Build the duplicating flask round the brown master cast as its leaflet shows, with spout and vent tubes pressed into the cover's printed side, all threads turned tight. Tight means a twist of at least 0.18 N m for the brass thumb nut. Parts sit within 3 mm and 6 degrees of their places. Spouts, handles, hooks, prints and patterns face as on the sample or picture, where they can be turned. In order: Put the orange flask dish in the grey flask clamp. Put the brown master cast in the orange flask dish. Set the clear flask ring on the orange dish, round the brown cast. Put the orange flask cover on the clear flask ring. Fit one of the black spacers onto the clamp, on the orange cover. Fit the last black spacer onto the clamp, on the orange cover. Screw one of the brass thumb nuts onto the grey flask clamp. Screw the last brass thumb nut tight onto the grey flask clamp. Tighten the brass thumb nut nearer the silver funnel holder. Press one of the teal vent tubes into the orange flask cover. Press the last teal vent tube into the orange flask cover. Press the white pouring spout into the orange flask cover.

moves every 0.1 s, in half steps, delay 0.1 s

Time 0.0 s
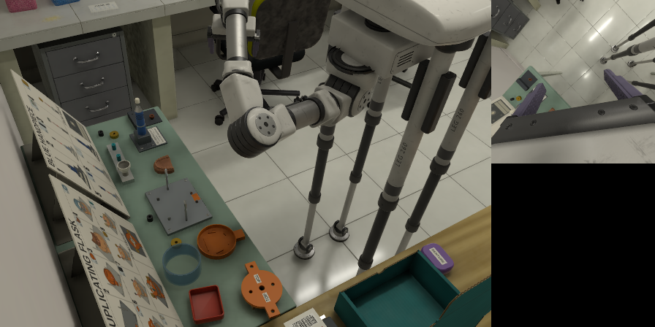C544 R498677547501592539600501497110e510663443

hold
B495500500
B484500500
B468500500
B454500500
B445500501
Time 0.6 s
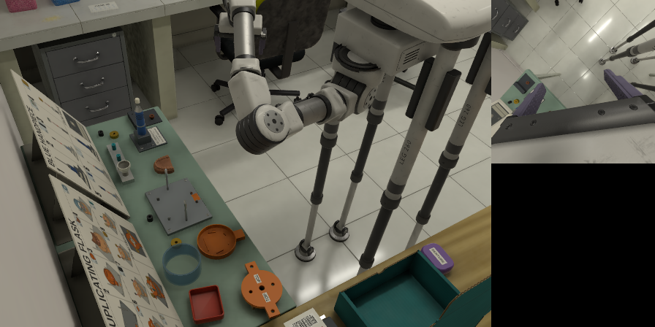C544 R507677554501592539600501497110e519663450

B442500501
B445500500
B454500500
B468500500
B484500500
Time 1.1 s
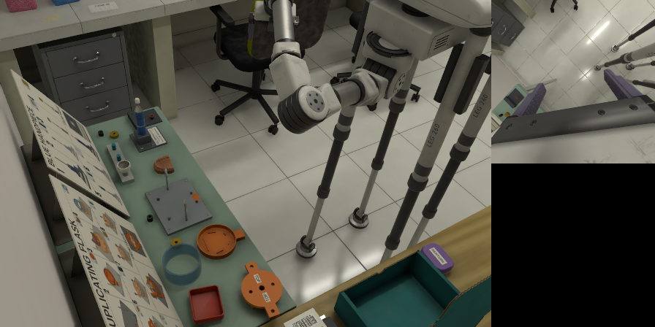C544 R528677570500592539600501497110e540663466

hold
hold
hold
hold
hold
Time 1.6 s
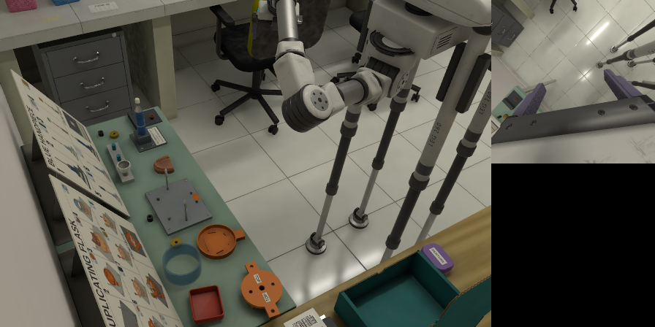C544 R529677570501592539600501497110e541663466

hold
R496502489500496500500
R493506475500492502500
R486512452503482504500
R478516431505474505500
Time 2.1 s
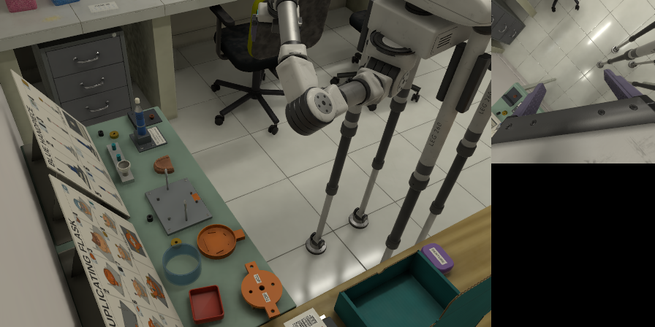C544 R527678565497592540600502503110e545665462

R470520410505468505500
R467524398504464507500
R467524394504462507500
R469524394504462507500
R469526394505462507500
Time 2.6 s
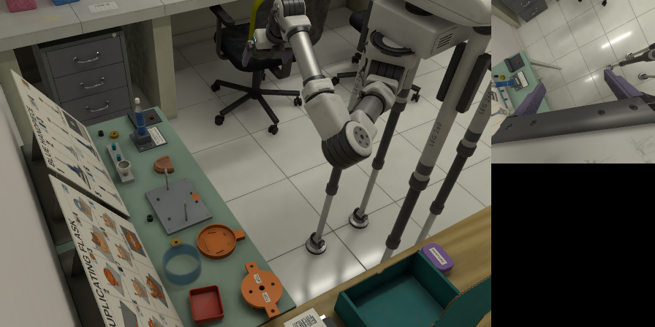C544 R519684542480589541595507531110e563674448

R471532394505462507500
R473536395504462507500e587558478
R475540397503462505500e583560486
R478544398503462505500
R480546398504462507500
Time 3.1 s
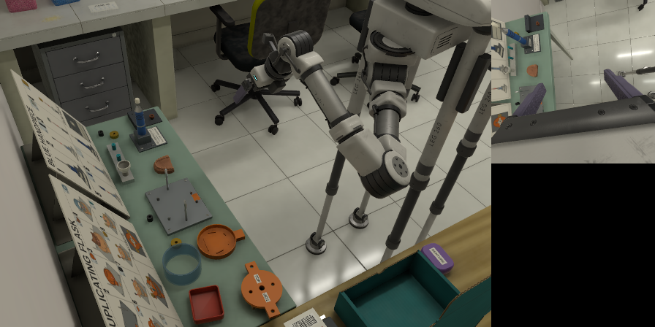C544 R511694512460585534576510565110e591692441

R480548400504462507500
R483548404505460507460
R486548409505460507460
R491548416504462507460
R495548424504462507500
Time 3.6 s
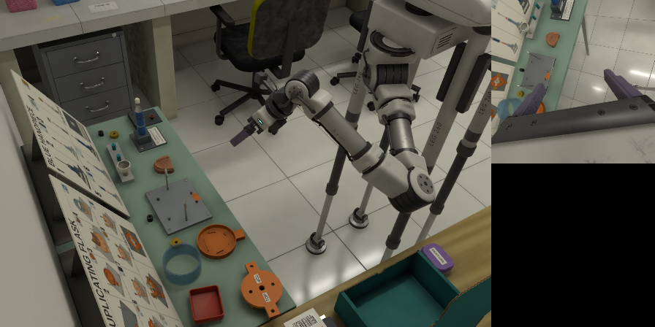C544 R507707488445581521548510587109e610706443

R498548427504462507460
R498548429505462507460
R500550429505462507460
R500550429504462507500e533552532
R500548429504462507500
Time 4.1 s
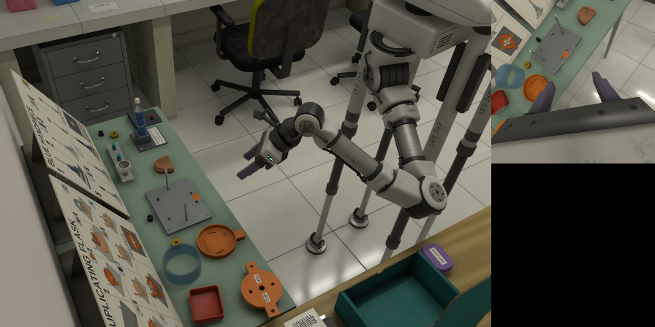C544 R506720469435576504515508599055e622719450

R500548431505462507500
R500550431505462507500
R500550429504460507500
R502548428503462505500
R502544436503466505500
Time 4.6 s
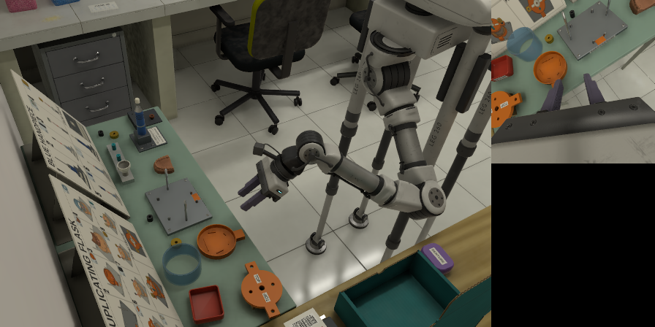C544 R506733450433572484480503598040e626731459

R501538445503470505500
R502526461503478504500
R502516477502486502500
R500508490500494502500
hold
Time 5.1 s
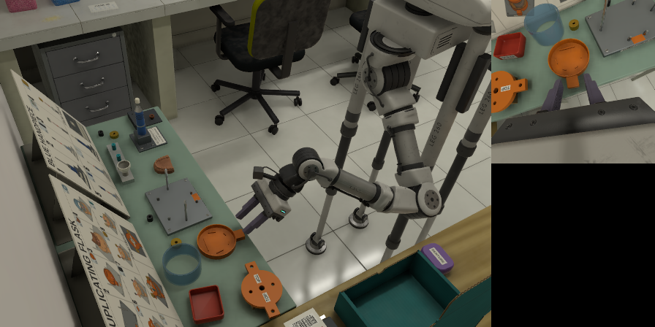C544 R506739441434571474464500593040e627736462

hold
hold
R500502498
R499506496
R497514495
R495520493
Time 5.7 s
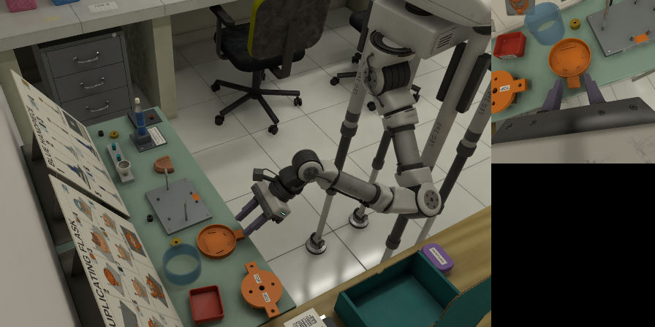C544 R506740440434571474464500593040e627736463

R493524493
R493524495
R495520497
R496512499
hold
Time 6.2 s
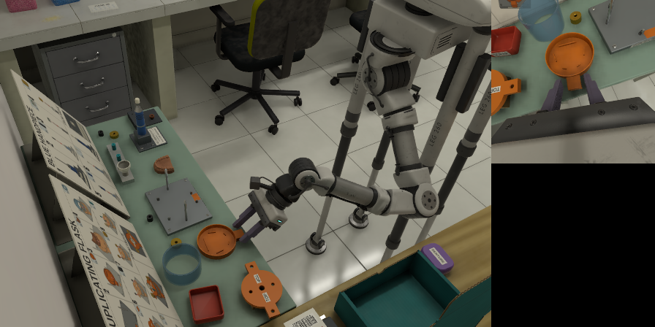C544 R504746439434571474464500593040e626738465

hold
R500500500500500500460
hold
hold
hold
hold
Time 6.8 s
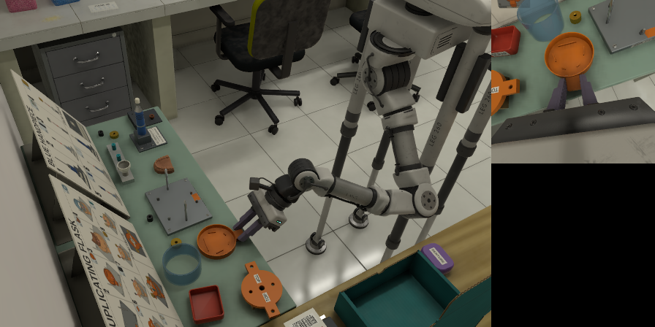C544 R504746439434571474464500593025e626738465

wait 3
R500496500
R500490502
R502482510500498500500
R502474520
R504468538500498500500
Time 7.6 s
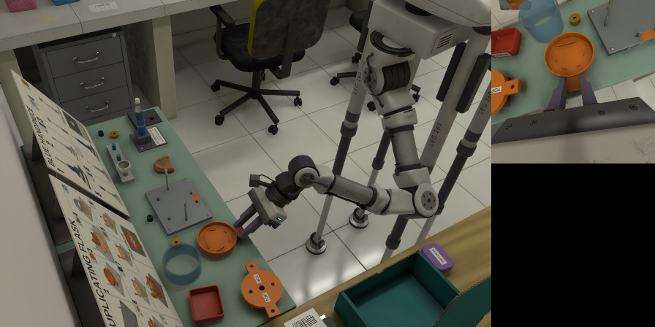C544 R504743441434571474463500593025e626737464

R503466556500496500500
R494470575500494500500
R484478583500494500500
R465488582500492502500
R451494579500492502500
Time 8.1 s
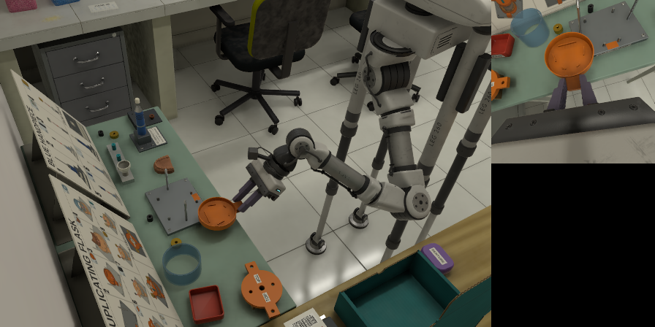C544 R502736459436571470458500591025e617738462

R437500574500492500500
R432502567500492500500
R428504547500492502500
R428504527500494502500e422478489
R435502503e444460476
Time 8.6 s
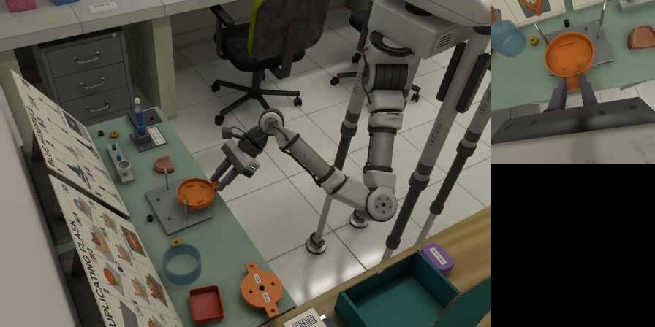C544 R486737474438571467452499588025e597738461

R448502484498498500500e463462477
R465500478
R478500482
R490498490
hold
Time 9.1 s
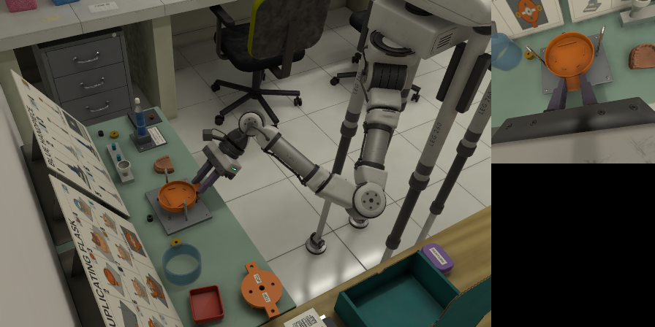C544 R475737471439571465451500587025e587731457

R500500500
hold
R500500500
hold
R500500500
R500504500
R498508500
R498514502
R498516502
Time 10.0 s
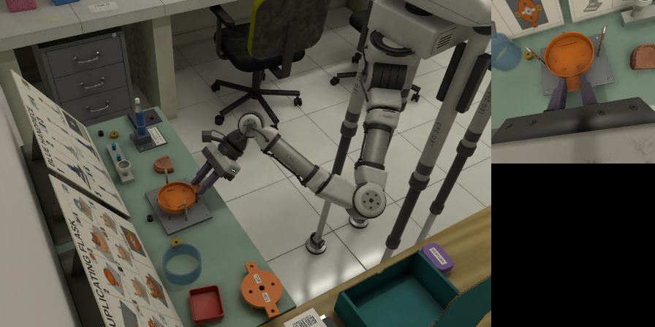C544 R475738470439571465451500587025e588732457

R500516500
R500514500
R500514500
R500512500
R500508500
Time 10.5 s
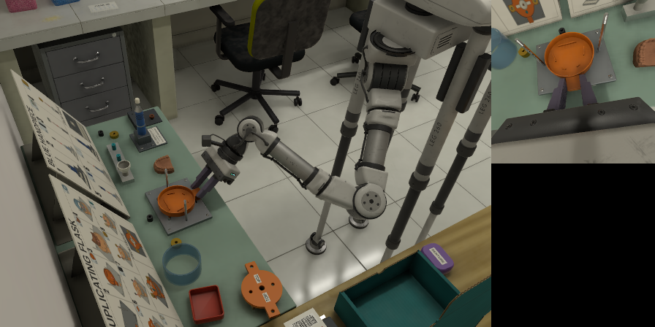C544 R475742471439571465451500587025e589734459

R500504500
hold
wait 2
R500500500500500500510
R500500500500500500509
hold
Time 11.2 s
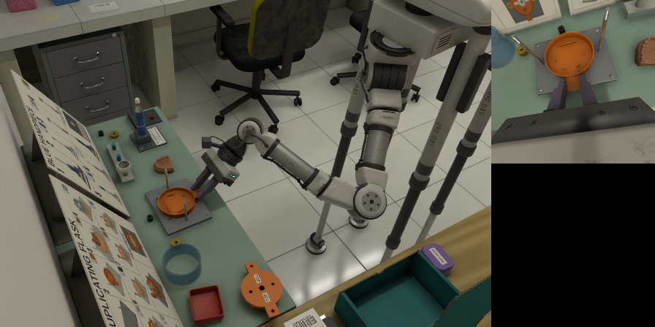C544 R475743471439571465451500587025e589734459

hold
hold
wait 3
R502496502
R504492501
R505484503500498500500
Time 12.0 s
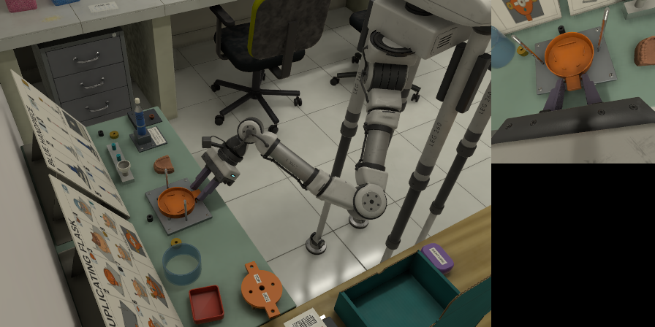C544 R475743471439571465451500587034e589734459

R505478507502496500500
R503476514506492499500e479476488
R497480517507484496500e465460480
R489486516511476496500e449454482
R482492520515472495500e439456490
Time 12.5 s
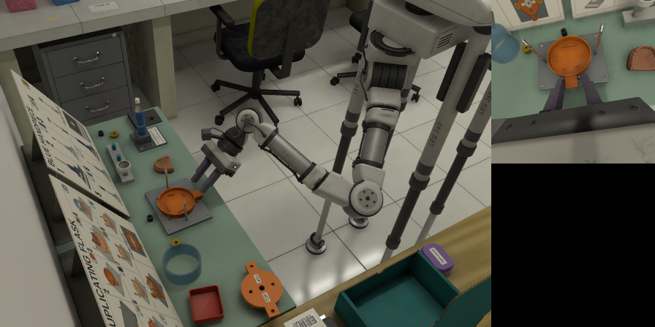C544 R475738474444574463441496581034e582727455

R478494521515470495500e434456495
R478494523515468495500e433456501
R478496523515468495500e436458505
R478496523517468495500e438458508
R478498523517468495500e441460512
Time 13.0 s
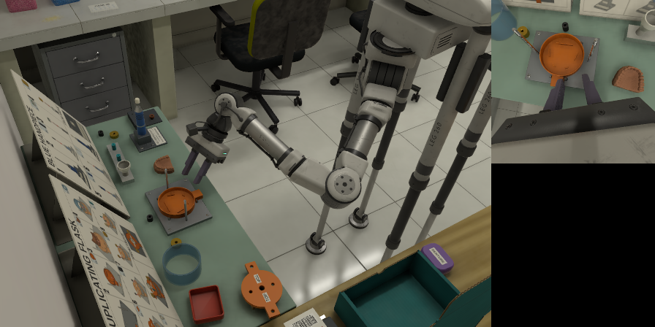C544 R469736480459582460420490560034e565716456

R476500523517468495528e444462515
R476502523515468495500e446464517
R476504523515468493500e449464518
R476506525517468495500e451466520
R476506525517468495500e455468521
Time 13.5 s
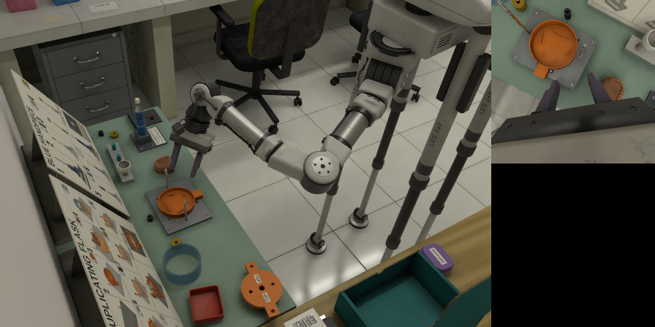C544 R464737486474589462407488535060e554708459

R476506525517468495500e458470523
R476506525515468495500e456466525
R474504524515468495500e460466524
R474504525517468495500e462470526
R474506525517468495500e465474527
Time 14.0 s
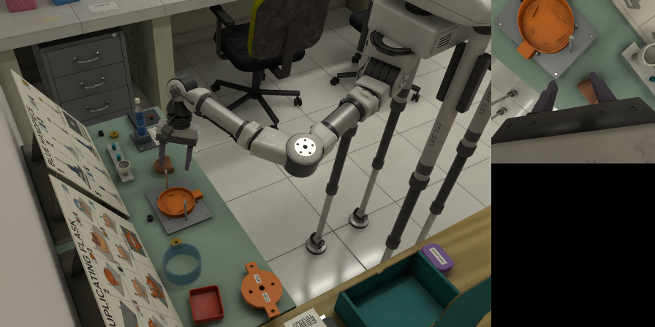C544 R457738493491596472400491501062e541698467

R474506525515468495500e467470527
R474506525515468495500e471470526
R476504525515468495500e471474528
R478504523513472495500e477484527
R481502518512478498500e478496525
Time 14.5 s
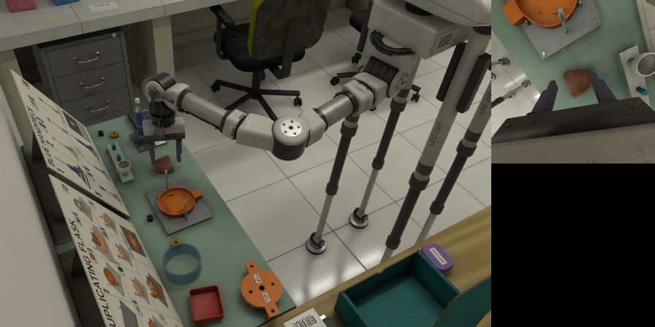C544 R450740499502599485404498472062e533691475

R488502513508486498500
R493502507506492499500
R496500503502496500500
hold
hold
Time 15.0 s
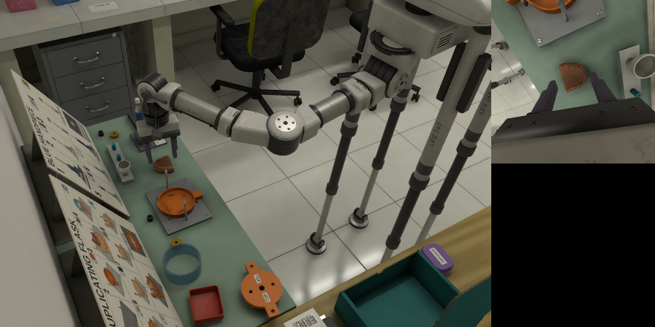C544 R448740501504599489406500465062e531691477

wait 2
R500504500
R500510500
R500518498
R500522498
R500524498
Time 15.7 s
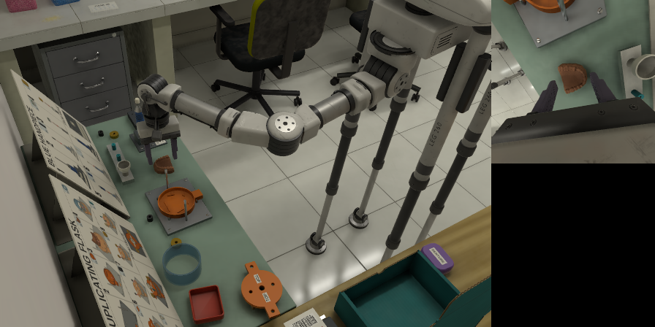C544 R448742501504599489406500465062e531693477

R498524500
R500518500
R500512500
hold
R500502500
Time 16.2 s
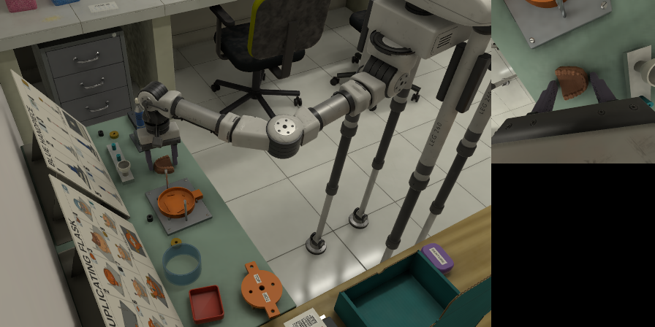C544 R448747501504599489406500465062e531695477

R500500500500500500496
hold
R500500500
hold
R500500500500500500496
hold
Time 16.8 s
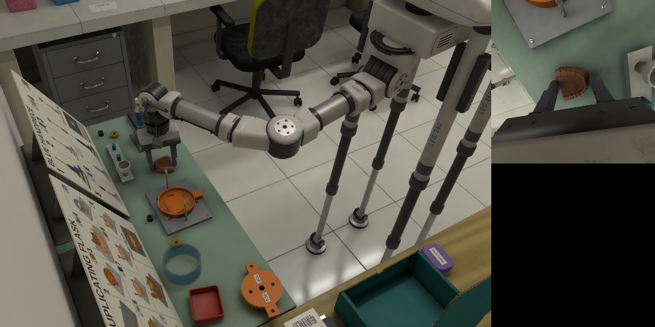C544 R448747501504599489406500465054e531695477

R500500500500500500496
hold
R500500500500500500496
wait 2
R500496500500500500505
R500490500
R505480497500504500500
R511474492500510500500
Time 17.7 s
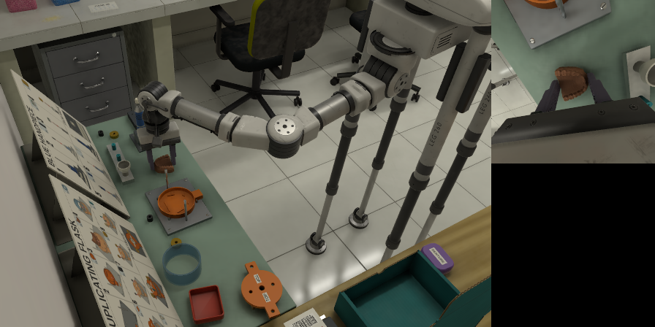C544 R449745501504599489406500466053e531694477

R519474484500518500500
R526474476500526500500
R531476471500534500500
R535478469500538500500
R536482468502538500500
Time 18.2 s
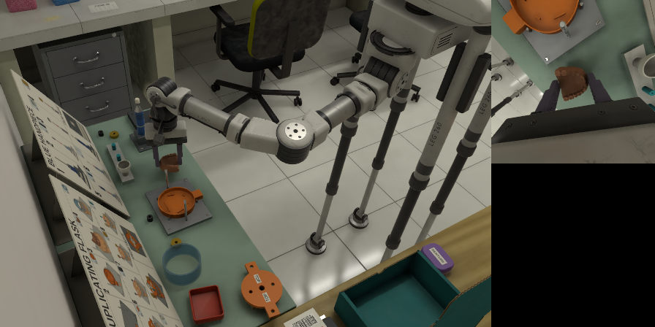C544 R454739495501599488401500486053e536692470

R536482468502538500500e540482457
R535482471500540500500e539470460
R531484471500540500500e540476464
R524488477500538498500
R516492480500538498500
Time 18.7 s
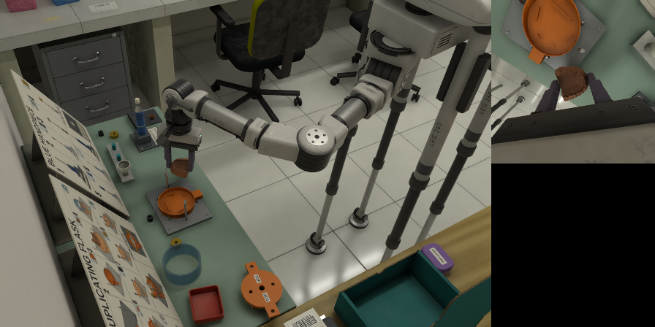C544 R464735487497599489403500525053e549687458

R509496486500538500500
R506498489500538500500
R502500491500538500500
R502500489500538500500
R502500489500538500500
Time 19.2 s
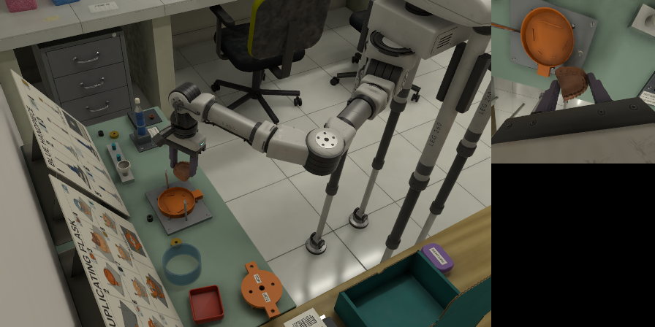C544 R465734484493599490418500557053e553686455

R502500491500540500500
R502500491500540500500
R504500491500538500500
R504500491500538500500
R502500491500538500500
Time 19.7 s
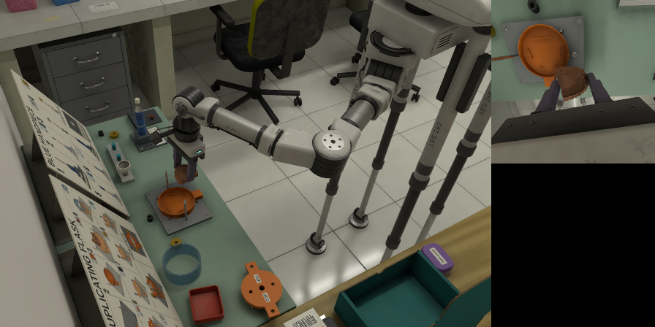C544 R466735482490599493440500580053e555686453

R502500489500538500500
R502500491500538500500
R504500491500538500500
R504498491500540500500
R502498491500540500500
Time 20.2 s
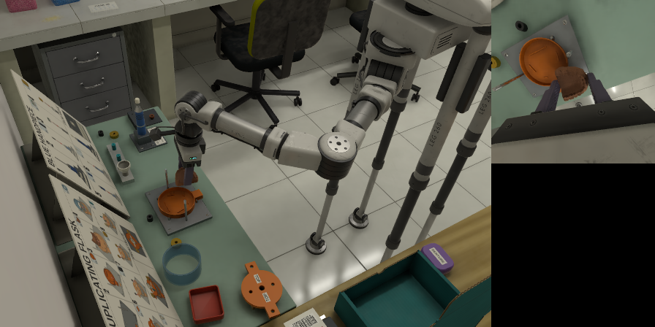C544 R467735479488599497475500597053e559685451

R502500491500538500500
R502500491500538500500
R504500491500538500500e509510496
R504500491500538500500
R504502491500538500500
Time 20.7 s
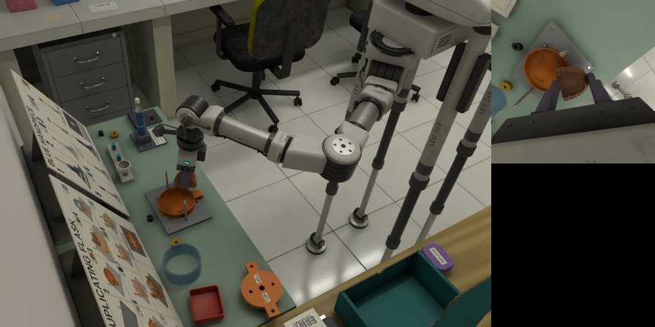C544 R468735477488599501510500599053e561686450

R504500491500540500500
R504500491500540500500
R502500489502538500500
R502500489502538500500
R497502486500538500500
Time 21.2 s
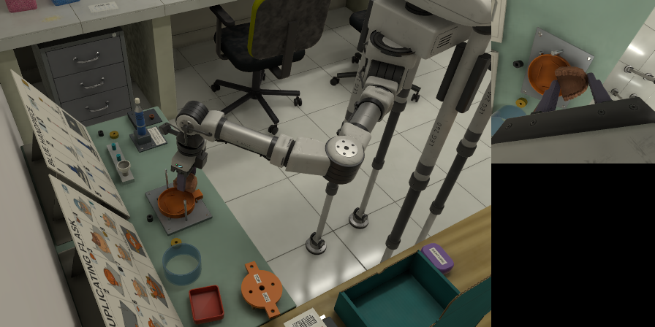C544 R468735474489599506544499590053e563686449

R493502483498538500500
R488504480500538500500
R485504476500540500500
R485504474500540500500
R485502474500538500500
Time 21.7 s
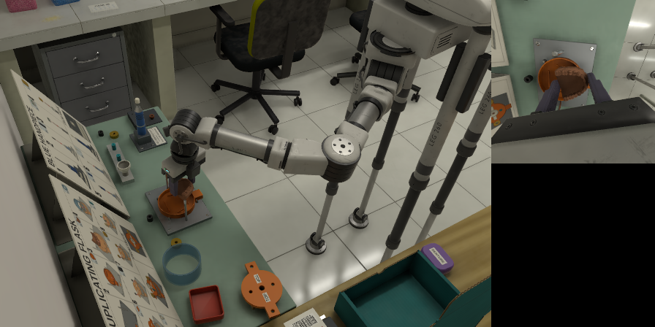C544 R465736468492599510573499568053e560686451

R485502478500534500500
R488502480498530500500
R491502487498522500500
R494502491500514500500
hold
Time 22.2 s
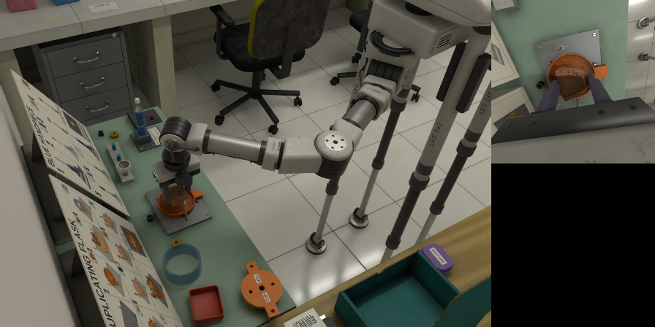C544 R462737464494599511587500549053e556685453

hold
hold
R500502500
R498506500
R498512500
R498514500
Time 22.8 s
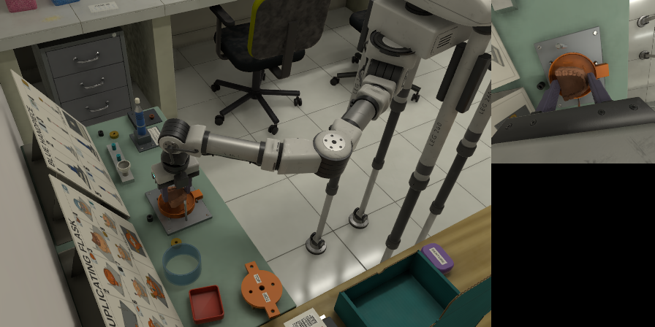C544 R462738464494599511587499549053e556686453

R500516500
R500516500500498502500
R500516500
R500514500
R500510500
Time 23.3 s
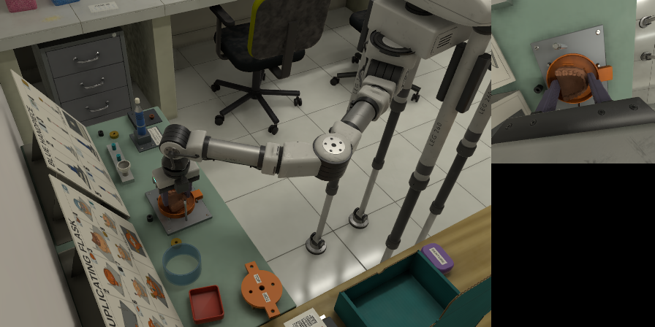C544 R462742464493599511587500550053e556688453

R500506500
R500504500
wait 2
R500500500500500500510
R500500500500500500505
hold
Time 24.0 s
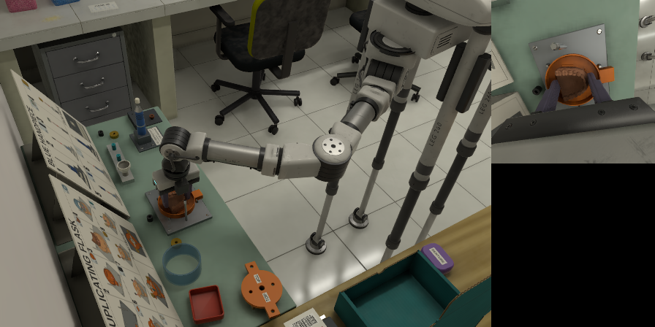C544 R462743464493599511587500550053e556689453

hold
hold
hold
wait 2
R500496500
R500490500
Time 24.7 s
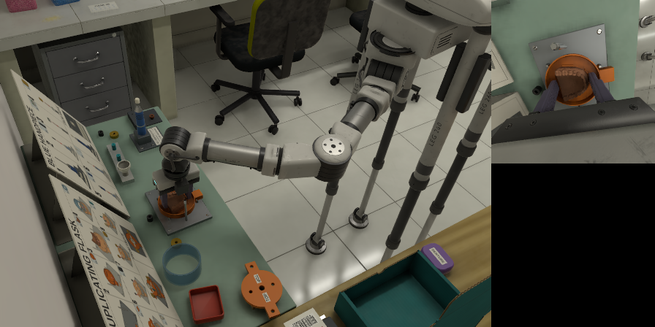C544 R462743464493599511587500550058e556689453

R502478498
R502470491502498502500
R505460483505494507500
R509452472510490510500
R513446461515486515500
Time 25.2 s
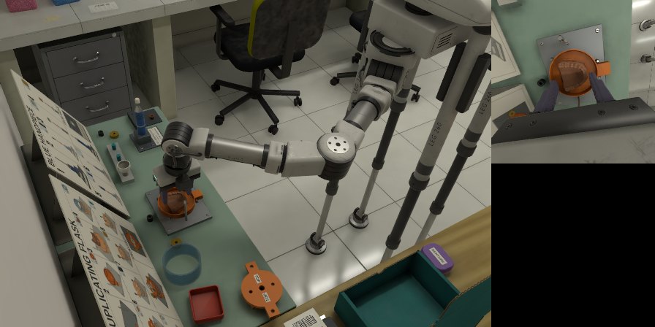C544 R463736462490599514585501552058e558686451

R515444450518482521500
R516446446521480522500e556518476
R515450444521478522540e551518480
R513464440521478522540
R510478439521478524540
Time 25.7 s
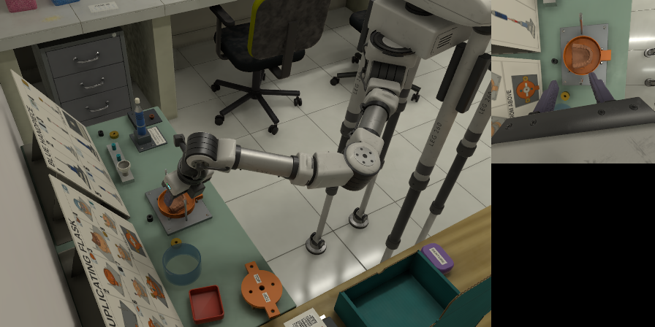C544 R466721447467590528573506568058e573689445

R506500440521480524540
R504518438521480522539
R502530436521480522500
R501532434521478522500
R503536434521478522500
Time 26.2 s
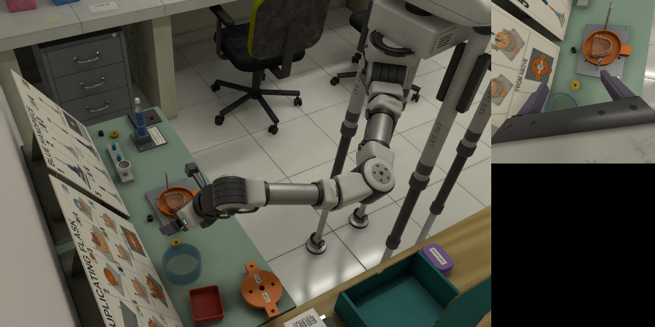C544 R467724432446576535559505580098e581698444

R502534436521480522500
R503530442518482521500
R501524453514484518500
R502516469508490511500
R501510484505494505500
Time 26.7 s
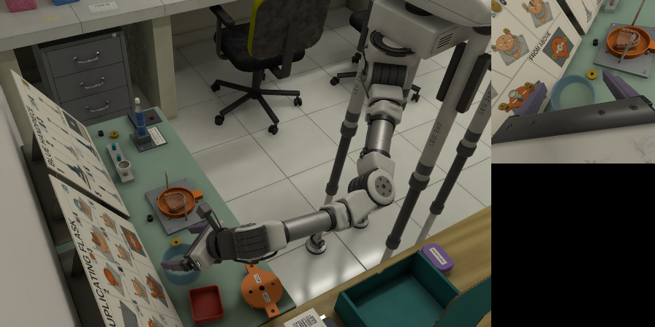C544 R468732416427559536544500590105e585710446

R498504492
hold
hold
hold
R502502500500500502500
R502508498
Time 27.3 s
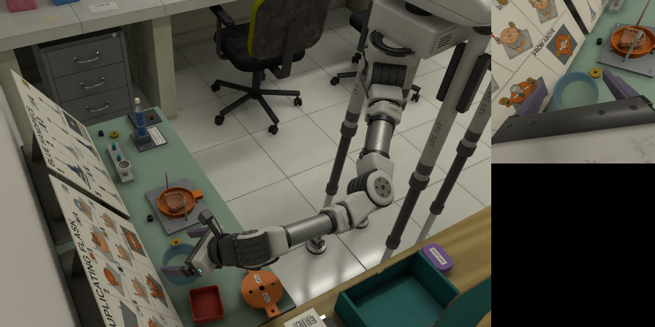C544 R468733415426557535543500590105e585710446

R502516498
R500524498
R500528498
R500526500
R500520500
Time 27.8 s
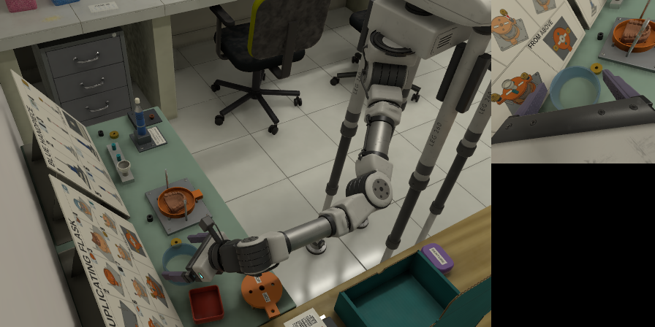C544 R468738415426557536543500590105e584712447

R500512498
R500506498
R500502500
hold
R500500500500500500497
hold
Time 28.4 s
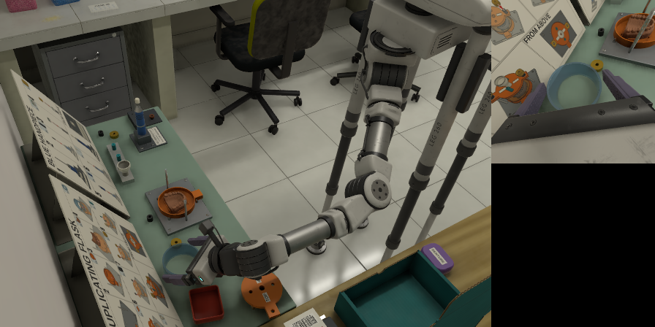C544 R468740415426557536543500590105e584713448

hold
hold
hold
R500500500500500500497
hold
R500500500500500500497
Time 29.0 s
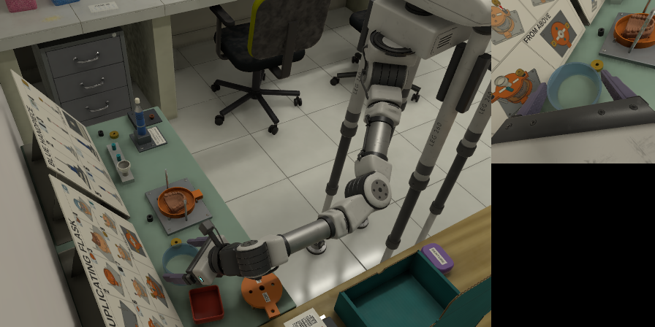C544 R468740415426557536543500590099e584713448

hold
R500500500500500500497
hold
R500500500500500500497
hold
R500500500500500500497
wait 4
R500496500
R500488500
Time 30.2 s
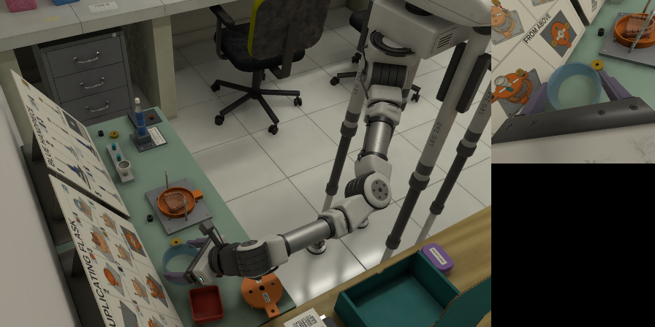C544 R468740415426557536543500590091e584713448

R494474499
R486460503
R474452515
R464450532
R456458554
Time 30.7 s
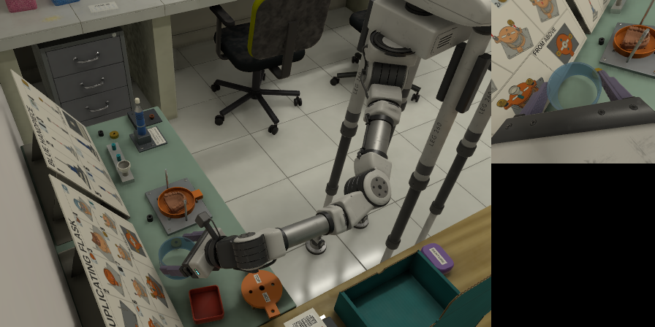C544 R464731417426557536543500590091e581708447

R454468575
R455478591
R456484596
R460488598
R469490598
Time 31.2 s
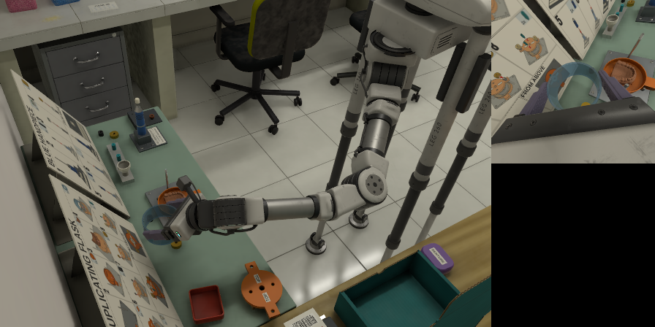C544 R454725436426557535543500590091e580709447

R490496592e509522506
R513504585
R534512571500500502500
R544516556
R538512537
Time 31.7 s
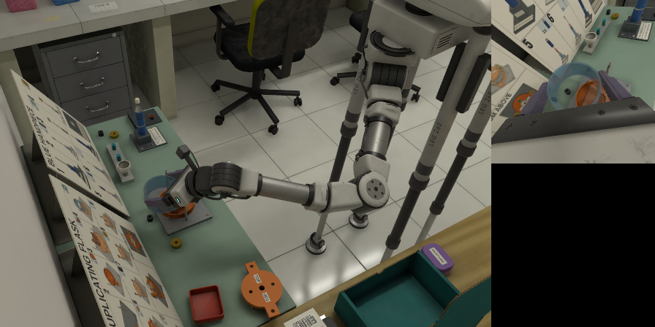C544 R455725460425557535543500590091e587716448

R525508524
R513504512
hold
hold
hold
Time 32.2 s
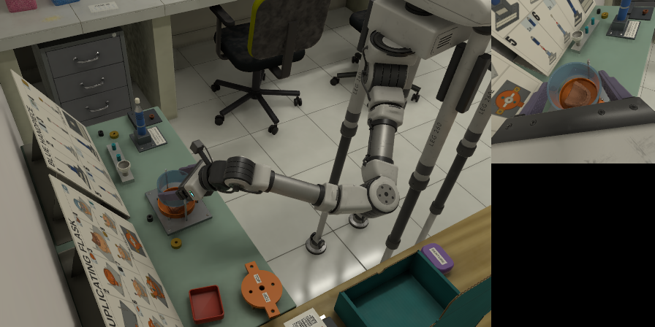C544 R459727465426556536543500590091e590718449

hold
hold
R500502498
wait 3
R500502500
R500506500
R500514502500500498500
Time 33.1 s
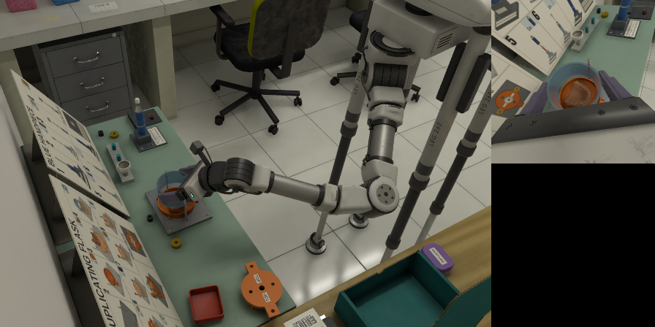C544 R459727464426557536543500590091e590718449

R500518502
R500518502
R500516500
R500516500
R500518500
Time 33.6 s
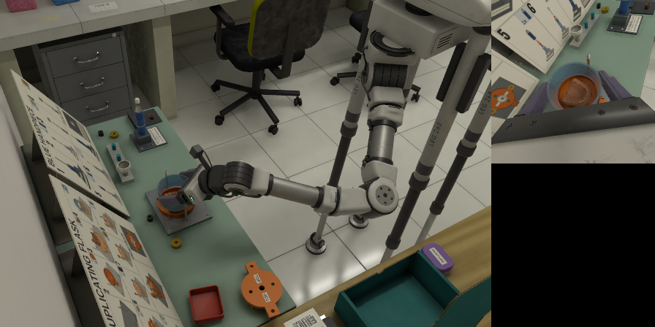C544 R459731465426557536543500590091e591720450

R500520500
R500518500
R500514500
R500508500
R500504500
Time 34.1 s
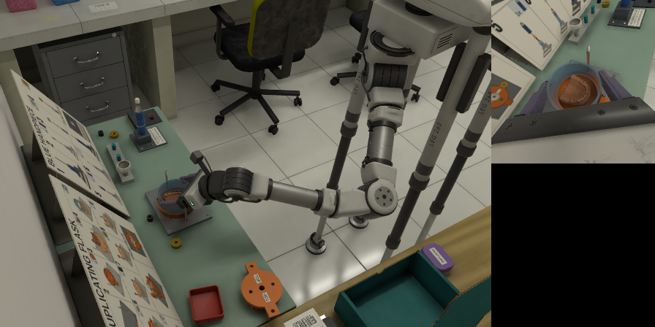C544 R459736465426557536543500590091e591722451

hold
hold
R500500500500500500508
hold
hold
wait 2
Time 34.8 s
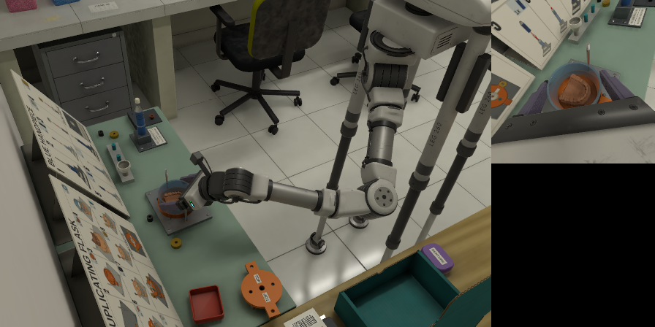C544 R459736465426557536543500590099e591722451

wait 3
R500496500
R502490500
R504478497
R507470493
R516464478
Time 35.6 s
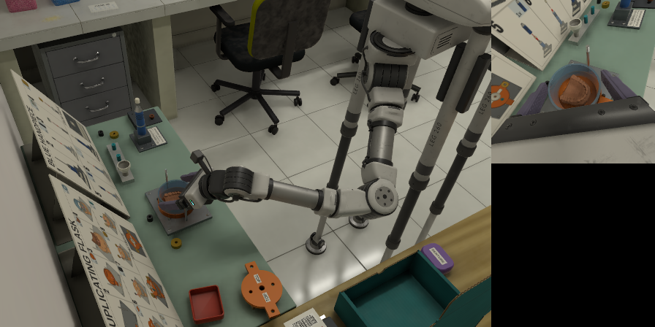C544 R460734464426557536543500590099e591721450

R531464463
R547468442500498498500
R559474427499498496500
R565488416498496492500
R566500411496494489508
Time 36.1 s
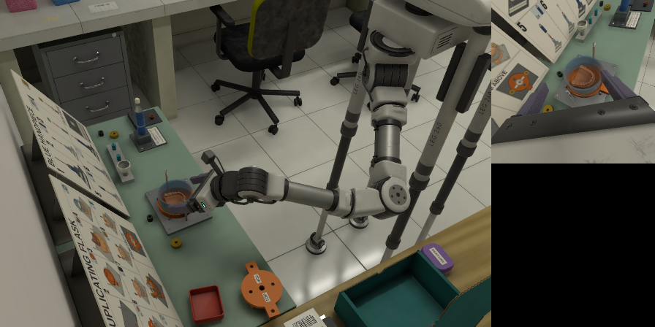C544 R469726453426558535542499591099e598717447

R565512407493494485500
R562520404493492483500
R562524402492490481500
R564524404494490481500
R567520409495492485500
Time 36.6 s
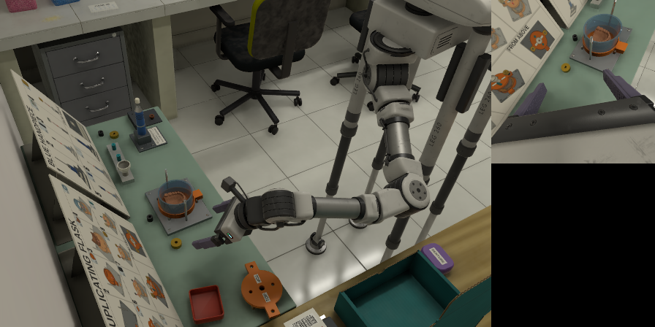C544 R487729426434570525535499594107e608709444

R573520416496494489500
R578520423496496493500
R584520428497498495500
R580518439
R570514451e526508507
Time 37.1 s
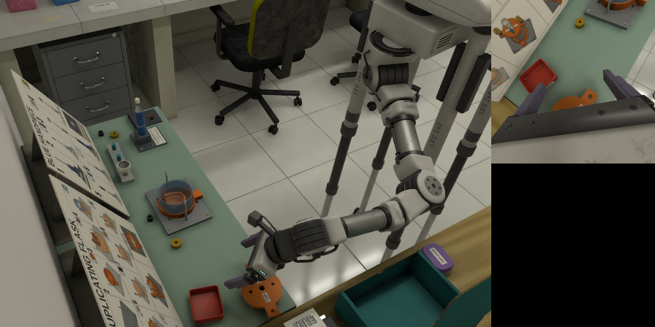C544 R507734405438576520531500595107e617707444

R548510466
R531508480
R515502491
hold
hold
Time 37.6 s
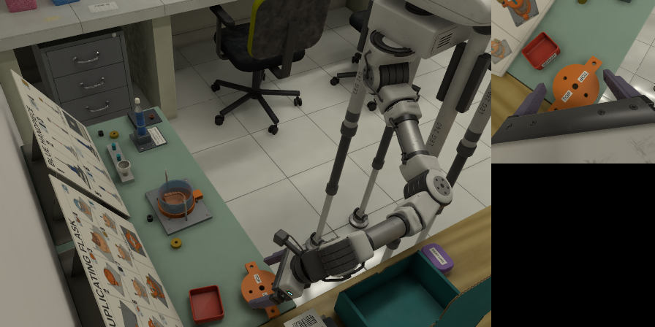C544 R517736398438576520531500595107e619708445

hold
R500504500
R500510498
R500518498
R500522500
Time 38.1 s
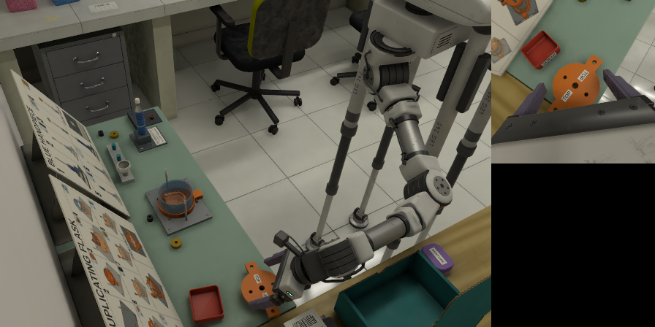C544 R516737398439576520531500595107e619708445

R500520502
R500514500
hold
hold
R500500500500500500493
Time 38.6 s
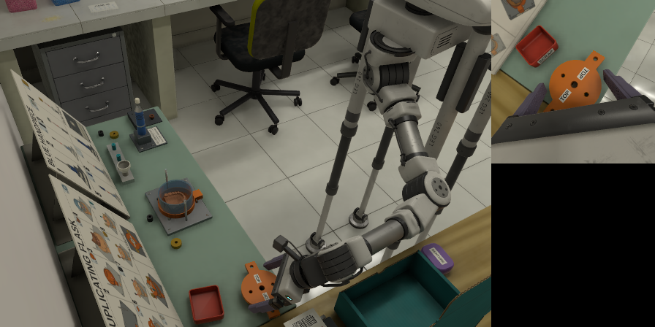C544 R516741398439576520531500595107e619710446

hold
hold
hold
R500500500500500500493
hold
R500500500500500500493
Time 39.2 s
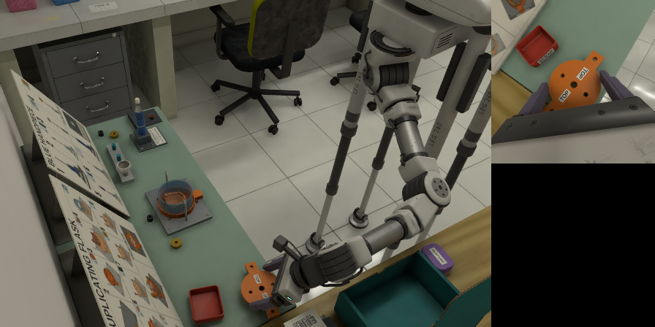C544 R516741398439576520531500595095e619710446

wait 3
R500496500
R498490502
R493480507
R485472517500498500500
R470466535
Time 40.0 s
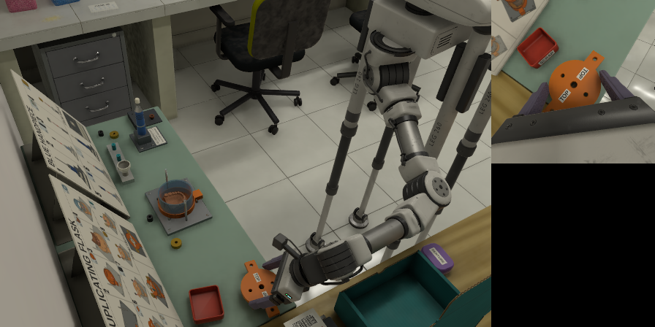C544 R516738399439576520531500595095e619709445

R457462549500498500500
R445462564500498500500
R439462571500496500500
R436462576500496502500
R434462576500496502500
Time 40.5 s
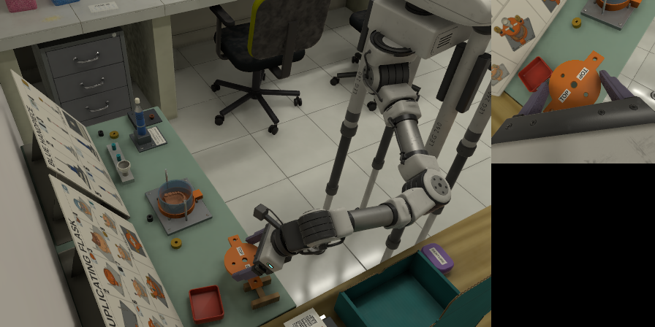C544 R503729414438576518528500596095e616706444

R434466576500496500500
R434468576500496500500
R432474577500494500500
R430480577500494500500
R428484580500494500500e446492496
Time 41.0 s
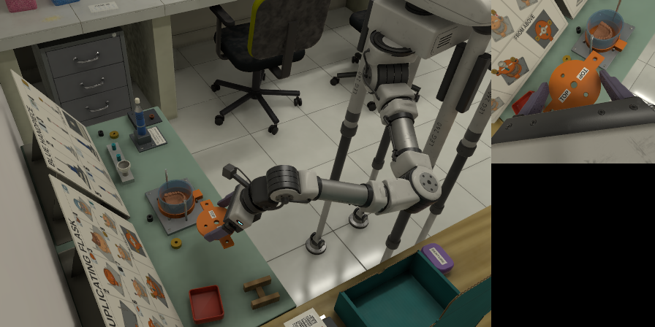C544 R485721435438577516524500597095e606702442

R430490579500494502500
R430496579500494502500
R432500579500496500500
R439502571500496500500
R449502561
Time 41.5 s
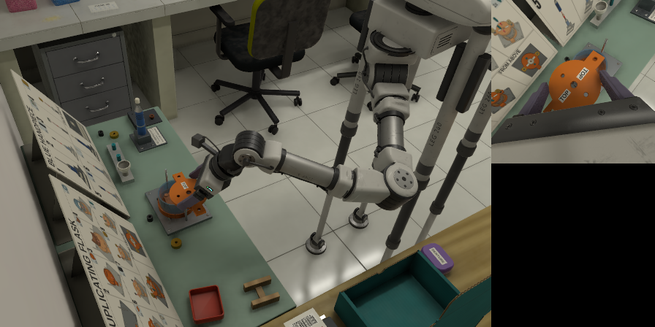C544 R467719455437577513519500598095e590699442

R464502542
R479502527
R492500512
hold
hold
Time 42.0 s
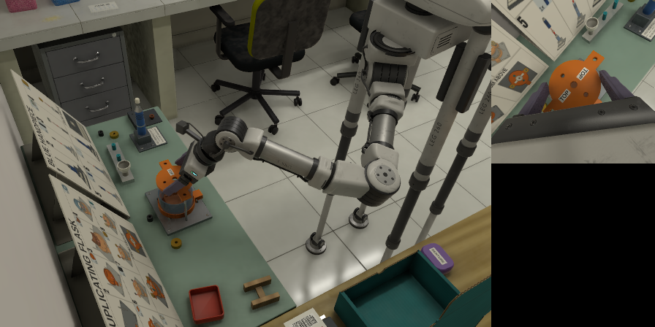C544 R461720464437576512518500598095e585699443

R500500500
hold
R500504500
R500508500
R500512500
R500516500
R500518500
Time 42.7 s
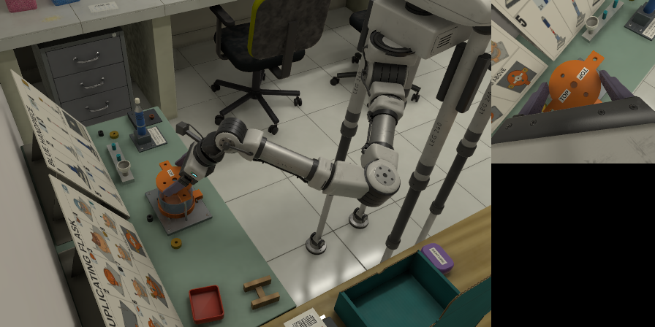C544 R461722464437576512519500598095e585700443

R500516500
R500514500
R500516500
R500520500
R500522500
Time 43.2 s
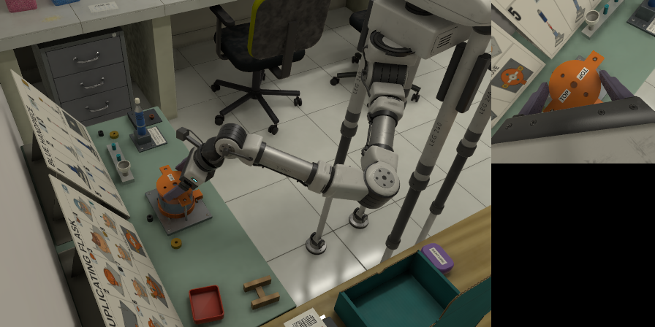C544 R460726464437576512519500598095e585702444

R500520500
R500518500
R500512500
R500508500
hold
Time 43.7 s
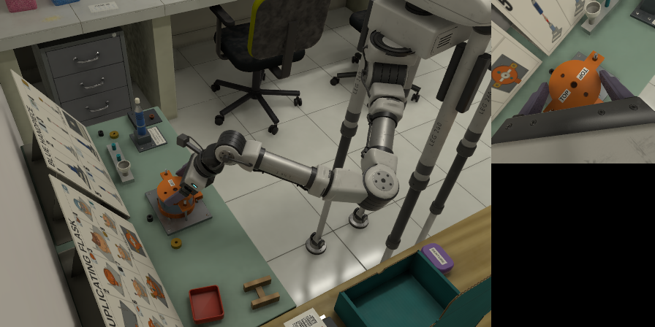C544 R460731464437576512519500598095e586704444

hold
hold
R500500500500500500510
R500500500500500500508
hold
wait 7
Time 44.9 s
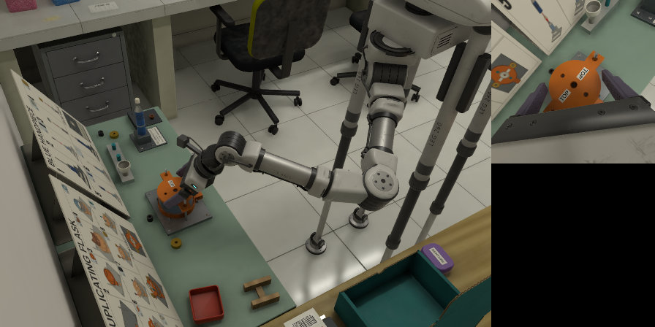C544 R460731464437576512518500598103e586705444

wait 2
R500496500
R500490500
R500480500
R500472498
R495468497502496498500
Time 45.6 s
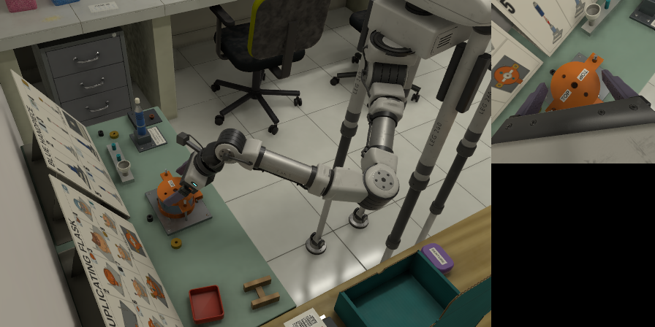C544 R460729464437576512518500598103e586704444

R491468496501492496500
R484474491501486494500
R478482484502480491493
R471492479502474487500
R467500478503470483500
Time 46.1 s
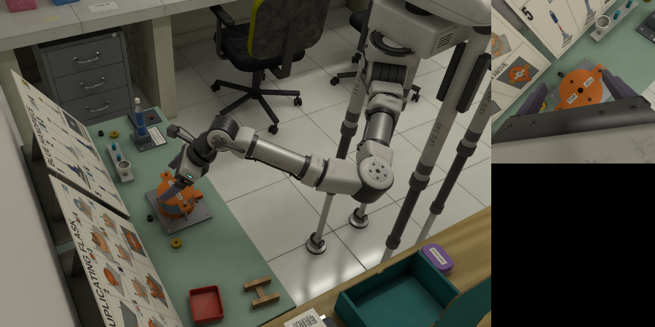C544 R456722461441581504504497600100e578695444

R467508478503468483493
R471516477503468483493
R475528478501468484493
R480540482501468484493
R482548483503468483493
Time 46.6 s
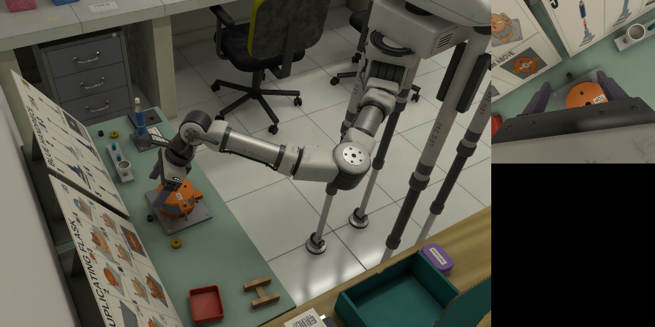C544 R448728455455589491475497597082e564690449

R484550483503468485493
R489550486501472485493
R491546487502476487493
R495536493500482492493
R497524496501490496493
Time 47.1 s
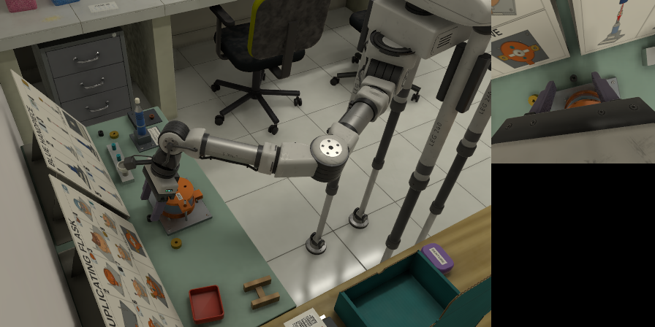C544 R445740452469594484452499588065e554691455

R500512498500496498493
R500504498500498500493
R500500500500500500493
R500498500500500500493
R500498500500500500493
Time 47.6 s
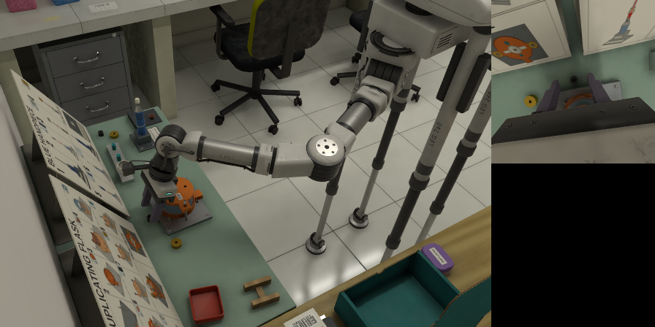C544 R445741451470594484450500587047e553691455

R500500500500500500493
R500500500500500500493
R500500500500500500493
R500500500500500500493
hold
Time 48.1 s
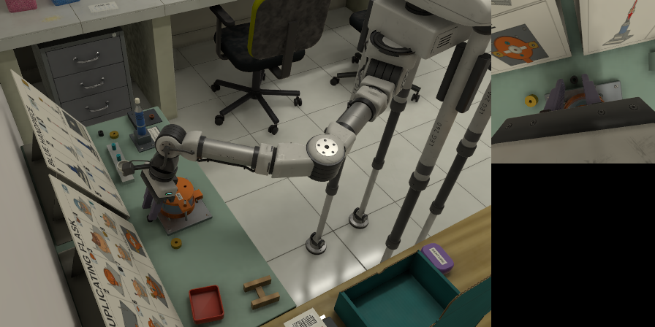C544 R445741451470594484450500587030e553691455

R498504500
R498508498
R498514498
R496518499
R496520501
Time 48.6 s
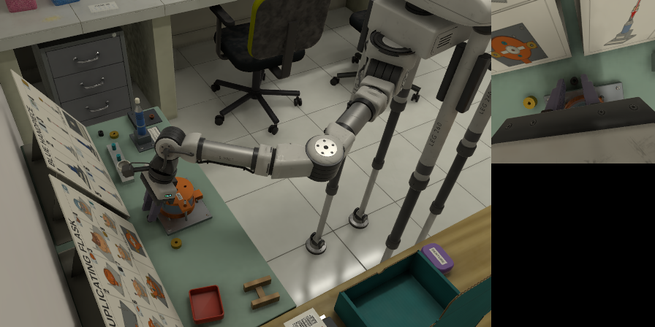C544 R445744451470594484450500587030e553692456

R498520500
R500514498
R500508498
hold
hold
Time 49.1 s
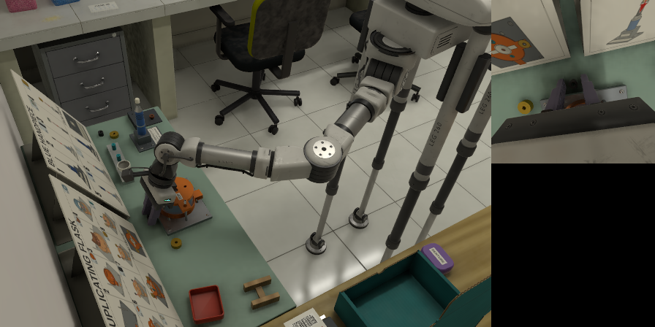C544 R444747451470594484450500587030e552694456

R500500500500500500470
hold
hold
hold
hold
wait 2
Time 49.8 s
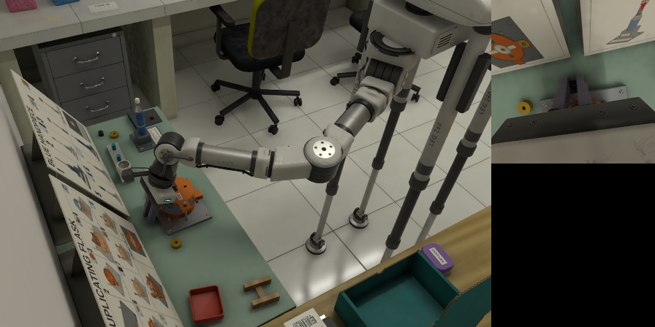C544 R444747451470594484450500587014e552694456

hold
R500494500
R500488500
R505472497
R513454495
R527434491
R537420491
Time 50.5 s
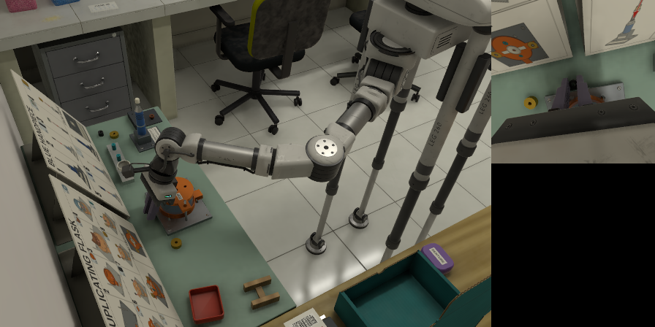C544 R446740450470594483450500587014e555689454

R553418489e547472470
R566428495e557480468
R573448500
R570466504
R556484505
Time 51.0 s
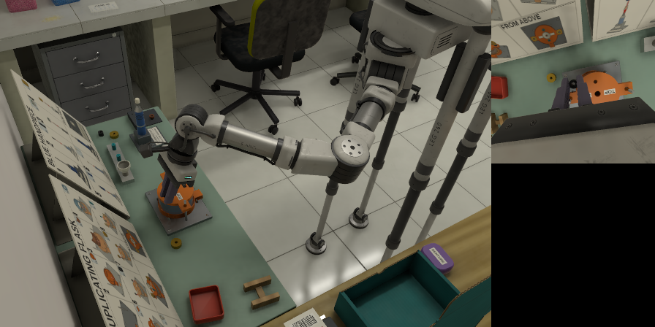C544 R462722449470594483450500587014e569684446

R536494505
R517500503
hold
hold
hold
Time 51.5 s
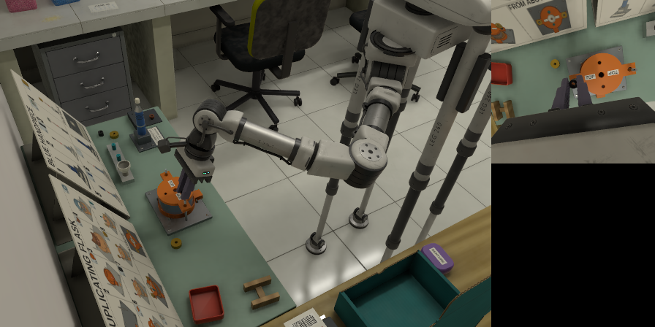C544 R469720450471594484450500587014e573684444

R500504500
R500508500
R502514500
R502516500
R500518500
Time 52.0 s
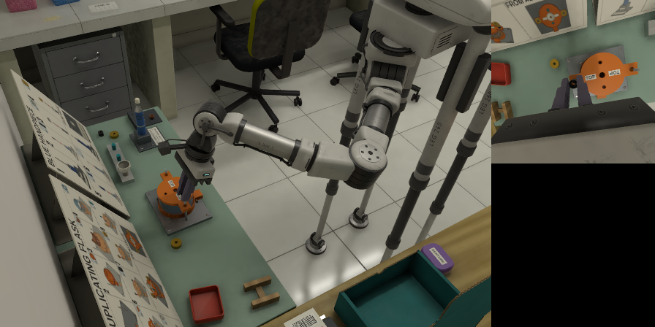C544 R469723449471594483450500587014e574685444

R500516500
R500516500
R500518500
R500520500
R500518500
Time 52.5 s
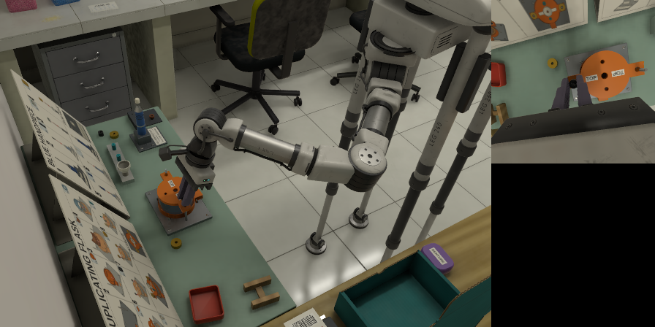C544 R469728450470594484450500587014e574688444

R500514500
R500512500
R500506500
hold
hold
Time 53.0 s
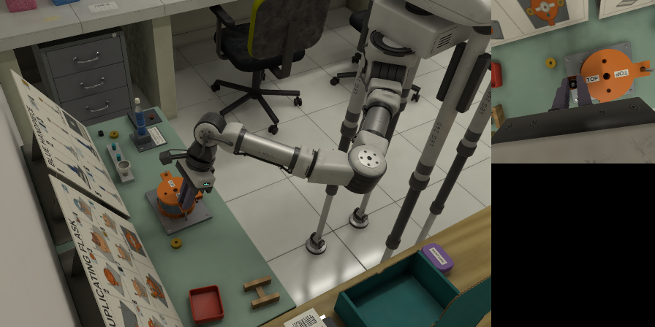C544 R469730450471594484450500587014e574689444

R500500500500500500510
hold
hold
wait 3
R500496500
R500492500
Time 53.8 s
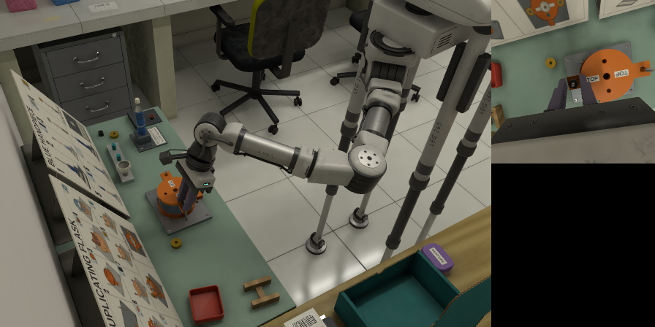C544 R469730450471594483450500587024e574689444

R500484500
R500476500
R500466500
R500460500
R500458500
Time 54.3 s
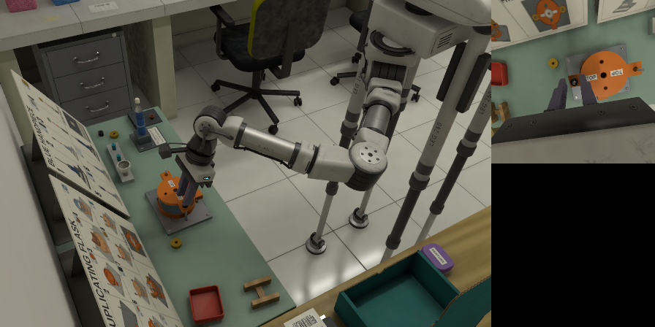C544 R469723450470594483450500587024e574685444

R500462500
R500472500
R498482500
hold
hold
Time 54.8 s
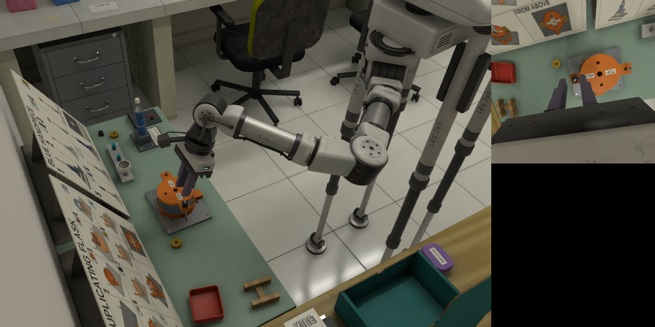C544 R469716450470594484450500587024e573681444

R500500500
hold
B501499500
B503495500
B506488500
B510479500
B514471500
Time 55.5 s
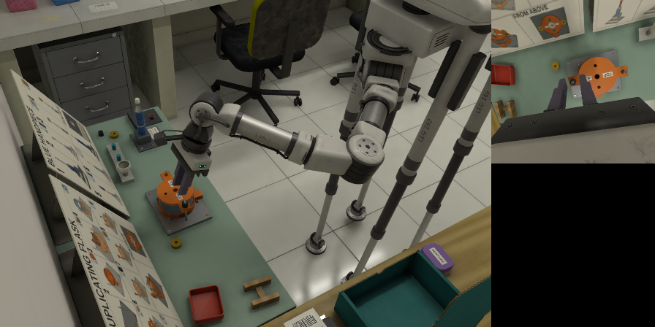C544 R464716452470594484450500587024e569681446

B516465500
B517462500
B517462501
B516465501
B514471500
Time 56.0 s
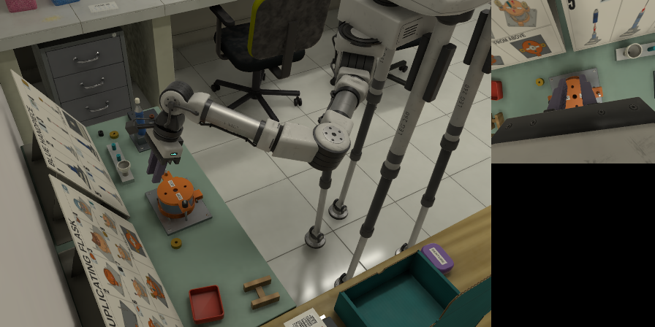C544 R446716461471594483450500587024e550681456

B511478500
B506487500
hold
hold
hold
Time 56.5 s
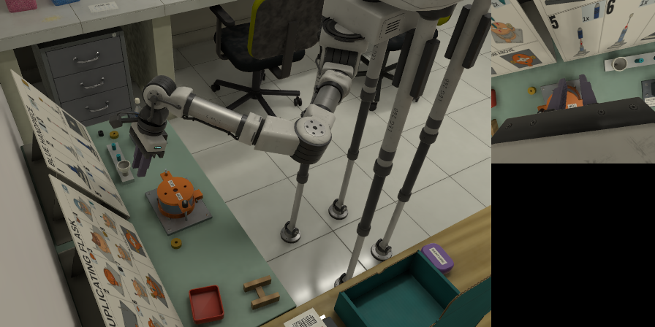C544 R439716465471594483450500587024e544681459

hold
hold
hold
hold
R493502507
R483504518498500502500
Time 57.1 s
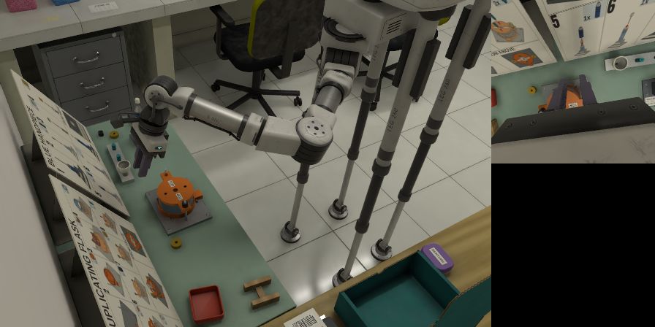C544 R440716465471594483450500587024e544681459

R468506533497500505500
R456510545495498507500
R443512560496498509500
R433516571494500509500
R427516576494500509500
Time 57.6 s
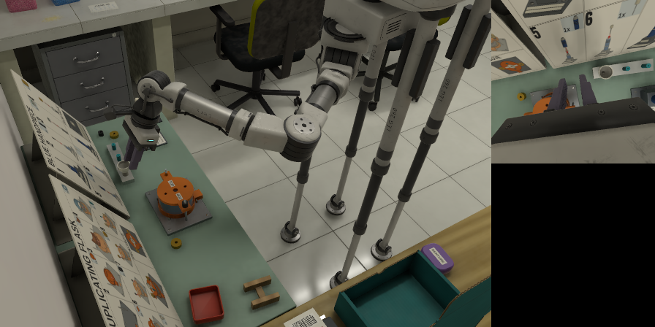C544 R429718476466592480450500586024e533682464

R428516578494498511500
R432518579493498514500
R434520578493500514505
R434520580493500514500
R434522580493498514500
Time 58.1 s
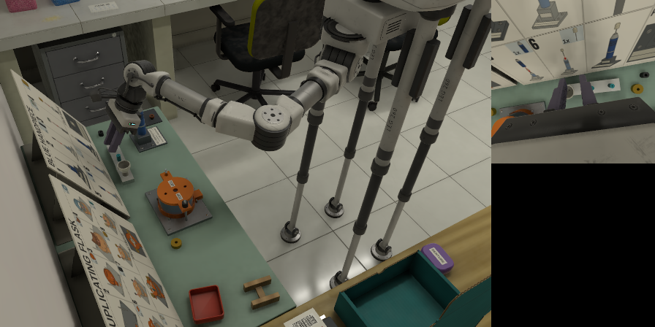C544 R411723497457586474449500586024e517683475

R434522580491498514500
R434522580491500514500
R439522582493500514500
R447524580493498514500
R464530575491498516500
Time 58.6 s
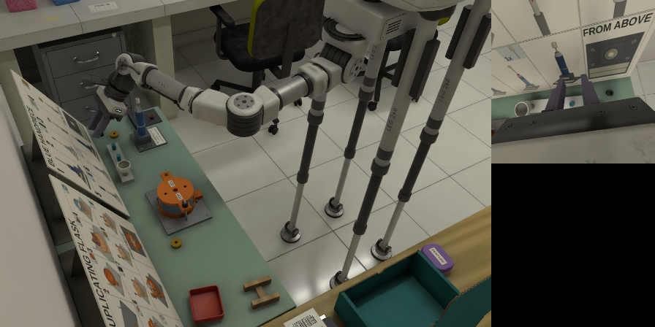C544 R394729518447579468448500585029e502686491

R485536568489498516500
R505538558491498516500
R520536547491500514500
R521528533494500511500
R516520519497500507500
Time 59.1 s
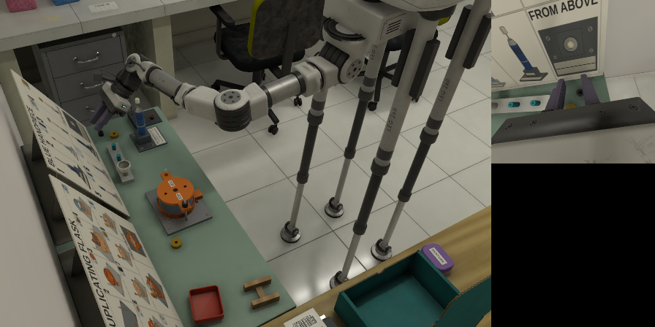C544 R394738534438568461447500585029e499692497

R507508507
R502502502498500500500
hold
R500500500500500500500
hold
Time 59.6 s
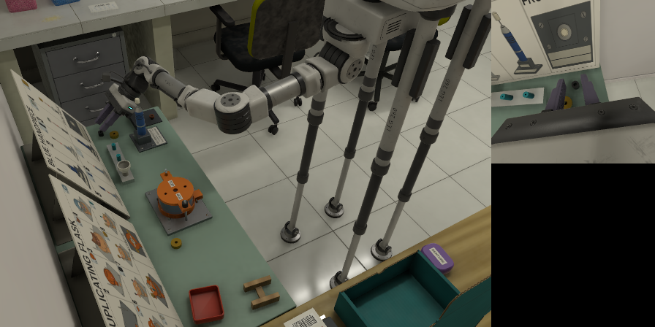C544 R395740535436566460446500584029e499693497

R500504500
R498508500
R496512499
R495516497
R495520497
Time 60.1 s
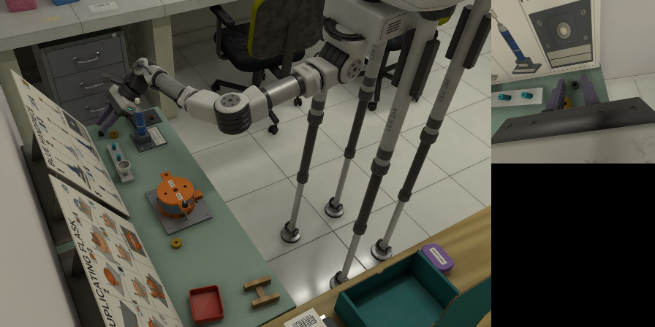C544 R395742535436566460446499584029e499694498

R495522497
R496516499
R496508499
R498504498
R500502500
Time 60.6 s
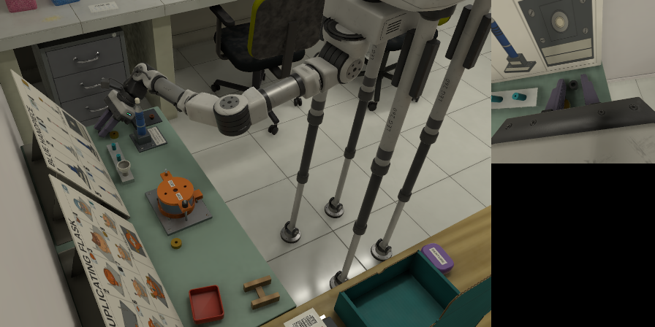C544 R393746534436566460446499584029e499696498

hold
R500498500500500500470
hold
hold
hold
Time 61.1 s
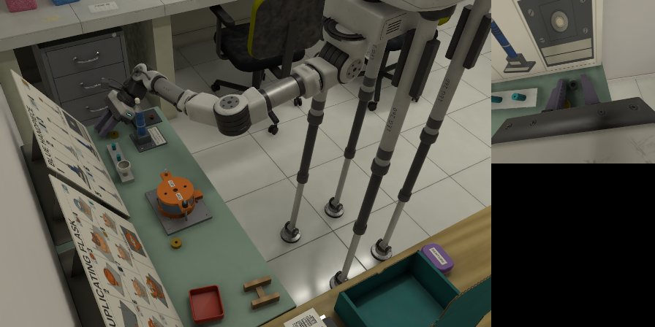C544 R394746534436566460446499584022e499696498

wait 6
R502500502
hold
hold
hold
R500496500
R500490500
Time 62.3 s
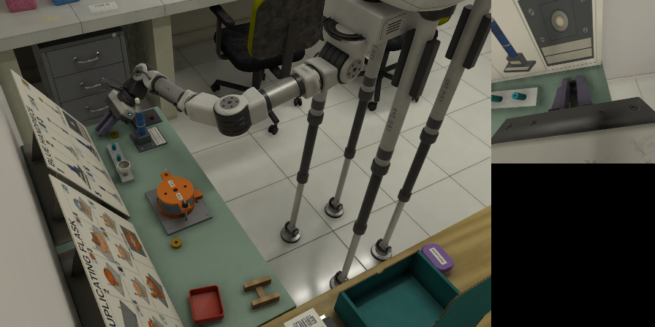C544 R394746535436566460446499584014e499695498

R502472500
R504456499
R506432501
R511416502500498500500
R515400503
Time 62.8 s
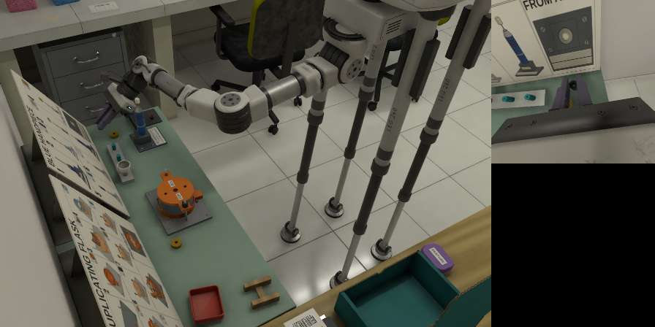C544 R395737534436566460446499584014e499691497

R516398501
R523408491
R533424481
R546450462500498500500
R556474446
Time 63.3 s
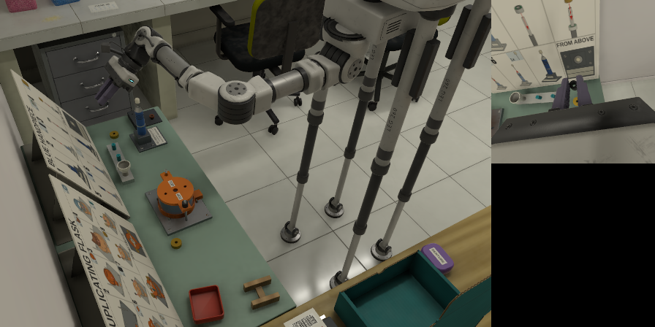C544 R400713533436566460446499584014e501680492

R568494431500498500500
R575504424
R576510422500498498500
R576512422500496498500
R576512420
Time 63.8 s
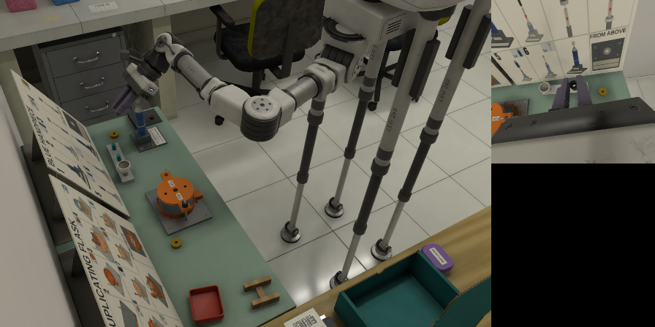C544 R418710516437566459445499584014e517680474

R576512420500498500500
R574514420
R572518420
R569522419
R568524421
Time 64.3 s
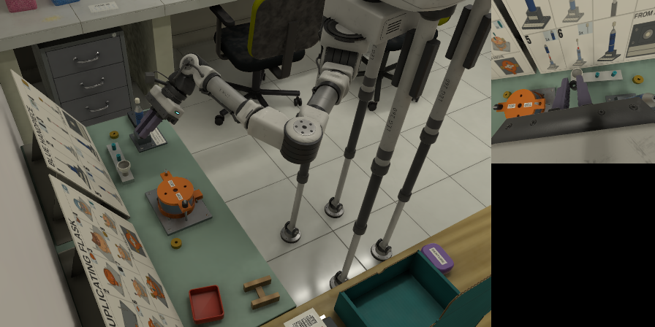C544 R437714495437566458444499583014e542684460

R561522429e598512478
R553518438e581504488
R536512458
R524508475
R510506488
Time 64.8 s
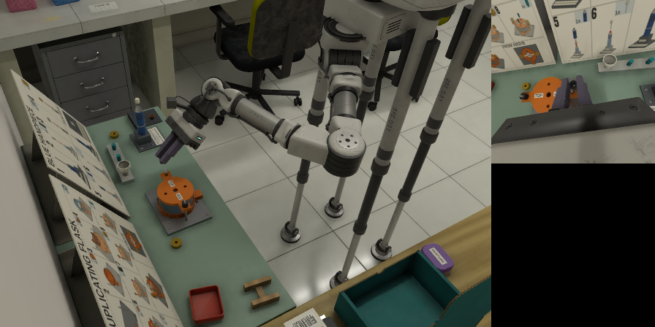C544 R452719477437566458444499583014e567687455

R503502495
hold
hold
R500504500
R500508500
R500514500
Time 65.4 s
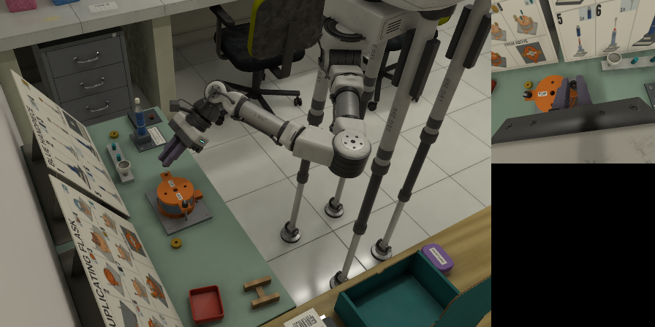C544 R453720476438566458444499583014e568687455

R500518500
R500518500
R500516498
R500518498
R500520500500498498500
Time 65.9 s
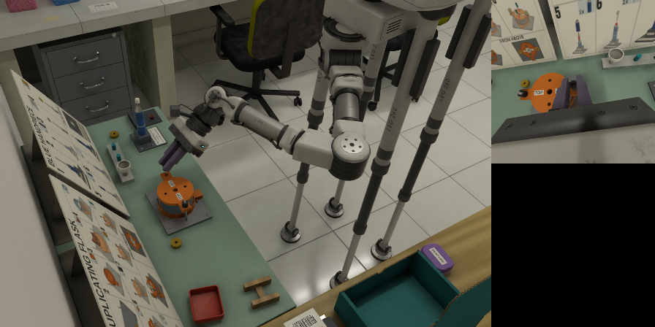C544 R453724476438566458444499583014e568690455

R500520502
R500518500500500500500
R502514500
R502508500
R500504500
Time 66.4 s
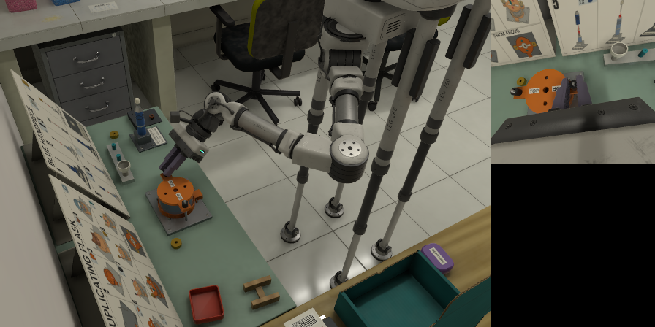C544 R453728476438566458443500582014e568692455

hold
hold
R500502500500500500510
hold
hold
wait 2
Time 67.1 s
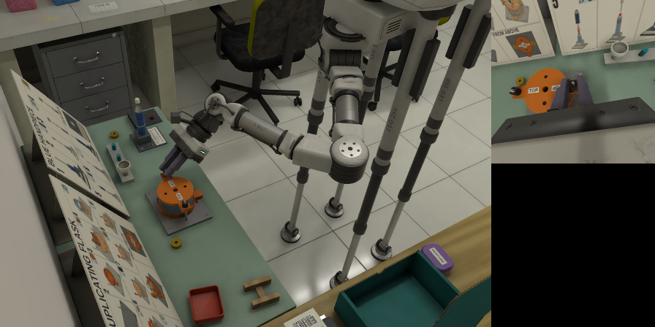C544 R453729476438566458443500582024e568692455

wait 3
R500494500
R500488500
R496480499
R491472498502500498500
R478470500503500493500
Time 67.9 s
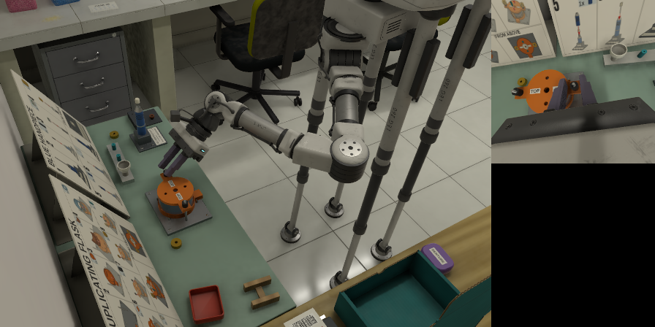C544 R453726476438566458443500582024e567690455

R461474510506502491500
R445486529511502484500
R434498546514502479500e400468518
R427510564517504474500e387478529
R425518574519504472516e382484540
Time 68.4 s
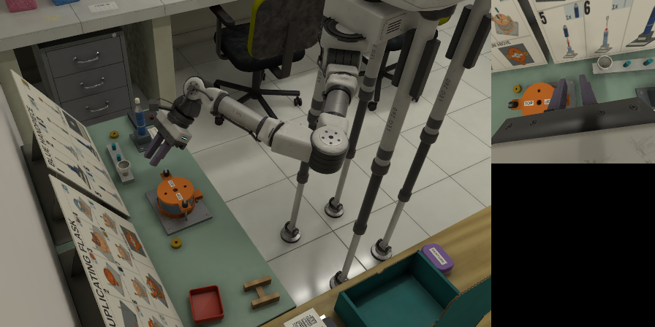C544 R440722483447577465444500583024e546684459

R426522580518504470500e382490550
R429522582518504470500e385496560
R429518582519504472500
R429518582519504472500
R433522581519504472500
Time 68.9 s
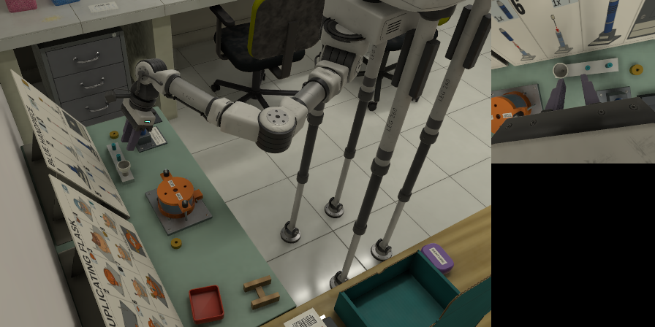C544 R421727504470593481448500585040e516682476

R439528582519502472500
R449536582517502474500
R459544582514502477500
R472548575511502482500
R485548566509502486500
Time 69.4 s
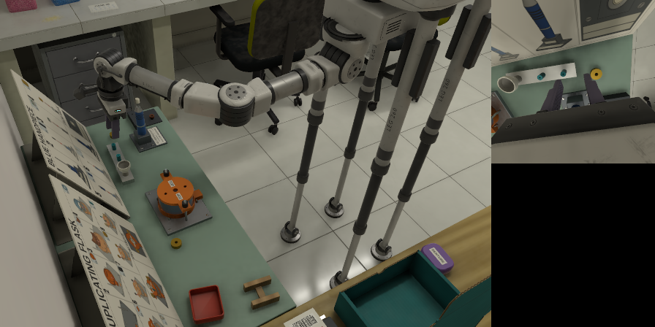C544 R408736526494600496450500587040e496684500

R491536545506502491500
R495522527505500495500
R498510513
hold
hold
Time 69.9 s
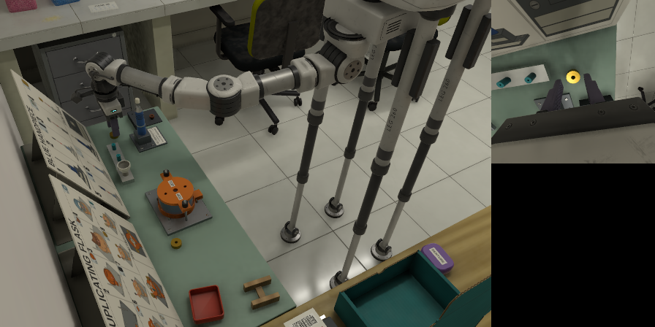C544 R406743535500600501450499587040e492687507

hold
R498504498
R498508498
R498516498
R498522498
R500520500
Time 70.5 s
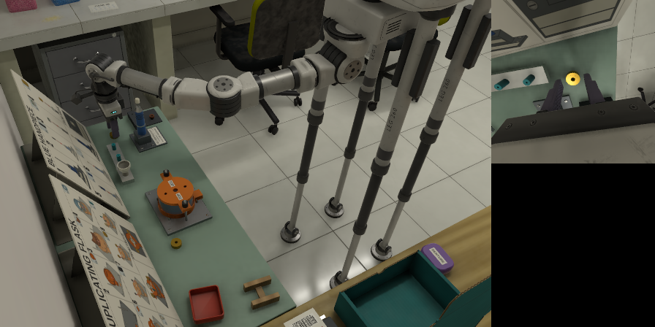C544 R405745534500600501450499587040e492687508

R500514500
hold
hold
R500500500500500500460
hold
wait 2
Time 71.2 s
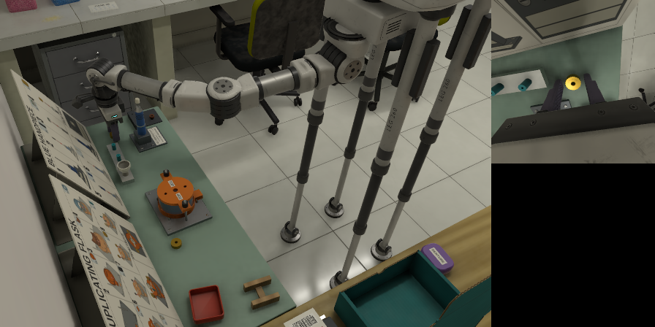C544 R405748534500600501450499587040e492689508

hold
hold
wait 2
R500496500
R500490500
R501480496500496500500
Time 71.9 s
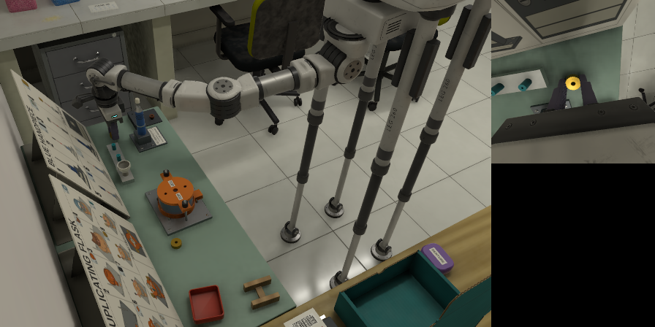C544 R405747534500600501450499587025e492688508

R502472491500490500500
R503466485500482500500
R506466480500474500500
R509466474500468500500
R512468469500464500500
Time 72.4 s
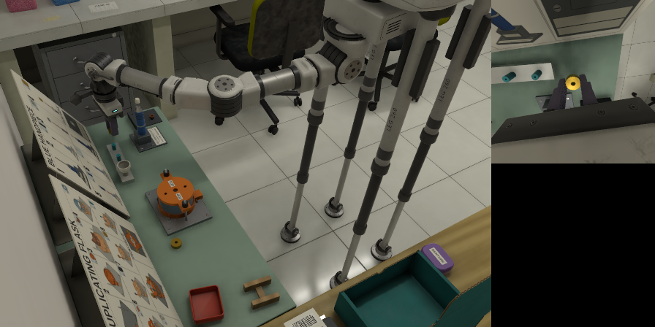C544 R406740531500600501438499578025e494685504

R523470461500462500500
R532474455500462500500
R544478446500462498500
R552480443500462498500e545508438
R557482440500462500500
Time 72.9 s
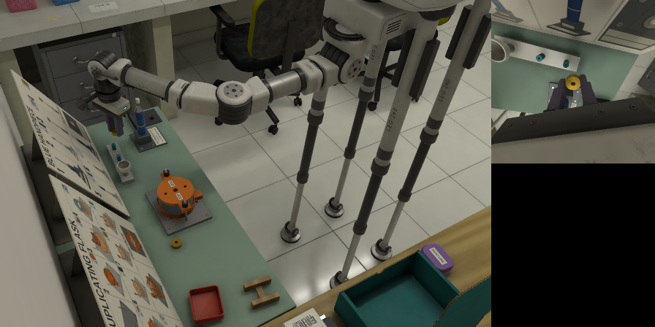C544 R414733519500600500415500553025e502684491

R557482440502462500500
R557480440502462498500
R559480439500462498500
R559480439500462500500
R557480440500462500500e563480449
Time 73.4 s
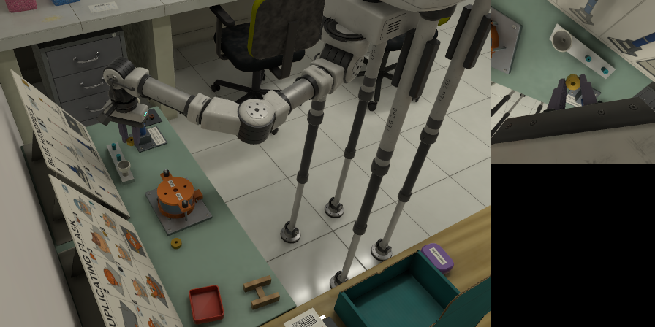C544 R429728503500600500402500520025e517685475

R557482440500462498500e558474456
R557482440500462498500e557480460
R556484442502462500500e562484461
R554486444502462500500
R547486452500462500500e554474473
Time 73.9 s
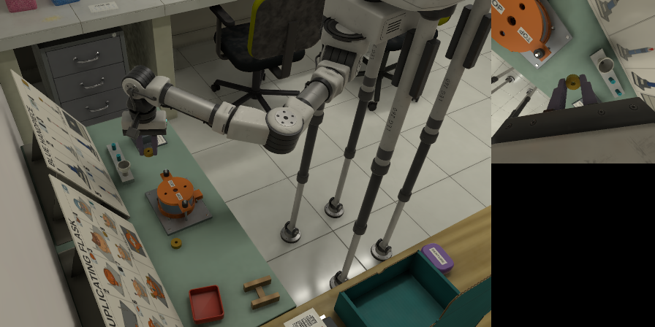C544 R443724489500600500401500489025e530681466

R541490461500462498500
R535494469500466498500
R527500474500470500500
R519500482500480500500
R512498489500488500500
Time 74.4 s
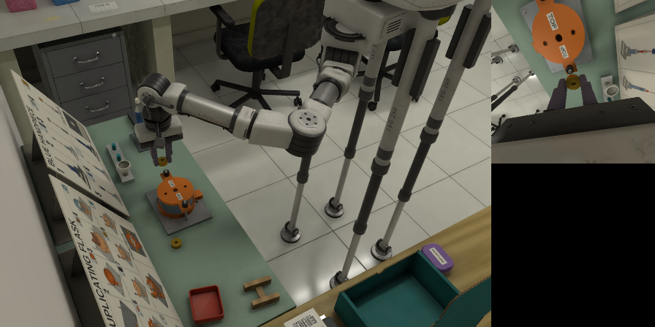C544 R453722479500600501409500458025e541677461

R505498495
R502500498500498500500
hold
R500500500
hold
R500502500
R500504500
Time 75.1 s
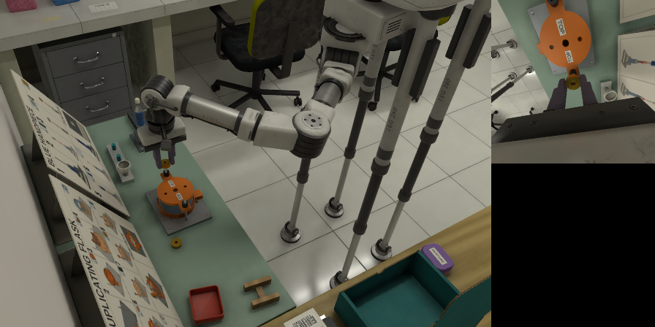C544 R455722477500600501412500453025e543677460

R500510498
R500514498
R500516498
R500514500
R500510500
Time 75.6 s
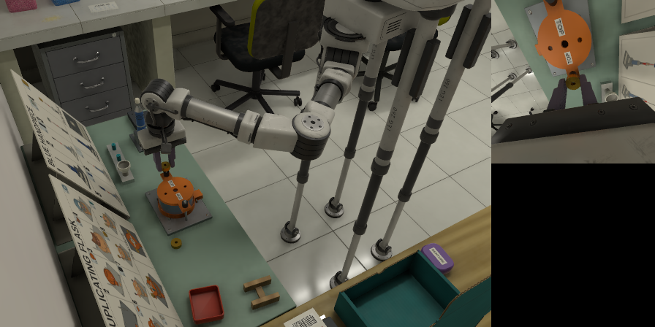C544 R454725477500600501412500453025e543679460

R500508500
hold
R500502500
R500502500
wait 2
R500502500500544500500
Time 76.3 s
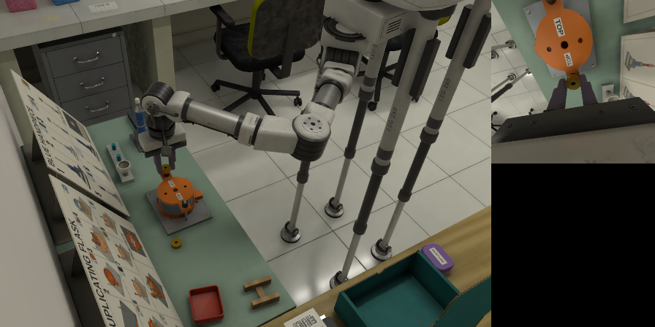C544 R455726477500600501412500453025e543679460

R500502500500588500500
R500502500500610500500
R500502500500612500500
R500502500500612500500e500502498
R500502500500612500500
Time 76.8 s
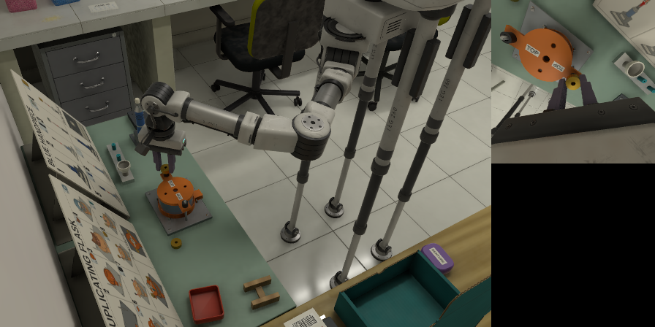C544 R454726477500600500409500541025e543679460

R502502500500612500500
R502502500500612500500
R502502500500612500500e500504498
R502502500500612500500
R502502500500612500500
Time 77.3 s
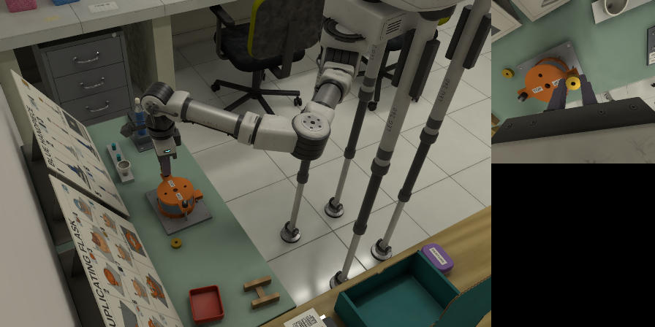C544 R454726477500600500486500599025e543679460

R502502500500612500500
R502502500500610500500
R502502498500610500500e500504498
R502502498500612500500
R502502498500612500500
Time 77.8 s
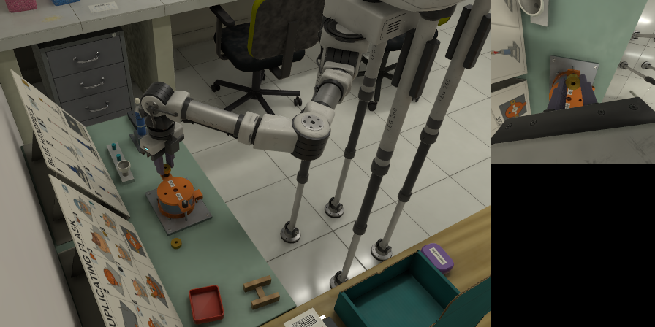C544 R454726477500600501576500565025e543679460

R502502498500612500500
R502502498500612500500
R502502498500612500500e500506498
R502502498500612500500
R502502498500612500500
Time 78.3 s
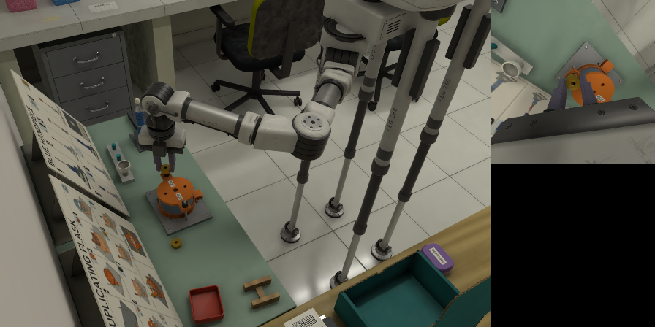C544 R455726477500600501595500470025e543679460

R500502498500610500500
R500502498500610500500
R500502498500612500510
R500502498500612500508e500506498
R500502498500604500500
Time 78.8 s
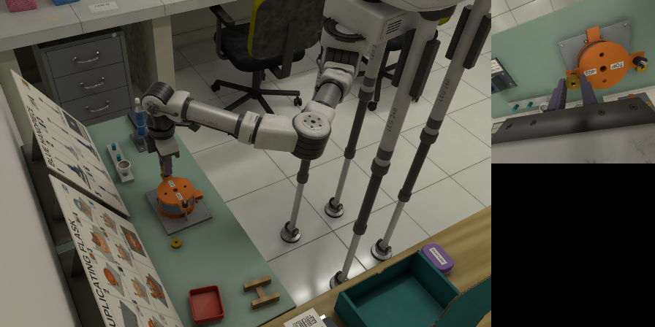C544 R455726477500600500526500403026e543678460

R500502498500568500500
hold
hold
hold
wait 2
R500500500500454500500
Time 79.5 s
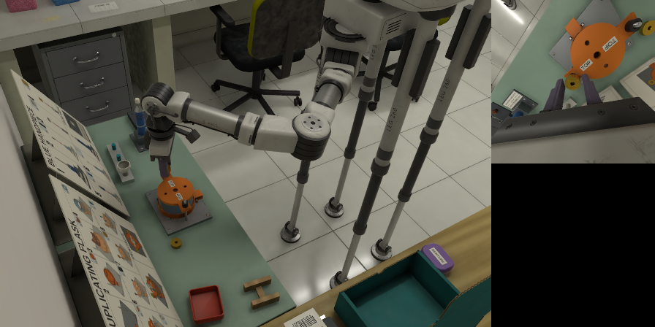C544 R455727477500600500496500400033e543679460

R500500500500408500500
R500500500500388500500
R500500500500386500500
R500500500500386500500e498504500
R500500500500386500500
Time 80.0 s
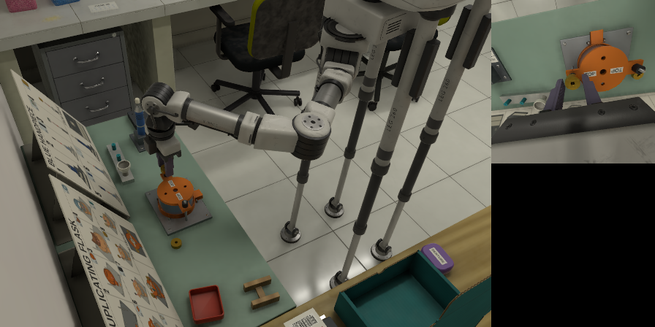C544 R455727477500600500571500430033e543678460

R500500500500386500500
R500500500500384500500
R500500500500384500500
R500500500500386500500
R500500500500386500500
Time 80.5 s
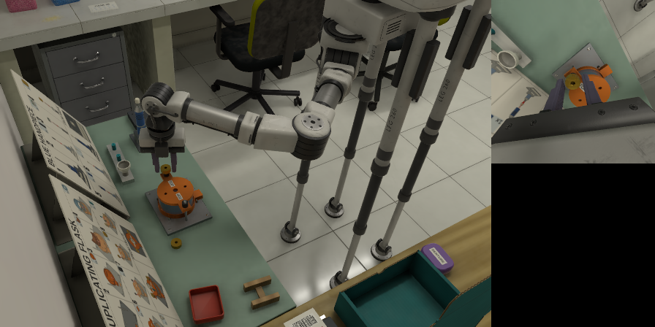C544 R455726477500600500597500526033e543678460

R500500502500386500500
R500500502500386500500
R500500500500386500500
R500500500500384500500
R500500500498384500500
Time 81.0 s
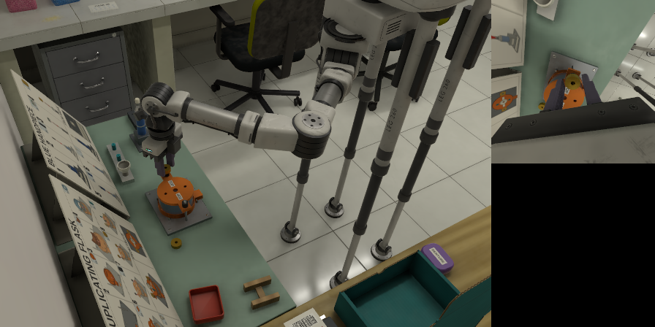C544 R455727477500600501528499596033e543677460

R500500500498386500500
R500500500500386500500
R500500500500386500500e498524498
R500500500500386500500
R498500502500386500500
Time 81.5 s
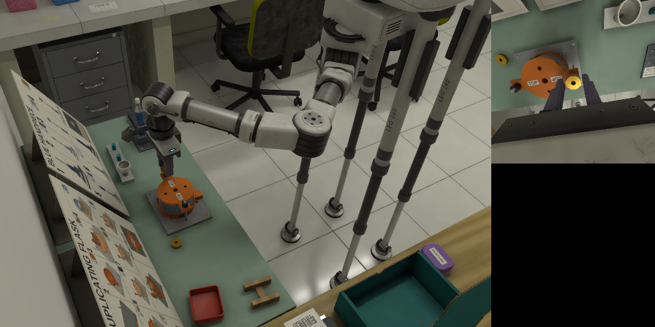C544 R455726477500600501432500573033e543679460

R500498500500386500500
R500500500500386500500
R500500500500384500500
R500500500500384500500
R500500500500386500500
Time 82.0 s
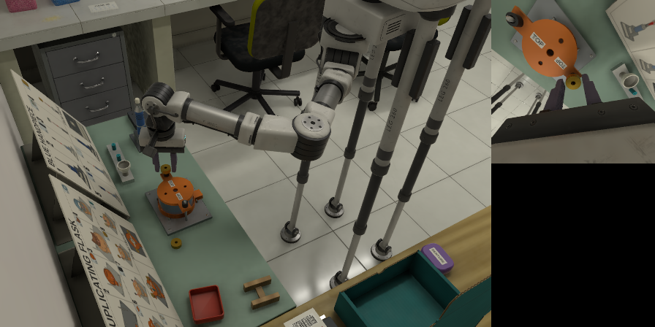C544 R455726477500600501402500478033e543678460

R500500500500386500500
R500500500500394498500e498510500
R500500500500432498500
R500502500500472500500
hold
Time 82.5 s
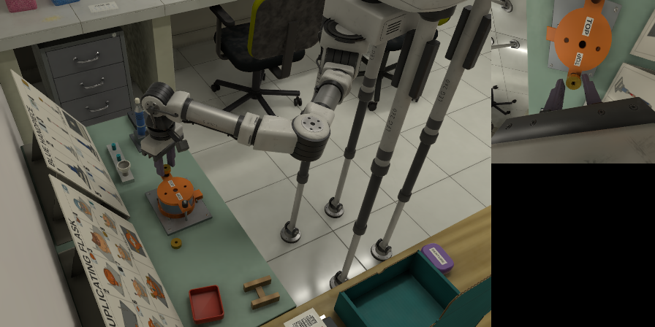C544 R455727477500600501449501414033e543680460

R500500500500500500467
hold
hold
hold
hold
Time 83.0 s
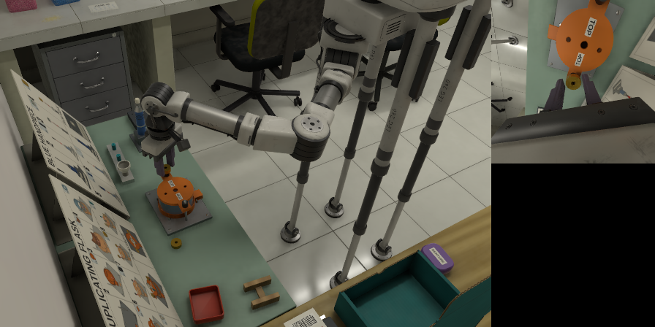C544 R455727477500600501450501414033e543680460

hold
R500498502500508500500
R500500502500546500500
R500500502500588500500
R500500500500610500500
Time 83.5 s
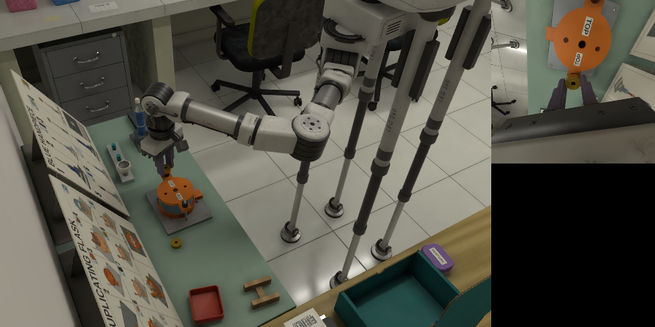C544 R454727477500600500432500426025e543679460

R500500500500616500500
R500500502500616500500e502504498
R500500502500614500500
R500500502500614500500
R500500502500616500500
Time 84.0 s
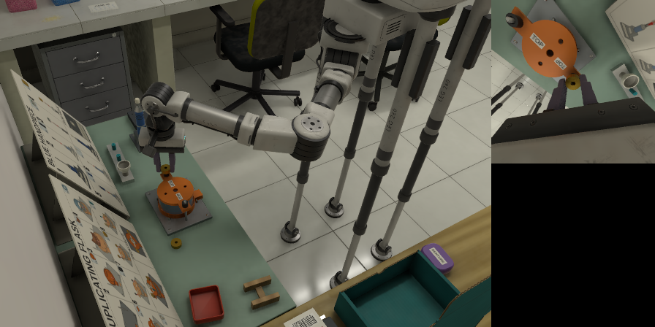C544 R454727477500600500402500520025e543679460

R500500502500616500500
R500500502500614500500
R500500502500614500500
R500500502500616500500
R500500502500616500500
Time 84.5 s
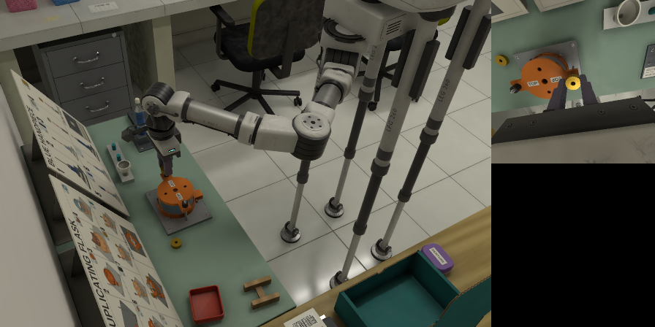C544 R455727477500600500467500594025e543678460

R500500502500614498500e498508500
R500500502500614498500
R500500502500616500500
R500500502500616500500
R500500502500614498500
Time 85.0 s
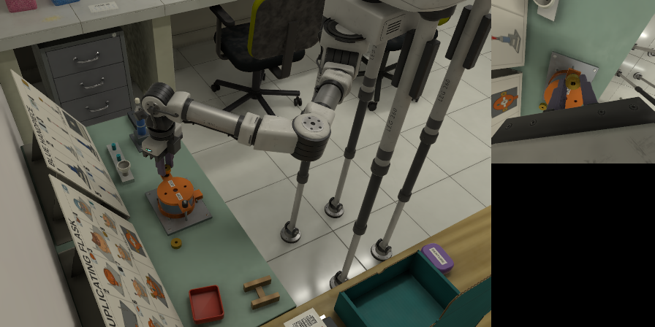C544 R455727477500600500565500576025e543679460

R500500502500614498500
R500500502500616500500e498504500
R500500502500616500500
R500500502500614500500
R500500502500614500500
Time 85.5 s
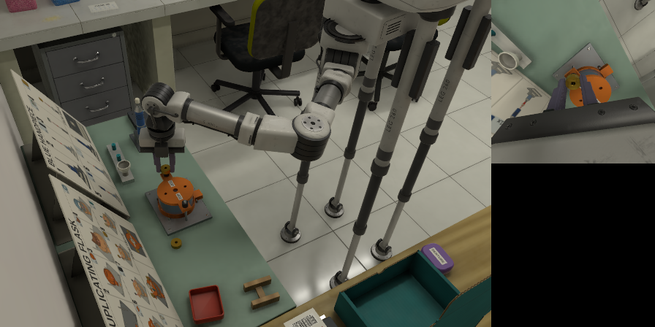C544 R454727477500600500599500483025e543679460

R500500502500616500500
R500500502500616500500
R500500502500614500510e498504500
R500500502500614500507
R500500502500608500500
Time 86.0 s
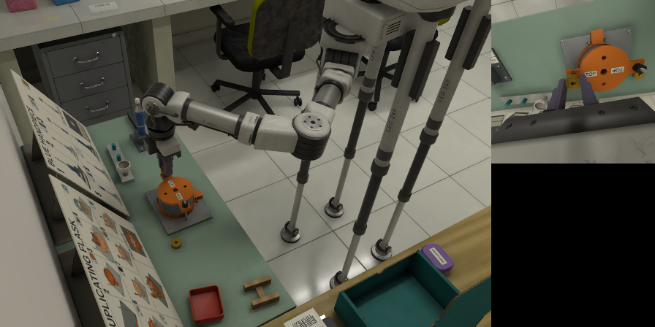C544 R454727477500600501536501407027e543679460

R502500500500570500500
hold
R500500498
hold
hold
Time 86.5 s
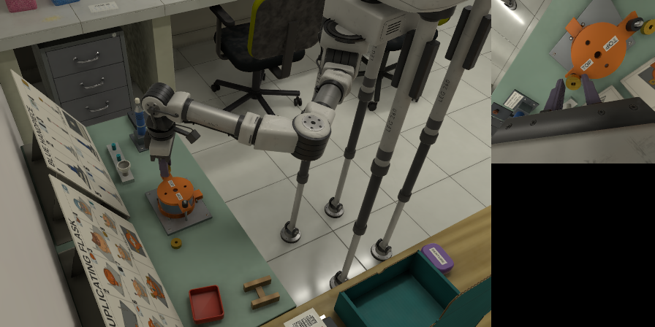C544 R455727477500600501496501400032e543679460

hold
R500500500500454500500
R500500500500408500500
R500500500500388500500
R500500500500386500500
R500500500500386500500
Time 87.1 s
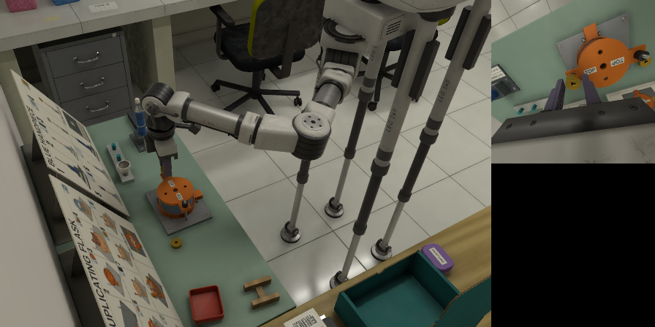C544 R455727477500600501555501416032e543678460

R500500500500386500500
R500500500500386500500
R500498500500384500500
R500498500500384500500
R500500500500386500500
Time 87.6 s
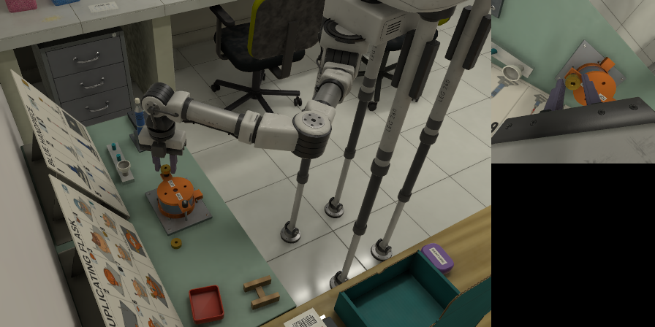C544 R455727477500600500600500505032e543676460

R500500500500386500500e498520498
R500500500500386500500
R500502502500386500500
R500502500500386500500
R500500500500384500500
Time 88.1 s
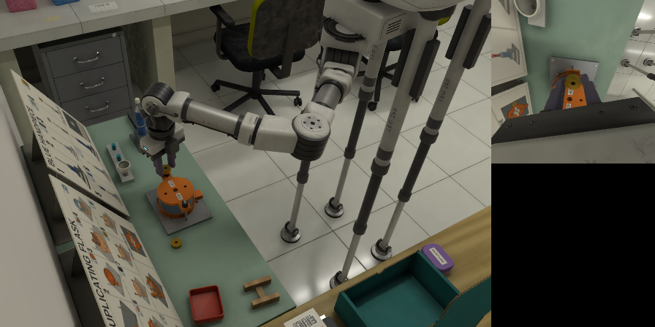C544 R455727477500600500548500588032e543679460

R500500500500384500500e502504498
R500500500500386500500
R500500500500386500500
R500498500500386500500
R500500500500386500500
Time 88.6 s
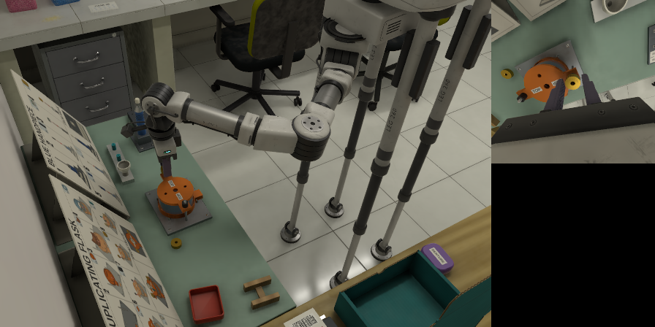C544 R455727477500600501448499586032e543679460

R500500500500384500500
R502500500500384500500
R502500500500386500500
R500500500500386500500
R498500500500386498500e496512501
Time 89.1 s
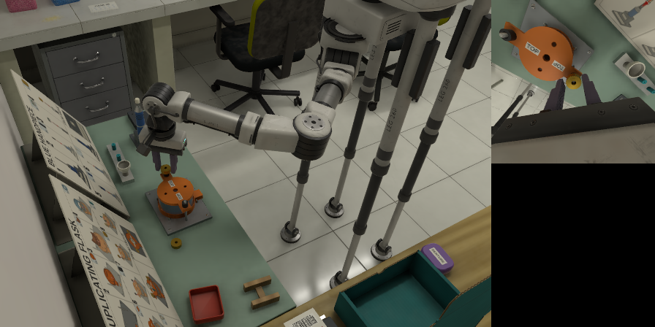C544 R455727477500600501400500499032e544678459

R498500500500386498500
R500502500500386500500
R500498500498392500500
R502498500500430500500
R500500500
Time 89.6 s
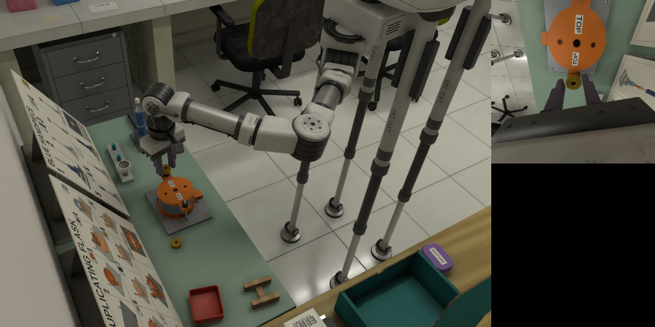C544 R455727477500600500445500416032e543679460

R500502500500496500500
R500500500500500500467
hold
hold
hold
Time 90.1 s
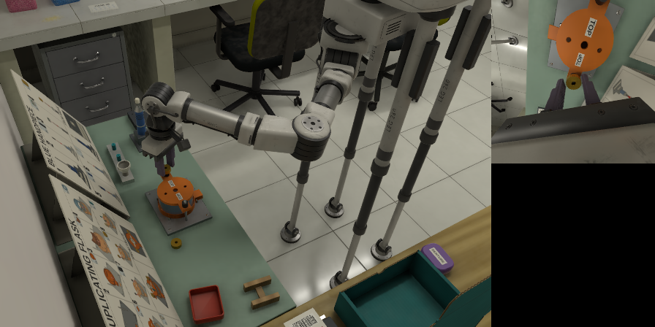C544 R455727477500600500449500414026e543679460

R500500502500508500500
R500500502500546500500
R500500502500588500500
R500500502500610500500
R500500502500616500500
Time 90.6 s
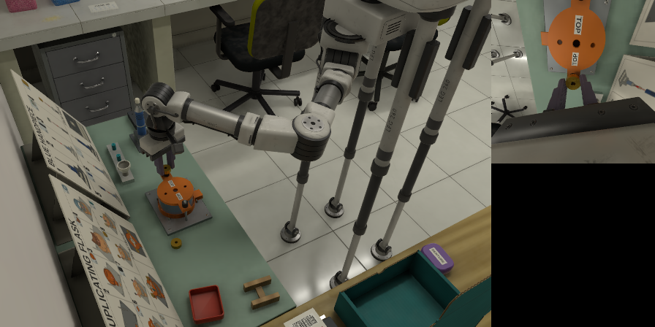C544 R455727477500600500419500441025e543679460

R500500502500616500500
R500500502500616500500
R502500502500616500500
R502500502500618500500
R502500502500618500500
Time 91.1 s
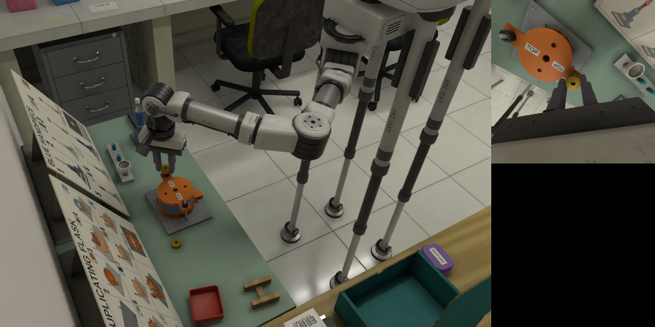C544 R454727477500600500404500530025e543678460

R502500502500616500500
R502500502500616500500
R502500502500616500500
R502500502500616500500
R502500502500616500500
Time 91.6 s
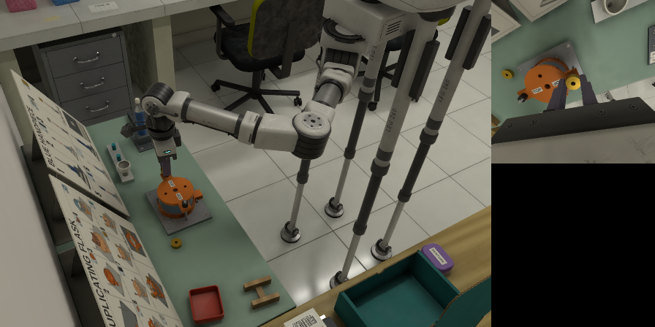C544 R454727477500600501487499599025e543677460

R502500502500616500500e500514498
R502500502500616500500
R502500502500616500500
R502500500500616500500
R502500500500616500500
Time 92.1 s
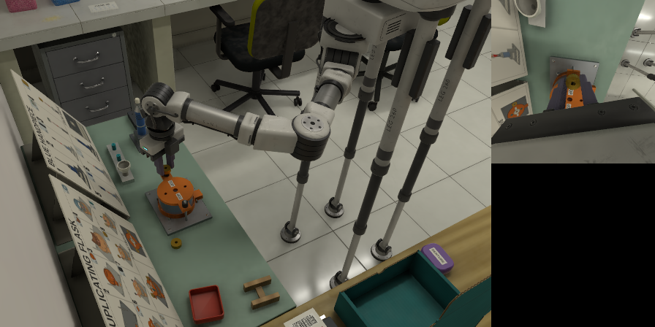C544 R454727477500600501572500570025e543679460

R502500500500616500500
R502500500500616500500e500504498
R502500500500616500500
R502500500500614500500
R502500500500614500500
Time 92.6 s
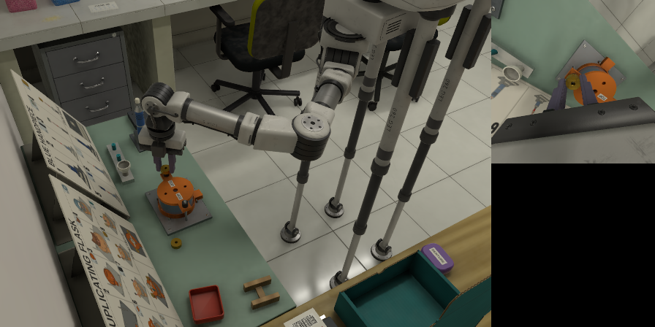C544 R455727477500600500593500463025e543679460

R500500500500614500500
R500500500500616500510e500504498
R500500500500616500507
R500500500500608500500
R500500500500568500500
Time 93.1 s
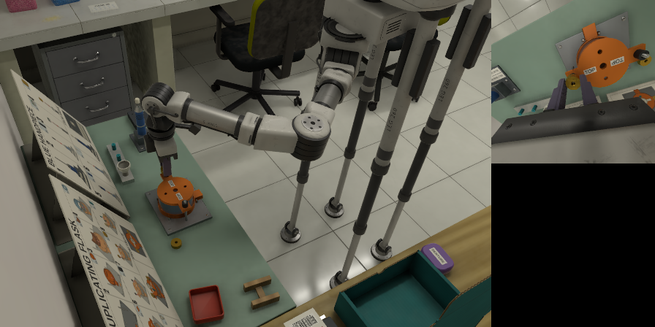C544 R455727477500600500516500401025e543679460

R500500500500526500500
hold
hold
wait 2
R500500500500454500500
R500500500500408500500
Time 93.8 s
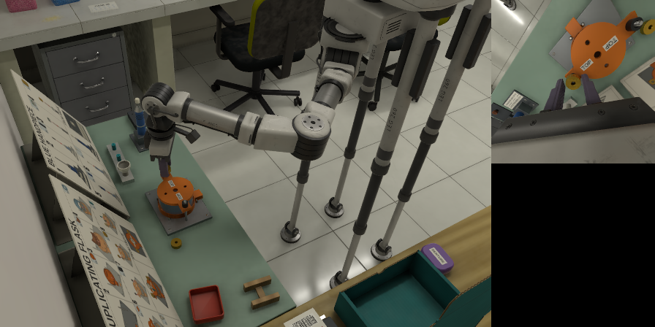C544 R455727477500600500498500400032e543678460

R500500500500388500500e498504500
R500500500500386500500
R500502502500384500500
R500500500500384500500
R500500500500386500500
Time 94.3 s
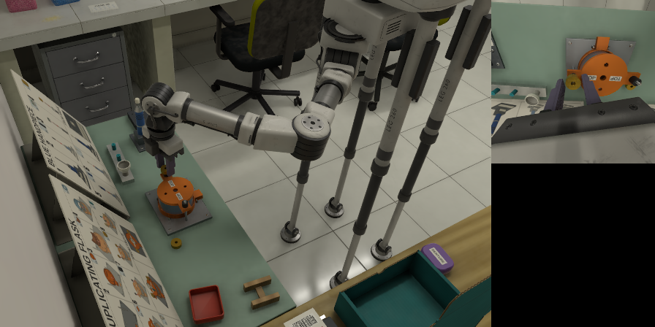C544 R455727477500600500578500437032e543679460

R500500500500386500500e502504498
R500500500500386500500
R500500500500386500500
R500500500500386500500
R500500500500384500500e502504498
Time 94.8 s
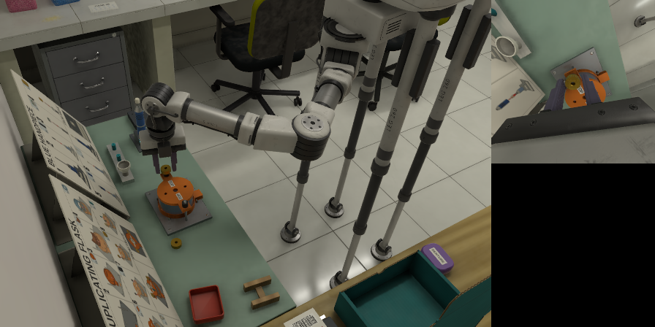C544 R455727477500600500590500544032e543679460

R502500500500384500500
R500500500500386500500
R500500500500386500500
R500500500500386500500
R500500500498386500500
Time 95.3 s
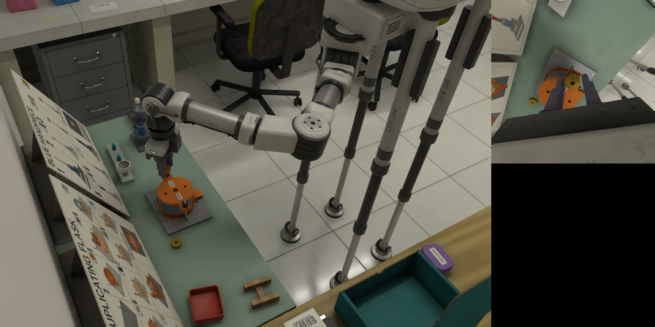C544 R455727477500600501518499598032e543679460

R500500500498386500500
R500500500500384500500
R500500500500384500500e498512500
R500500500500386500500
R500502500500386500500
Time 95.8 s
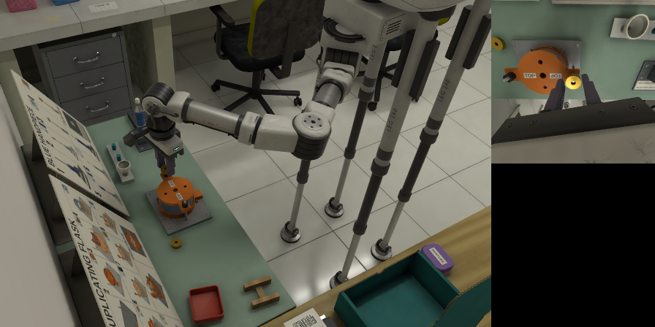C544 R455727477500600500418500558032e543680460

R500498500500386500500
R500500500500384500500
R500500500500384500500
R500500500500386500500
R500500500500386500500
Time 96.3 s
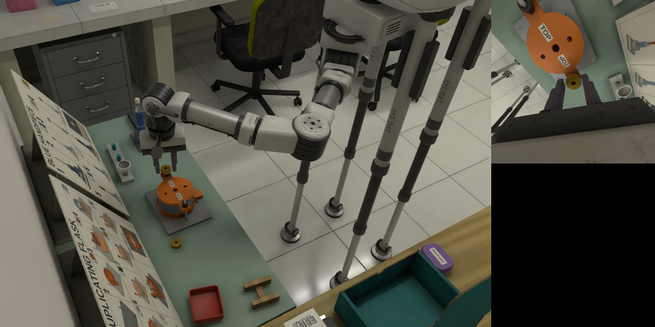C544 R455727477500600501409500459032e543679460

R500500500500394500500
R500500500500432500500
R500500500500472500500
hold
R500500500500500500467
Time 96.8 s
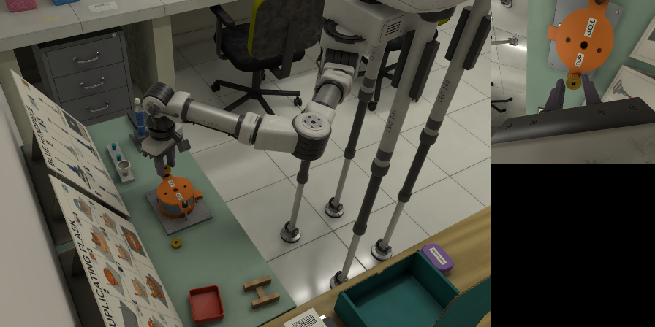C544 R455727477500600500450500414032e543678460

hold
hold
hold
hold
hold
R500500502500508500500
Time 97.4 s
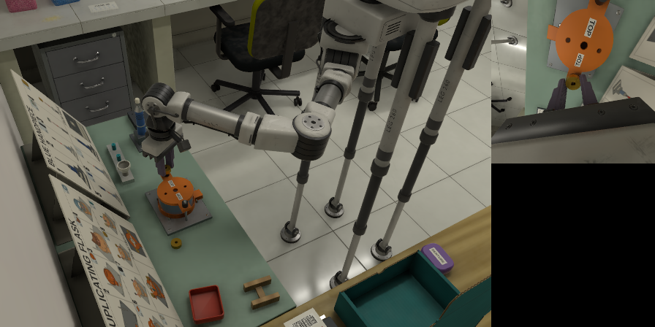C544 R455727477500600500450500414025e543678460

R500500502500546500500
R500500502500588500500
R500500502500612500500
R500500502500616500500
R502500502500616498500
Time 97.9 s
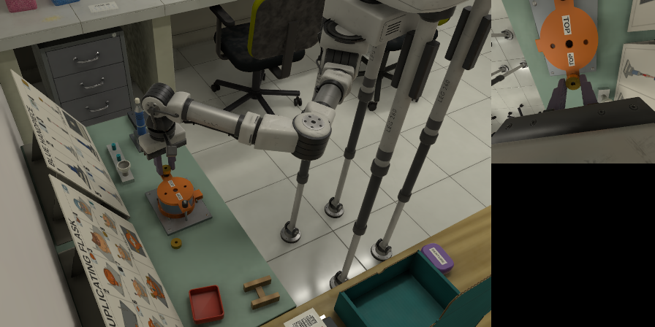C544 R455727477500600500409500459025e543678460

R502500502500616498500
R502500502500616500500
R503500504500616500500
R503500504500616498500e498516500
R503500504500616500500
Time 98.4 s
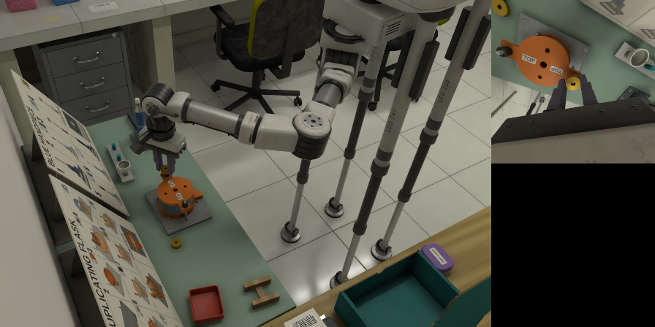C544 R454727477500600500418500557025e543679460

R502500502500616500500
R502500502500618498500
R502500502500616498500
R502500502500616500500
R504500501500616500500
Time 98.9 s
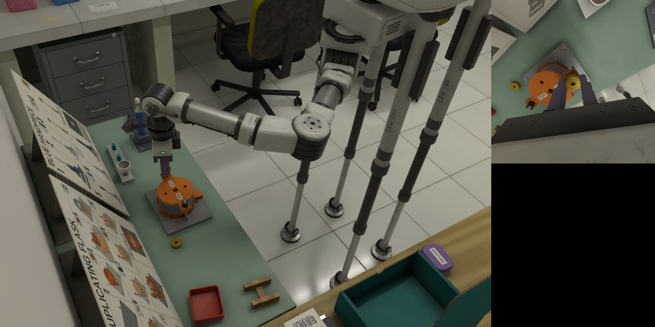C544 R454727477500600501508499600025e543679460

R504500501500616500500
R504500501500616500500e502504498
R502500502500616500500
R502500502500616500500
R502500500500616500500
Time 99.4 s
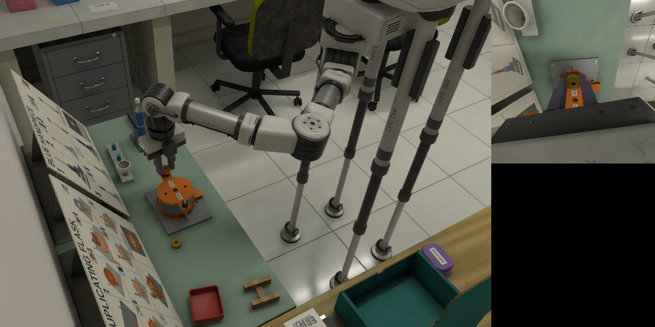C544 R454727477500600501590500544025e543679460

R502500500500616500500
R502500500500616500500e502504498
R502500500500616500500
R502500500500616500500
R502500500500614500500
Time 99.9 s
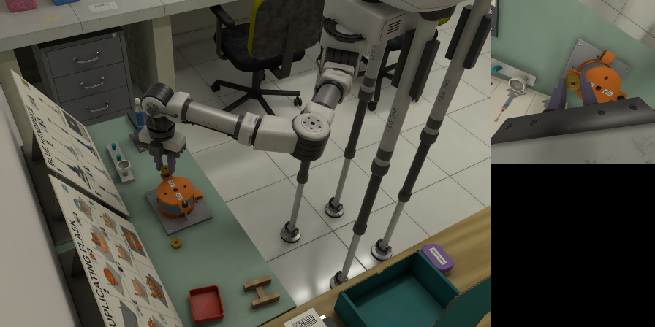C544 R455727477500600501583500445025e543679460

R502500500500614500510
R500500500500616500507
R500500500500608500500e502506498
R500500502500568500500
R500500500500526500500
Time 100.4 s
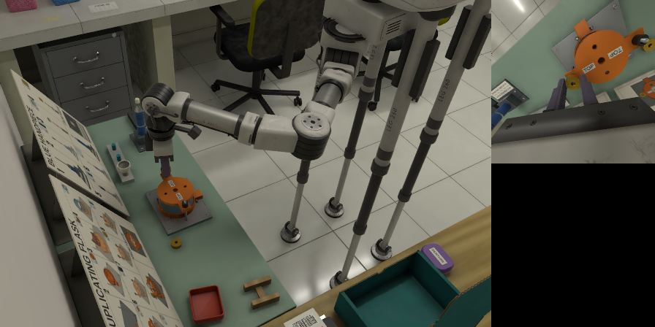C544 R455727477500600500500500400035e543679460

R500500500
hold
hold
hold
R500498500500456500504
R500498500500410500500
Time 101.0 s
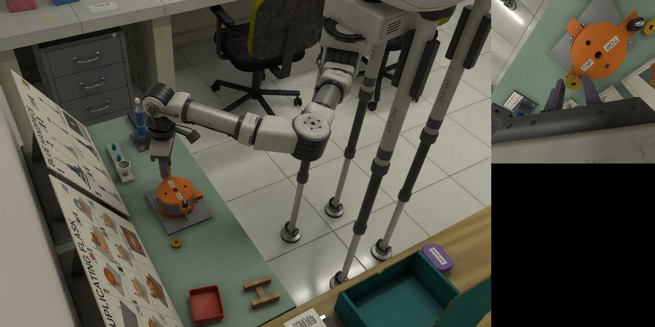C544 R455727477500600500498500400032e543679460

R500496500500388500500
R500496500500386500500
R500496500500386500500
R500498500500388500500e498506498
R500498500500388500500
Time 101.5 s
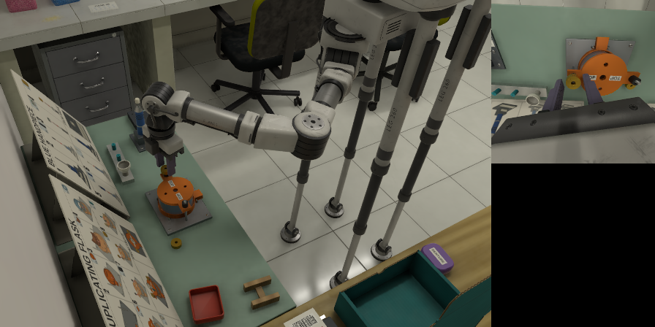C544 R455726477500600500577500436036e543678460

R500498500500386500500
R500496500500386500500
R500496500500386500500
R500496500500388500500
R500496500500388500500
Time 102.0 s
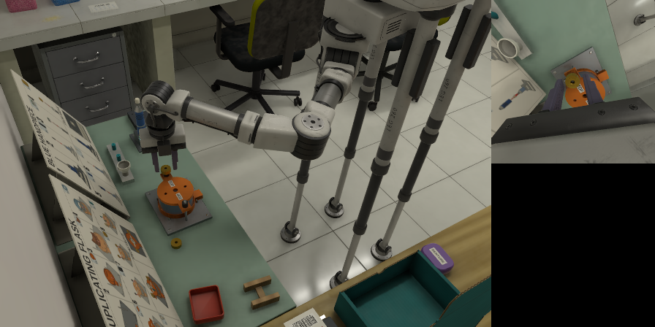C544 R455725477500600500591499542036e543678460

R500496500500386500500
R500498500500386500500e498502500
R500498500500388500500
R500496500500388500500
R500494500498386500500
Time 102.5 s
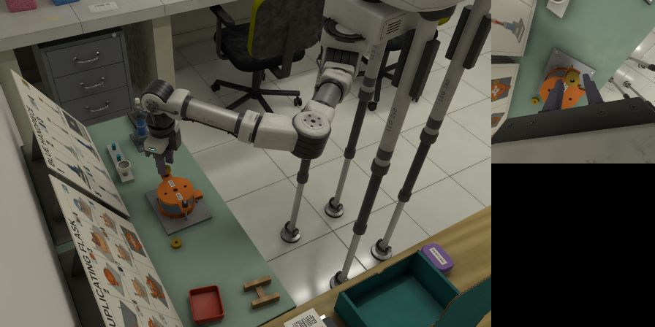C544 R455725477500600501512499599036e543677460

R500496500498386500500e500500500
R500498500500388500500
R500498500500388500500
R500496500500386500500
R500496500500386500500
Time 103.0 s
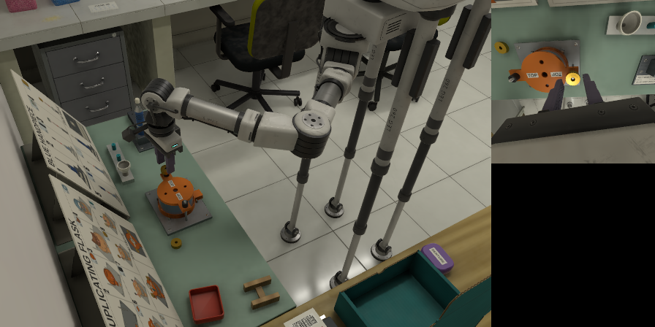C544 R455724477500600500429500570036e543677460

R500496500500386500500
R500498500500394500500
R500498500500432500500e498502500
hold
hold
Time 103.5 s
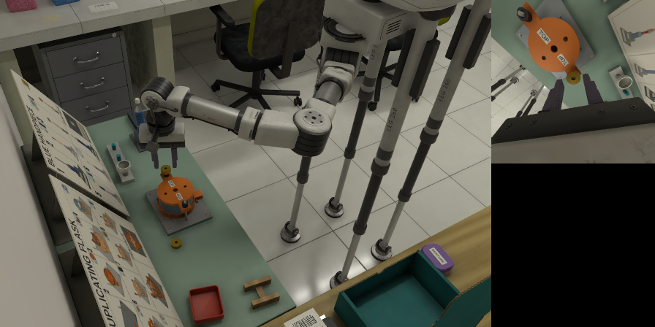C544 R455723477500600501401500486036e543676460

hold
R500500488500498500500
R499500474500496500500
R498500449500492500500
R496502429500488500500
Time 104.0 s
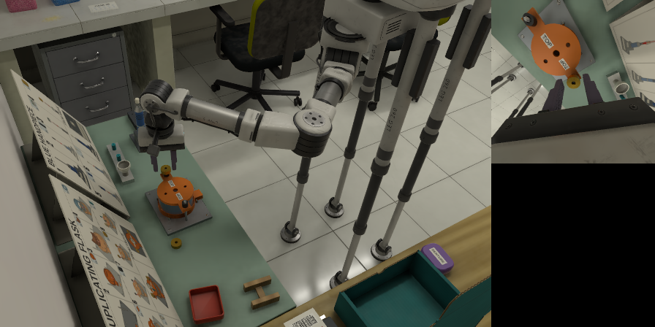C544 R454723472500600501402500483036e544676460

R494506409500482500500
R494512399500476500504
R502522398498474500500
R513532404498474500500
R528546417498478500500
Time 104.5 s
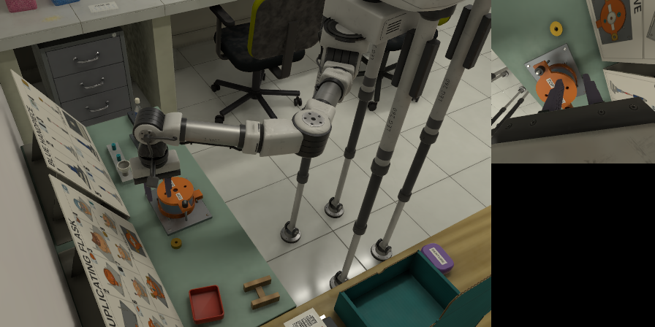C544 R454727447500600501407500463036e544677460

R537558429500480500500
R542562445500484500500
R542556455498488500500
R533540471498494500500
R519524482500496500500
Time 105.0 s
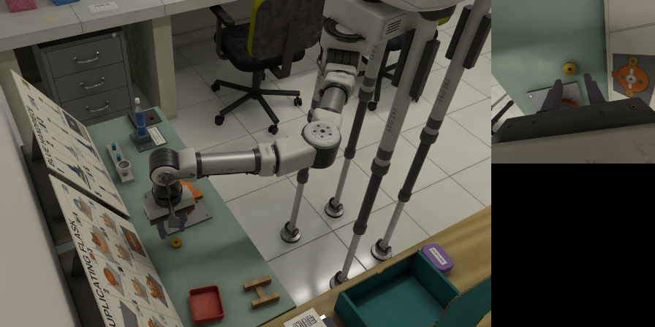C544 R464741433500600500413500451040e551684457

R509510492
hold
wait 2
R498504500
R498506500
R500512500
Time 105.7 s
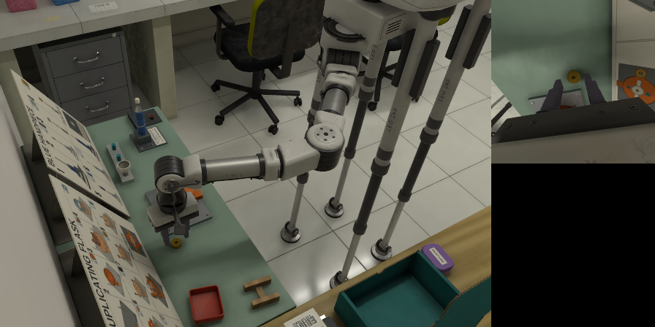C544 R465743432500600501413500451040e552685457

R500516498
R500520498
R500518500
R500514500
R500508500
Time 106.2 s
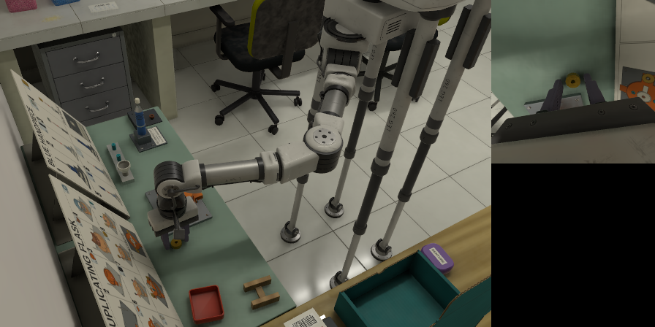C544 R465747432500600501413500451040e552687457

R500504500
hold
R500500500498500500460
hold
hold
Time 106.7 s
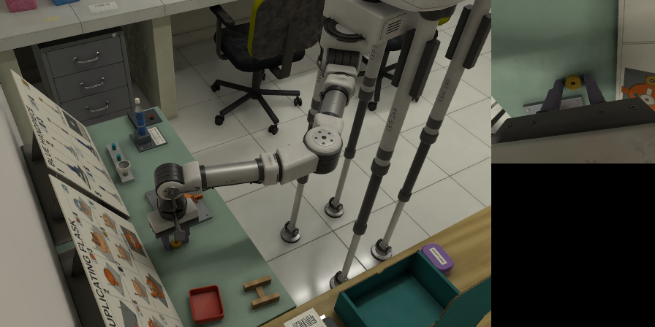C544 R465748432500600500413500451040e552687457

hold
hold
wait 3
R500496500
R500490500
R500478500
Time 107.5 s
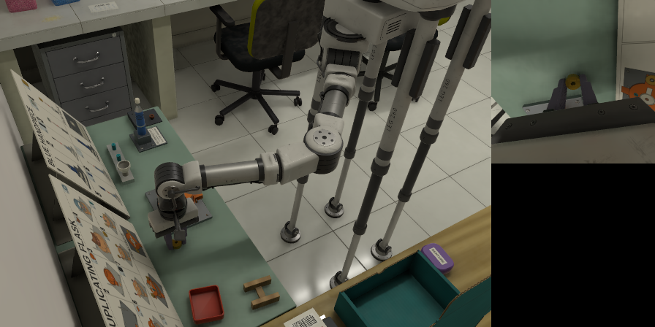C544 R465747432500600500413500451025e552686457

R498466502500498500500
R497446507500494500500
R496432511502490500500e499474496
R497420517502486500500e500470500
R501422526500484500500
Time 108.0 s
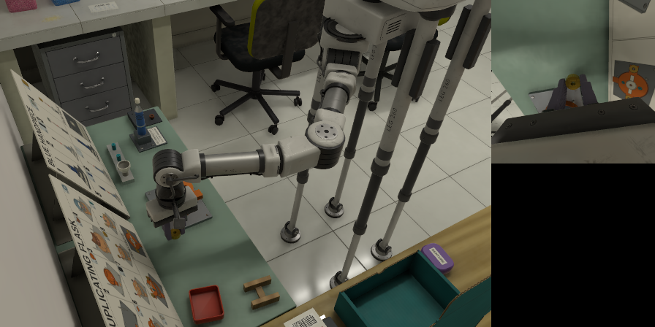C544 R464737433500600500415500447025e552682457

R508432539500482500500
R516450552500482500500
R519470555500484500500
R521488553502488500500
R516498542502492500500
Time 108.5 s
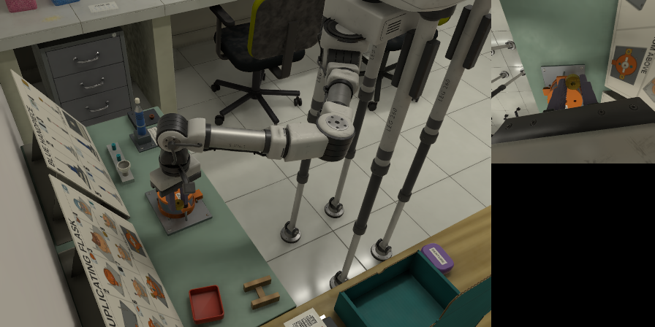C544 R467721444499600499424499435025e556675456

R509502527
R505502513
hold
hold
hold
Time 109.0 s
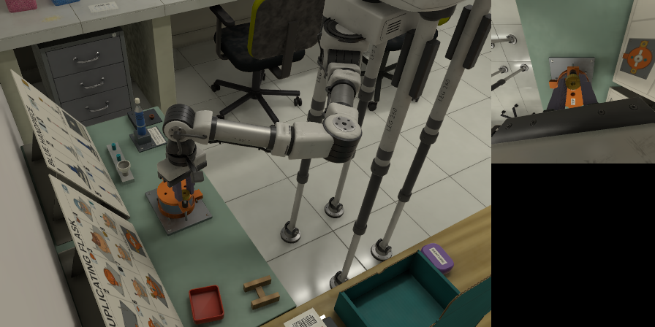C544 R470721450500600500426500432025e560675455

R500502500
R500506500
R500512500
R500514500
R500514500
R500514500
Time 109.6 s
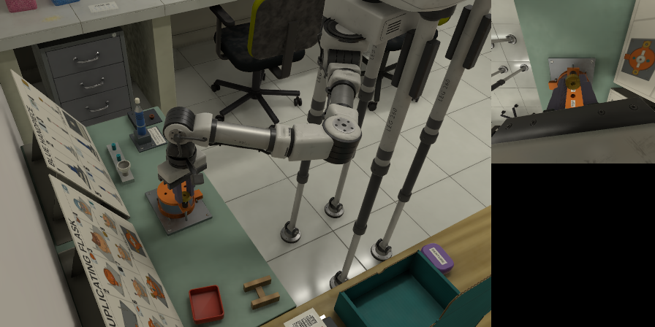C544 R470724450500600500426500432025e560677455

R500512500
R500508500
R500504500
R500504500
hold
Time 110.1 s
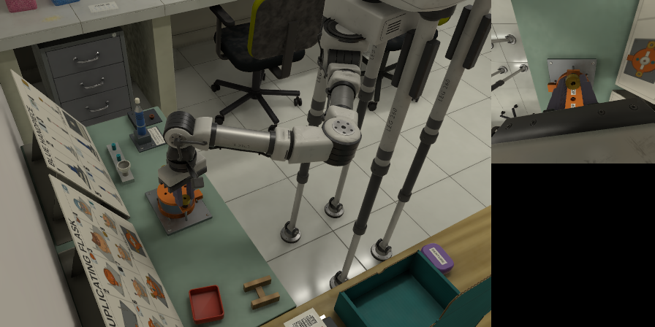C544 R470726450500600500426500432025e560678455

hold
R500502500500544500500
R500502500500590500500
R500502500500612500500
R500502500500612500500
R500502500500612500500e498508498
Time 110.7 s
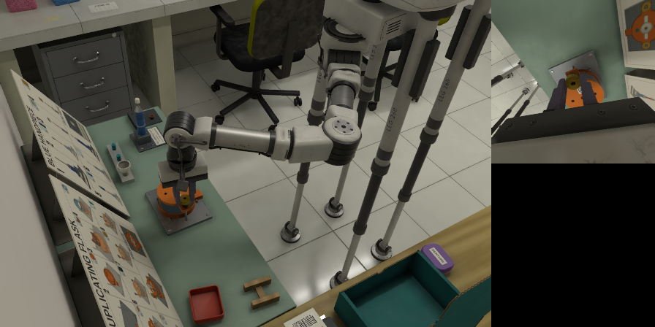C544 R470726450500600500401500487025e560677455

R500502500500612500500
R500502500500612500500
R500502500500612500500
R500502500500612500500
R500502500500612500500
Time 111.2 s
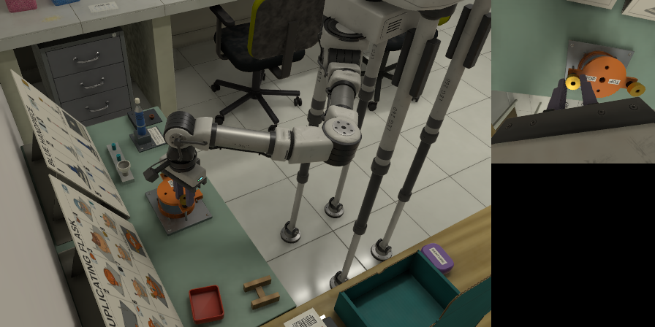C544 R470726450500600500436500577025e560678455

R500502500500612500500
R500502500500612500500e500504500
R500502500500612498500
R500502500500612498500
R500502500500612500500
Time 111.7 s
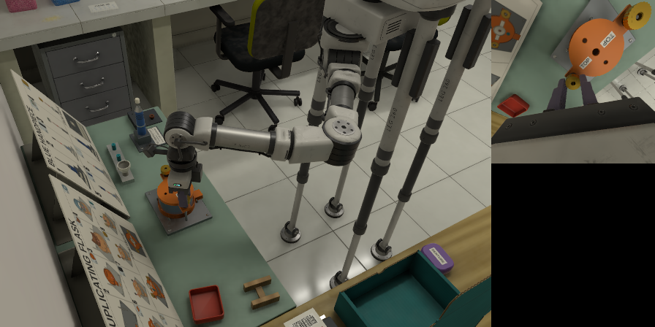C544 R470726450500600500531500595025e560678455

R500502500500612500500
R500502500500612500500e498508498
R500502500500612500500
R500502500500612500500
R500502500500612500500
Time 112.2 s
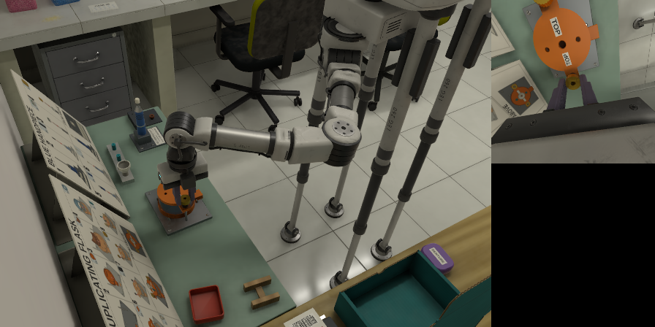C544 R470726450500600500597500524025e560678455

R500502500500612500500
R500502500500612500500
R500502500500612500500
R500502500500612500510e500504500
R500502500500612500507
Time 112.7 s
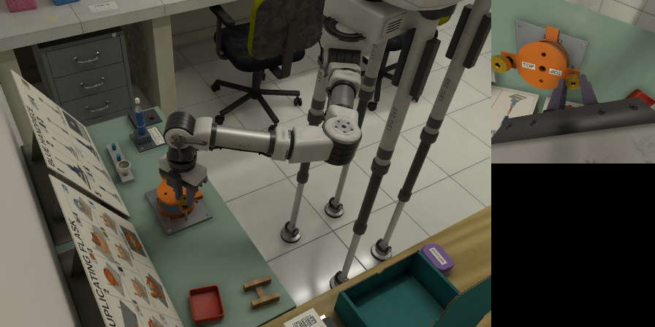C544 R470726450500600500572500431025e560677455

R500502500500604500500
R500502500500566500500
R500500498500526500500
hold
hold
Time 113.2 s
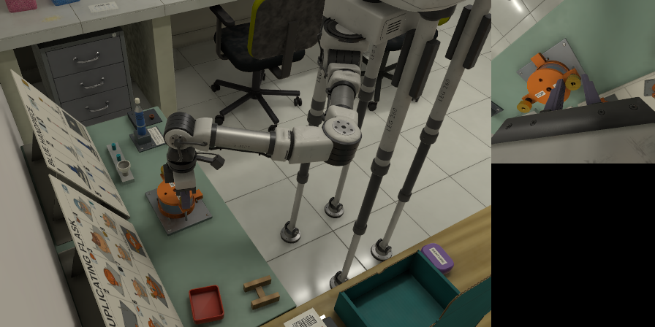C544 R470727450500600501520501402032e560678455

hold
hold
R500498500500454500500
R500500502500408500500
R500500502498386500500e498506498
R500500500500386500500
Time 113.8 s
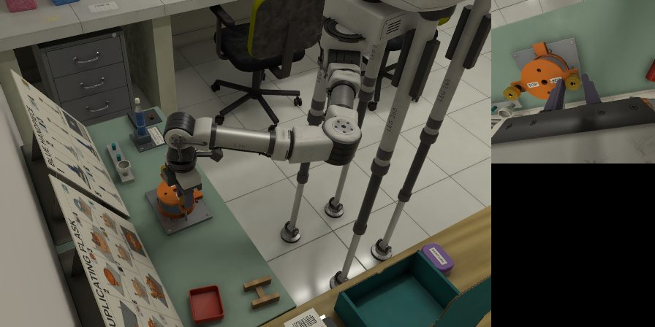C544 R470727450500600500558500419032e560677455

R500500500500386500500
R500500500500384500500
R500500500500384500500
R500500500500386500500
R500500500500386500500
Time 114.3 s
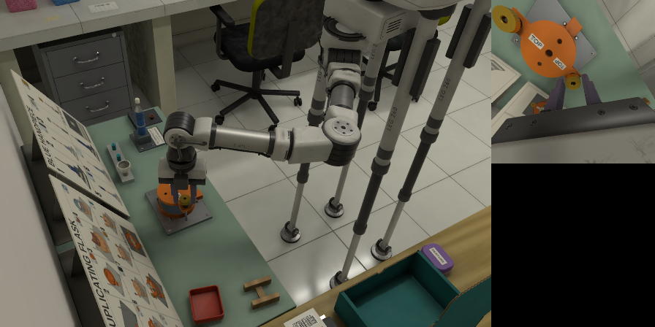C544 R470727450500600500598500519032e560678455

R500500500500386500500
R500500500500384500500
R500500500500384500500
R500500500498386502500e504508499
R500500500498386500500
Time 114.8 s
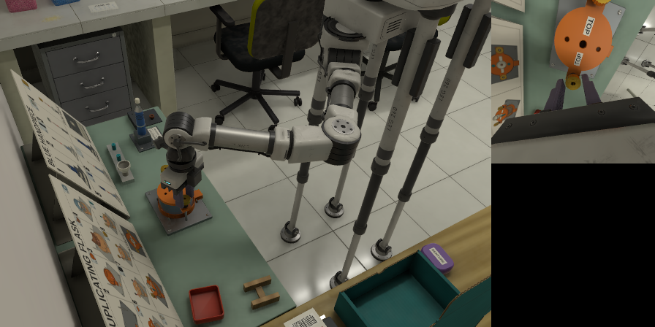C544 R470727450500600500534500594032e560678455

R500500500500386500500
R500498502500386500500
R500500502500384500500
R500500500500384500500
R500500500500386500500
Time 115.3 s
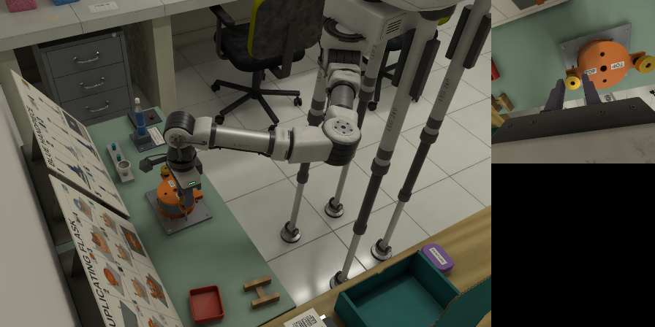C544 R470727450500600500436500577032e560678455

R500500500500386500500
R500500500498386500500
R500500500498384500500e502508500
R500498500500384500500
R500500500500386502500
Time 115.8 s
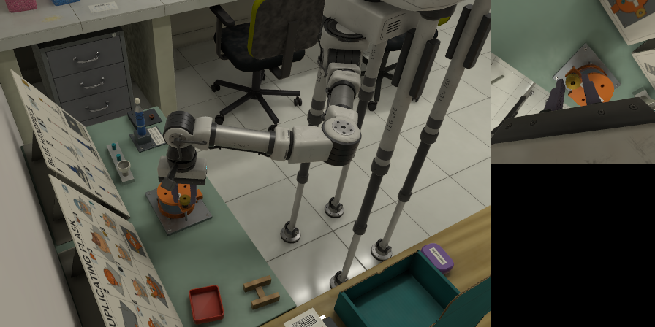C544 R470726450500600500401500484032e560678455

R500500500500386500500
R500500500500386500500
R500500502500384500500
R500500500500392500500
R500500500500432500500
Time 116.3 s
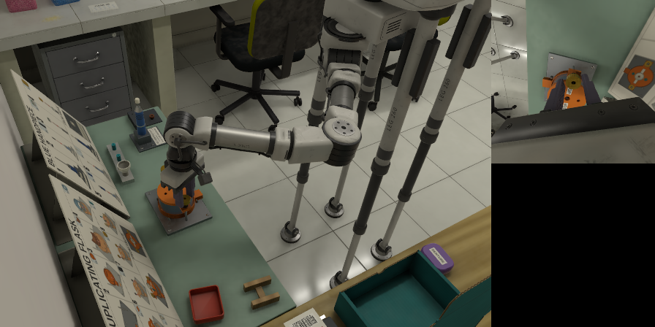C544 R470726450500600500454500411032e560678455

R500500500500474500500
hold
R500500500500500500467
hold
hold
hold
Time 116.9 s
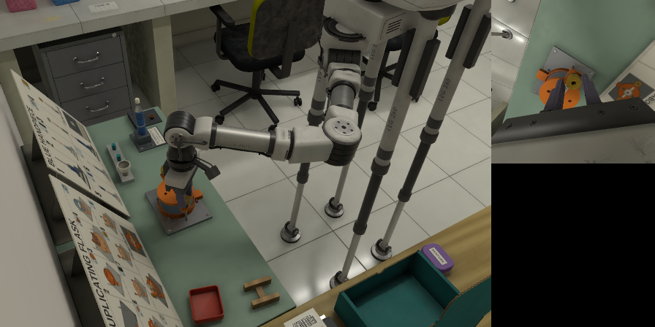C544 R470726450500600500473500404030e560678455

hold
hold
R500500502500508500500
R500500502500546500500
R500500502500588500500
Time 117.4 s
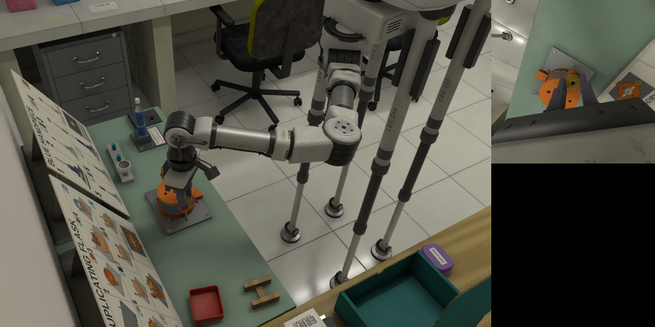C544 R470726450500600500461500408025e560678455

R500500502500610500500
R500500502500616500500e498508498
R500500502500616498500
R500500502500616498500
R500500502500616500500
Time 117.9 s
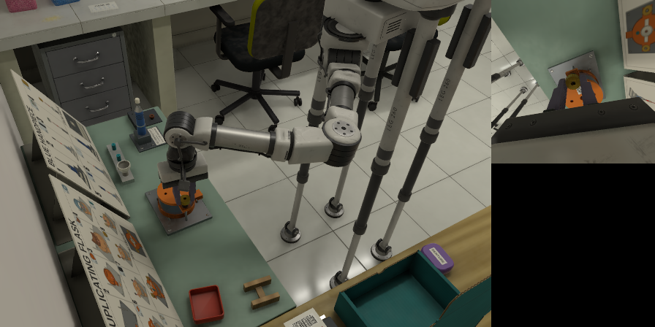C544 R470726450500600500401500484025e560678455

R500500502502616500500
R500500502500616498500
R500500502500616498500
R500500502500616498500e498504500
R500500502500616498500
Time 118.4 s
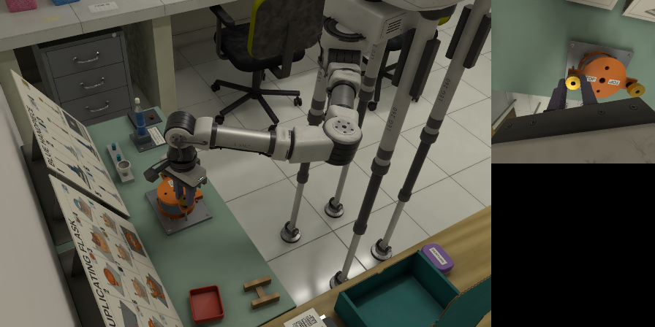C544 R470726450499600500436500577025e560678455

R500500502500616498500
R500500502500616498500
R500500502500616498500
R500500502500616498500
R500500502500616498500
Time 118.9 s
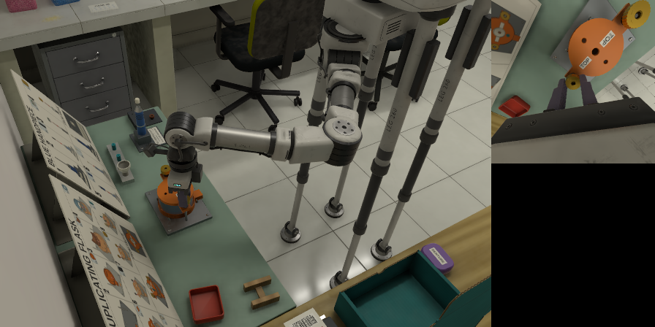C544 R470726450499600501524500597025e560678455

R500500502500616498500e498506500
R500500502498616498500
R500500502500616500500
R500500502500616500500
R500500502500616500500
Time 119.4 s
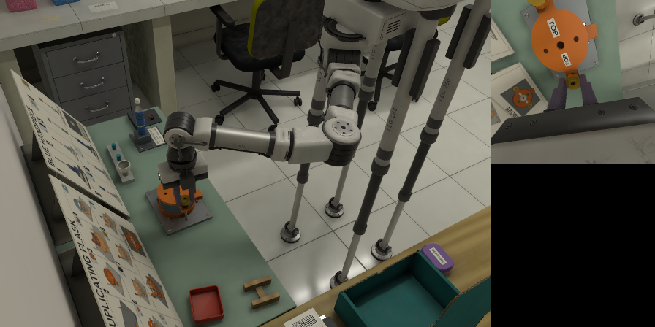C544 R470727450500600500598500519025e560678455

R500500502500614500500
R500500502500614500500
R500500502500616500500e502508500
R500500502500616500510
R500500502500616500508
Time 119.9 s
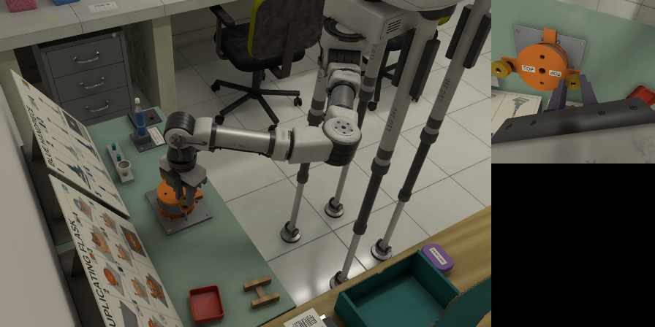C544 R470727450500600500567500426025e560678455

R500500502500608500500
R500500502500570500500
R500500502500528500500
hold
hold
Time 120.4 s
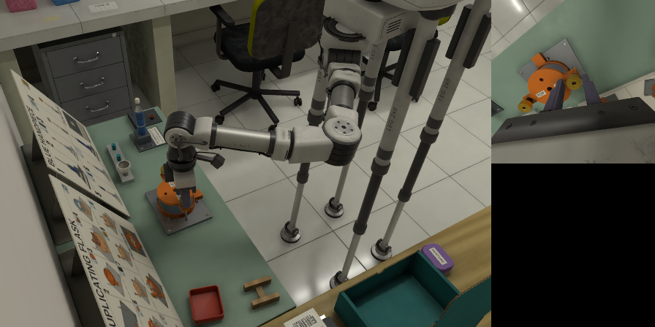C544 R470727450500600500521500402033e560678455

hold
hold
R500500500500454500500
R500500500500408500500
R500500500500386500500
R500500500500386500500e500506500
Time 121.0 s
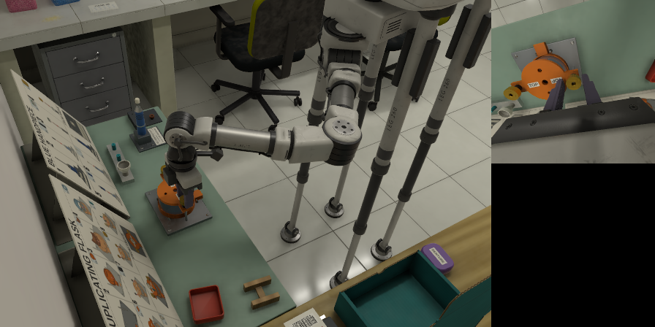C544 R470727450500600500567500426033e560677455

R500500500500386500500
R500500500500386500500
R500500500500386500500
R500500500500386500500
R500500500500386500500
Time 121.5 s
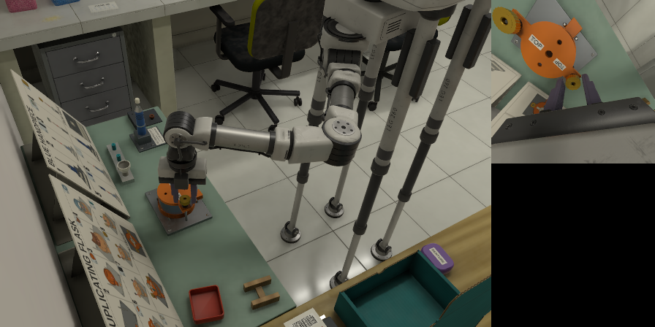C544 R470727450500600500598500519033e560678455

R500500500500384500500
R500500498500384500500
R500500498500386500500e500508500
R500500500498386500500
R500500500498386500500
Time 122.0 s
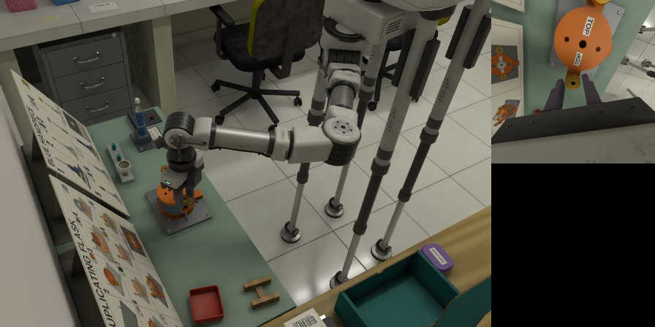C544 R470727450500600500534500594033e560678455

R502500500500386500500
R502500500500386502500
R500500500500384500500
R500500500500384500500
R498500500500386500500
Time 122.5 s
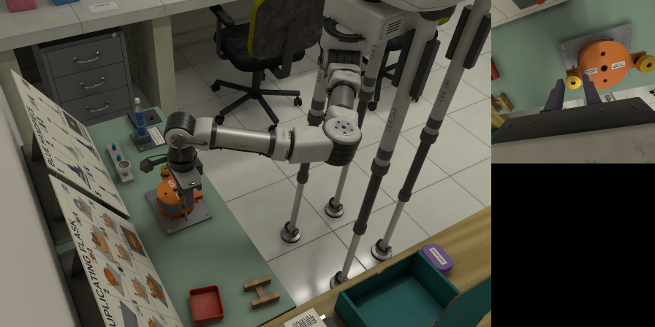C544 R470727450500600500436500577033e560678455

R500500500498386500500e502506500
R500500500498386500500
R500500500500386500500
R500500500500386500500
R500500500500386500500
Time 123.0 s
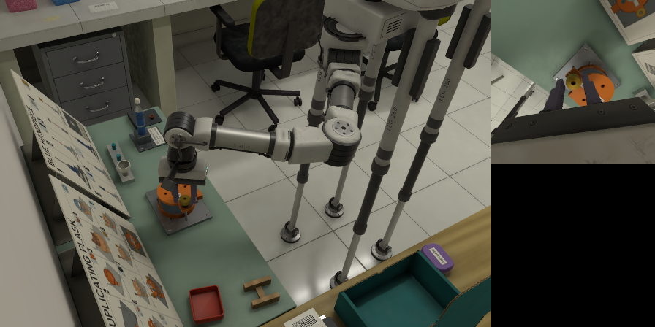C544 R470727450500600500401500485033e560678455

R500500500500386500500
R500500500500384500500
R500500500500384500500
R500500500500394500500
R500500500500432500500
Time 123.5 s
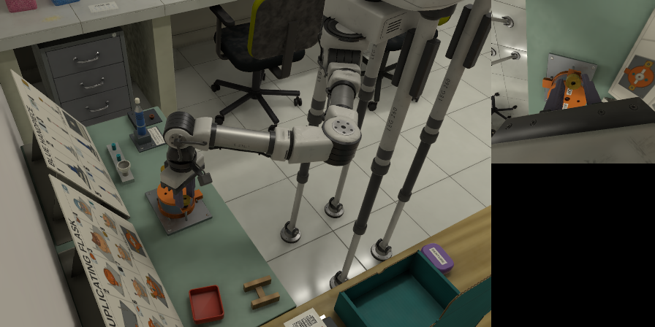C544 R470727450500600500453500412033e560678455

hold
R500500500500496500500
R500500500500500500467
hold
hold
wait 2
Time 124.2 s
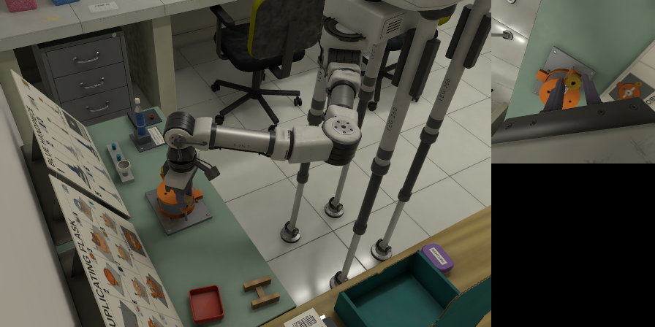C544 R470727450500600500472500404029e560677455

hold
R500500500500508500500
R500500500500546500500e500508500
R500500500500588500500
R500500500500610500500
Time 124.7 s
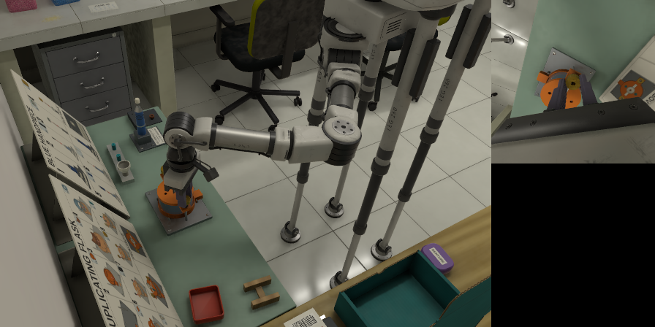C544 R470727450500600500452500412025e560678455

R500500500500614500500
R500500500500614500500
R500500502500614500500
R500500502500614500500
R500500502500616500500e502508500
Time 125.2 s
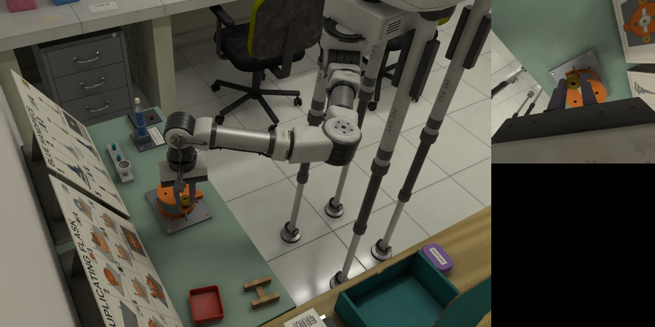C544 R470727450500600500400500496025e560677455

R502500502500616500500
R502500502500614500500
R502500502500614498500
R502500502500616498500
R502500502500616498500
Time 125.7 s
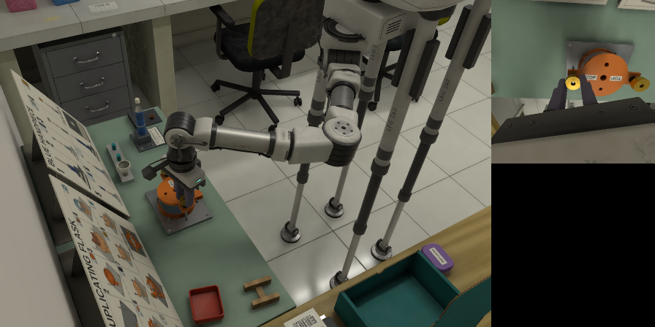C544 R470727450500600500445500584025e560678455

R502500502500614498500
R502500500500614498500
R502500500500614498500e500508500
R502500500500614498500
R502500500500616498500
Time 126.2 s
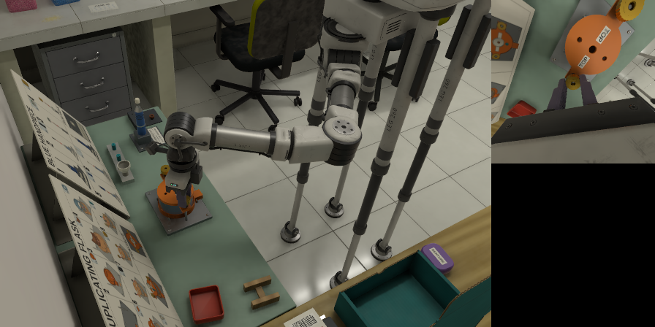C544 R470727450499600501544500590025e560679455

R502500500500616498500
R502500500498614500500
R502500500498614500500
R502500500498614500500
R502500500498614500500
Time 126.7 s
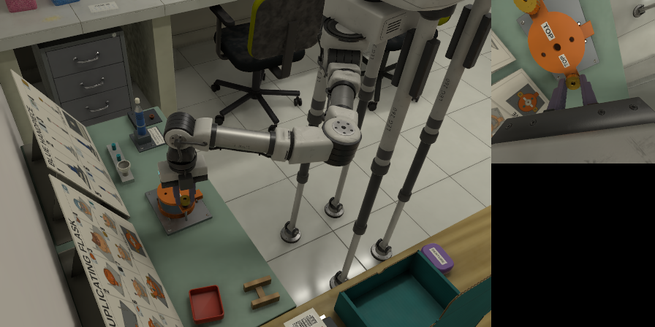C544 R470727450500600501598500518025e560678455

R502500500498616500500e502504500
R502500500498616500500
R500500500500614500510
R500500500500614500508
R500500500500608500500
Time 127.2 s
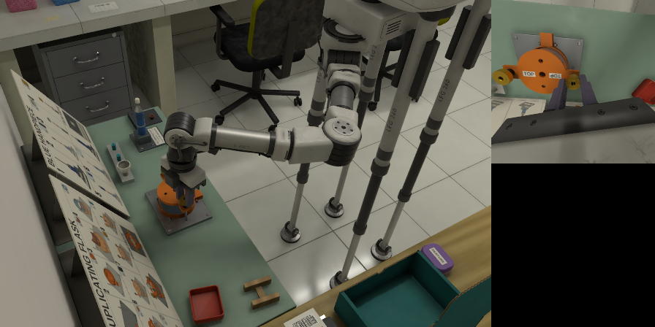C544 R470727450500600501558500419028e560678455

R500500500500570500500
hold
hold
hold
hold
hold
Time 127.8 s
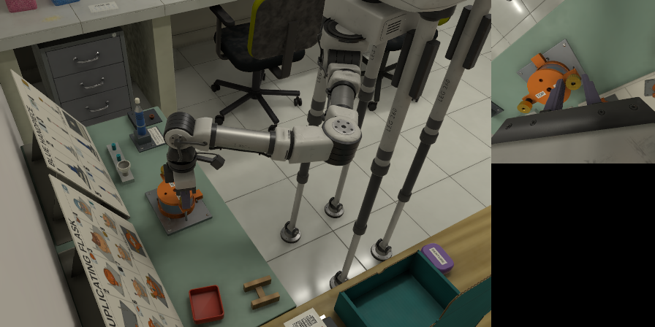C544 R470727450500600500521500402033e560677455

R500500500500454500500
R500500500500408500500e502506500
R500500498498388500500
R500500500498386500500
R500502500500386500500
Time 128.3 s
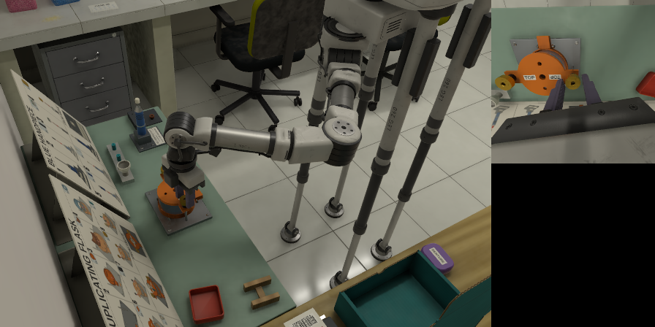C544 R470727450500600500574500432033e560678455

R500500500500386502500
R500500500500386500500
R500500500500384500500
R500500500500384500500e500508500
R500500500500386502500
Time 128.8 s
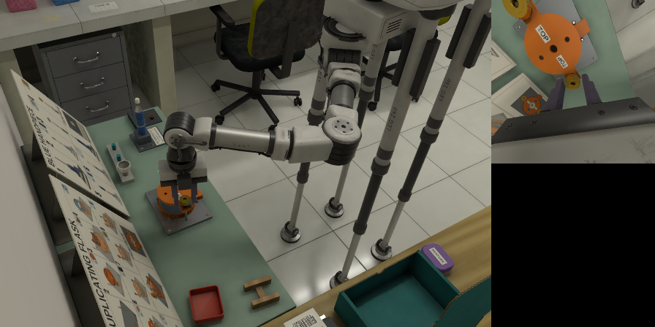C544 R470727450500600500592500539033e560678455

R500500500500386502500
R500500500500386500500
R500500500500386500500
R500500500500384500500
R500500500500384500500
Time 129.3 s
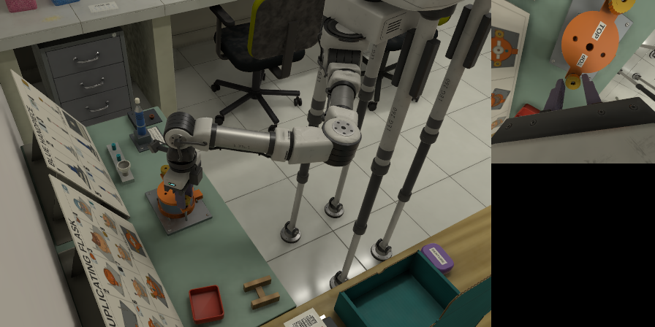C544 R470727450500600500514500599033e560678455

R500500500500386500500
R500500500500386500500
R500500500500386500500
R500500500500386500500e500506500
R500500500498384500500
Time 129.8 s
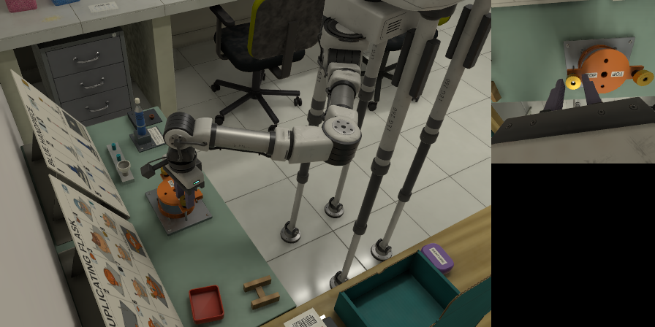C544 R470727450500600501422500563033e560678455

R500500500498384500500
R500500500500386500500
R500500500500386500500
R500500500500386500500
R500500500500386500500e502508500
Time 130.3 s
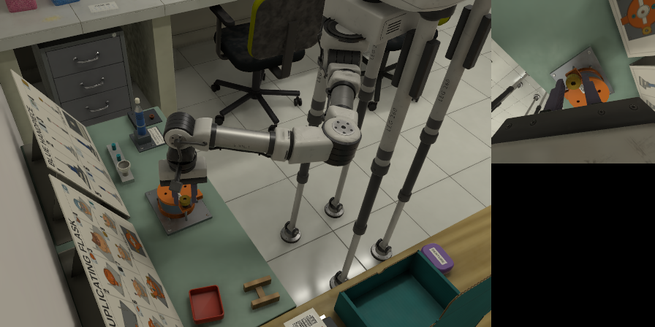C544 R470727450500600500403500475033e560678455

R500500500500384500500
R500502500500384500500
R500500500500394500500
R500500500500432500500
hold
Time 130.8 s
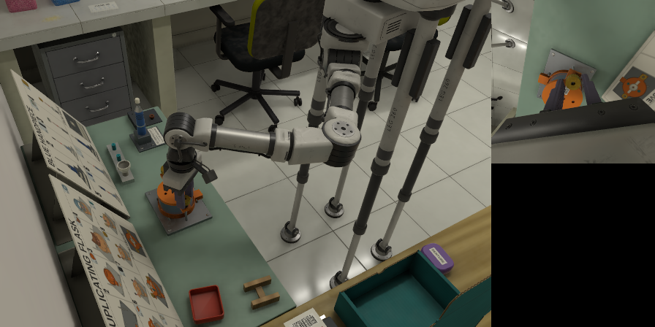C544 R470727450500600500470500405033e560679455

R500500500500496500500
R500500500500500500467
hold
hold
hold
hold
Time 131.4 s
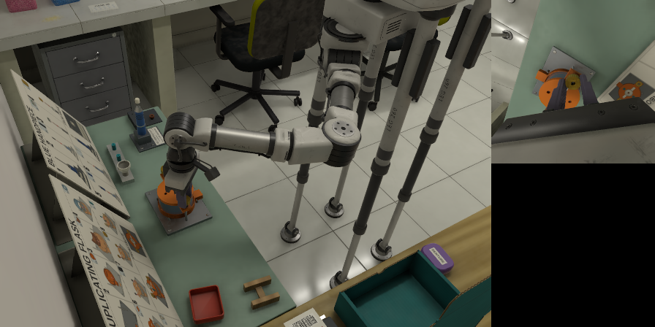C544 R470727450500600500472500404026e560679455

hold
R500500500500508500500
R500500500500546500500
R500500500500588500500
R500500500500610500500
R500500500500614500500
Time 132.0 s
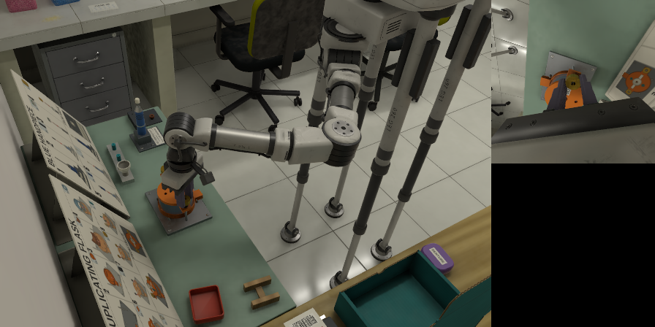C544 R470727450500600500435500424025e560678455

R500500500500614500500e502506500
R500500500500614500500
R500500500500614500500
R500500500500614500500
R500500500500616500500
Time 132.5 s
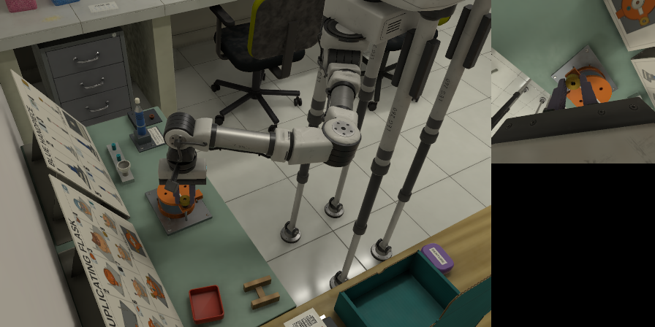C544 R470727450500600500400500506025e560678455

R502500500500616500500
R502500500500614500500
R502500500500614500500e502506500
R500500500500614500500
R500500500500614500500
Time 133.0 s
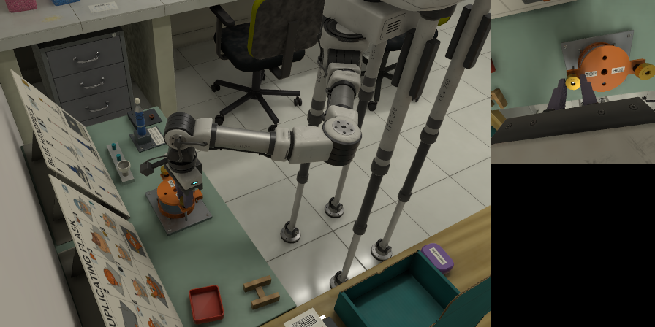C544 R470727450500600500464500593025e560678455

R502500500500616500500
R502500500500616500500
R502500500500614500500
R502500500500614500500
R502500500500614500500e502506500
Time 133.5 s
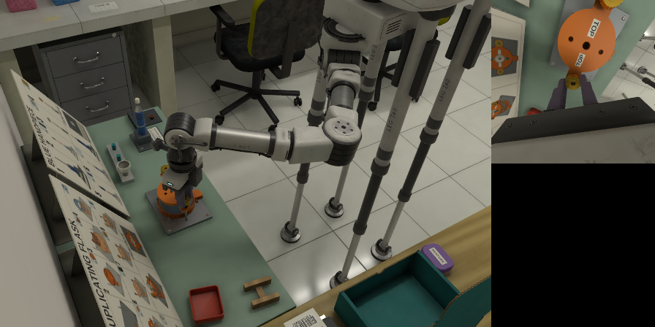C544 R470727450500600501561500579025e560678455

R502500500500616500500
R502500500500616500500
R502500500500614500500
R502500500500614500500
R502500500500614500500
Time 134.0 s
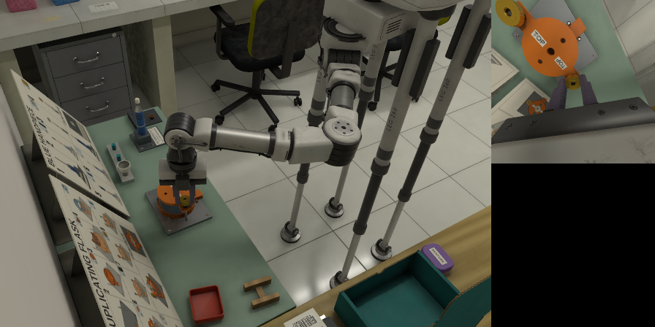C544 R470727450500600501599500487025e560678455

R500500500500614500500
R500500500500614500510e500506500
R500500500500616500507
R502500500500608500500
R500500500500570500500
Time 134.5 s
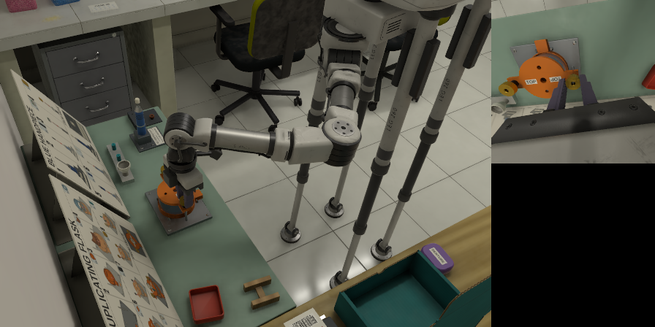C544 R470727450500600501540500408030e560678455

R500500500
hold
hold
hold
hold
R500500500500454500500
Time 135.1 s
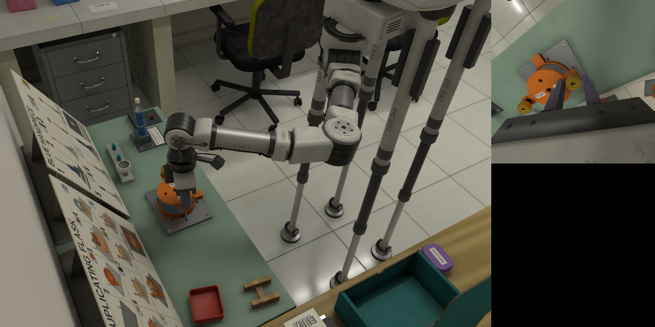C544 R470727450500600500521500402032e560678455

R500500500500408500500
R500500500500388500500
R500500500500386500500e502508500
R500500500500386500500
R500500500500386500500
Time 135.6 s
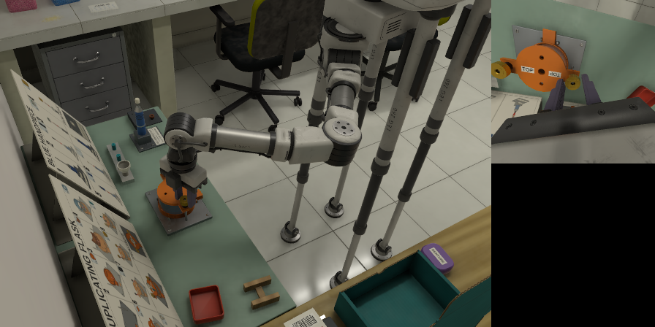C544 R470727450500600501586500449032e560678455

R500500500500384500500
R500500500500384500500
R500500500500386500500
R500500500500386500500
R500500500500386500500
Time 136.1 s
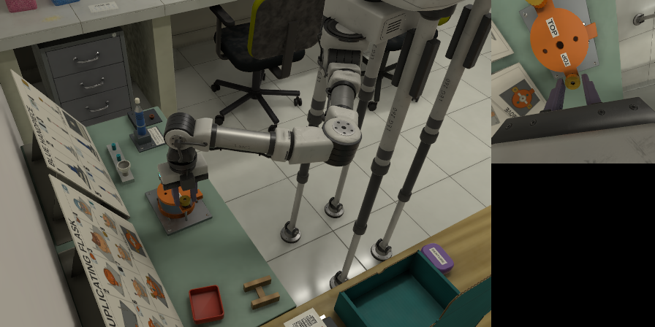C544 R470727450500600500582500557032e560678455

R500500500500384500500e500502500
R500500500500384500500
R498500500500386500500
R500498500498386500500
R500500500498386500500e502506500
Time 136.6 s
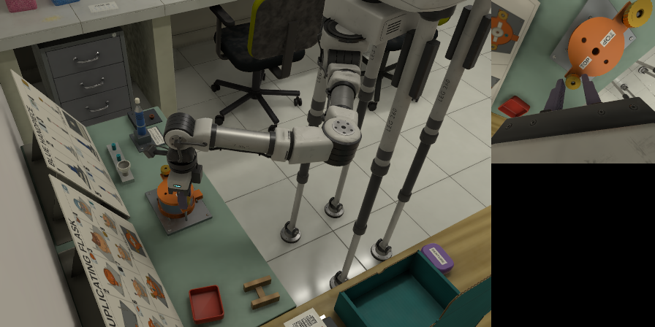C544 R470727450500600500493500600032e560678455

R500500500500386500500
R500502500500386500500
R500500500500384500500
R500500500500384500500
R500500500500386500500
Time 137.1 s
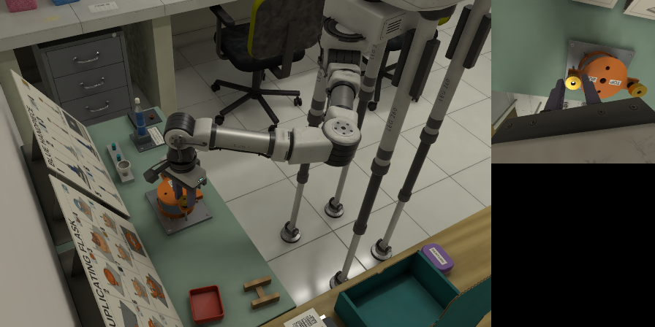C544 R470727450500600500411500545032e560678455

R500500500500386500500
R500500500500386500500
R500500500500384500500e502508500
R500500500498384500500
R500500500498386500500
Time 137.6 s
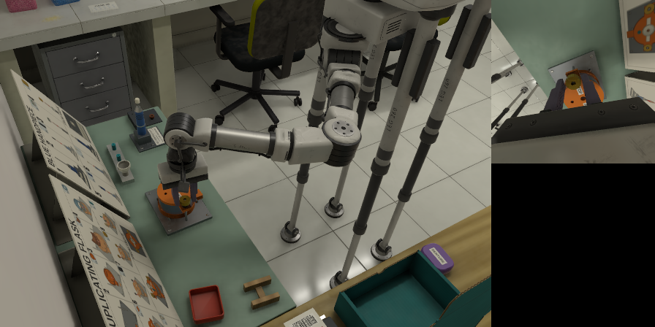C544 R470727450500600500416500446032e560679455

R500500500500386500500
R500500502500392500500
R500500502500432500500
R500500500500474500500
hold
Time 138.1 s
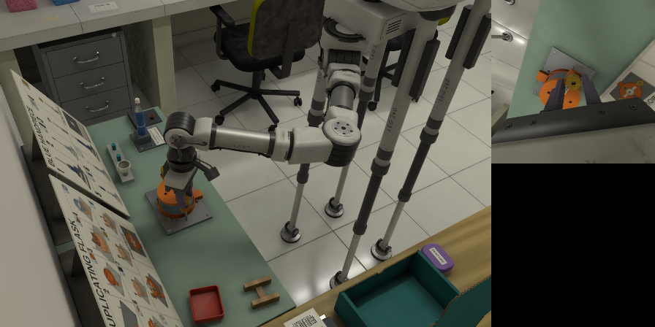C544 R470727450500600500472500404032e560678455

R500500500500500500468
hold
hold
hold
hold
hold
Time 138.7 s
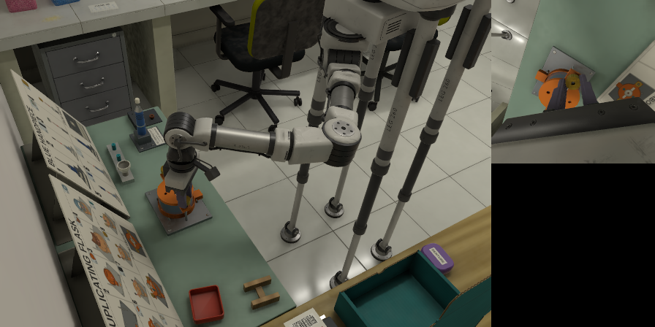C544 R470727450500600500472500404025e560678455

R500500500500508500500
R500500500500544500500
R500500502502584500500
R500500502502606500500
R500500502500612500500e498506498
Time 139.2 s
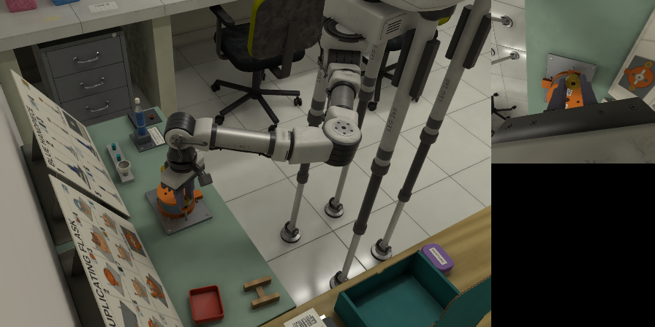C544 R470727450500600500429500429025e560678455

R500500502500612500500
R500500502500612498500
R500500502500612498500
R500500502500612498500
R500500502500610498500
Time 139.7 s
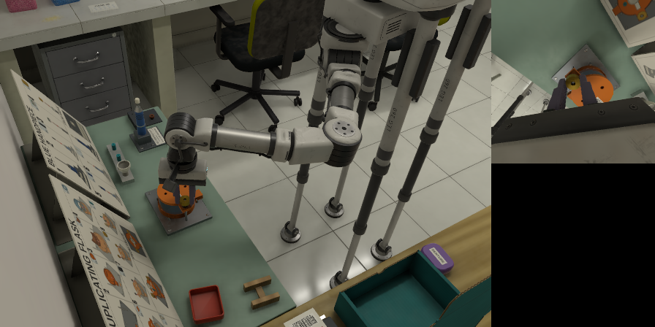C544 R470727450499600500402499522025e560678455

R500500502500610498500
R502500502500612498500e500506500
R502500502500612498500
R502500502500612498500
R500500502498612498500
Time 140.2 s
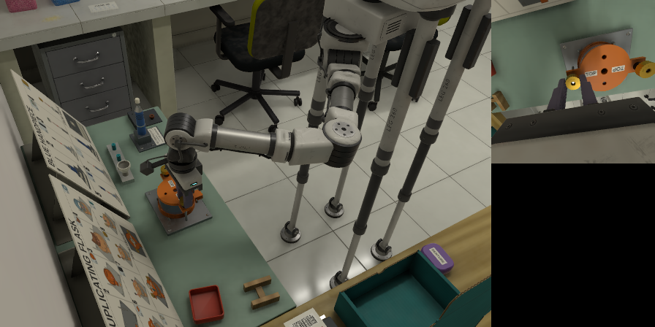C544 R470727450499600501457499590025e560679455

R502500502498612498500
R502500502498610498500
R502500500498610498500
R502500500498612498500
R502500500498612500500e500506498
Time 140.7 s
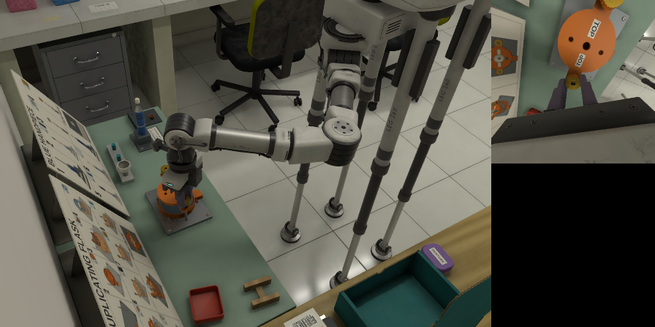C544 R470727450500600501553499585025e560678455

R502500500498612500500
R502500500498612500500
R500500500498612500500
R500500500500612500500
R500500500500612500500
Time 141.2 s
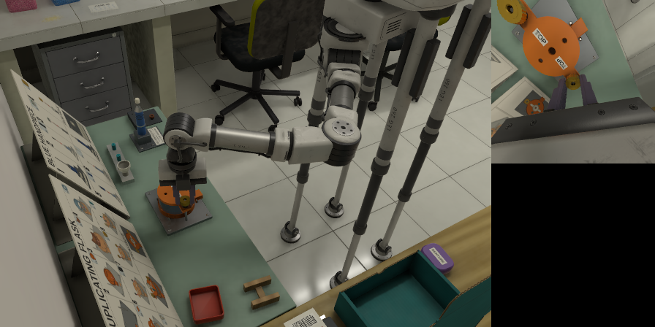C544 R470727450500600501600500492025e560678455

R502500500500612500500
R500500500500614500500e500506500
R500500500500616500500
R500500500500612500500
R500500500500574500500
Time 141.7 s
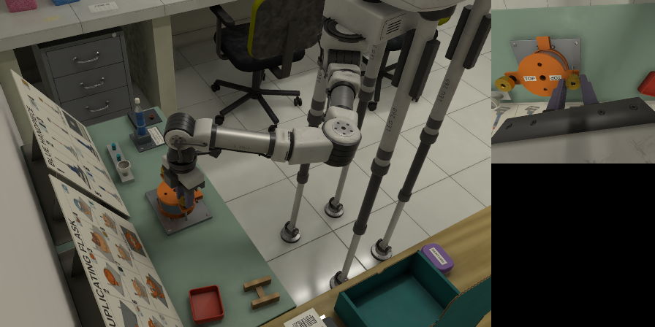C544 R470727450500600501550501413026e560678455

hold
hold
R500500500498506500500
hold
hold
R500500500500504500511
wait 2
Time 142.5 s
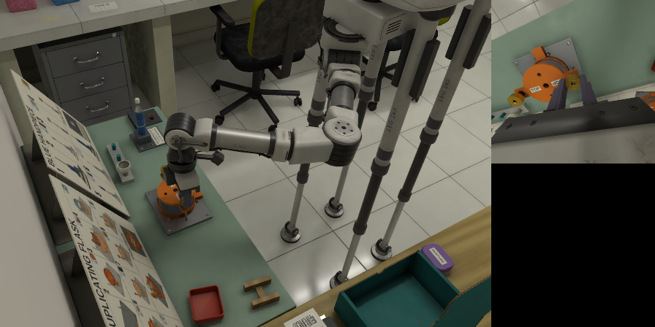C544 R470727450500600501539501408025e560678455

hold
hold
hold
R500500500500494500500
R500500500500458500500
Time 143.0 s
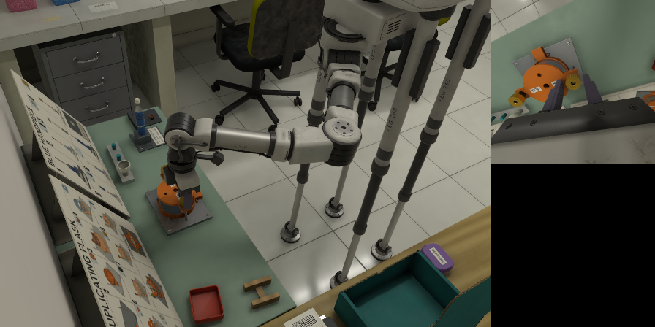C544 R470727450500600500538501407036e560678455

R500498500500418500500
R500496500500398500500
R500496500500394500500
R500498500500392500500e500502500
R500498500500392500500
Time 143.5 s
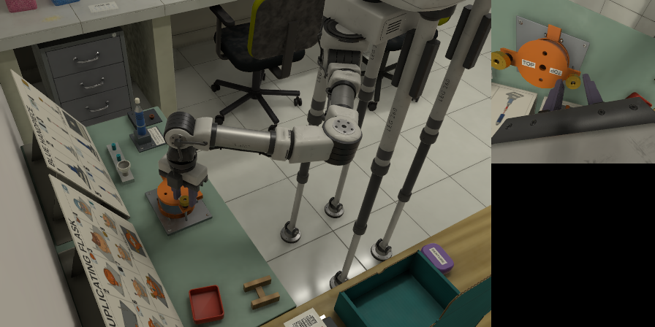C544 R470727450500600500595500469036e560677455

R500496500500392500500
R500496500500392500500
R500496500500392500500
R500498500500392500500e500504500
R500498500500392500500
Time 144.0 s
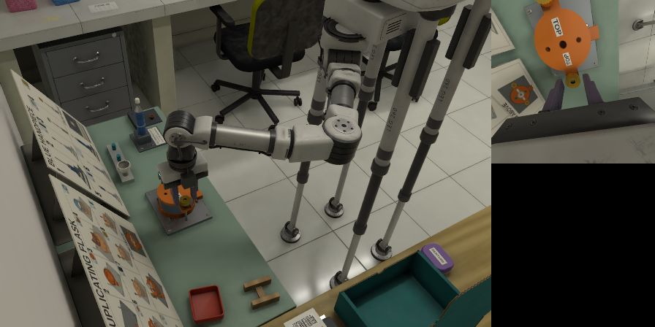C544 R470726450500600500579500562036e560677455

R500498500500392500500
R500496500500392500500
R500496500500392500500
R500496500500392500500
R500498500500392500500
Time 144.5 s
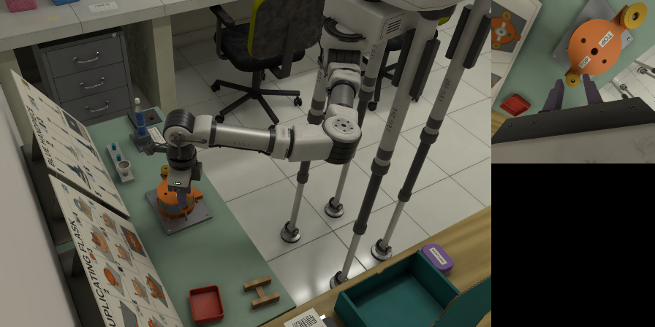C544 R470725450500600500493500600036e560676455

R500498500500392500500e500504500
R502496500498394500500
R500496500498394500500
R500496500500392500500
R500498500500392500500
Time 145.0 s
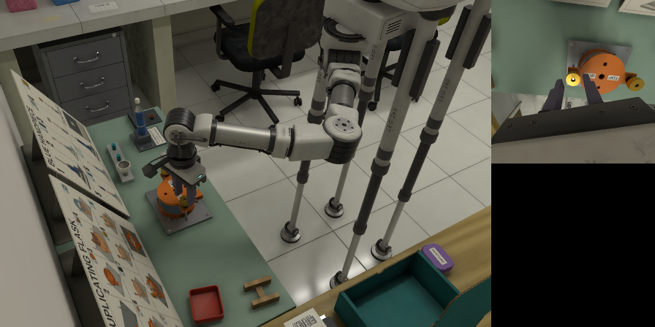C544 R470724450500600500414500551036e560676455

R500498500500392500500
R500498500500392500500
R500496500500392500500
R500496500500392500500e500504500
R500496500500400500500
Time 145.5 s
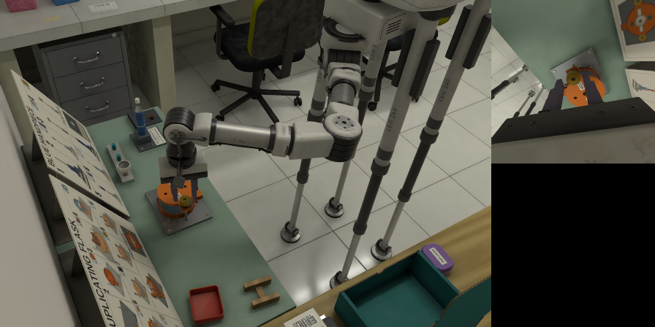C544 R470723450500600500410500457036e560675455

R500500500500436500500
R500500500500474500500
hold
hold
R496498509
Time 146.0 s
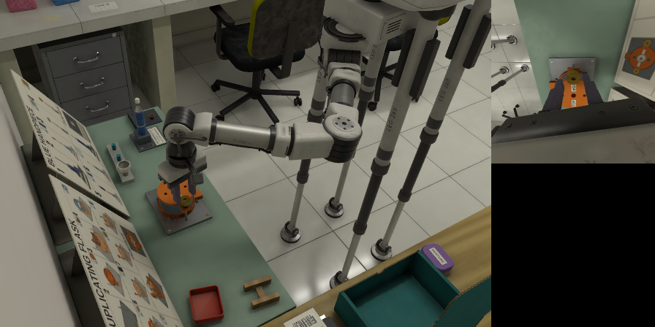C544 R470723450500600500426500433036e560675455

R487496519500500500500
R475494538500494500500
R466494556500488500500
R456496574500482500500
R451500583500476500500
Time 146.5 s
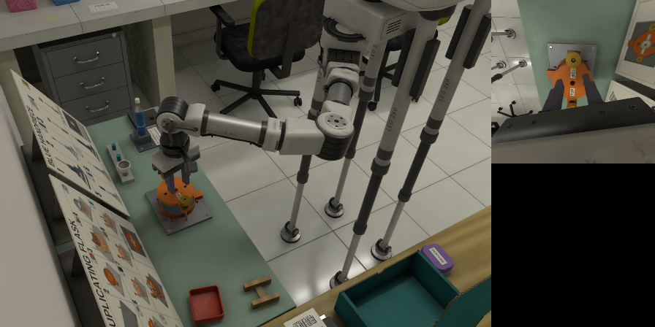C544 R463722462500600500431500428036e553674457

R454504578500474500500
R464506564500476500500
R476504544500482502500
R487502527500490502500
R494500511
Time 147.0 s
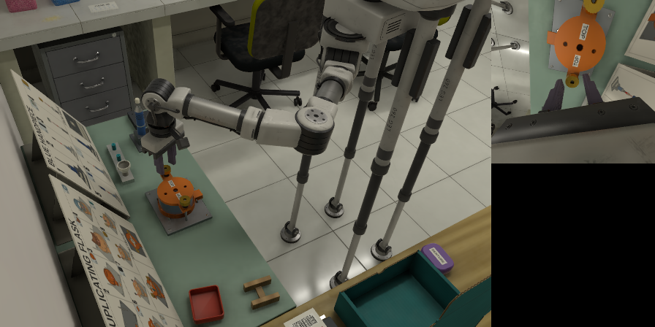C544 R455723476500600500445500416036e544674459

hold
hold
hold
R500504500
R500508500
R500514500
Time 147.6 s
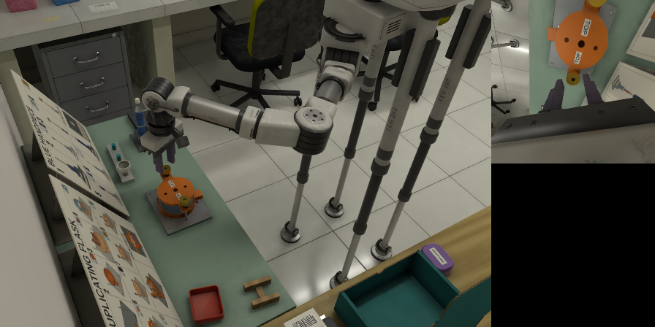C544 R455724477500600500445500416036e544674460

R500518500
R500518500
R500512500
hold
hold
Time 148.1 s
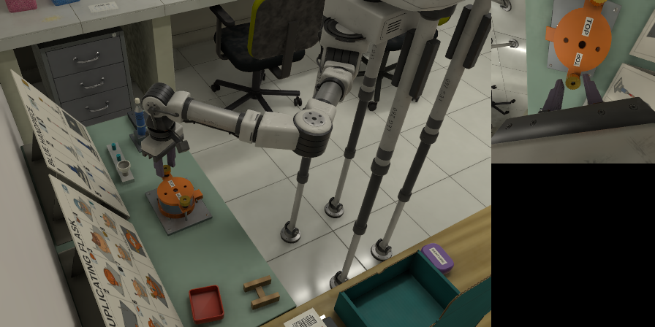C544 R455727477500600500445500416036e544676459

hold
R500500500500494500497
R500500500500490500464
R500500500500492500500
hold
hold
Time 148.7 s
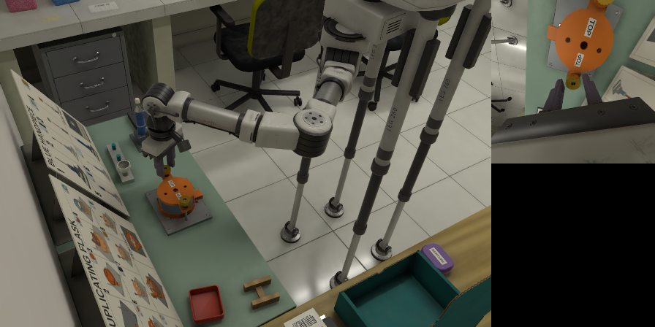C544 R455727477500600500450500414026e544676459

hold
hold
R500500500500508500500
R500500500500544500500
R500500500500584500500
R500500500500606500500e498508500
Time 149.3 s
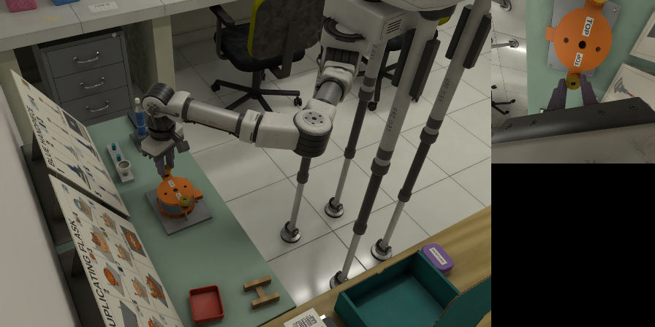C544 R455727477500600501433500426025e544676459

R500500500500612500500
R500500500500612500500
R500500500500612500500
R502500500500612500500
R502500500500612500500
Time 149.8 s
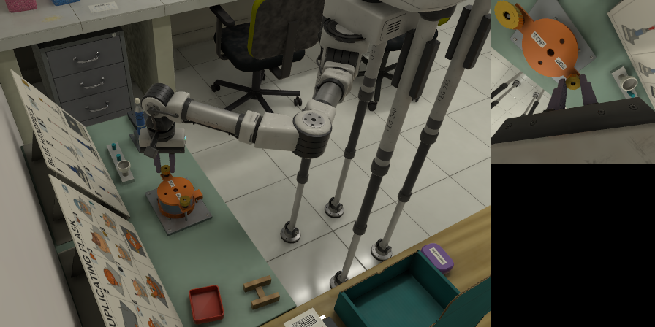C544 R454727477500600501400500506025e544677460

R502500500500612500500
R502500500500612500500e500506500
R502500500500612500500
R502500500500612500500
R502500500500614500500
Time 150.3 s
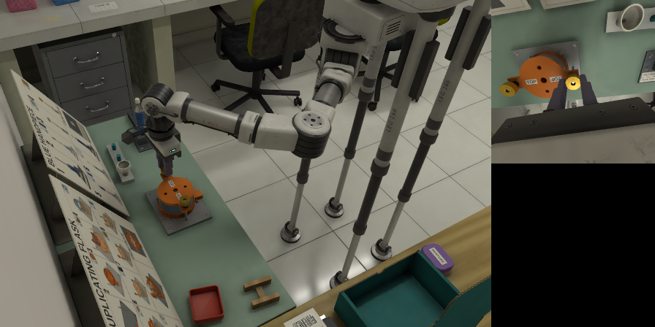C544 R454727477500600501451499587025e543677460

R502500500500614500500
R504500499500612500500
R504500499500612500500
R504500497500614500500
R502500498500614500500
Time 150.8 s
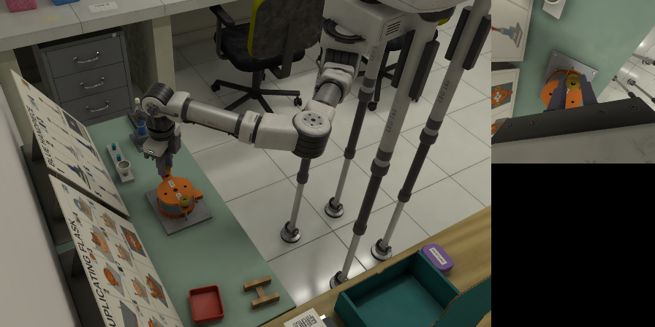C544 R454727477500600501555500583025e544677460

R502500498500614500500e498510498
R502500500500614500500
R502500500500614500500
R502500500500616500500
R500500502500618500500
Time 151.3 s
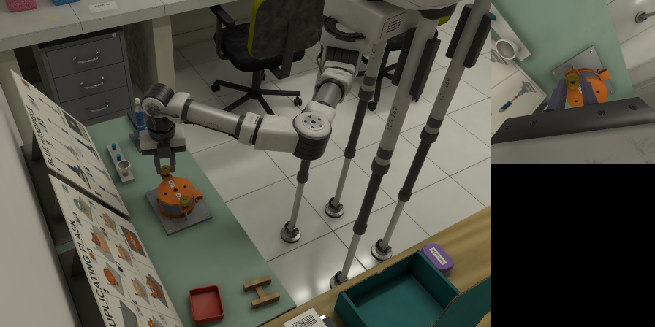C544 R455727476500600501600500500026e544678459

R503500504500616500500
R502500502500616500500
R502500500498618500500e500508498
R502500500498616500500
R502502500500610500500
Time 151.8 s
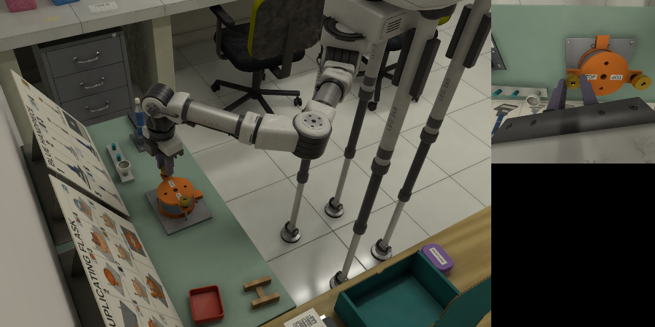C544 R454727477499600501553501415026e544679460

R502502500500572498500
hold
hold
R502500498500506500500
hold
R502500498500506500511
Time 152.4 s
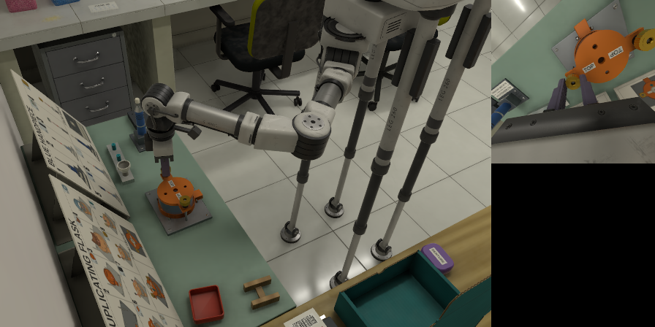C544 R455727477500600501516501401025e543678460

hold
hold
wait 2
R500500500
R498500502500496500500
R498498502500458500500
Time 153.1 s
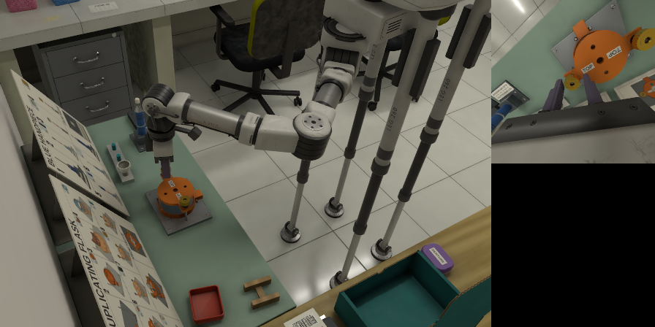C544 R455727477500600501514501401036e544678459

R500496500500416500500
R500496500500394500500
R500496500500390500500
R500496500500390500500
R500496500500392500500e500502500
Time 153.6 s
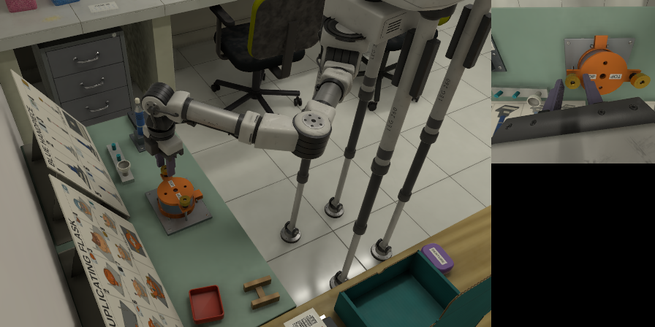C544 R455726477500600501581500441036e543677460

R500496500500392500500
R500496500500390500500
R500494500500390500500
R500494500500390500500
R500496500500390500500
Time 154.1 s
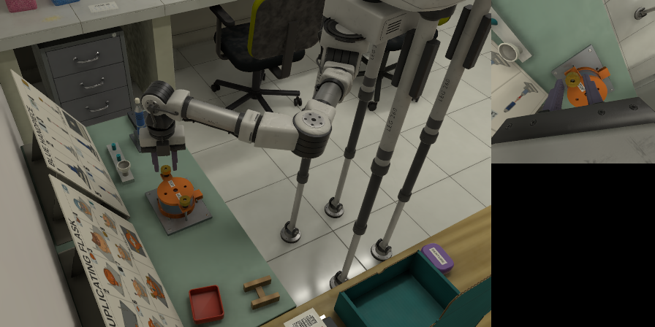C544 R455725477500600500594500534036e543676460

R500496500500390500500
R500496500500390500500e500502500
R500496500500390500500
R500496500500392500500
R500494500500392500500
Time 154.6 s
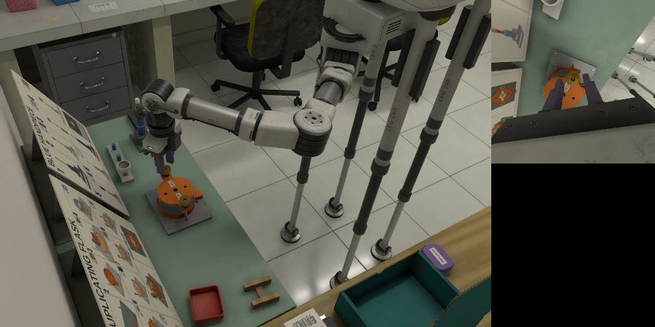C544 R455724477500600501523499597036e543675460

R500496500500390500500
R500496500500396500500
R500498500500434500500
R500498500
R500500500500496500500
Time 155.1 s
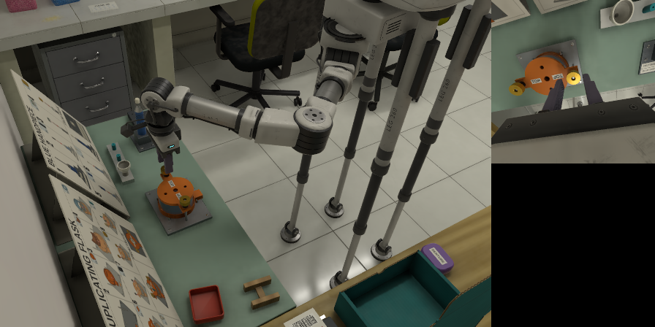C544 R455723477500600501447499585036e543674460

hold
hold
R495496505499502504500
R488492511497504507500
R477490519495506513500
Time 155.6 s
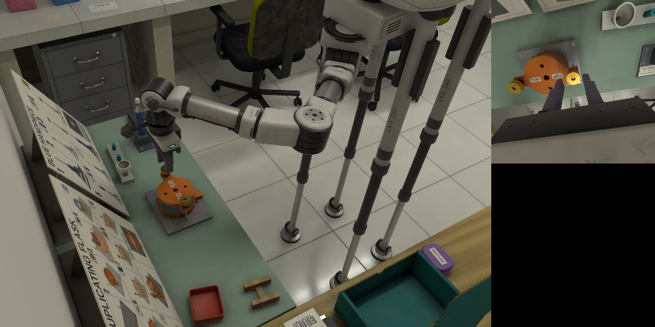C544 R454723477498600500447499585036e543673460

R467490527493508518500
R456492533491510524500
R449498539489512529500e494516501
R447508539488512531500
R446514535488512531500
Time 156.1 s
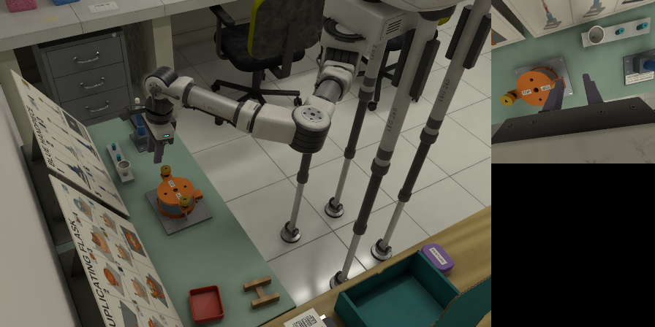C544 R444721486478597494455496589036e542675460

R448518535488512533500
R448516535488514533490
R448516535488514531500
R448516535488512531500
R448516537488512531500
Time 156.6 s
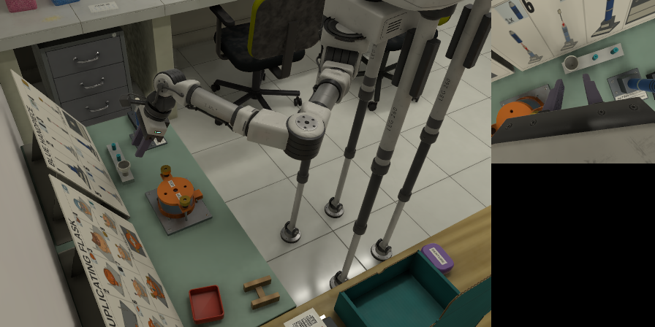C544 R431725494453588488466495594036e540680461

R448516537488512533500
R449520533488512533500
R454526525488512531500
R463528518489512527500
R472528512490510522500
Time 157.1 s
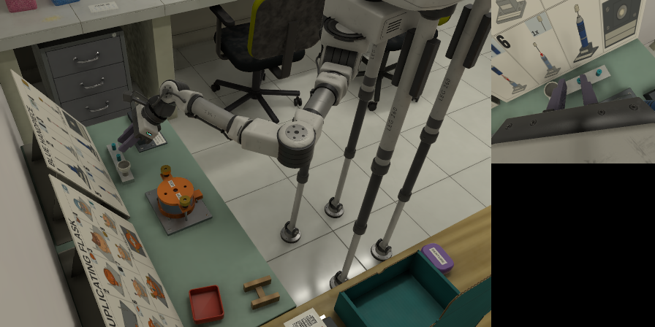C544 R418730503429569486478497597026e537689463

R482522504493506516500
R490516500496504511500
hold
R500504500
hold
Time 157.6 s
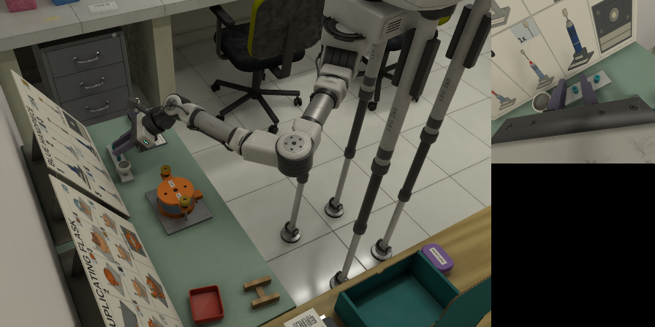C544 R414735504420559487484500599026e538697464

hold
R500504498
R500508498
R500516498
R502522498
R502524500
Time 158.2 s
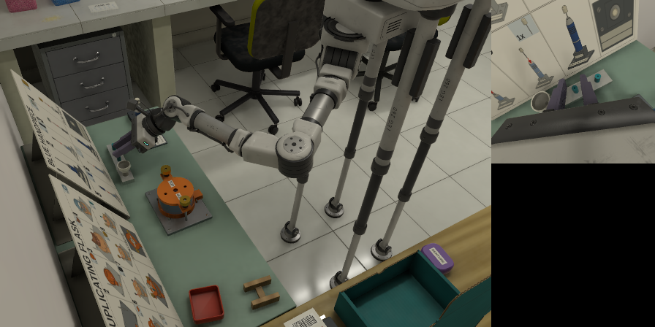C544 R414738504420559487484500599026e538699464

R500524500
R500518500
R500512500
hold
R500502500
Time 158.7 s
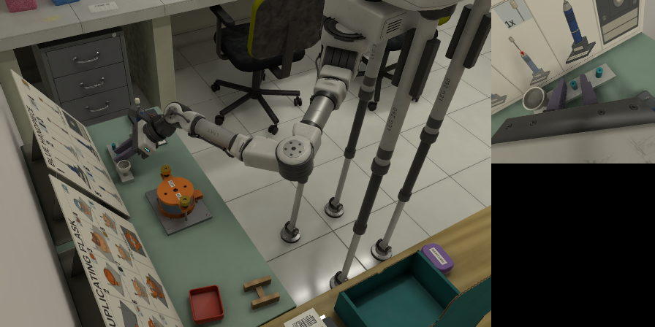C544 R414742504420559487483500599026e538702465

R500500500500500500474
hold
hold
hold
hold
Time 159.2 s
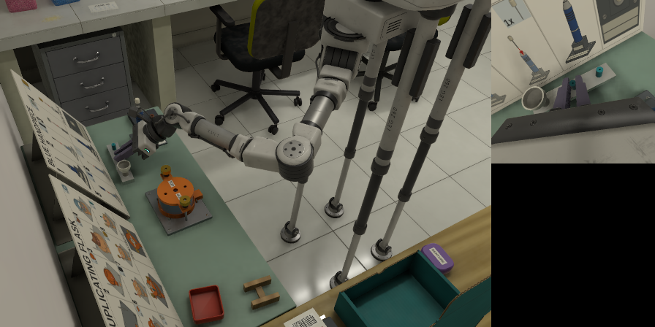C544 R414742504420559487484500599011e538702465

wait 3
R500496500
R500490500
R504476499e499480494
R511464496e508472488
R522448489e517466484
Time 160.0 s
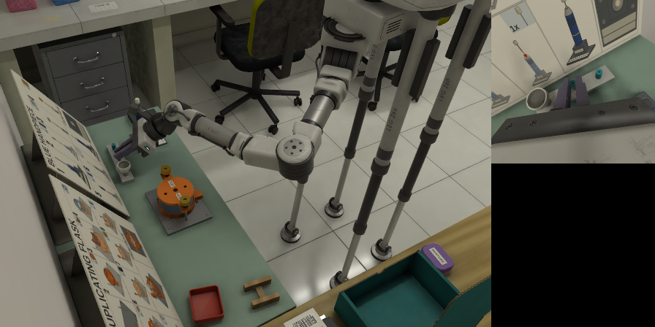C544 R415738503420559487483500599010e539699464

R535438481500496500500e531464480
R548438464500490500500e542464477
R557448448500484500500e553470477
R561460429500476500500e557482480
R565474418500470498500e562490482
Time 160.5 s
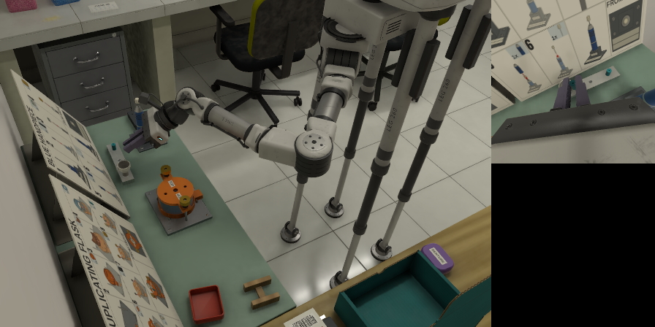C544 R427724492422559478473500596010e551691458

R566484411500468500500e560494486
R567490409500470500500e567496487
R570498411500478500500e577496489
R571502416500486498500
R565506428
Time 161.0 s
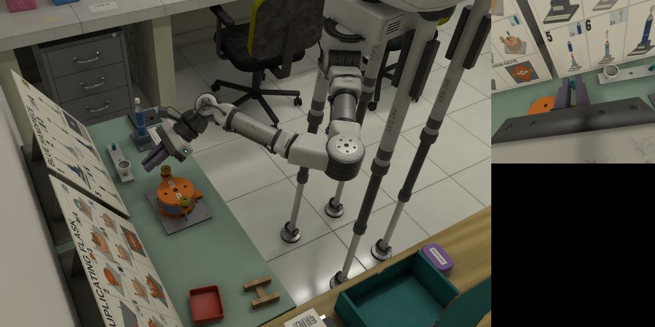C544 R443722471429559462453500588010e565690455

R555508440500496500500
R538508458
R524506475
R510502490
hold
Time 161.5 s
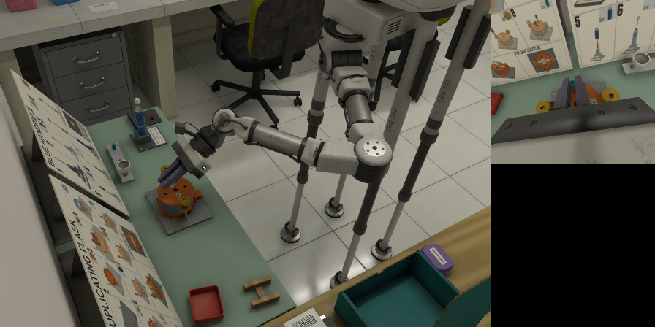C544 R454723459430559460451500587010e582691455

R500500498
hold
hold
R500504500
R500508500
R500512500
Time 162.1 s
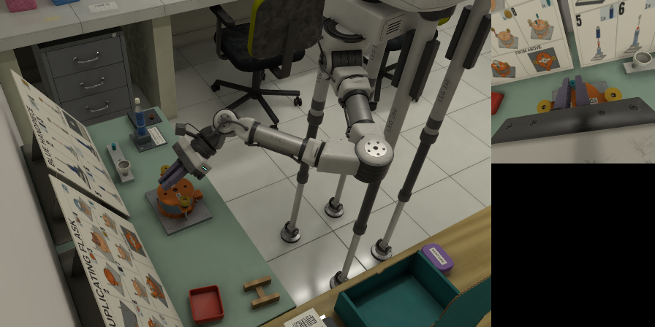C544 R454724459430559460451500587010e582691455

R500516500
R500516500
R500514500e500500500
R500514500
R498514500
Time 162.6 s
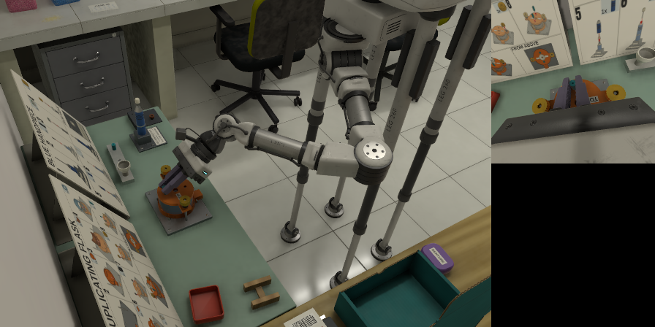C544 R454727459430559460451500587010e582693455

R498518498
R498518498
R495524497
R495528497
R495532497
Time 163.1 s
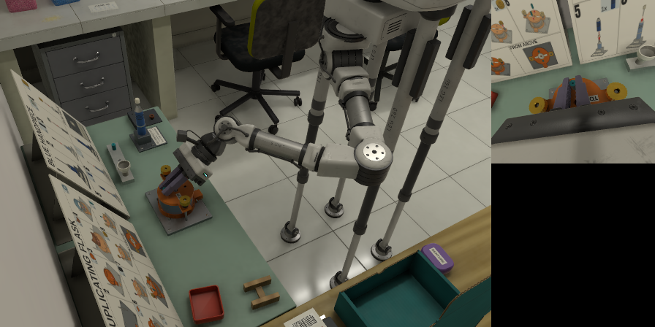C544 R454729459429558460451500587010e583695456

R493534495
hold
hold
R495526497
R498518498
R498508498
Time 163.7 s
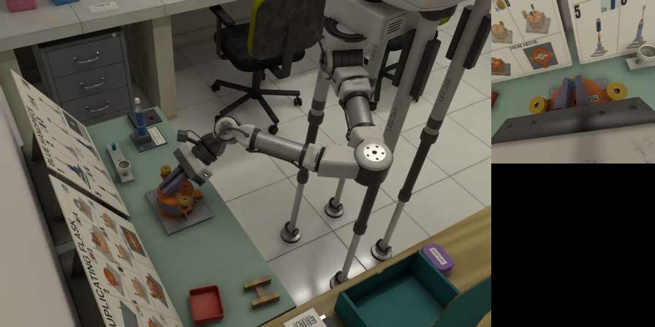C544 R454729459429557460451500587010e583695456

R500500500
R500498500
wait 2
R500498500500500500510
R500498500500500500508
hold
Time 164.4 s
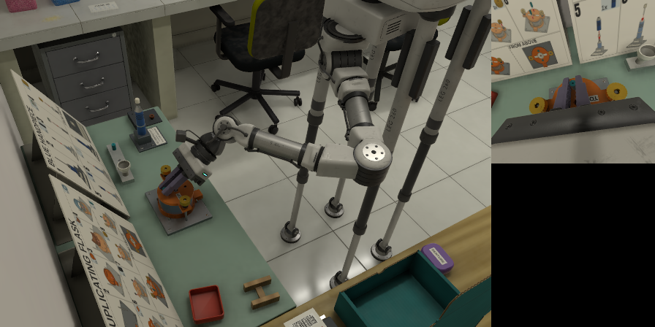C544 R454729459430559460451500587010e582694456

hold
hold
hold
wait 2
R500496502
R500490502
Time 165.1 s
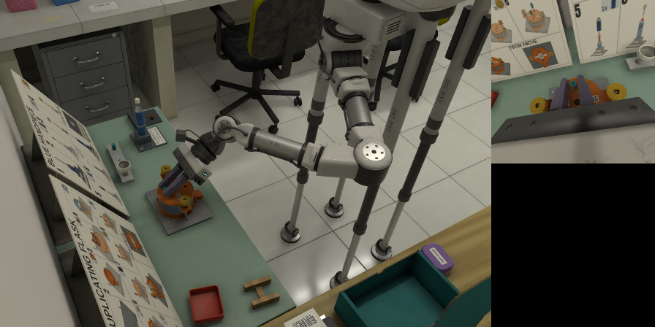C544 R454728459430559460451500587018e582694456

R498480502500502500500
R493470505500506500500
R483464518500512500500e489468496
R474466532500518498500e481464496
R461478549500528498500e475468495
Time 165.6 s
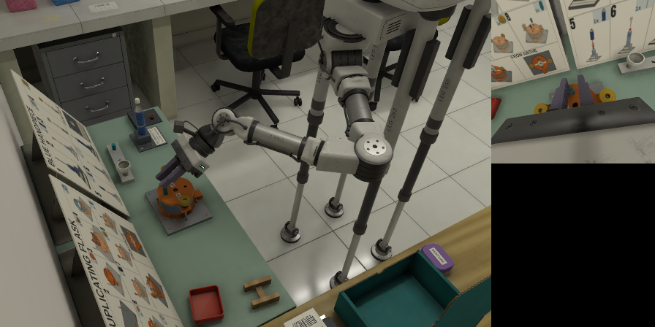C544 R451721463427560466458500591018e580688455

R449492561500534498500
R440510569500538498500
R437518572500538500508
R437526574502538500500e444498503
R440526575502538498500e440490504
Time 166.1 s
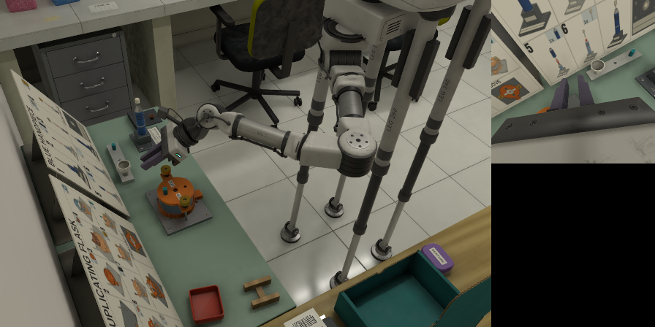C544 R436723481421560491489500599018e568686455

R440526575500540498500e434486507
R440528575500540498500e431488510
R441526573500538498500e431480512
R441526573502538498500
R441524573502538498500
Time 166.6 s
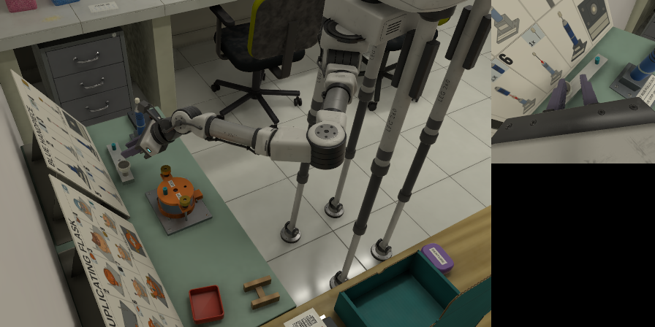C544 R421730500424562519524500597026e550681458

R445524572500538500500
R452524565500534500500
R460520553500528498500
R473512536500518498500
R486508521500510500500
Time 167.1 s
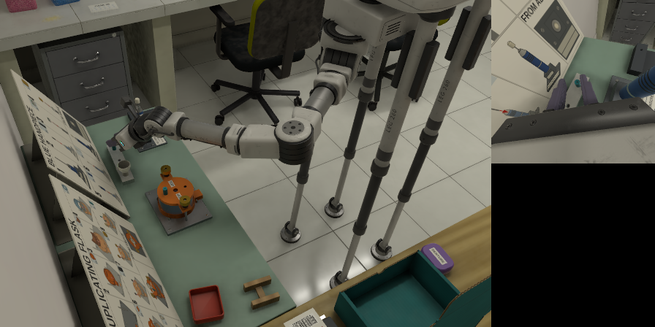C544 R409735516433563539549499587026e534687464

R493504507
hold
hold
hold
R500502500
R500506500
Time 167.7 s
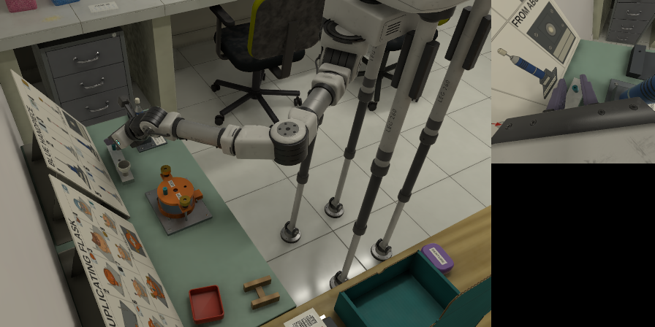C544 R408736517433563540551499586026e533688465

R500514500500502500500
R500522500
R500526500
R500524500
R500518500
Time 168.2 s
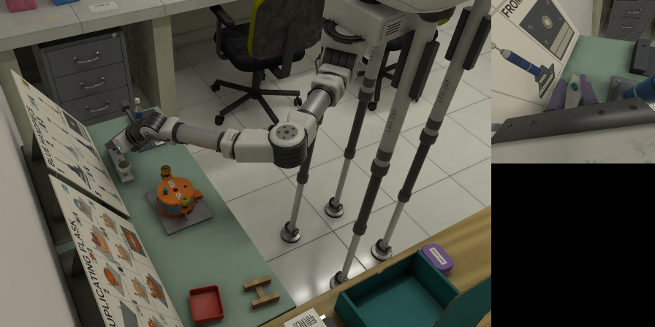C544 R408741517433563540551499586026e533691465

R500512500
hold
hold
R500500500500500500474
hold
hold
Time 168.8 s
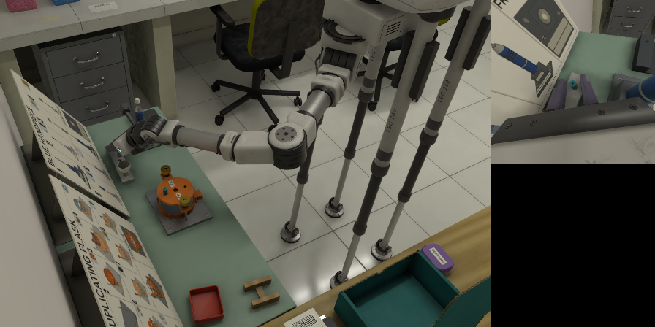C544 R408742517433563540551499586026e533692465

hold
hold
hold
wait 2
R500496500
R502490498
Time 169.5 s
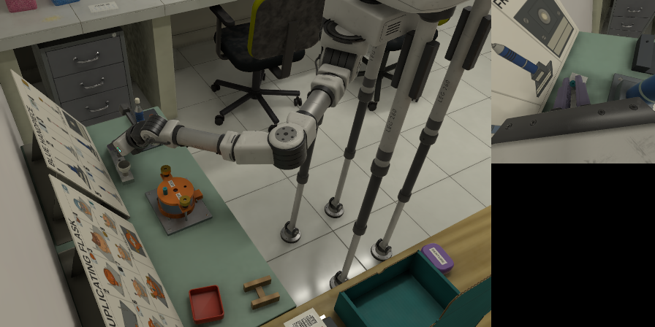C544 R408742517433563540551499586010e533692465

R505482497500498500500
R513474493
R528468486500496500500
R544464477500494500500
R564464465500490500500
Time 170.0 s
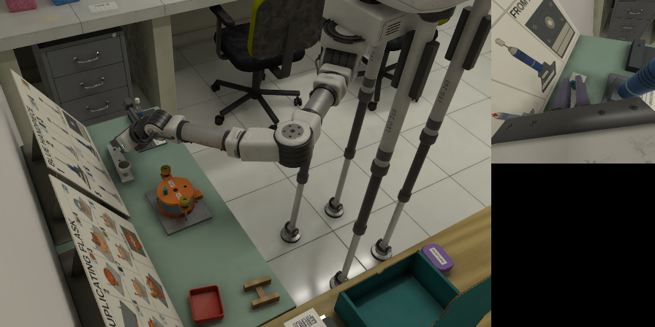C544 R414735514432563538548500587010e539686462

R577464458500488500500
R585466455500488500500
R587466456500488500500
R587468454500486500500
R586468452500484500500
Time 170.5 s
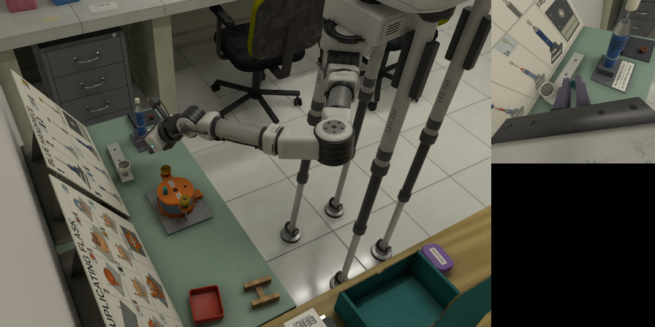C544 R435726502428562529538500593010e563677455

R586470450502480498500
R585472446502476498500
R580478441500472500500
R575486436500472500500
R563498426500476500500e580492515
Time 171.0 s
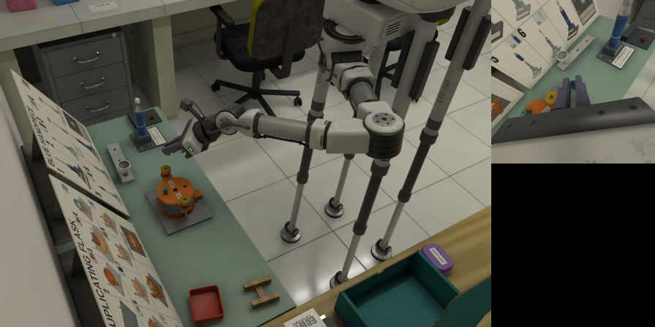C544 R457720487423563513516499599010e589671456

R549506419500478500500e562496514
R535514422500482498500
R525516432500486498500
R516514450500492500500
R510508467500496500500
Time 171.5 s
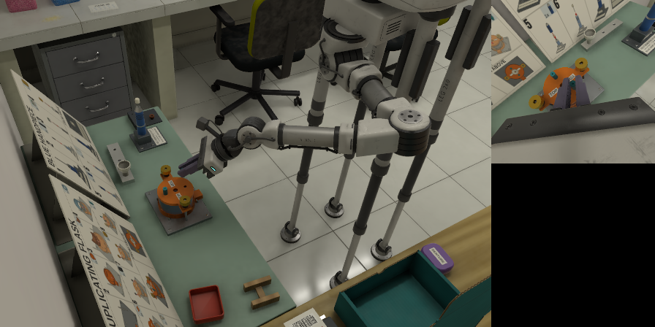C544 R466723469422563502502499600010e601671458

R503504485500498500500
hold
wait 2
R500502500
R500506500
R500512500
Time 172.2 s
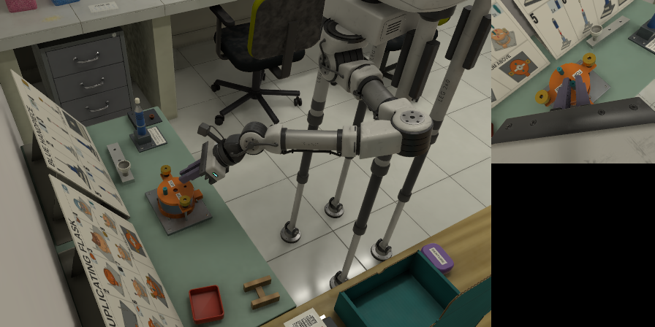C544 R466723467422563501501499600010e601672458

R500516500
R500516500500498502500
R500514500
R500514500
R500514500
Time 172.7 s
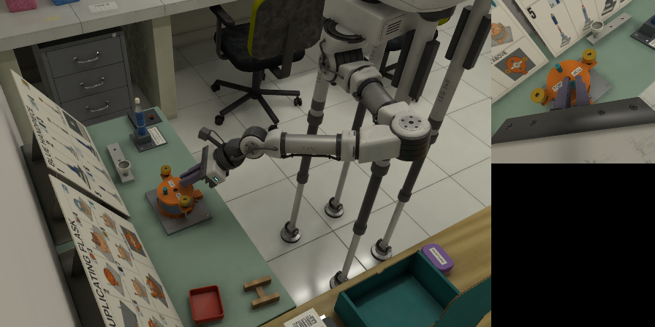C544 R466727467422562501500499600010e601675458

R498516500
R498518500
R496524501
R494528499
R494532499
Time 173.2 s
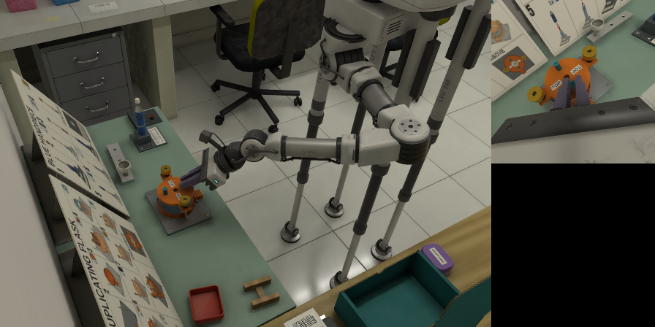C544 R466729467421561501500500600010e601678458

R494534499
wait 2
R496526499
R496516501
R498508500e496490499
R500500500e494482499
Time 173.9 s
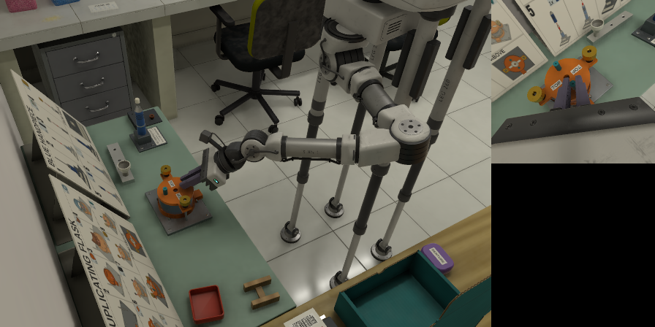C544 R466729467421561501500500600010e601678458

R500498500e500488500
hold
hold
hold
R500498502498500500510
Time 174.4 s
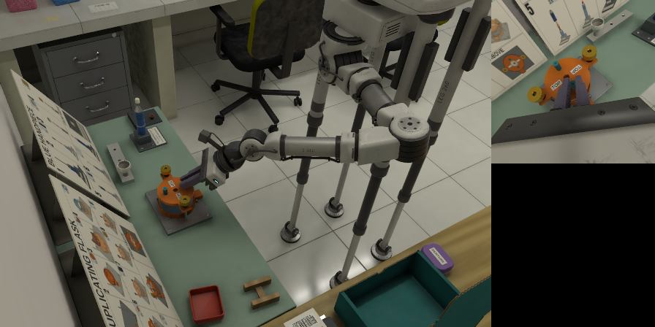C544 R466729467422563501500499600010e601676458

R500498500500500500508
hold
hold
hold
hold
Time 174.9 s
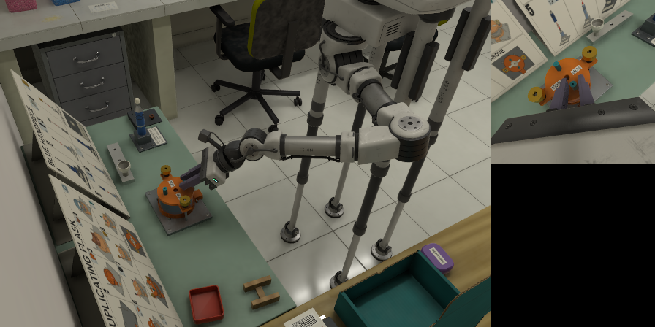C544 R466728467422563501500499600018e601676458

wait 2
R500496500
R500490500
R498482502
R496472503
R485464509
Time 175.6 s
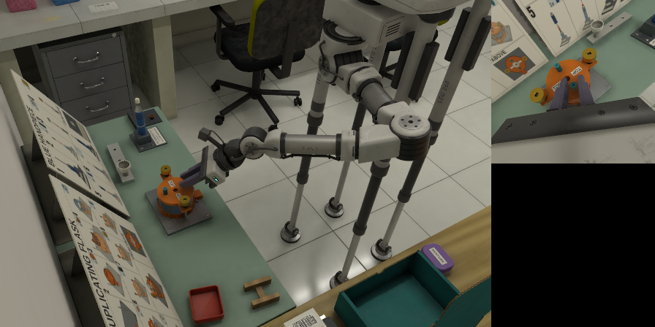C544 R466726467422563501500499600018e601673458

R473460518500498500500
R453468528500496502500
R435480533498496502531
R420496538498496502500
R412508540500496502500
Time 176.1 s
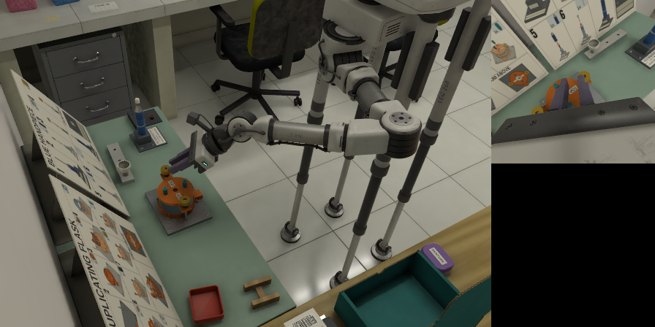C544 R455718473421562499498500600019e587673455

R410516540500496502500e400532489
R410522540498496502500e399534496
R414530540498496502500
R420540538500496502500
R431536532501496504500e423540513
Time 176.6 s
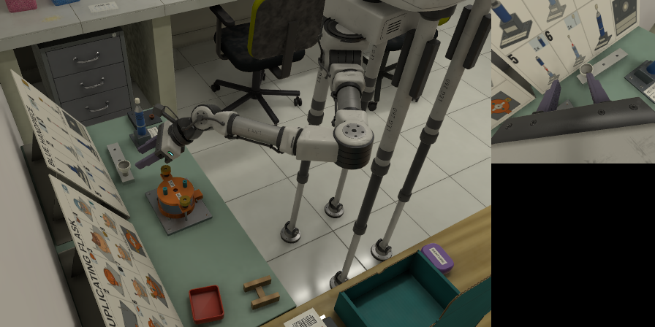C544 R432724484421561496495500600049e561683455

R445534529
R461524520500498502500
R476516513
R491508504
hold
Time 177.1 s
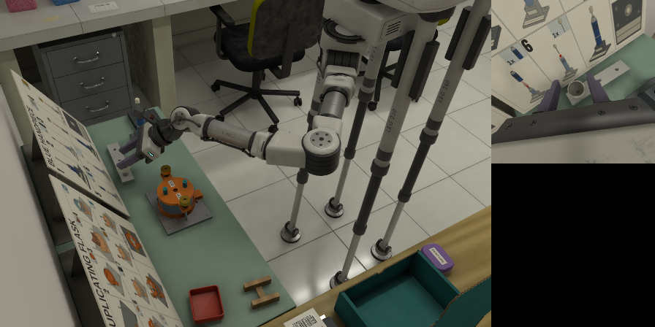C544 R420730490420560495493499600049e551689458

hold
hold
R500504500
R500508500
R500514498
R500518498
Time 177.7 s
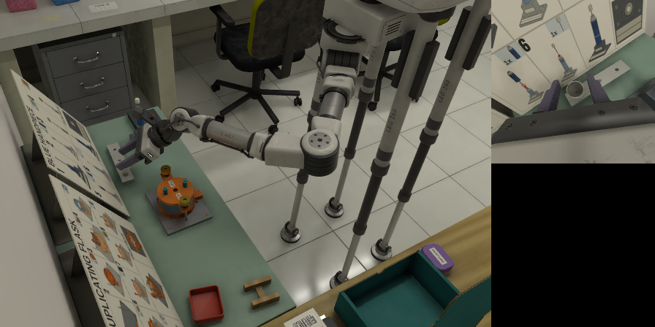C544 R420732490420560495493499600049e551690458

R502522500498498500500
R502520500
R500516500500500500500
R500510498
R500504500
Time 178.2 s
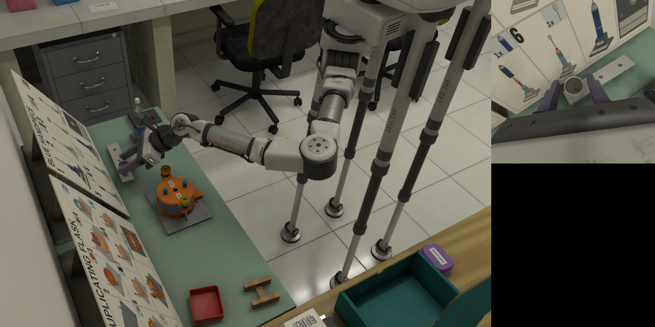C544 R421736489420560494492499600049e551694458

hold
R500500500500500500460
R500500500500500500460
R500500500500500500460
R500500500500500500460
R500500500500500500490
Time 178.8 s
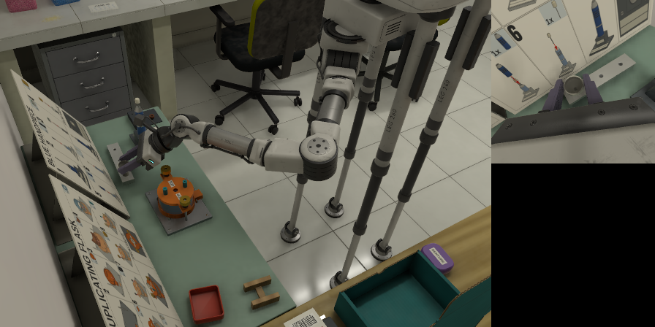C544 R421737489420560494492499600035e551694458

R500500500500500500490
R500500500500500500490
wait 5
R500494500
R500488498
R505476495e505476495
R512466489500498500500
R524452477500494500500
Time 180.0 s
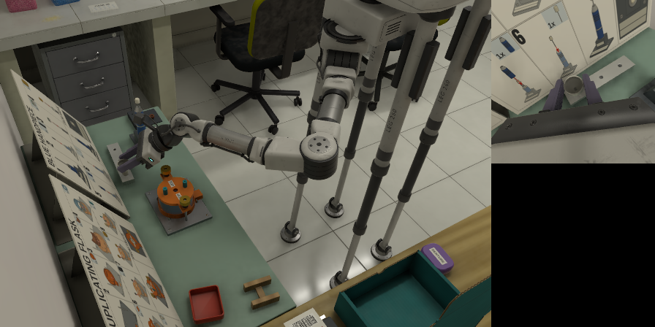C544 R421733489420560494492499600035e552690457

R536442464500492500500
R553438449500490500500e560452486
R566438444500488500500
R577444444500488500500
R581452447500488498500
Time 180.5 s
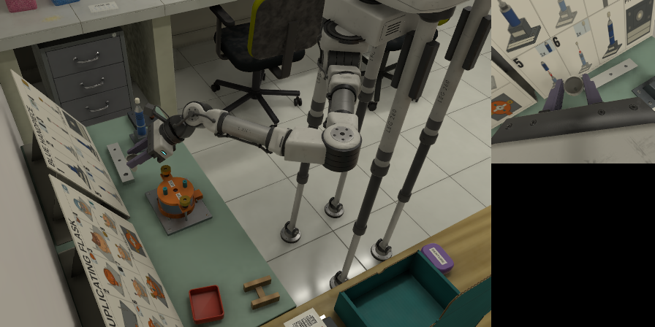C544 R434718477421559487483500599035e568680454

R586468448500490498500
R584486453500490500500e591482506
R576508460e583498508
R561522469500496500500
R541524480
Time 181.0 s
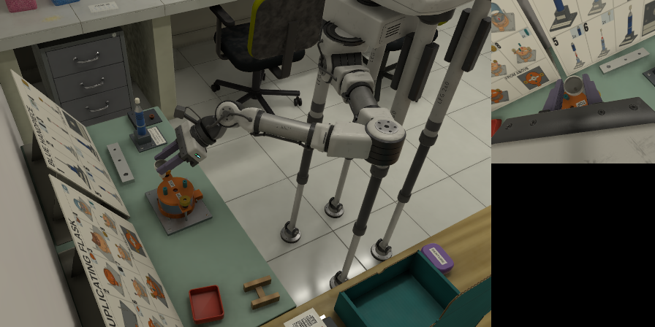C544 R455714465422559481476500597035e590677455

R526524489
R511512496
hold
hold
hold
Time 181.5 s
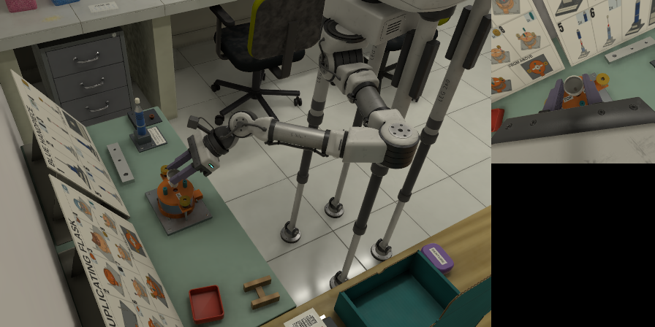C544 R460718463422560480475500597035e594679456

R500502498
R500506498
R500512500
R500516502500500498500
R500518502
R500514500
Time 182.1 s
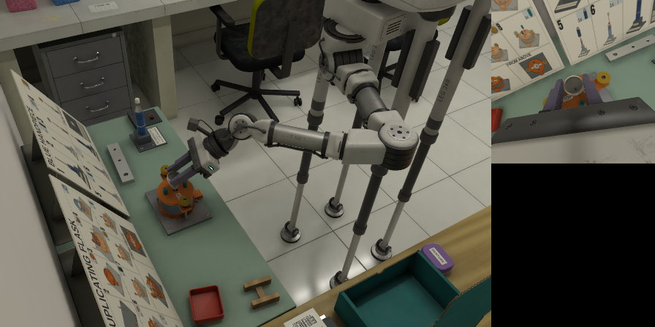C544 R460720463423560480475500597035e594681456

R500514498
R500514500
R498520500
R498520498
R496526499
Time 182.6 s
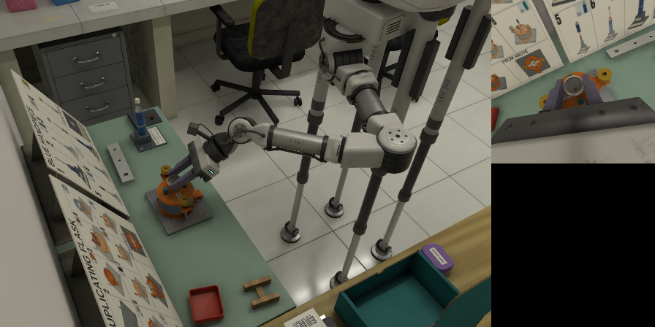C544 R460723463422559480475500597035e594684456

R495532497
R493536497
R493536497
hold
hold
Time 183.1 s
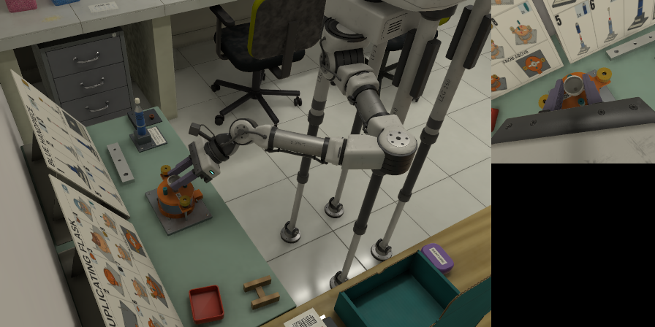C544 R460723463421558480475500597035e595686456

R495526497e491498498
R498518498e493488497
R498508500
R500500500
R500498500501500496500
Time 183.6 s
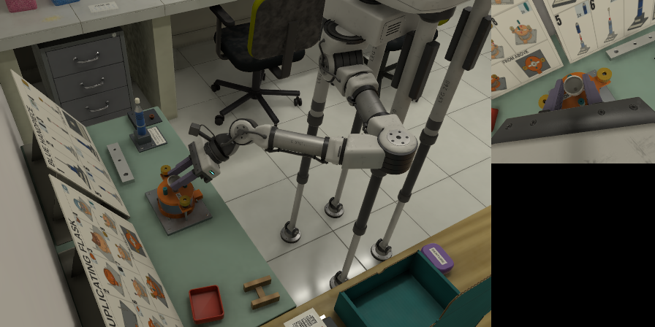C544 R460723463422559480475500597035e595684456

hold
hold
R500496502500500498510
R500496502500500498509
hold
hold
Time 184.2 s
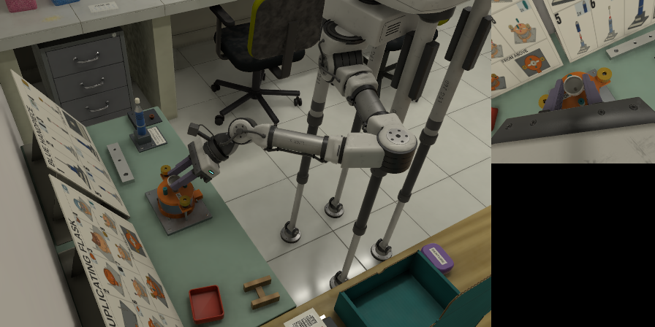C544 R460723463422560480475500597042e594683456

hold
hold
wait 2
R500498498
R500492498
R502482502
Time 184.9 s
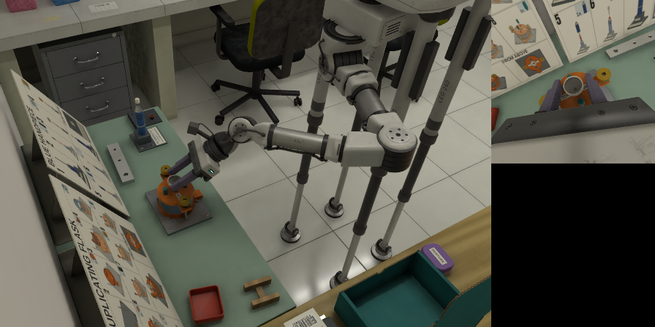C544 R460722463423560480475500597044e594682456

R507470503
R515454505
R526440507e528450509
R536428509
R541422510
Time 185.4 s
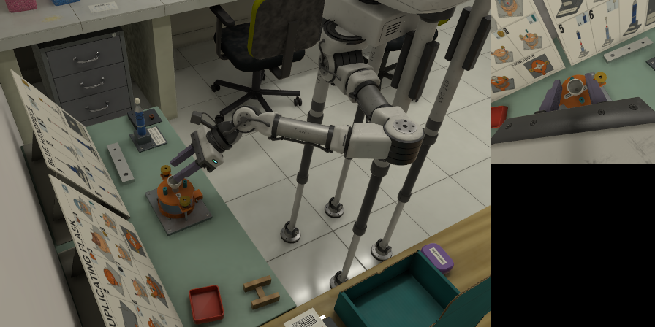C544 R464711464423560480475500597044e599672458

R541428510
R535440509
R524460507
R515476503
R506488501
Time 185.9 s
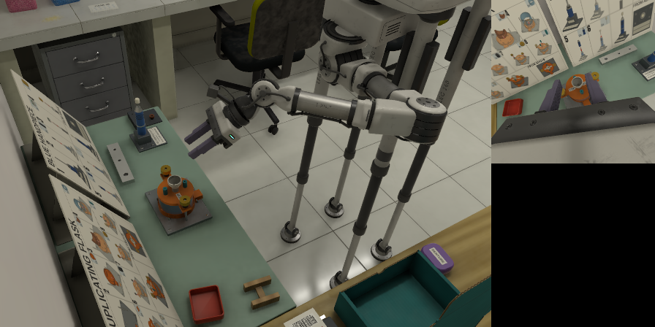C544 R473696466423560480475500597044e608664462

hold
hold
hold
hold
hold
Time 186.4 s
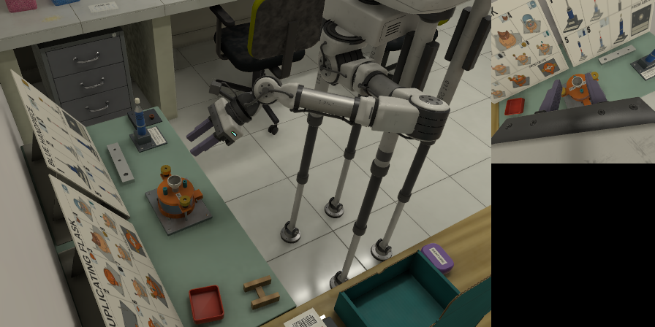C544 R473695466423560480475500597044e608663462

hold
hold
hold
hold
hold
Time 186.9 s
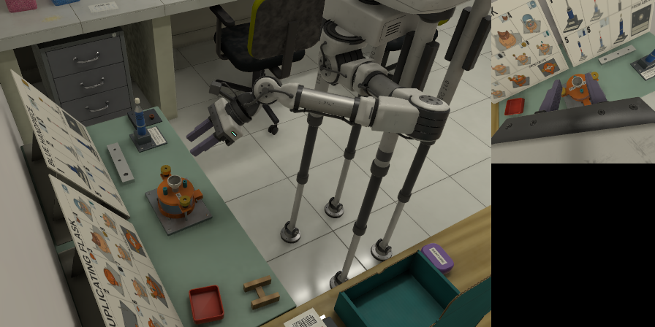C544 R473695466423560480475500597044e608663462

done
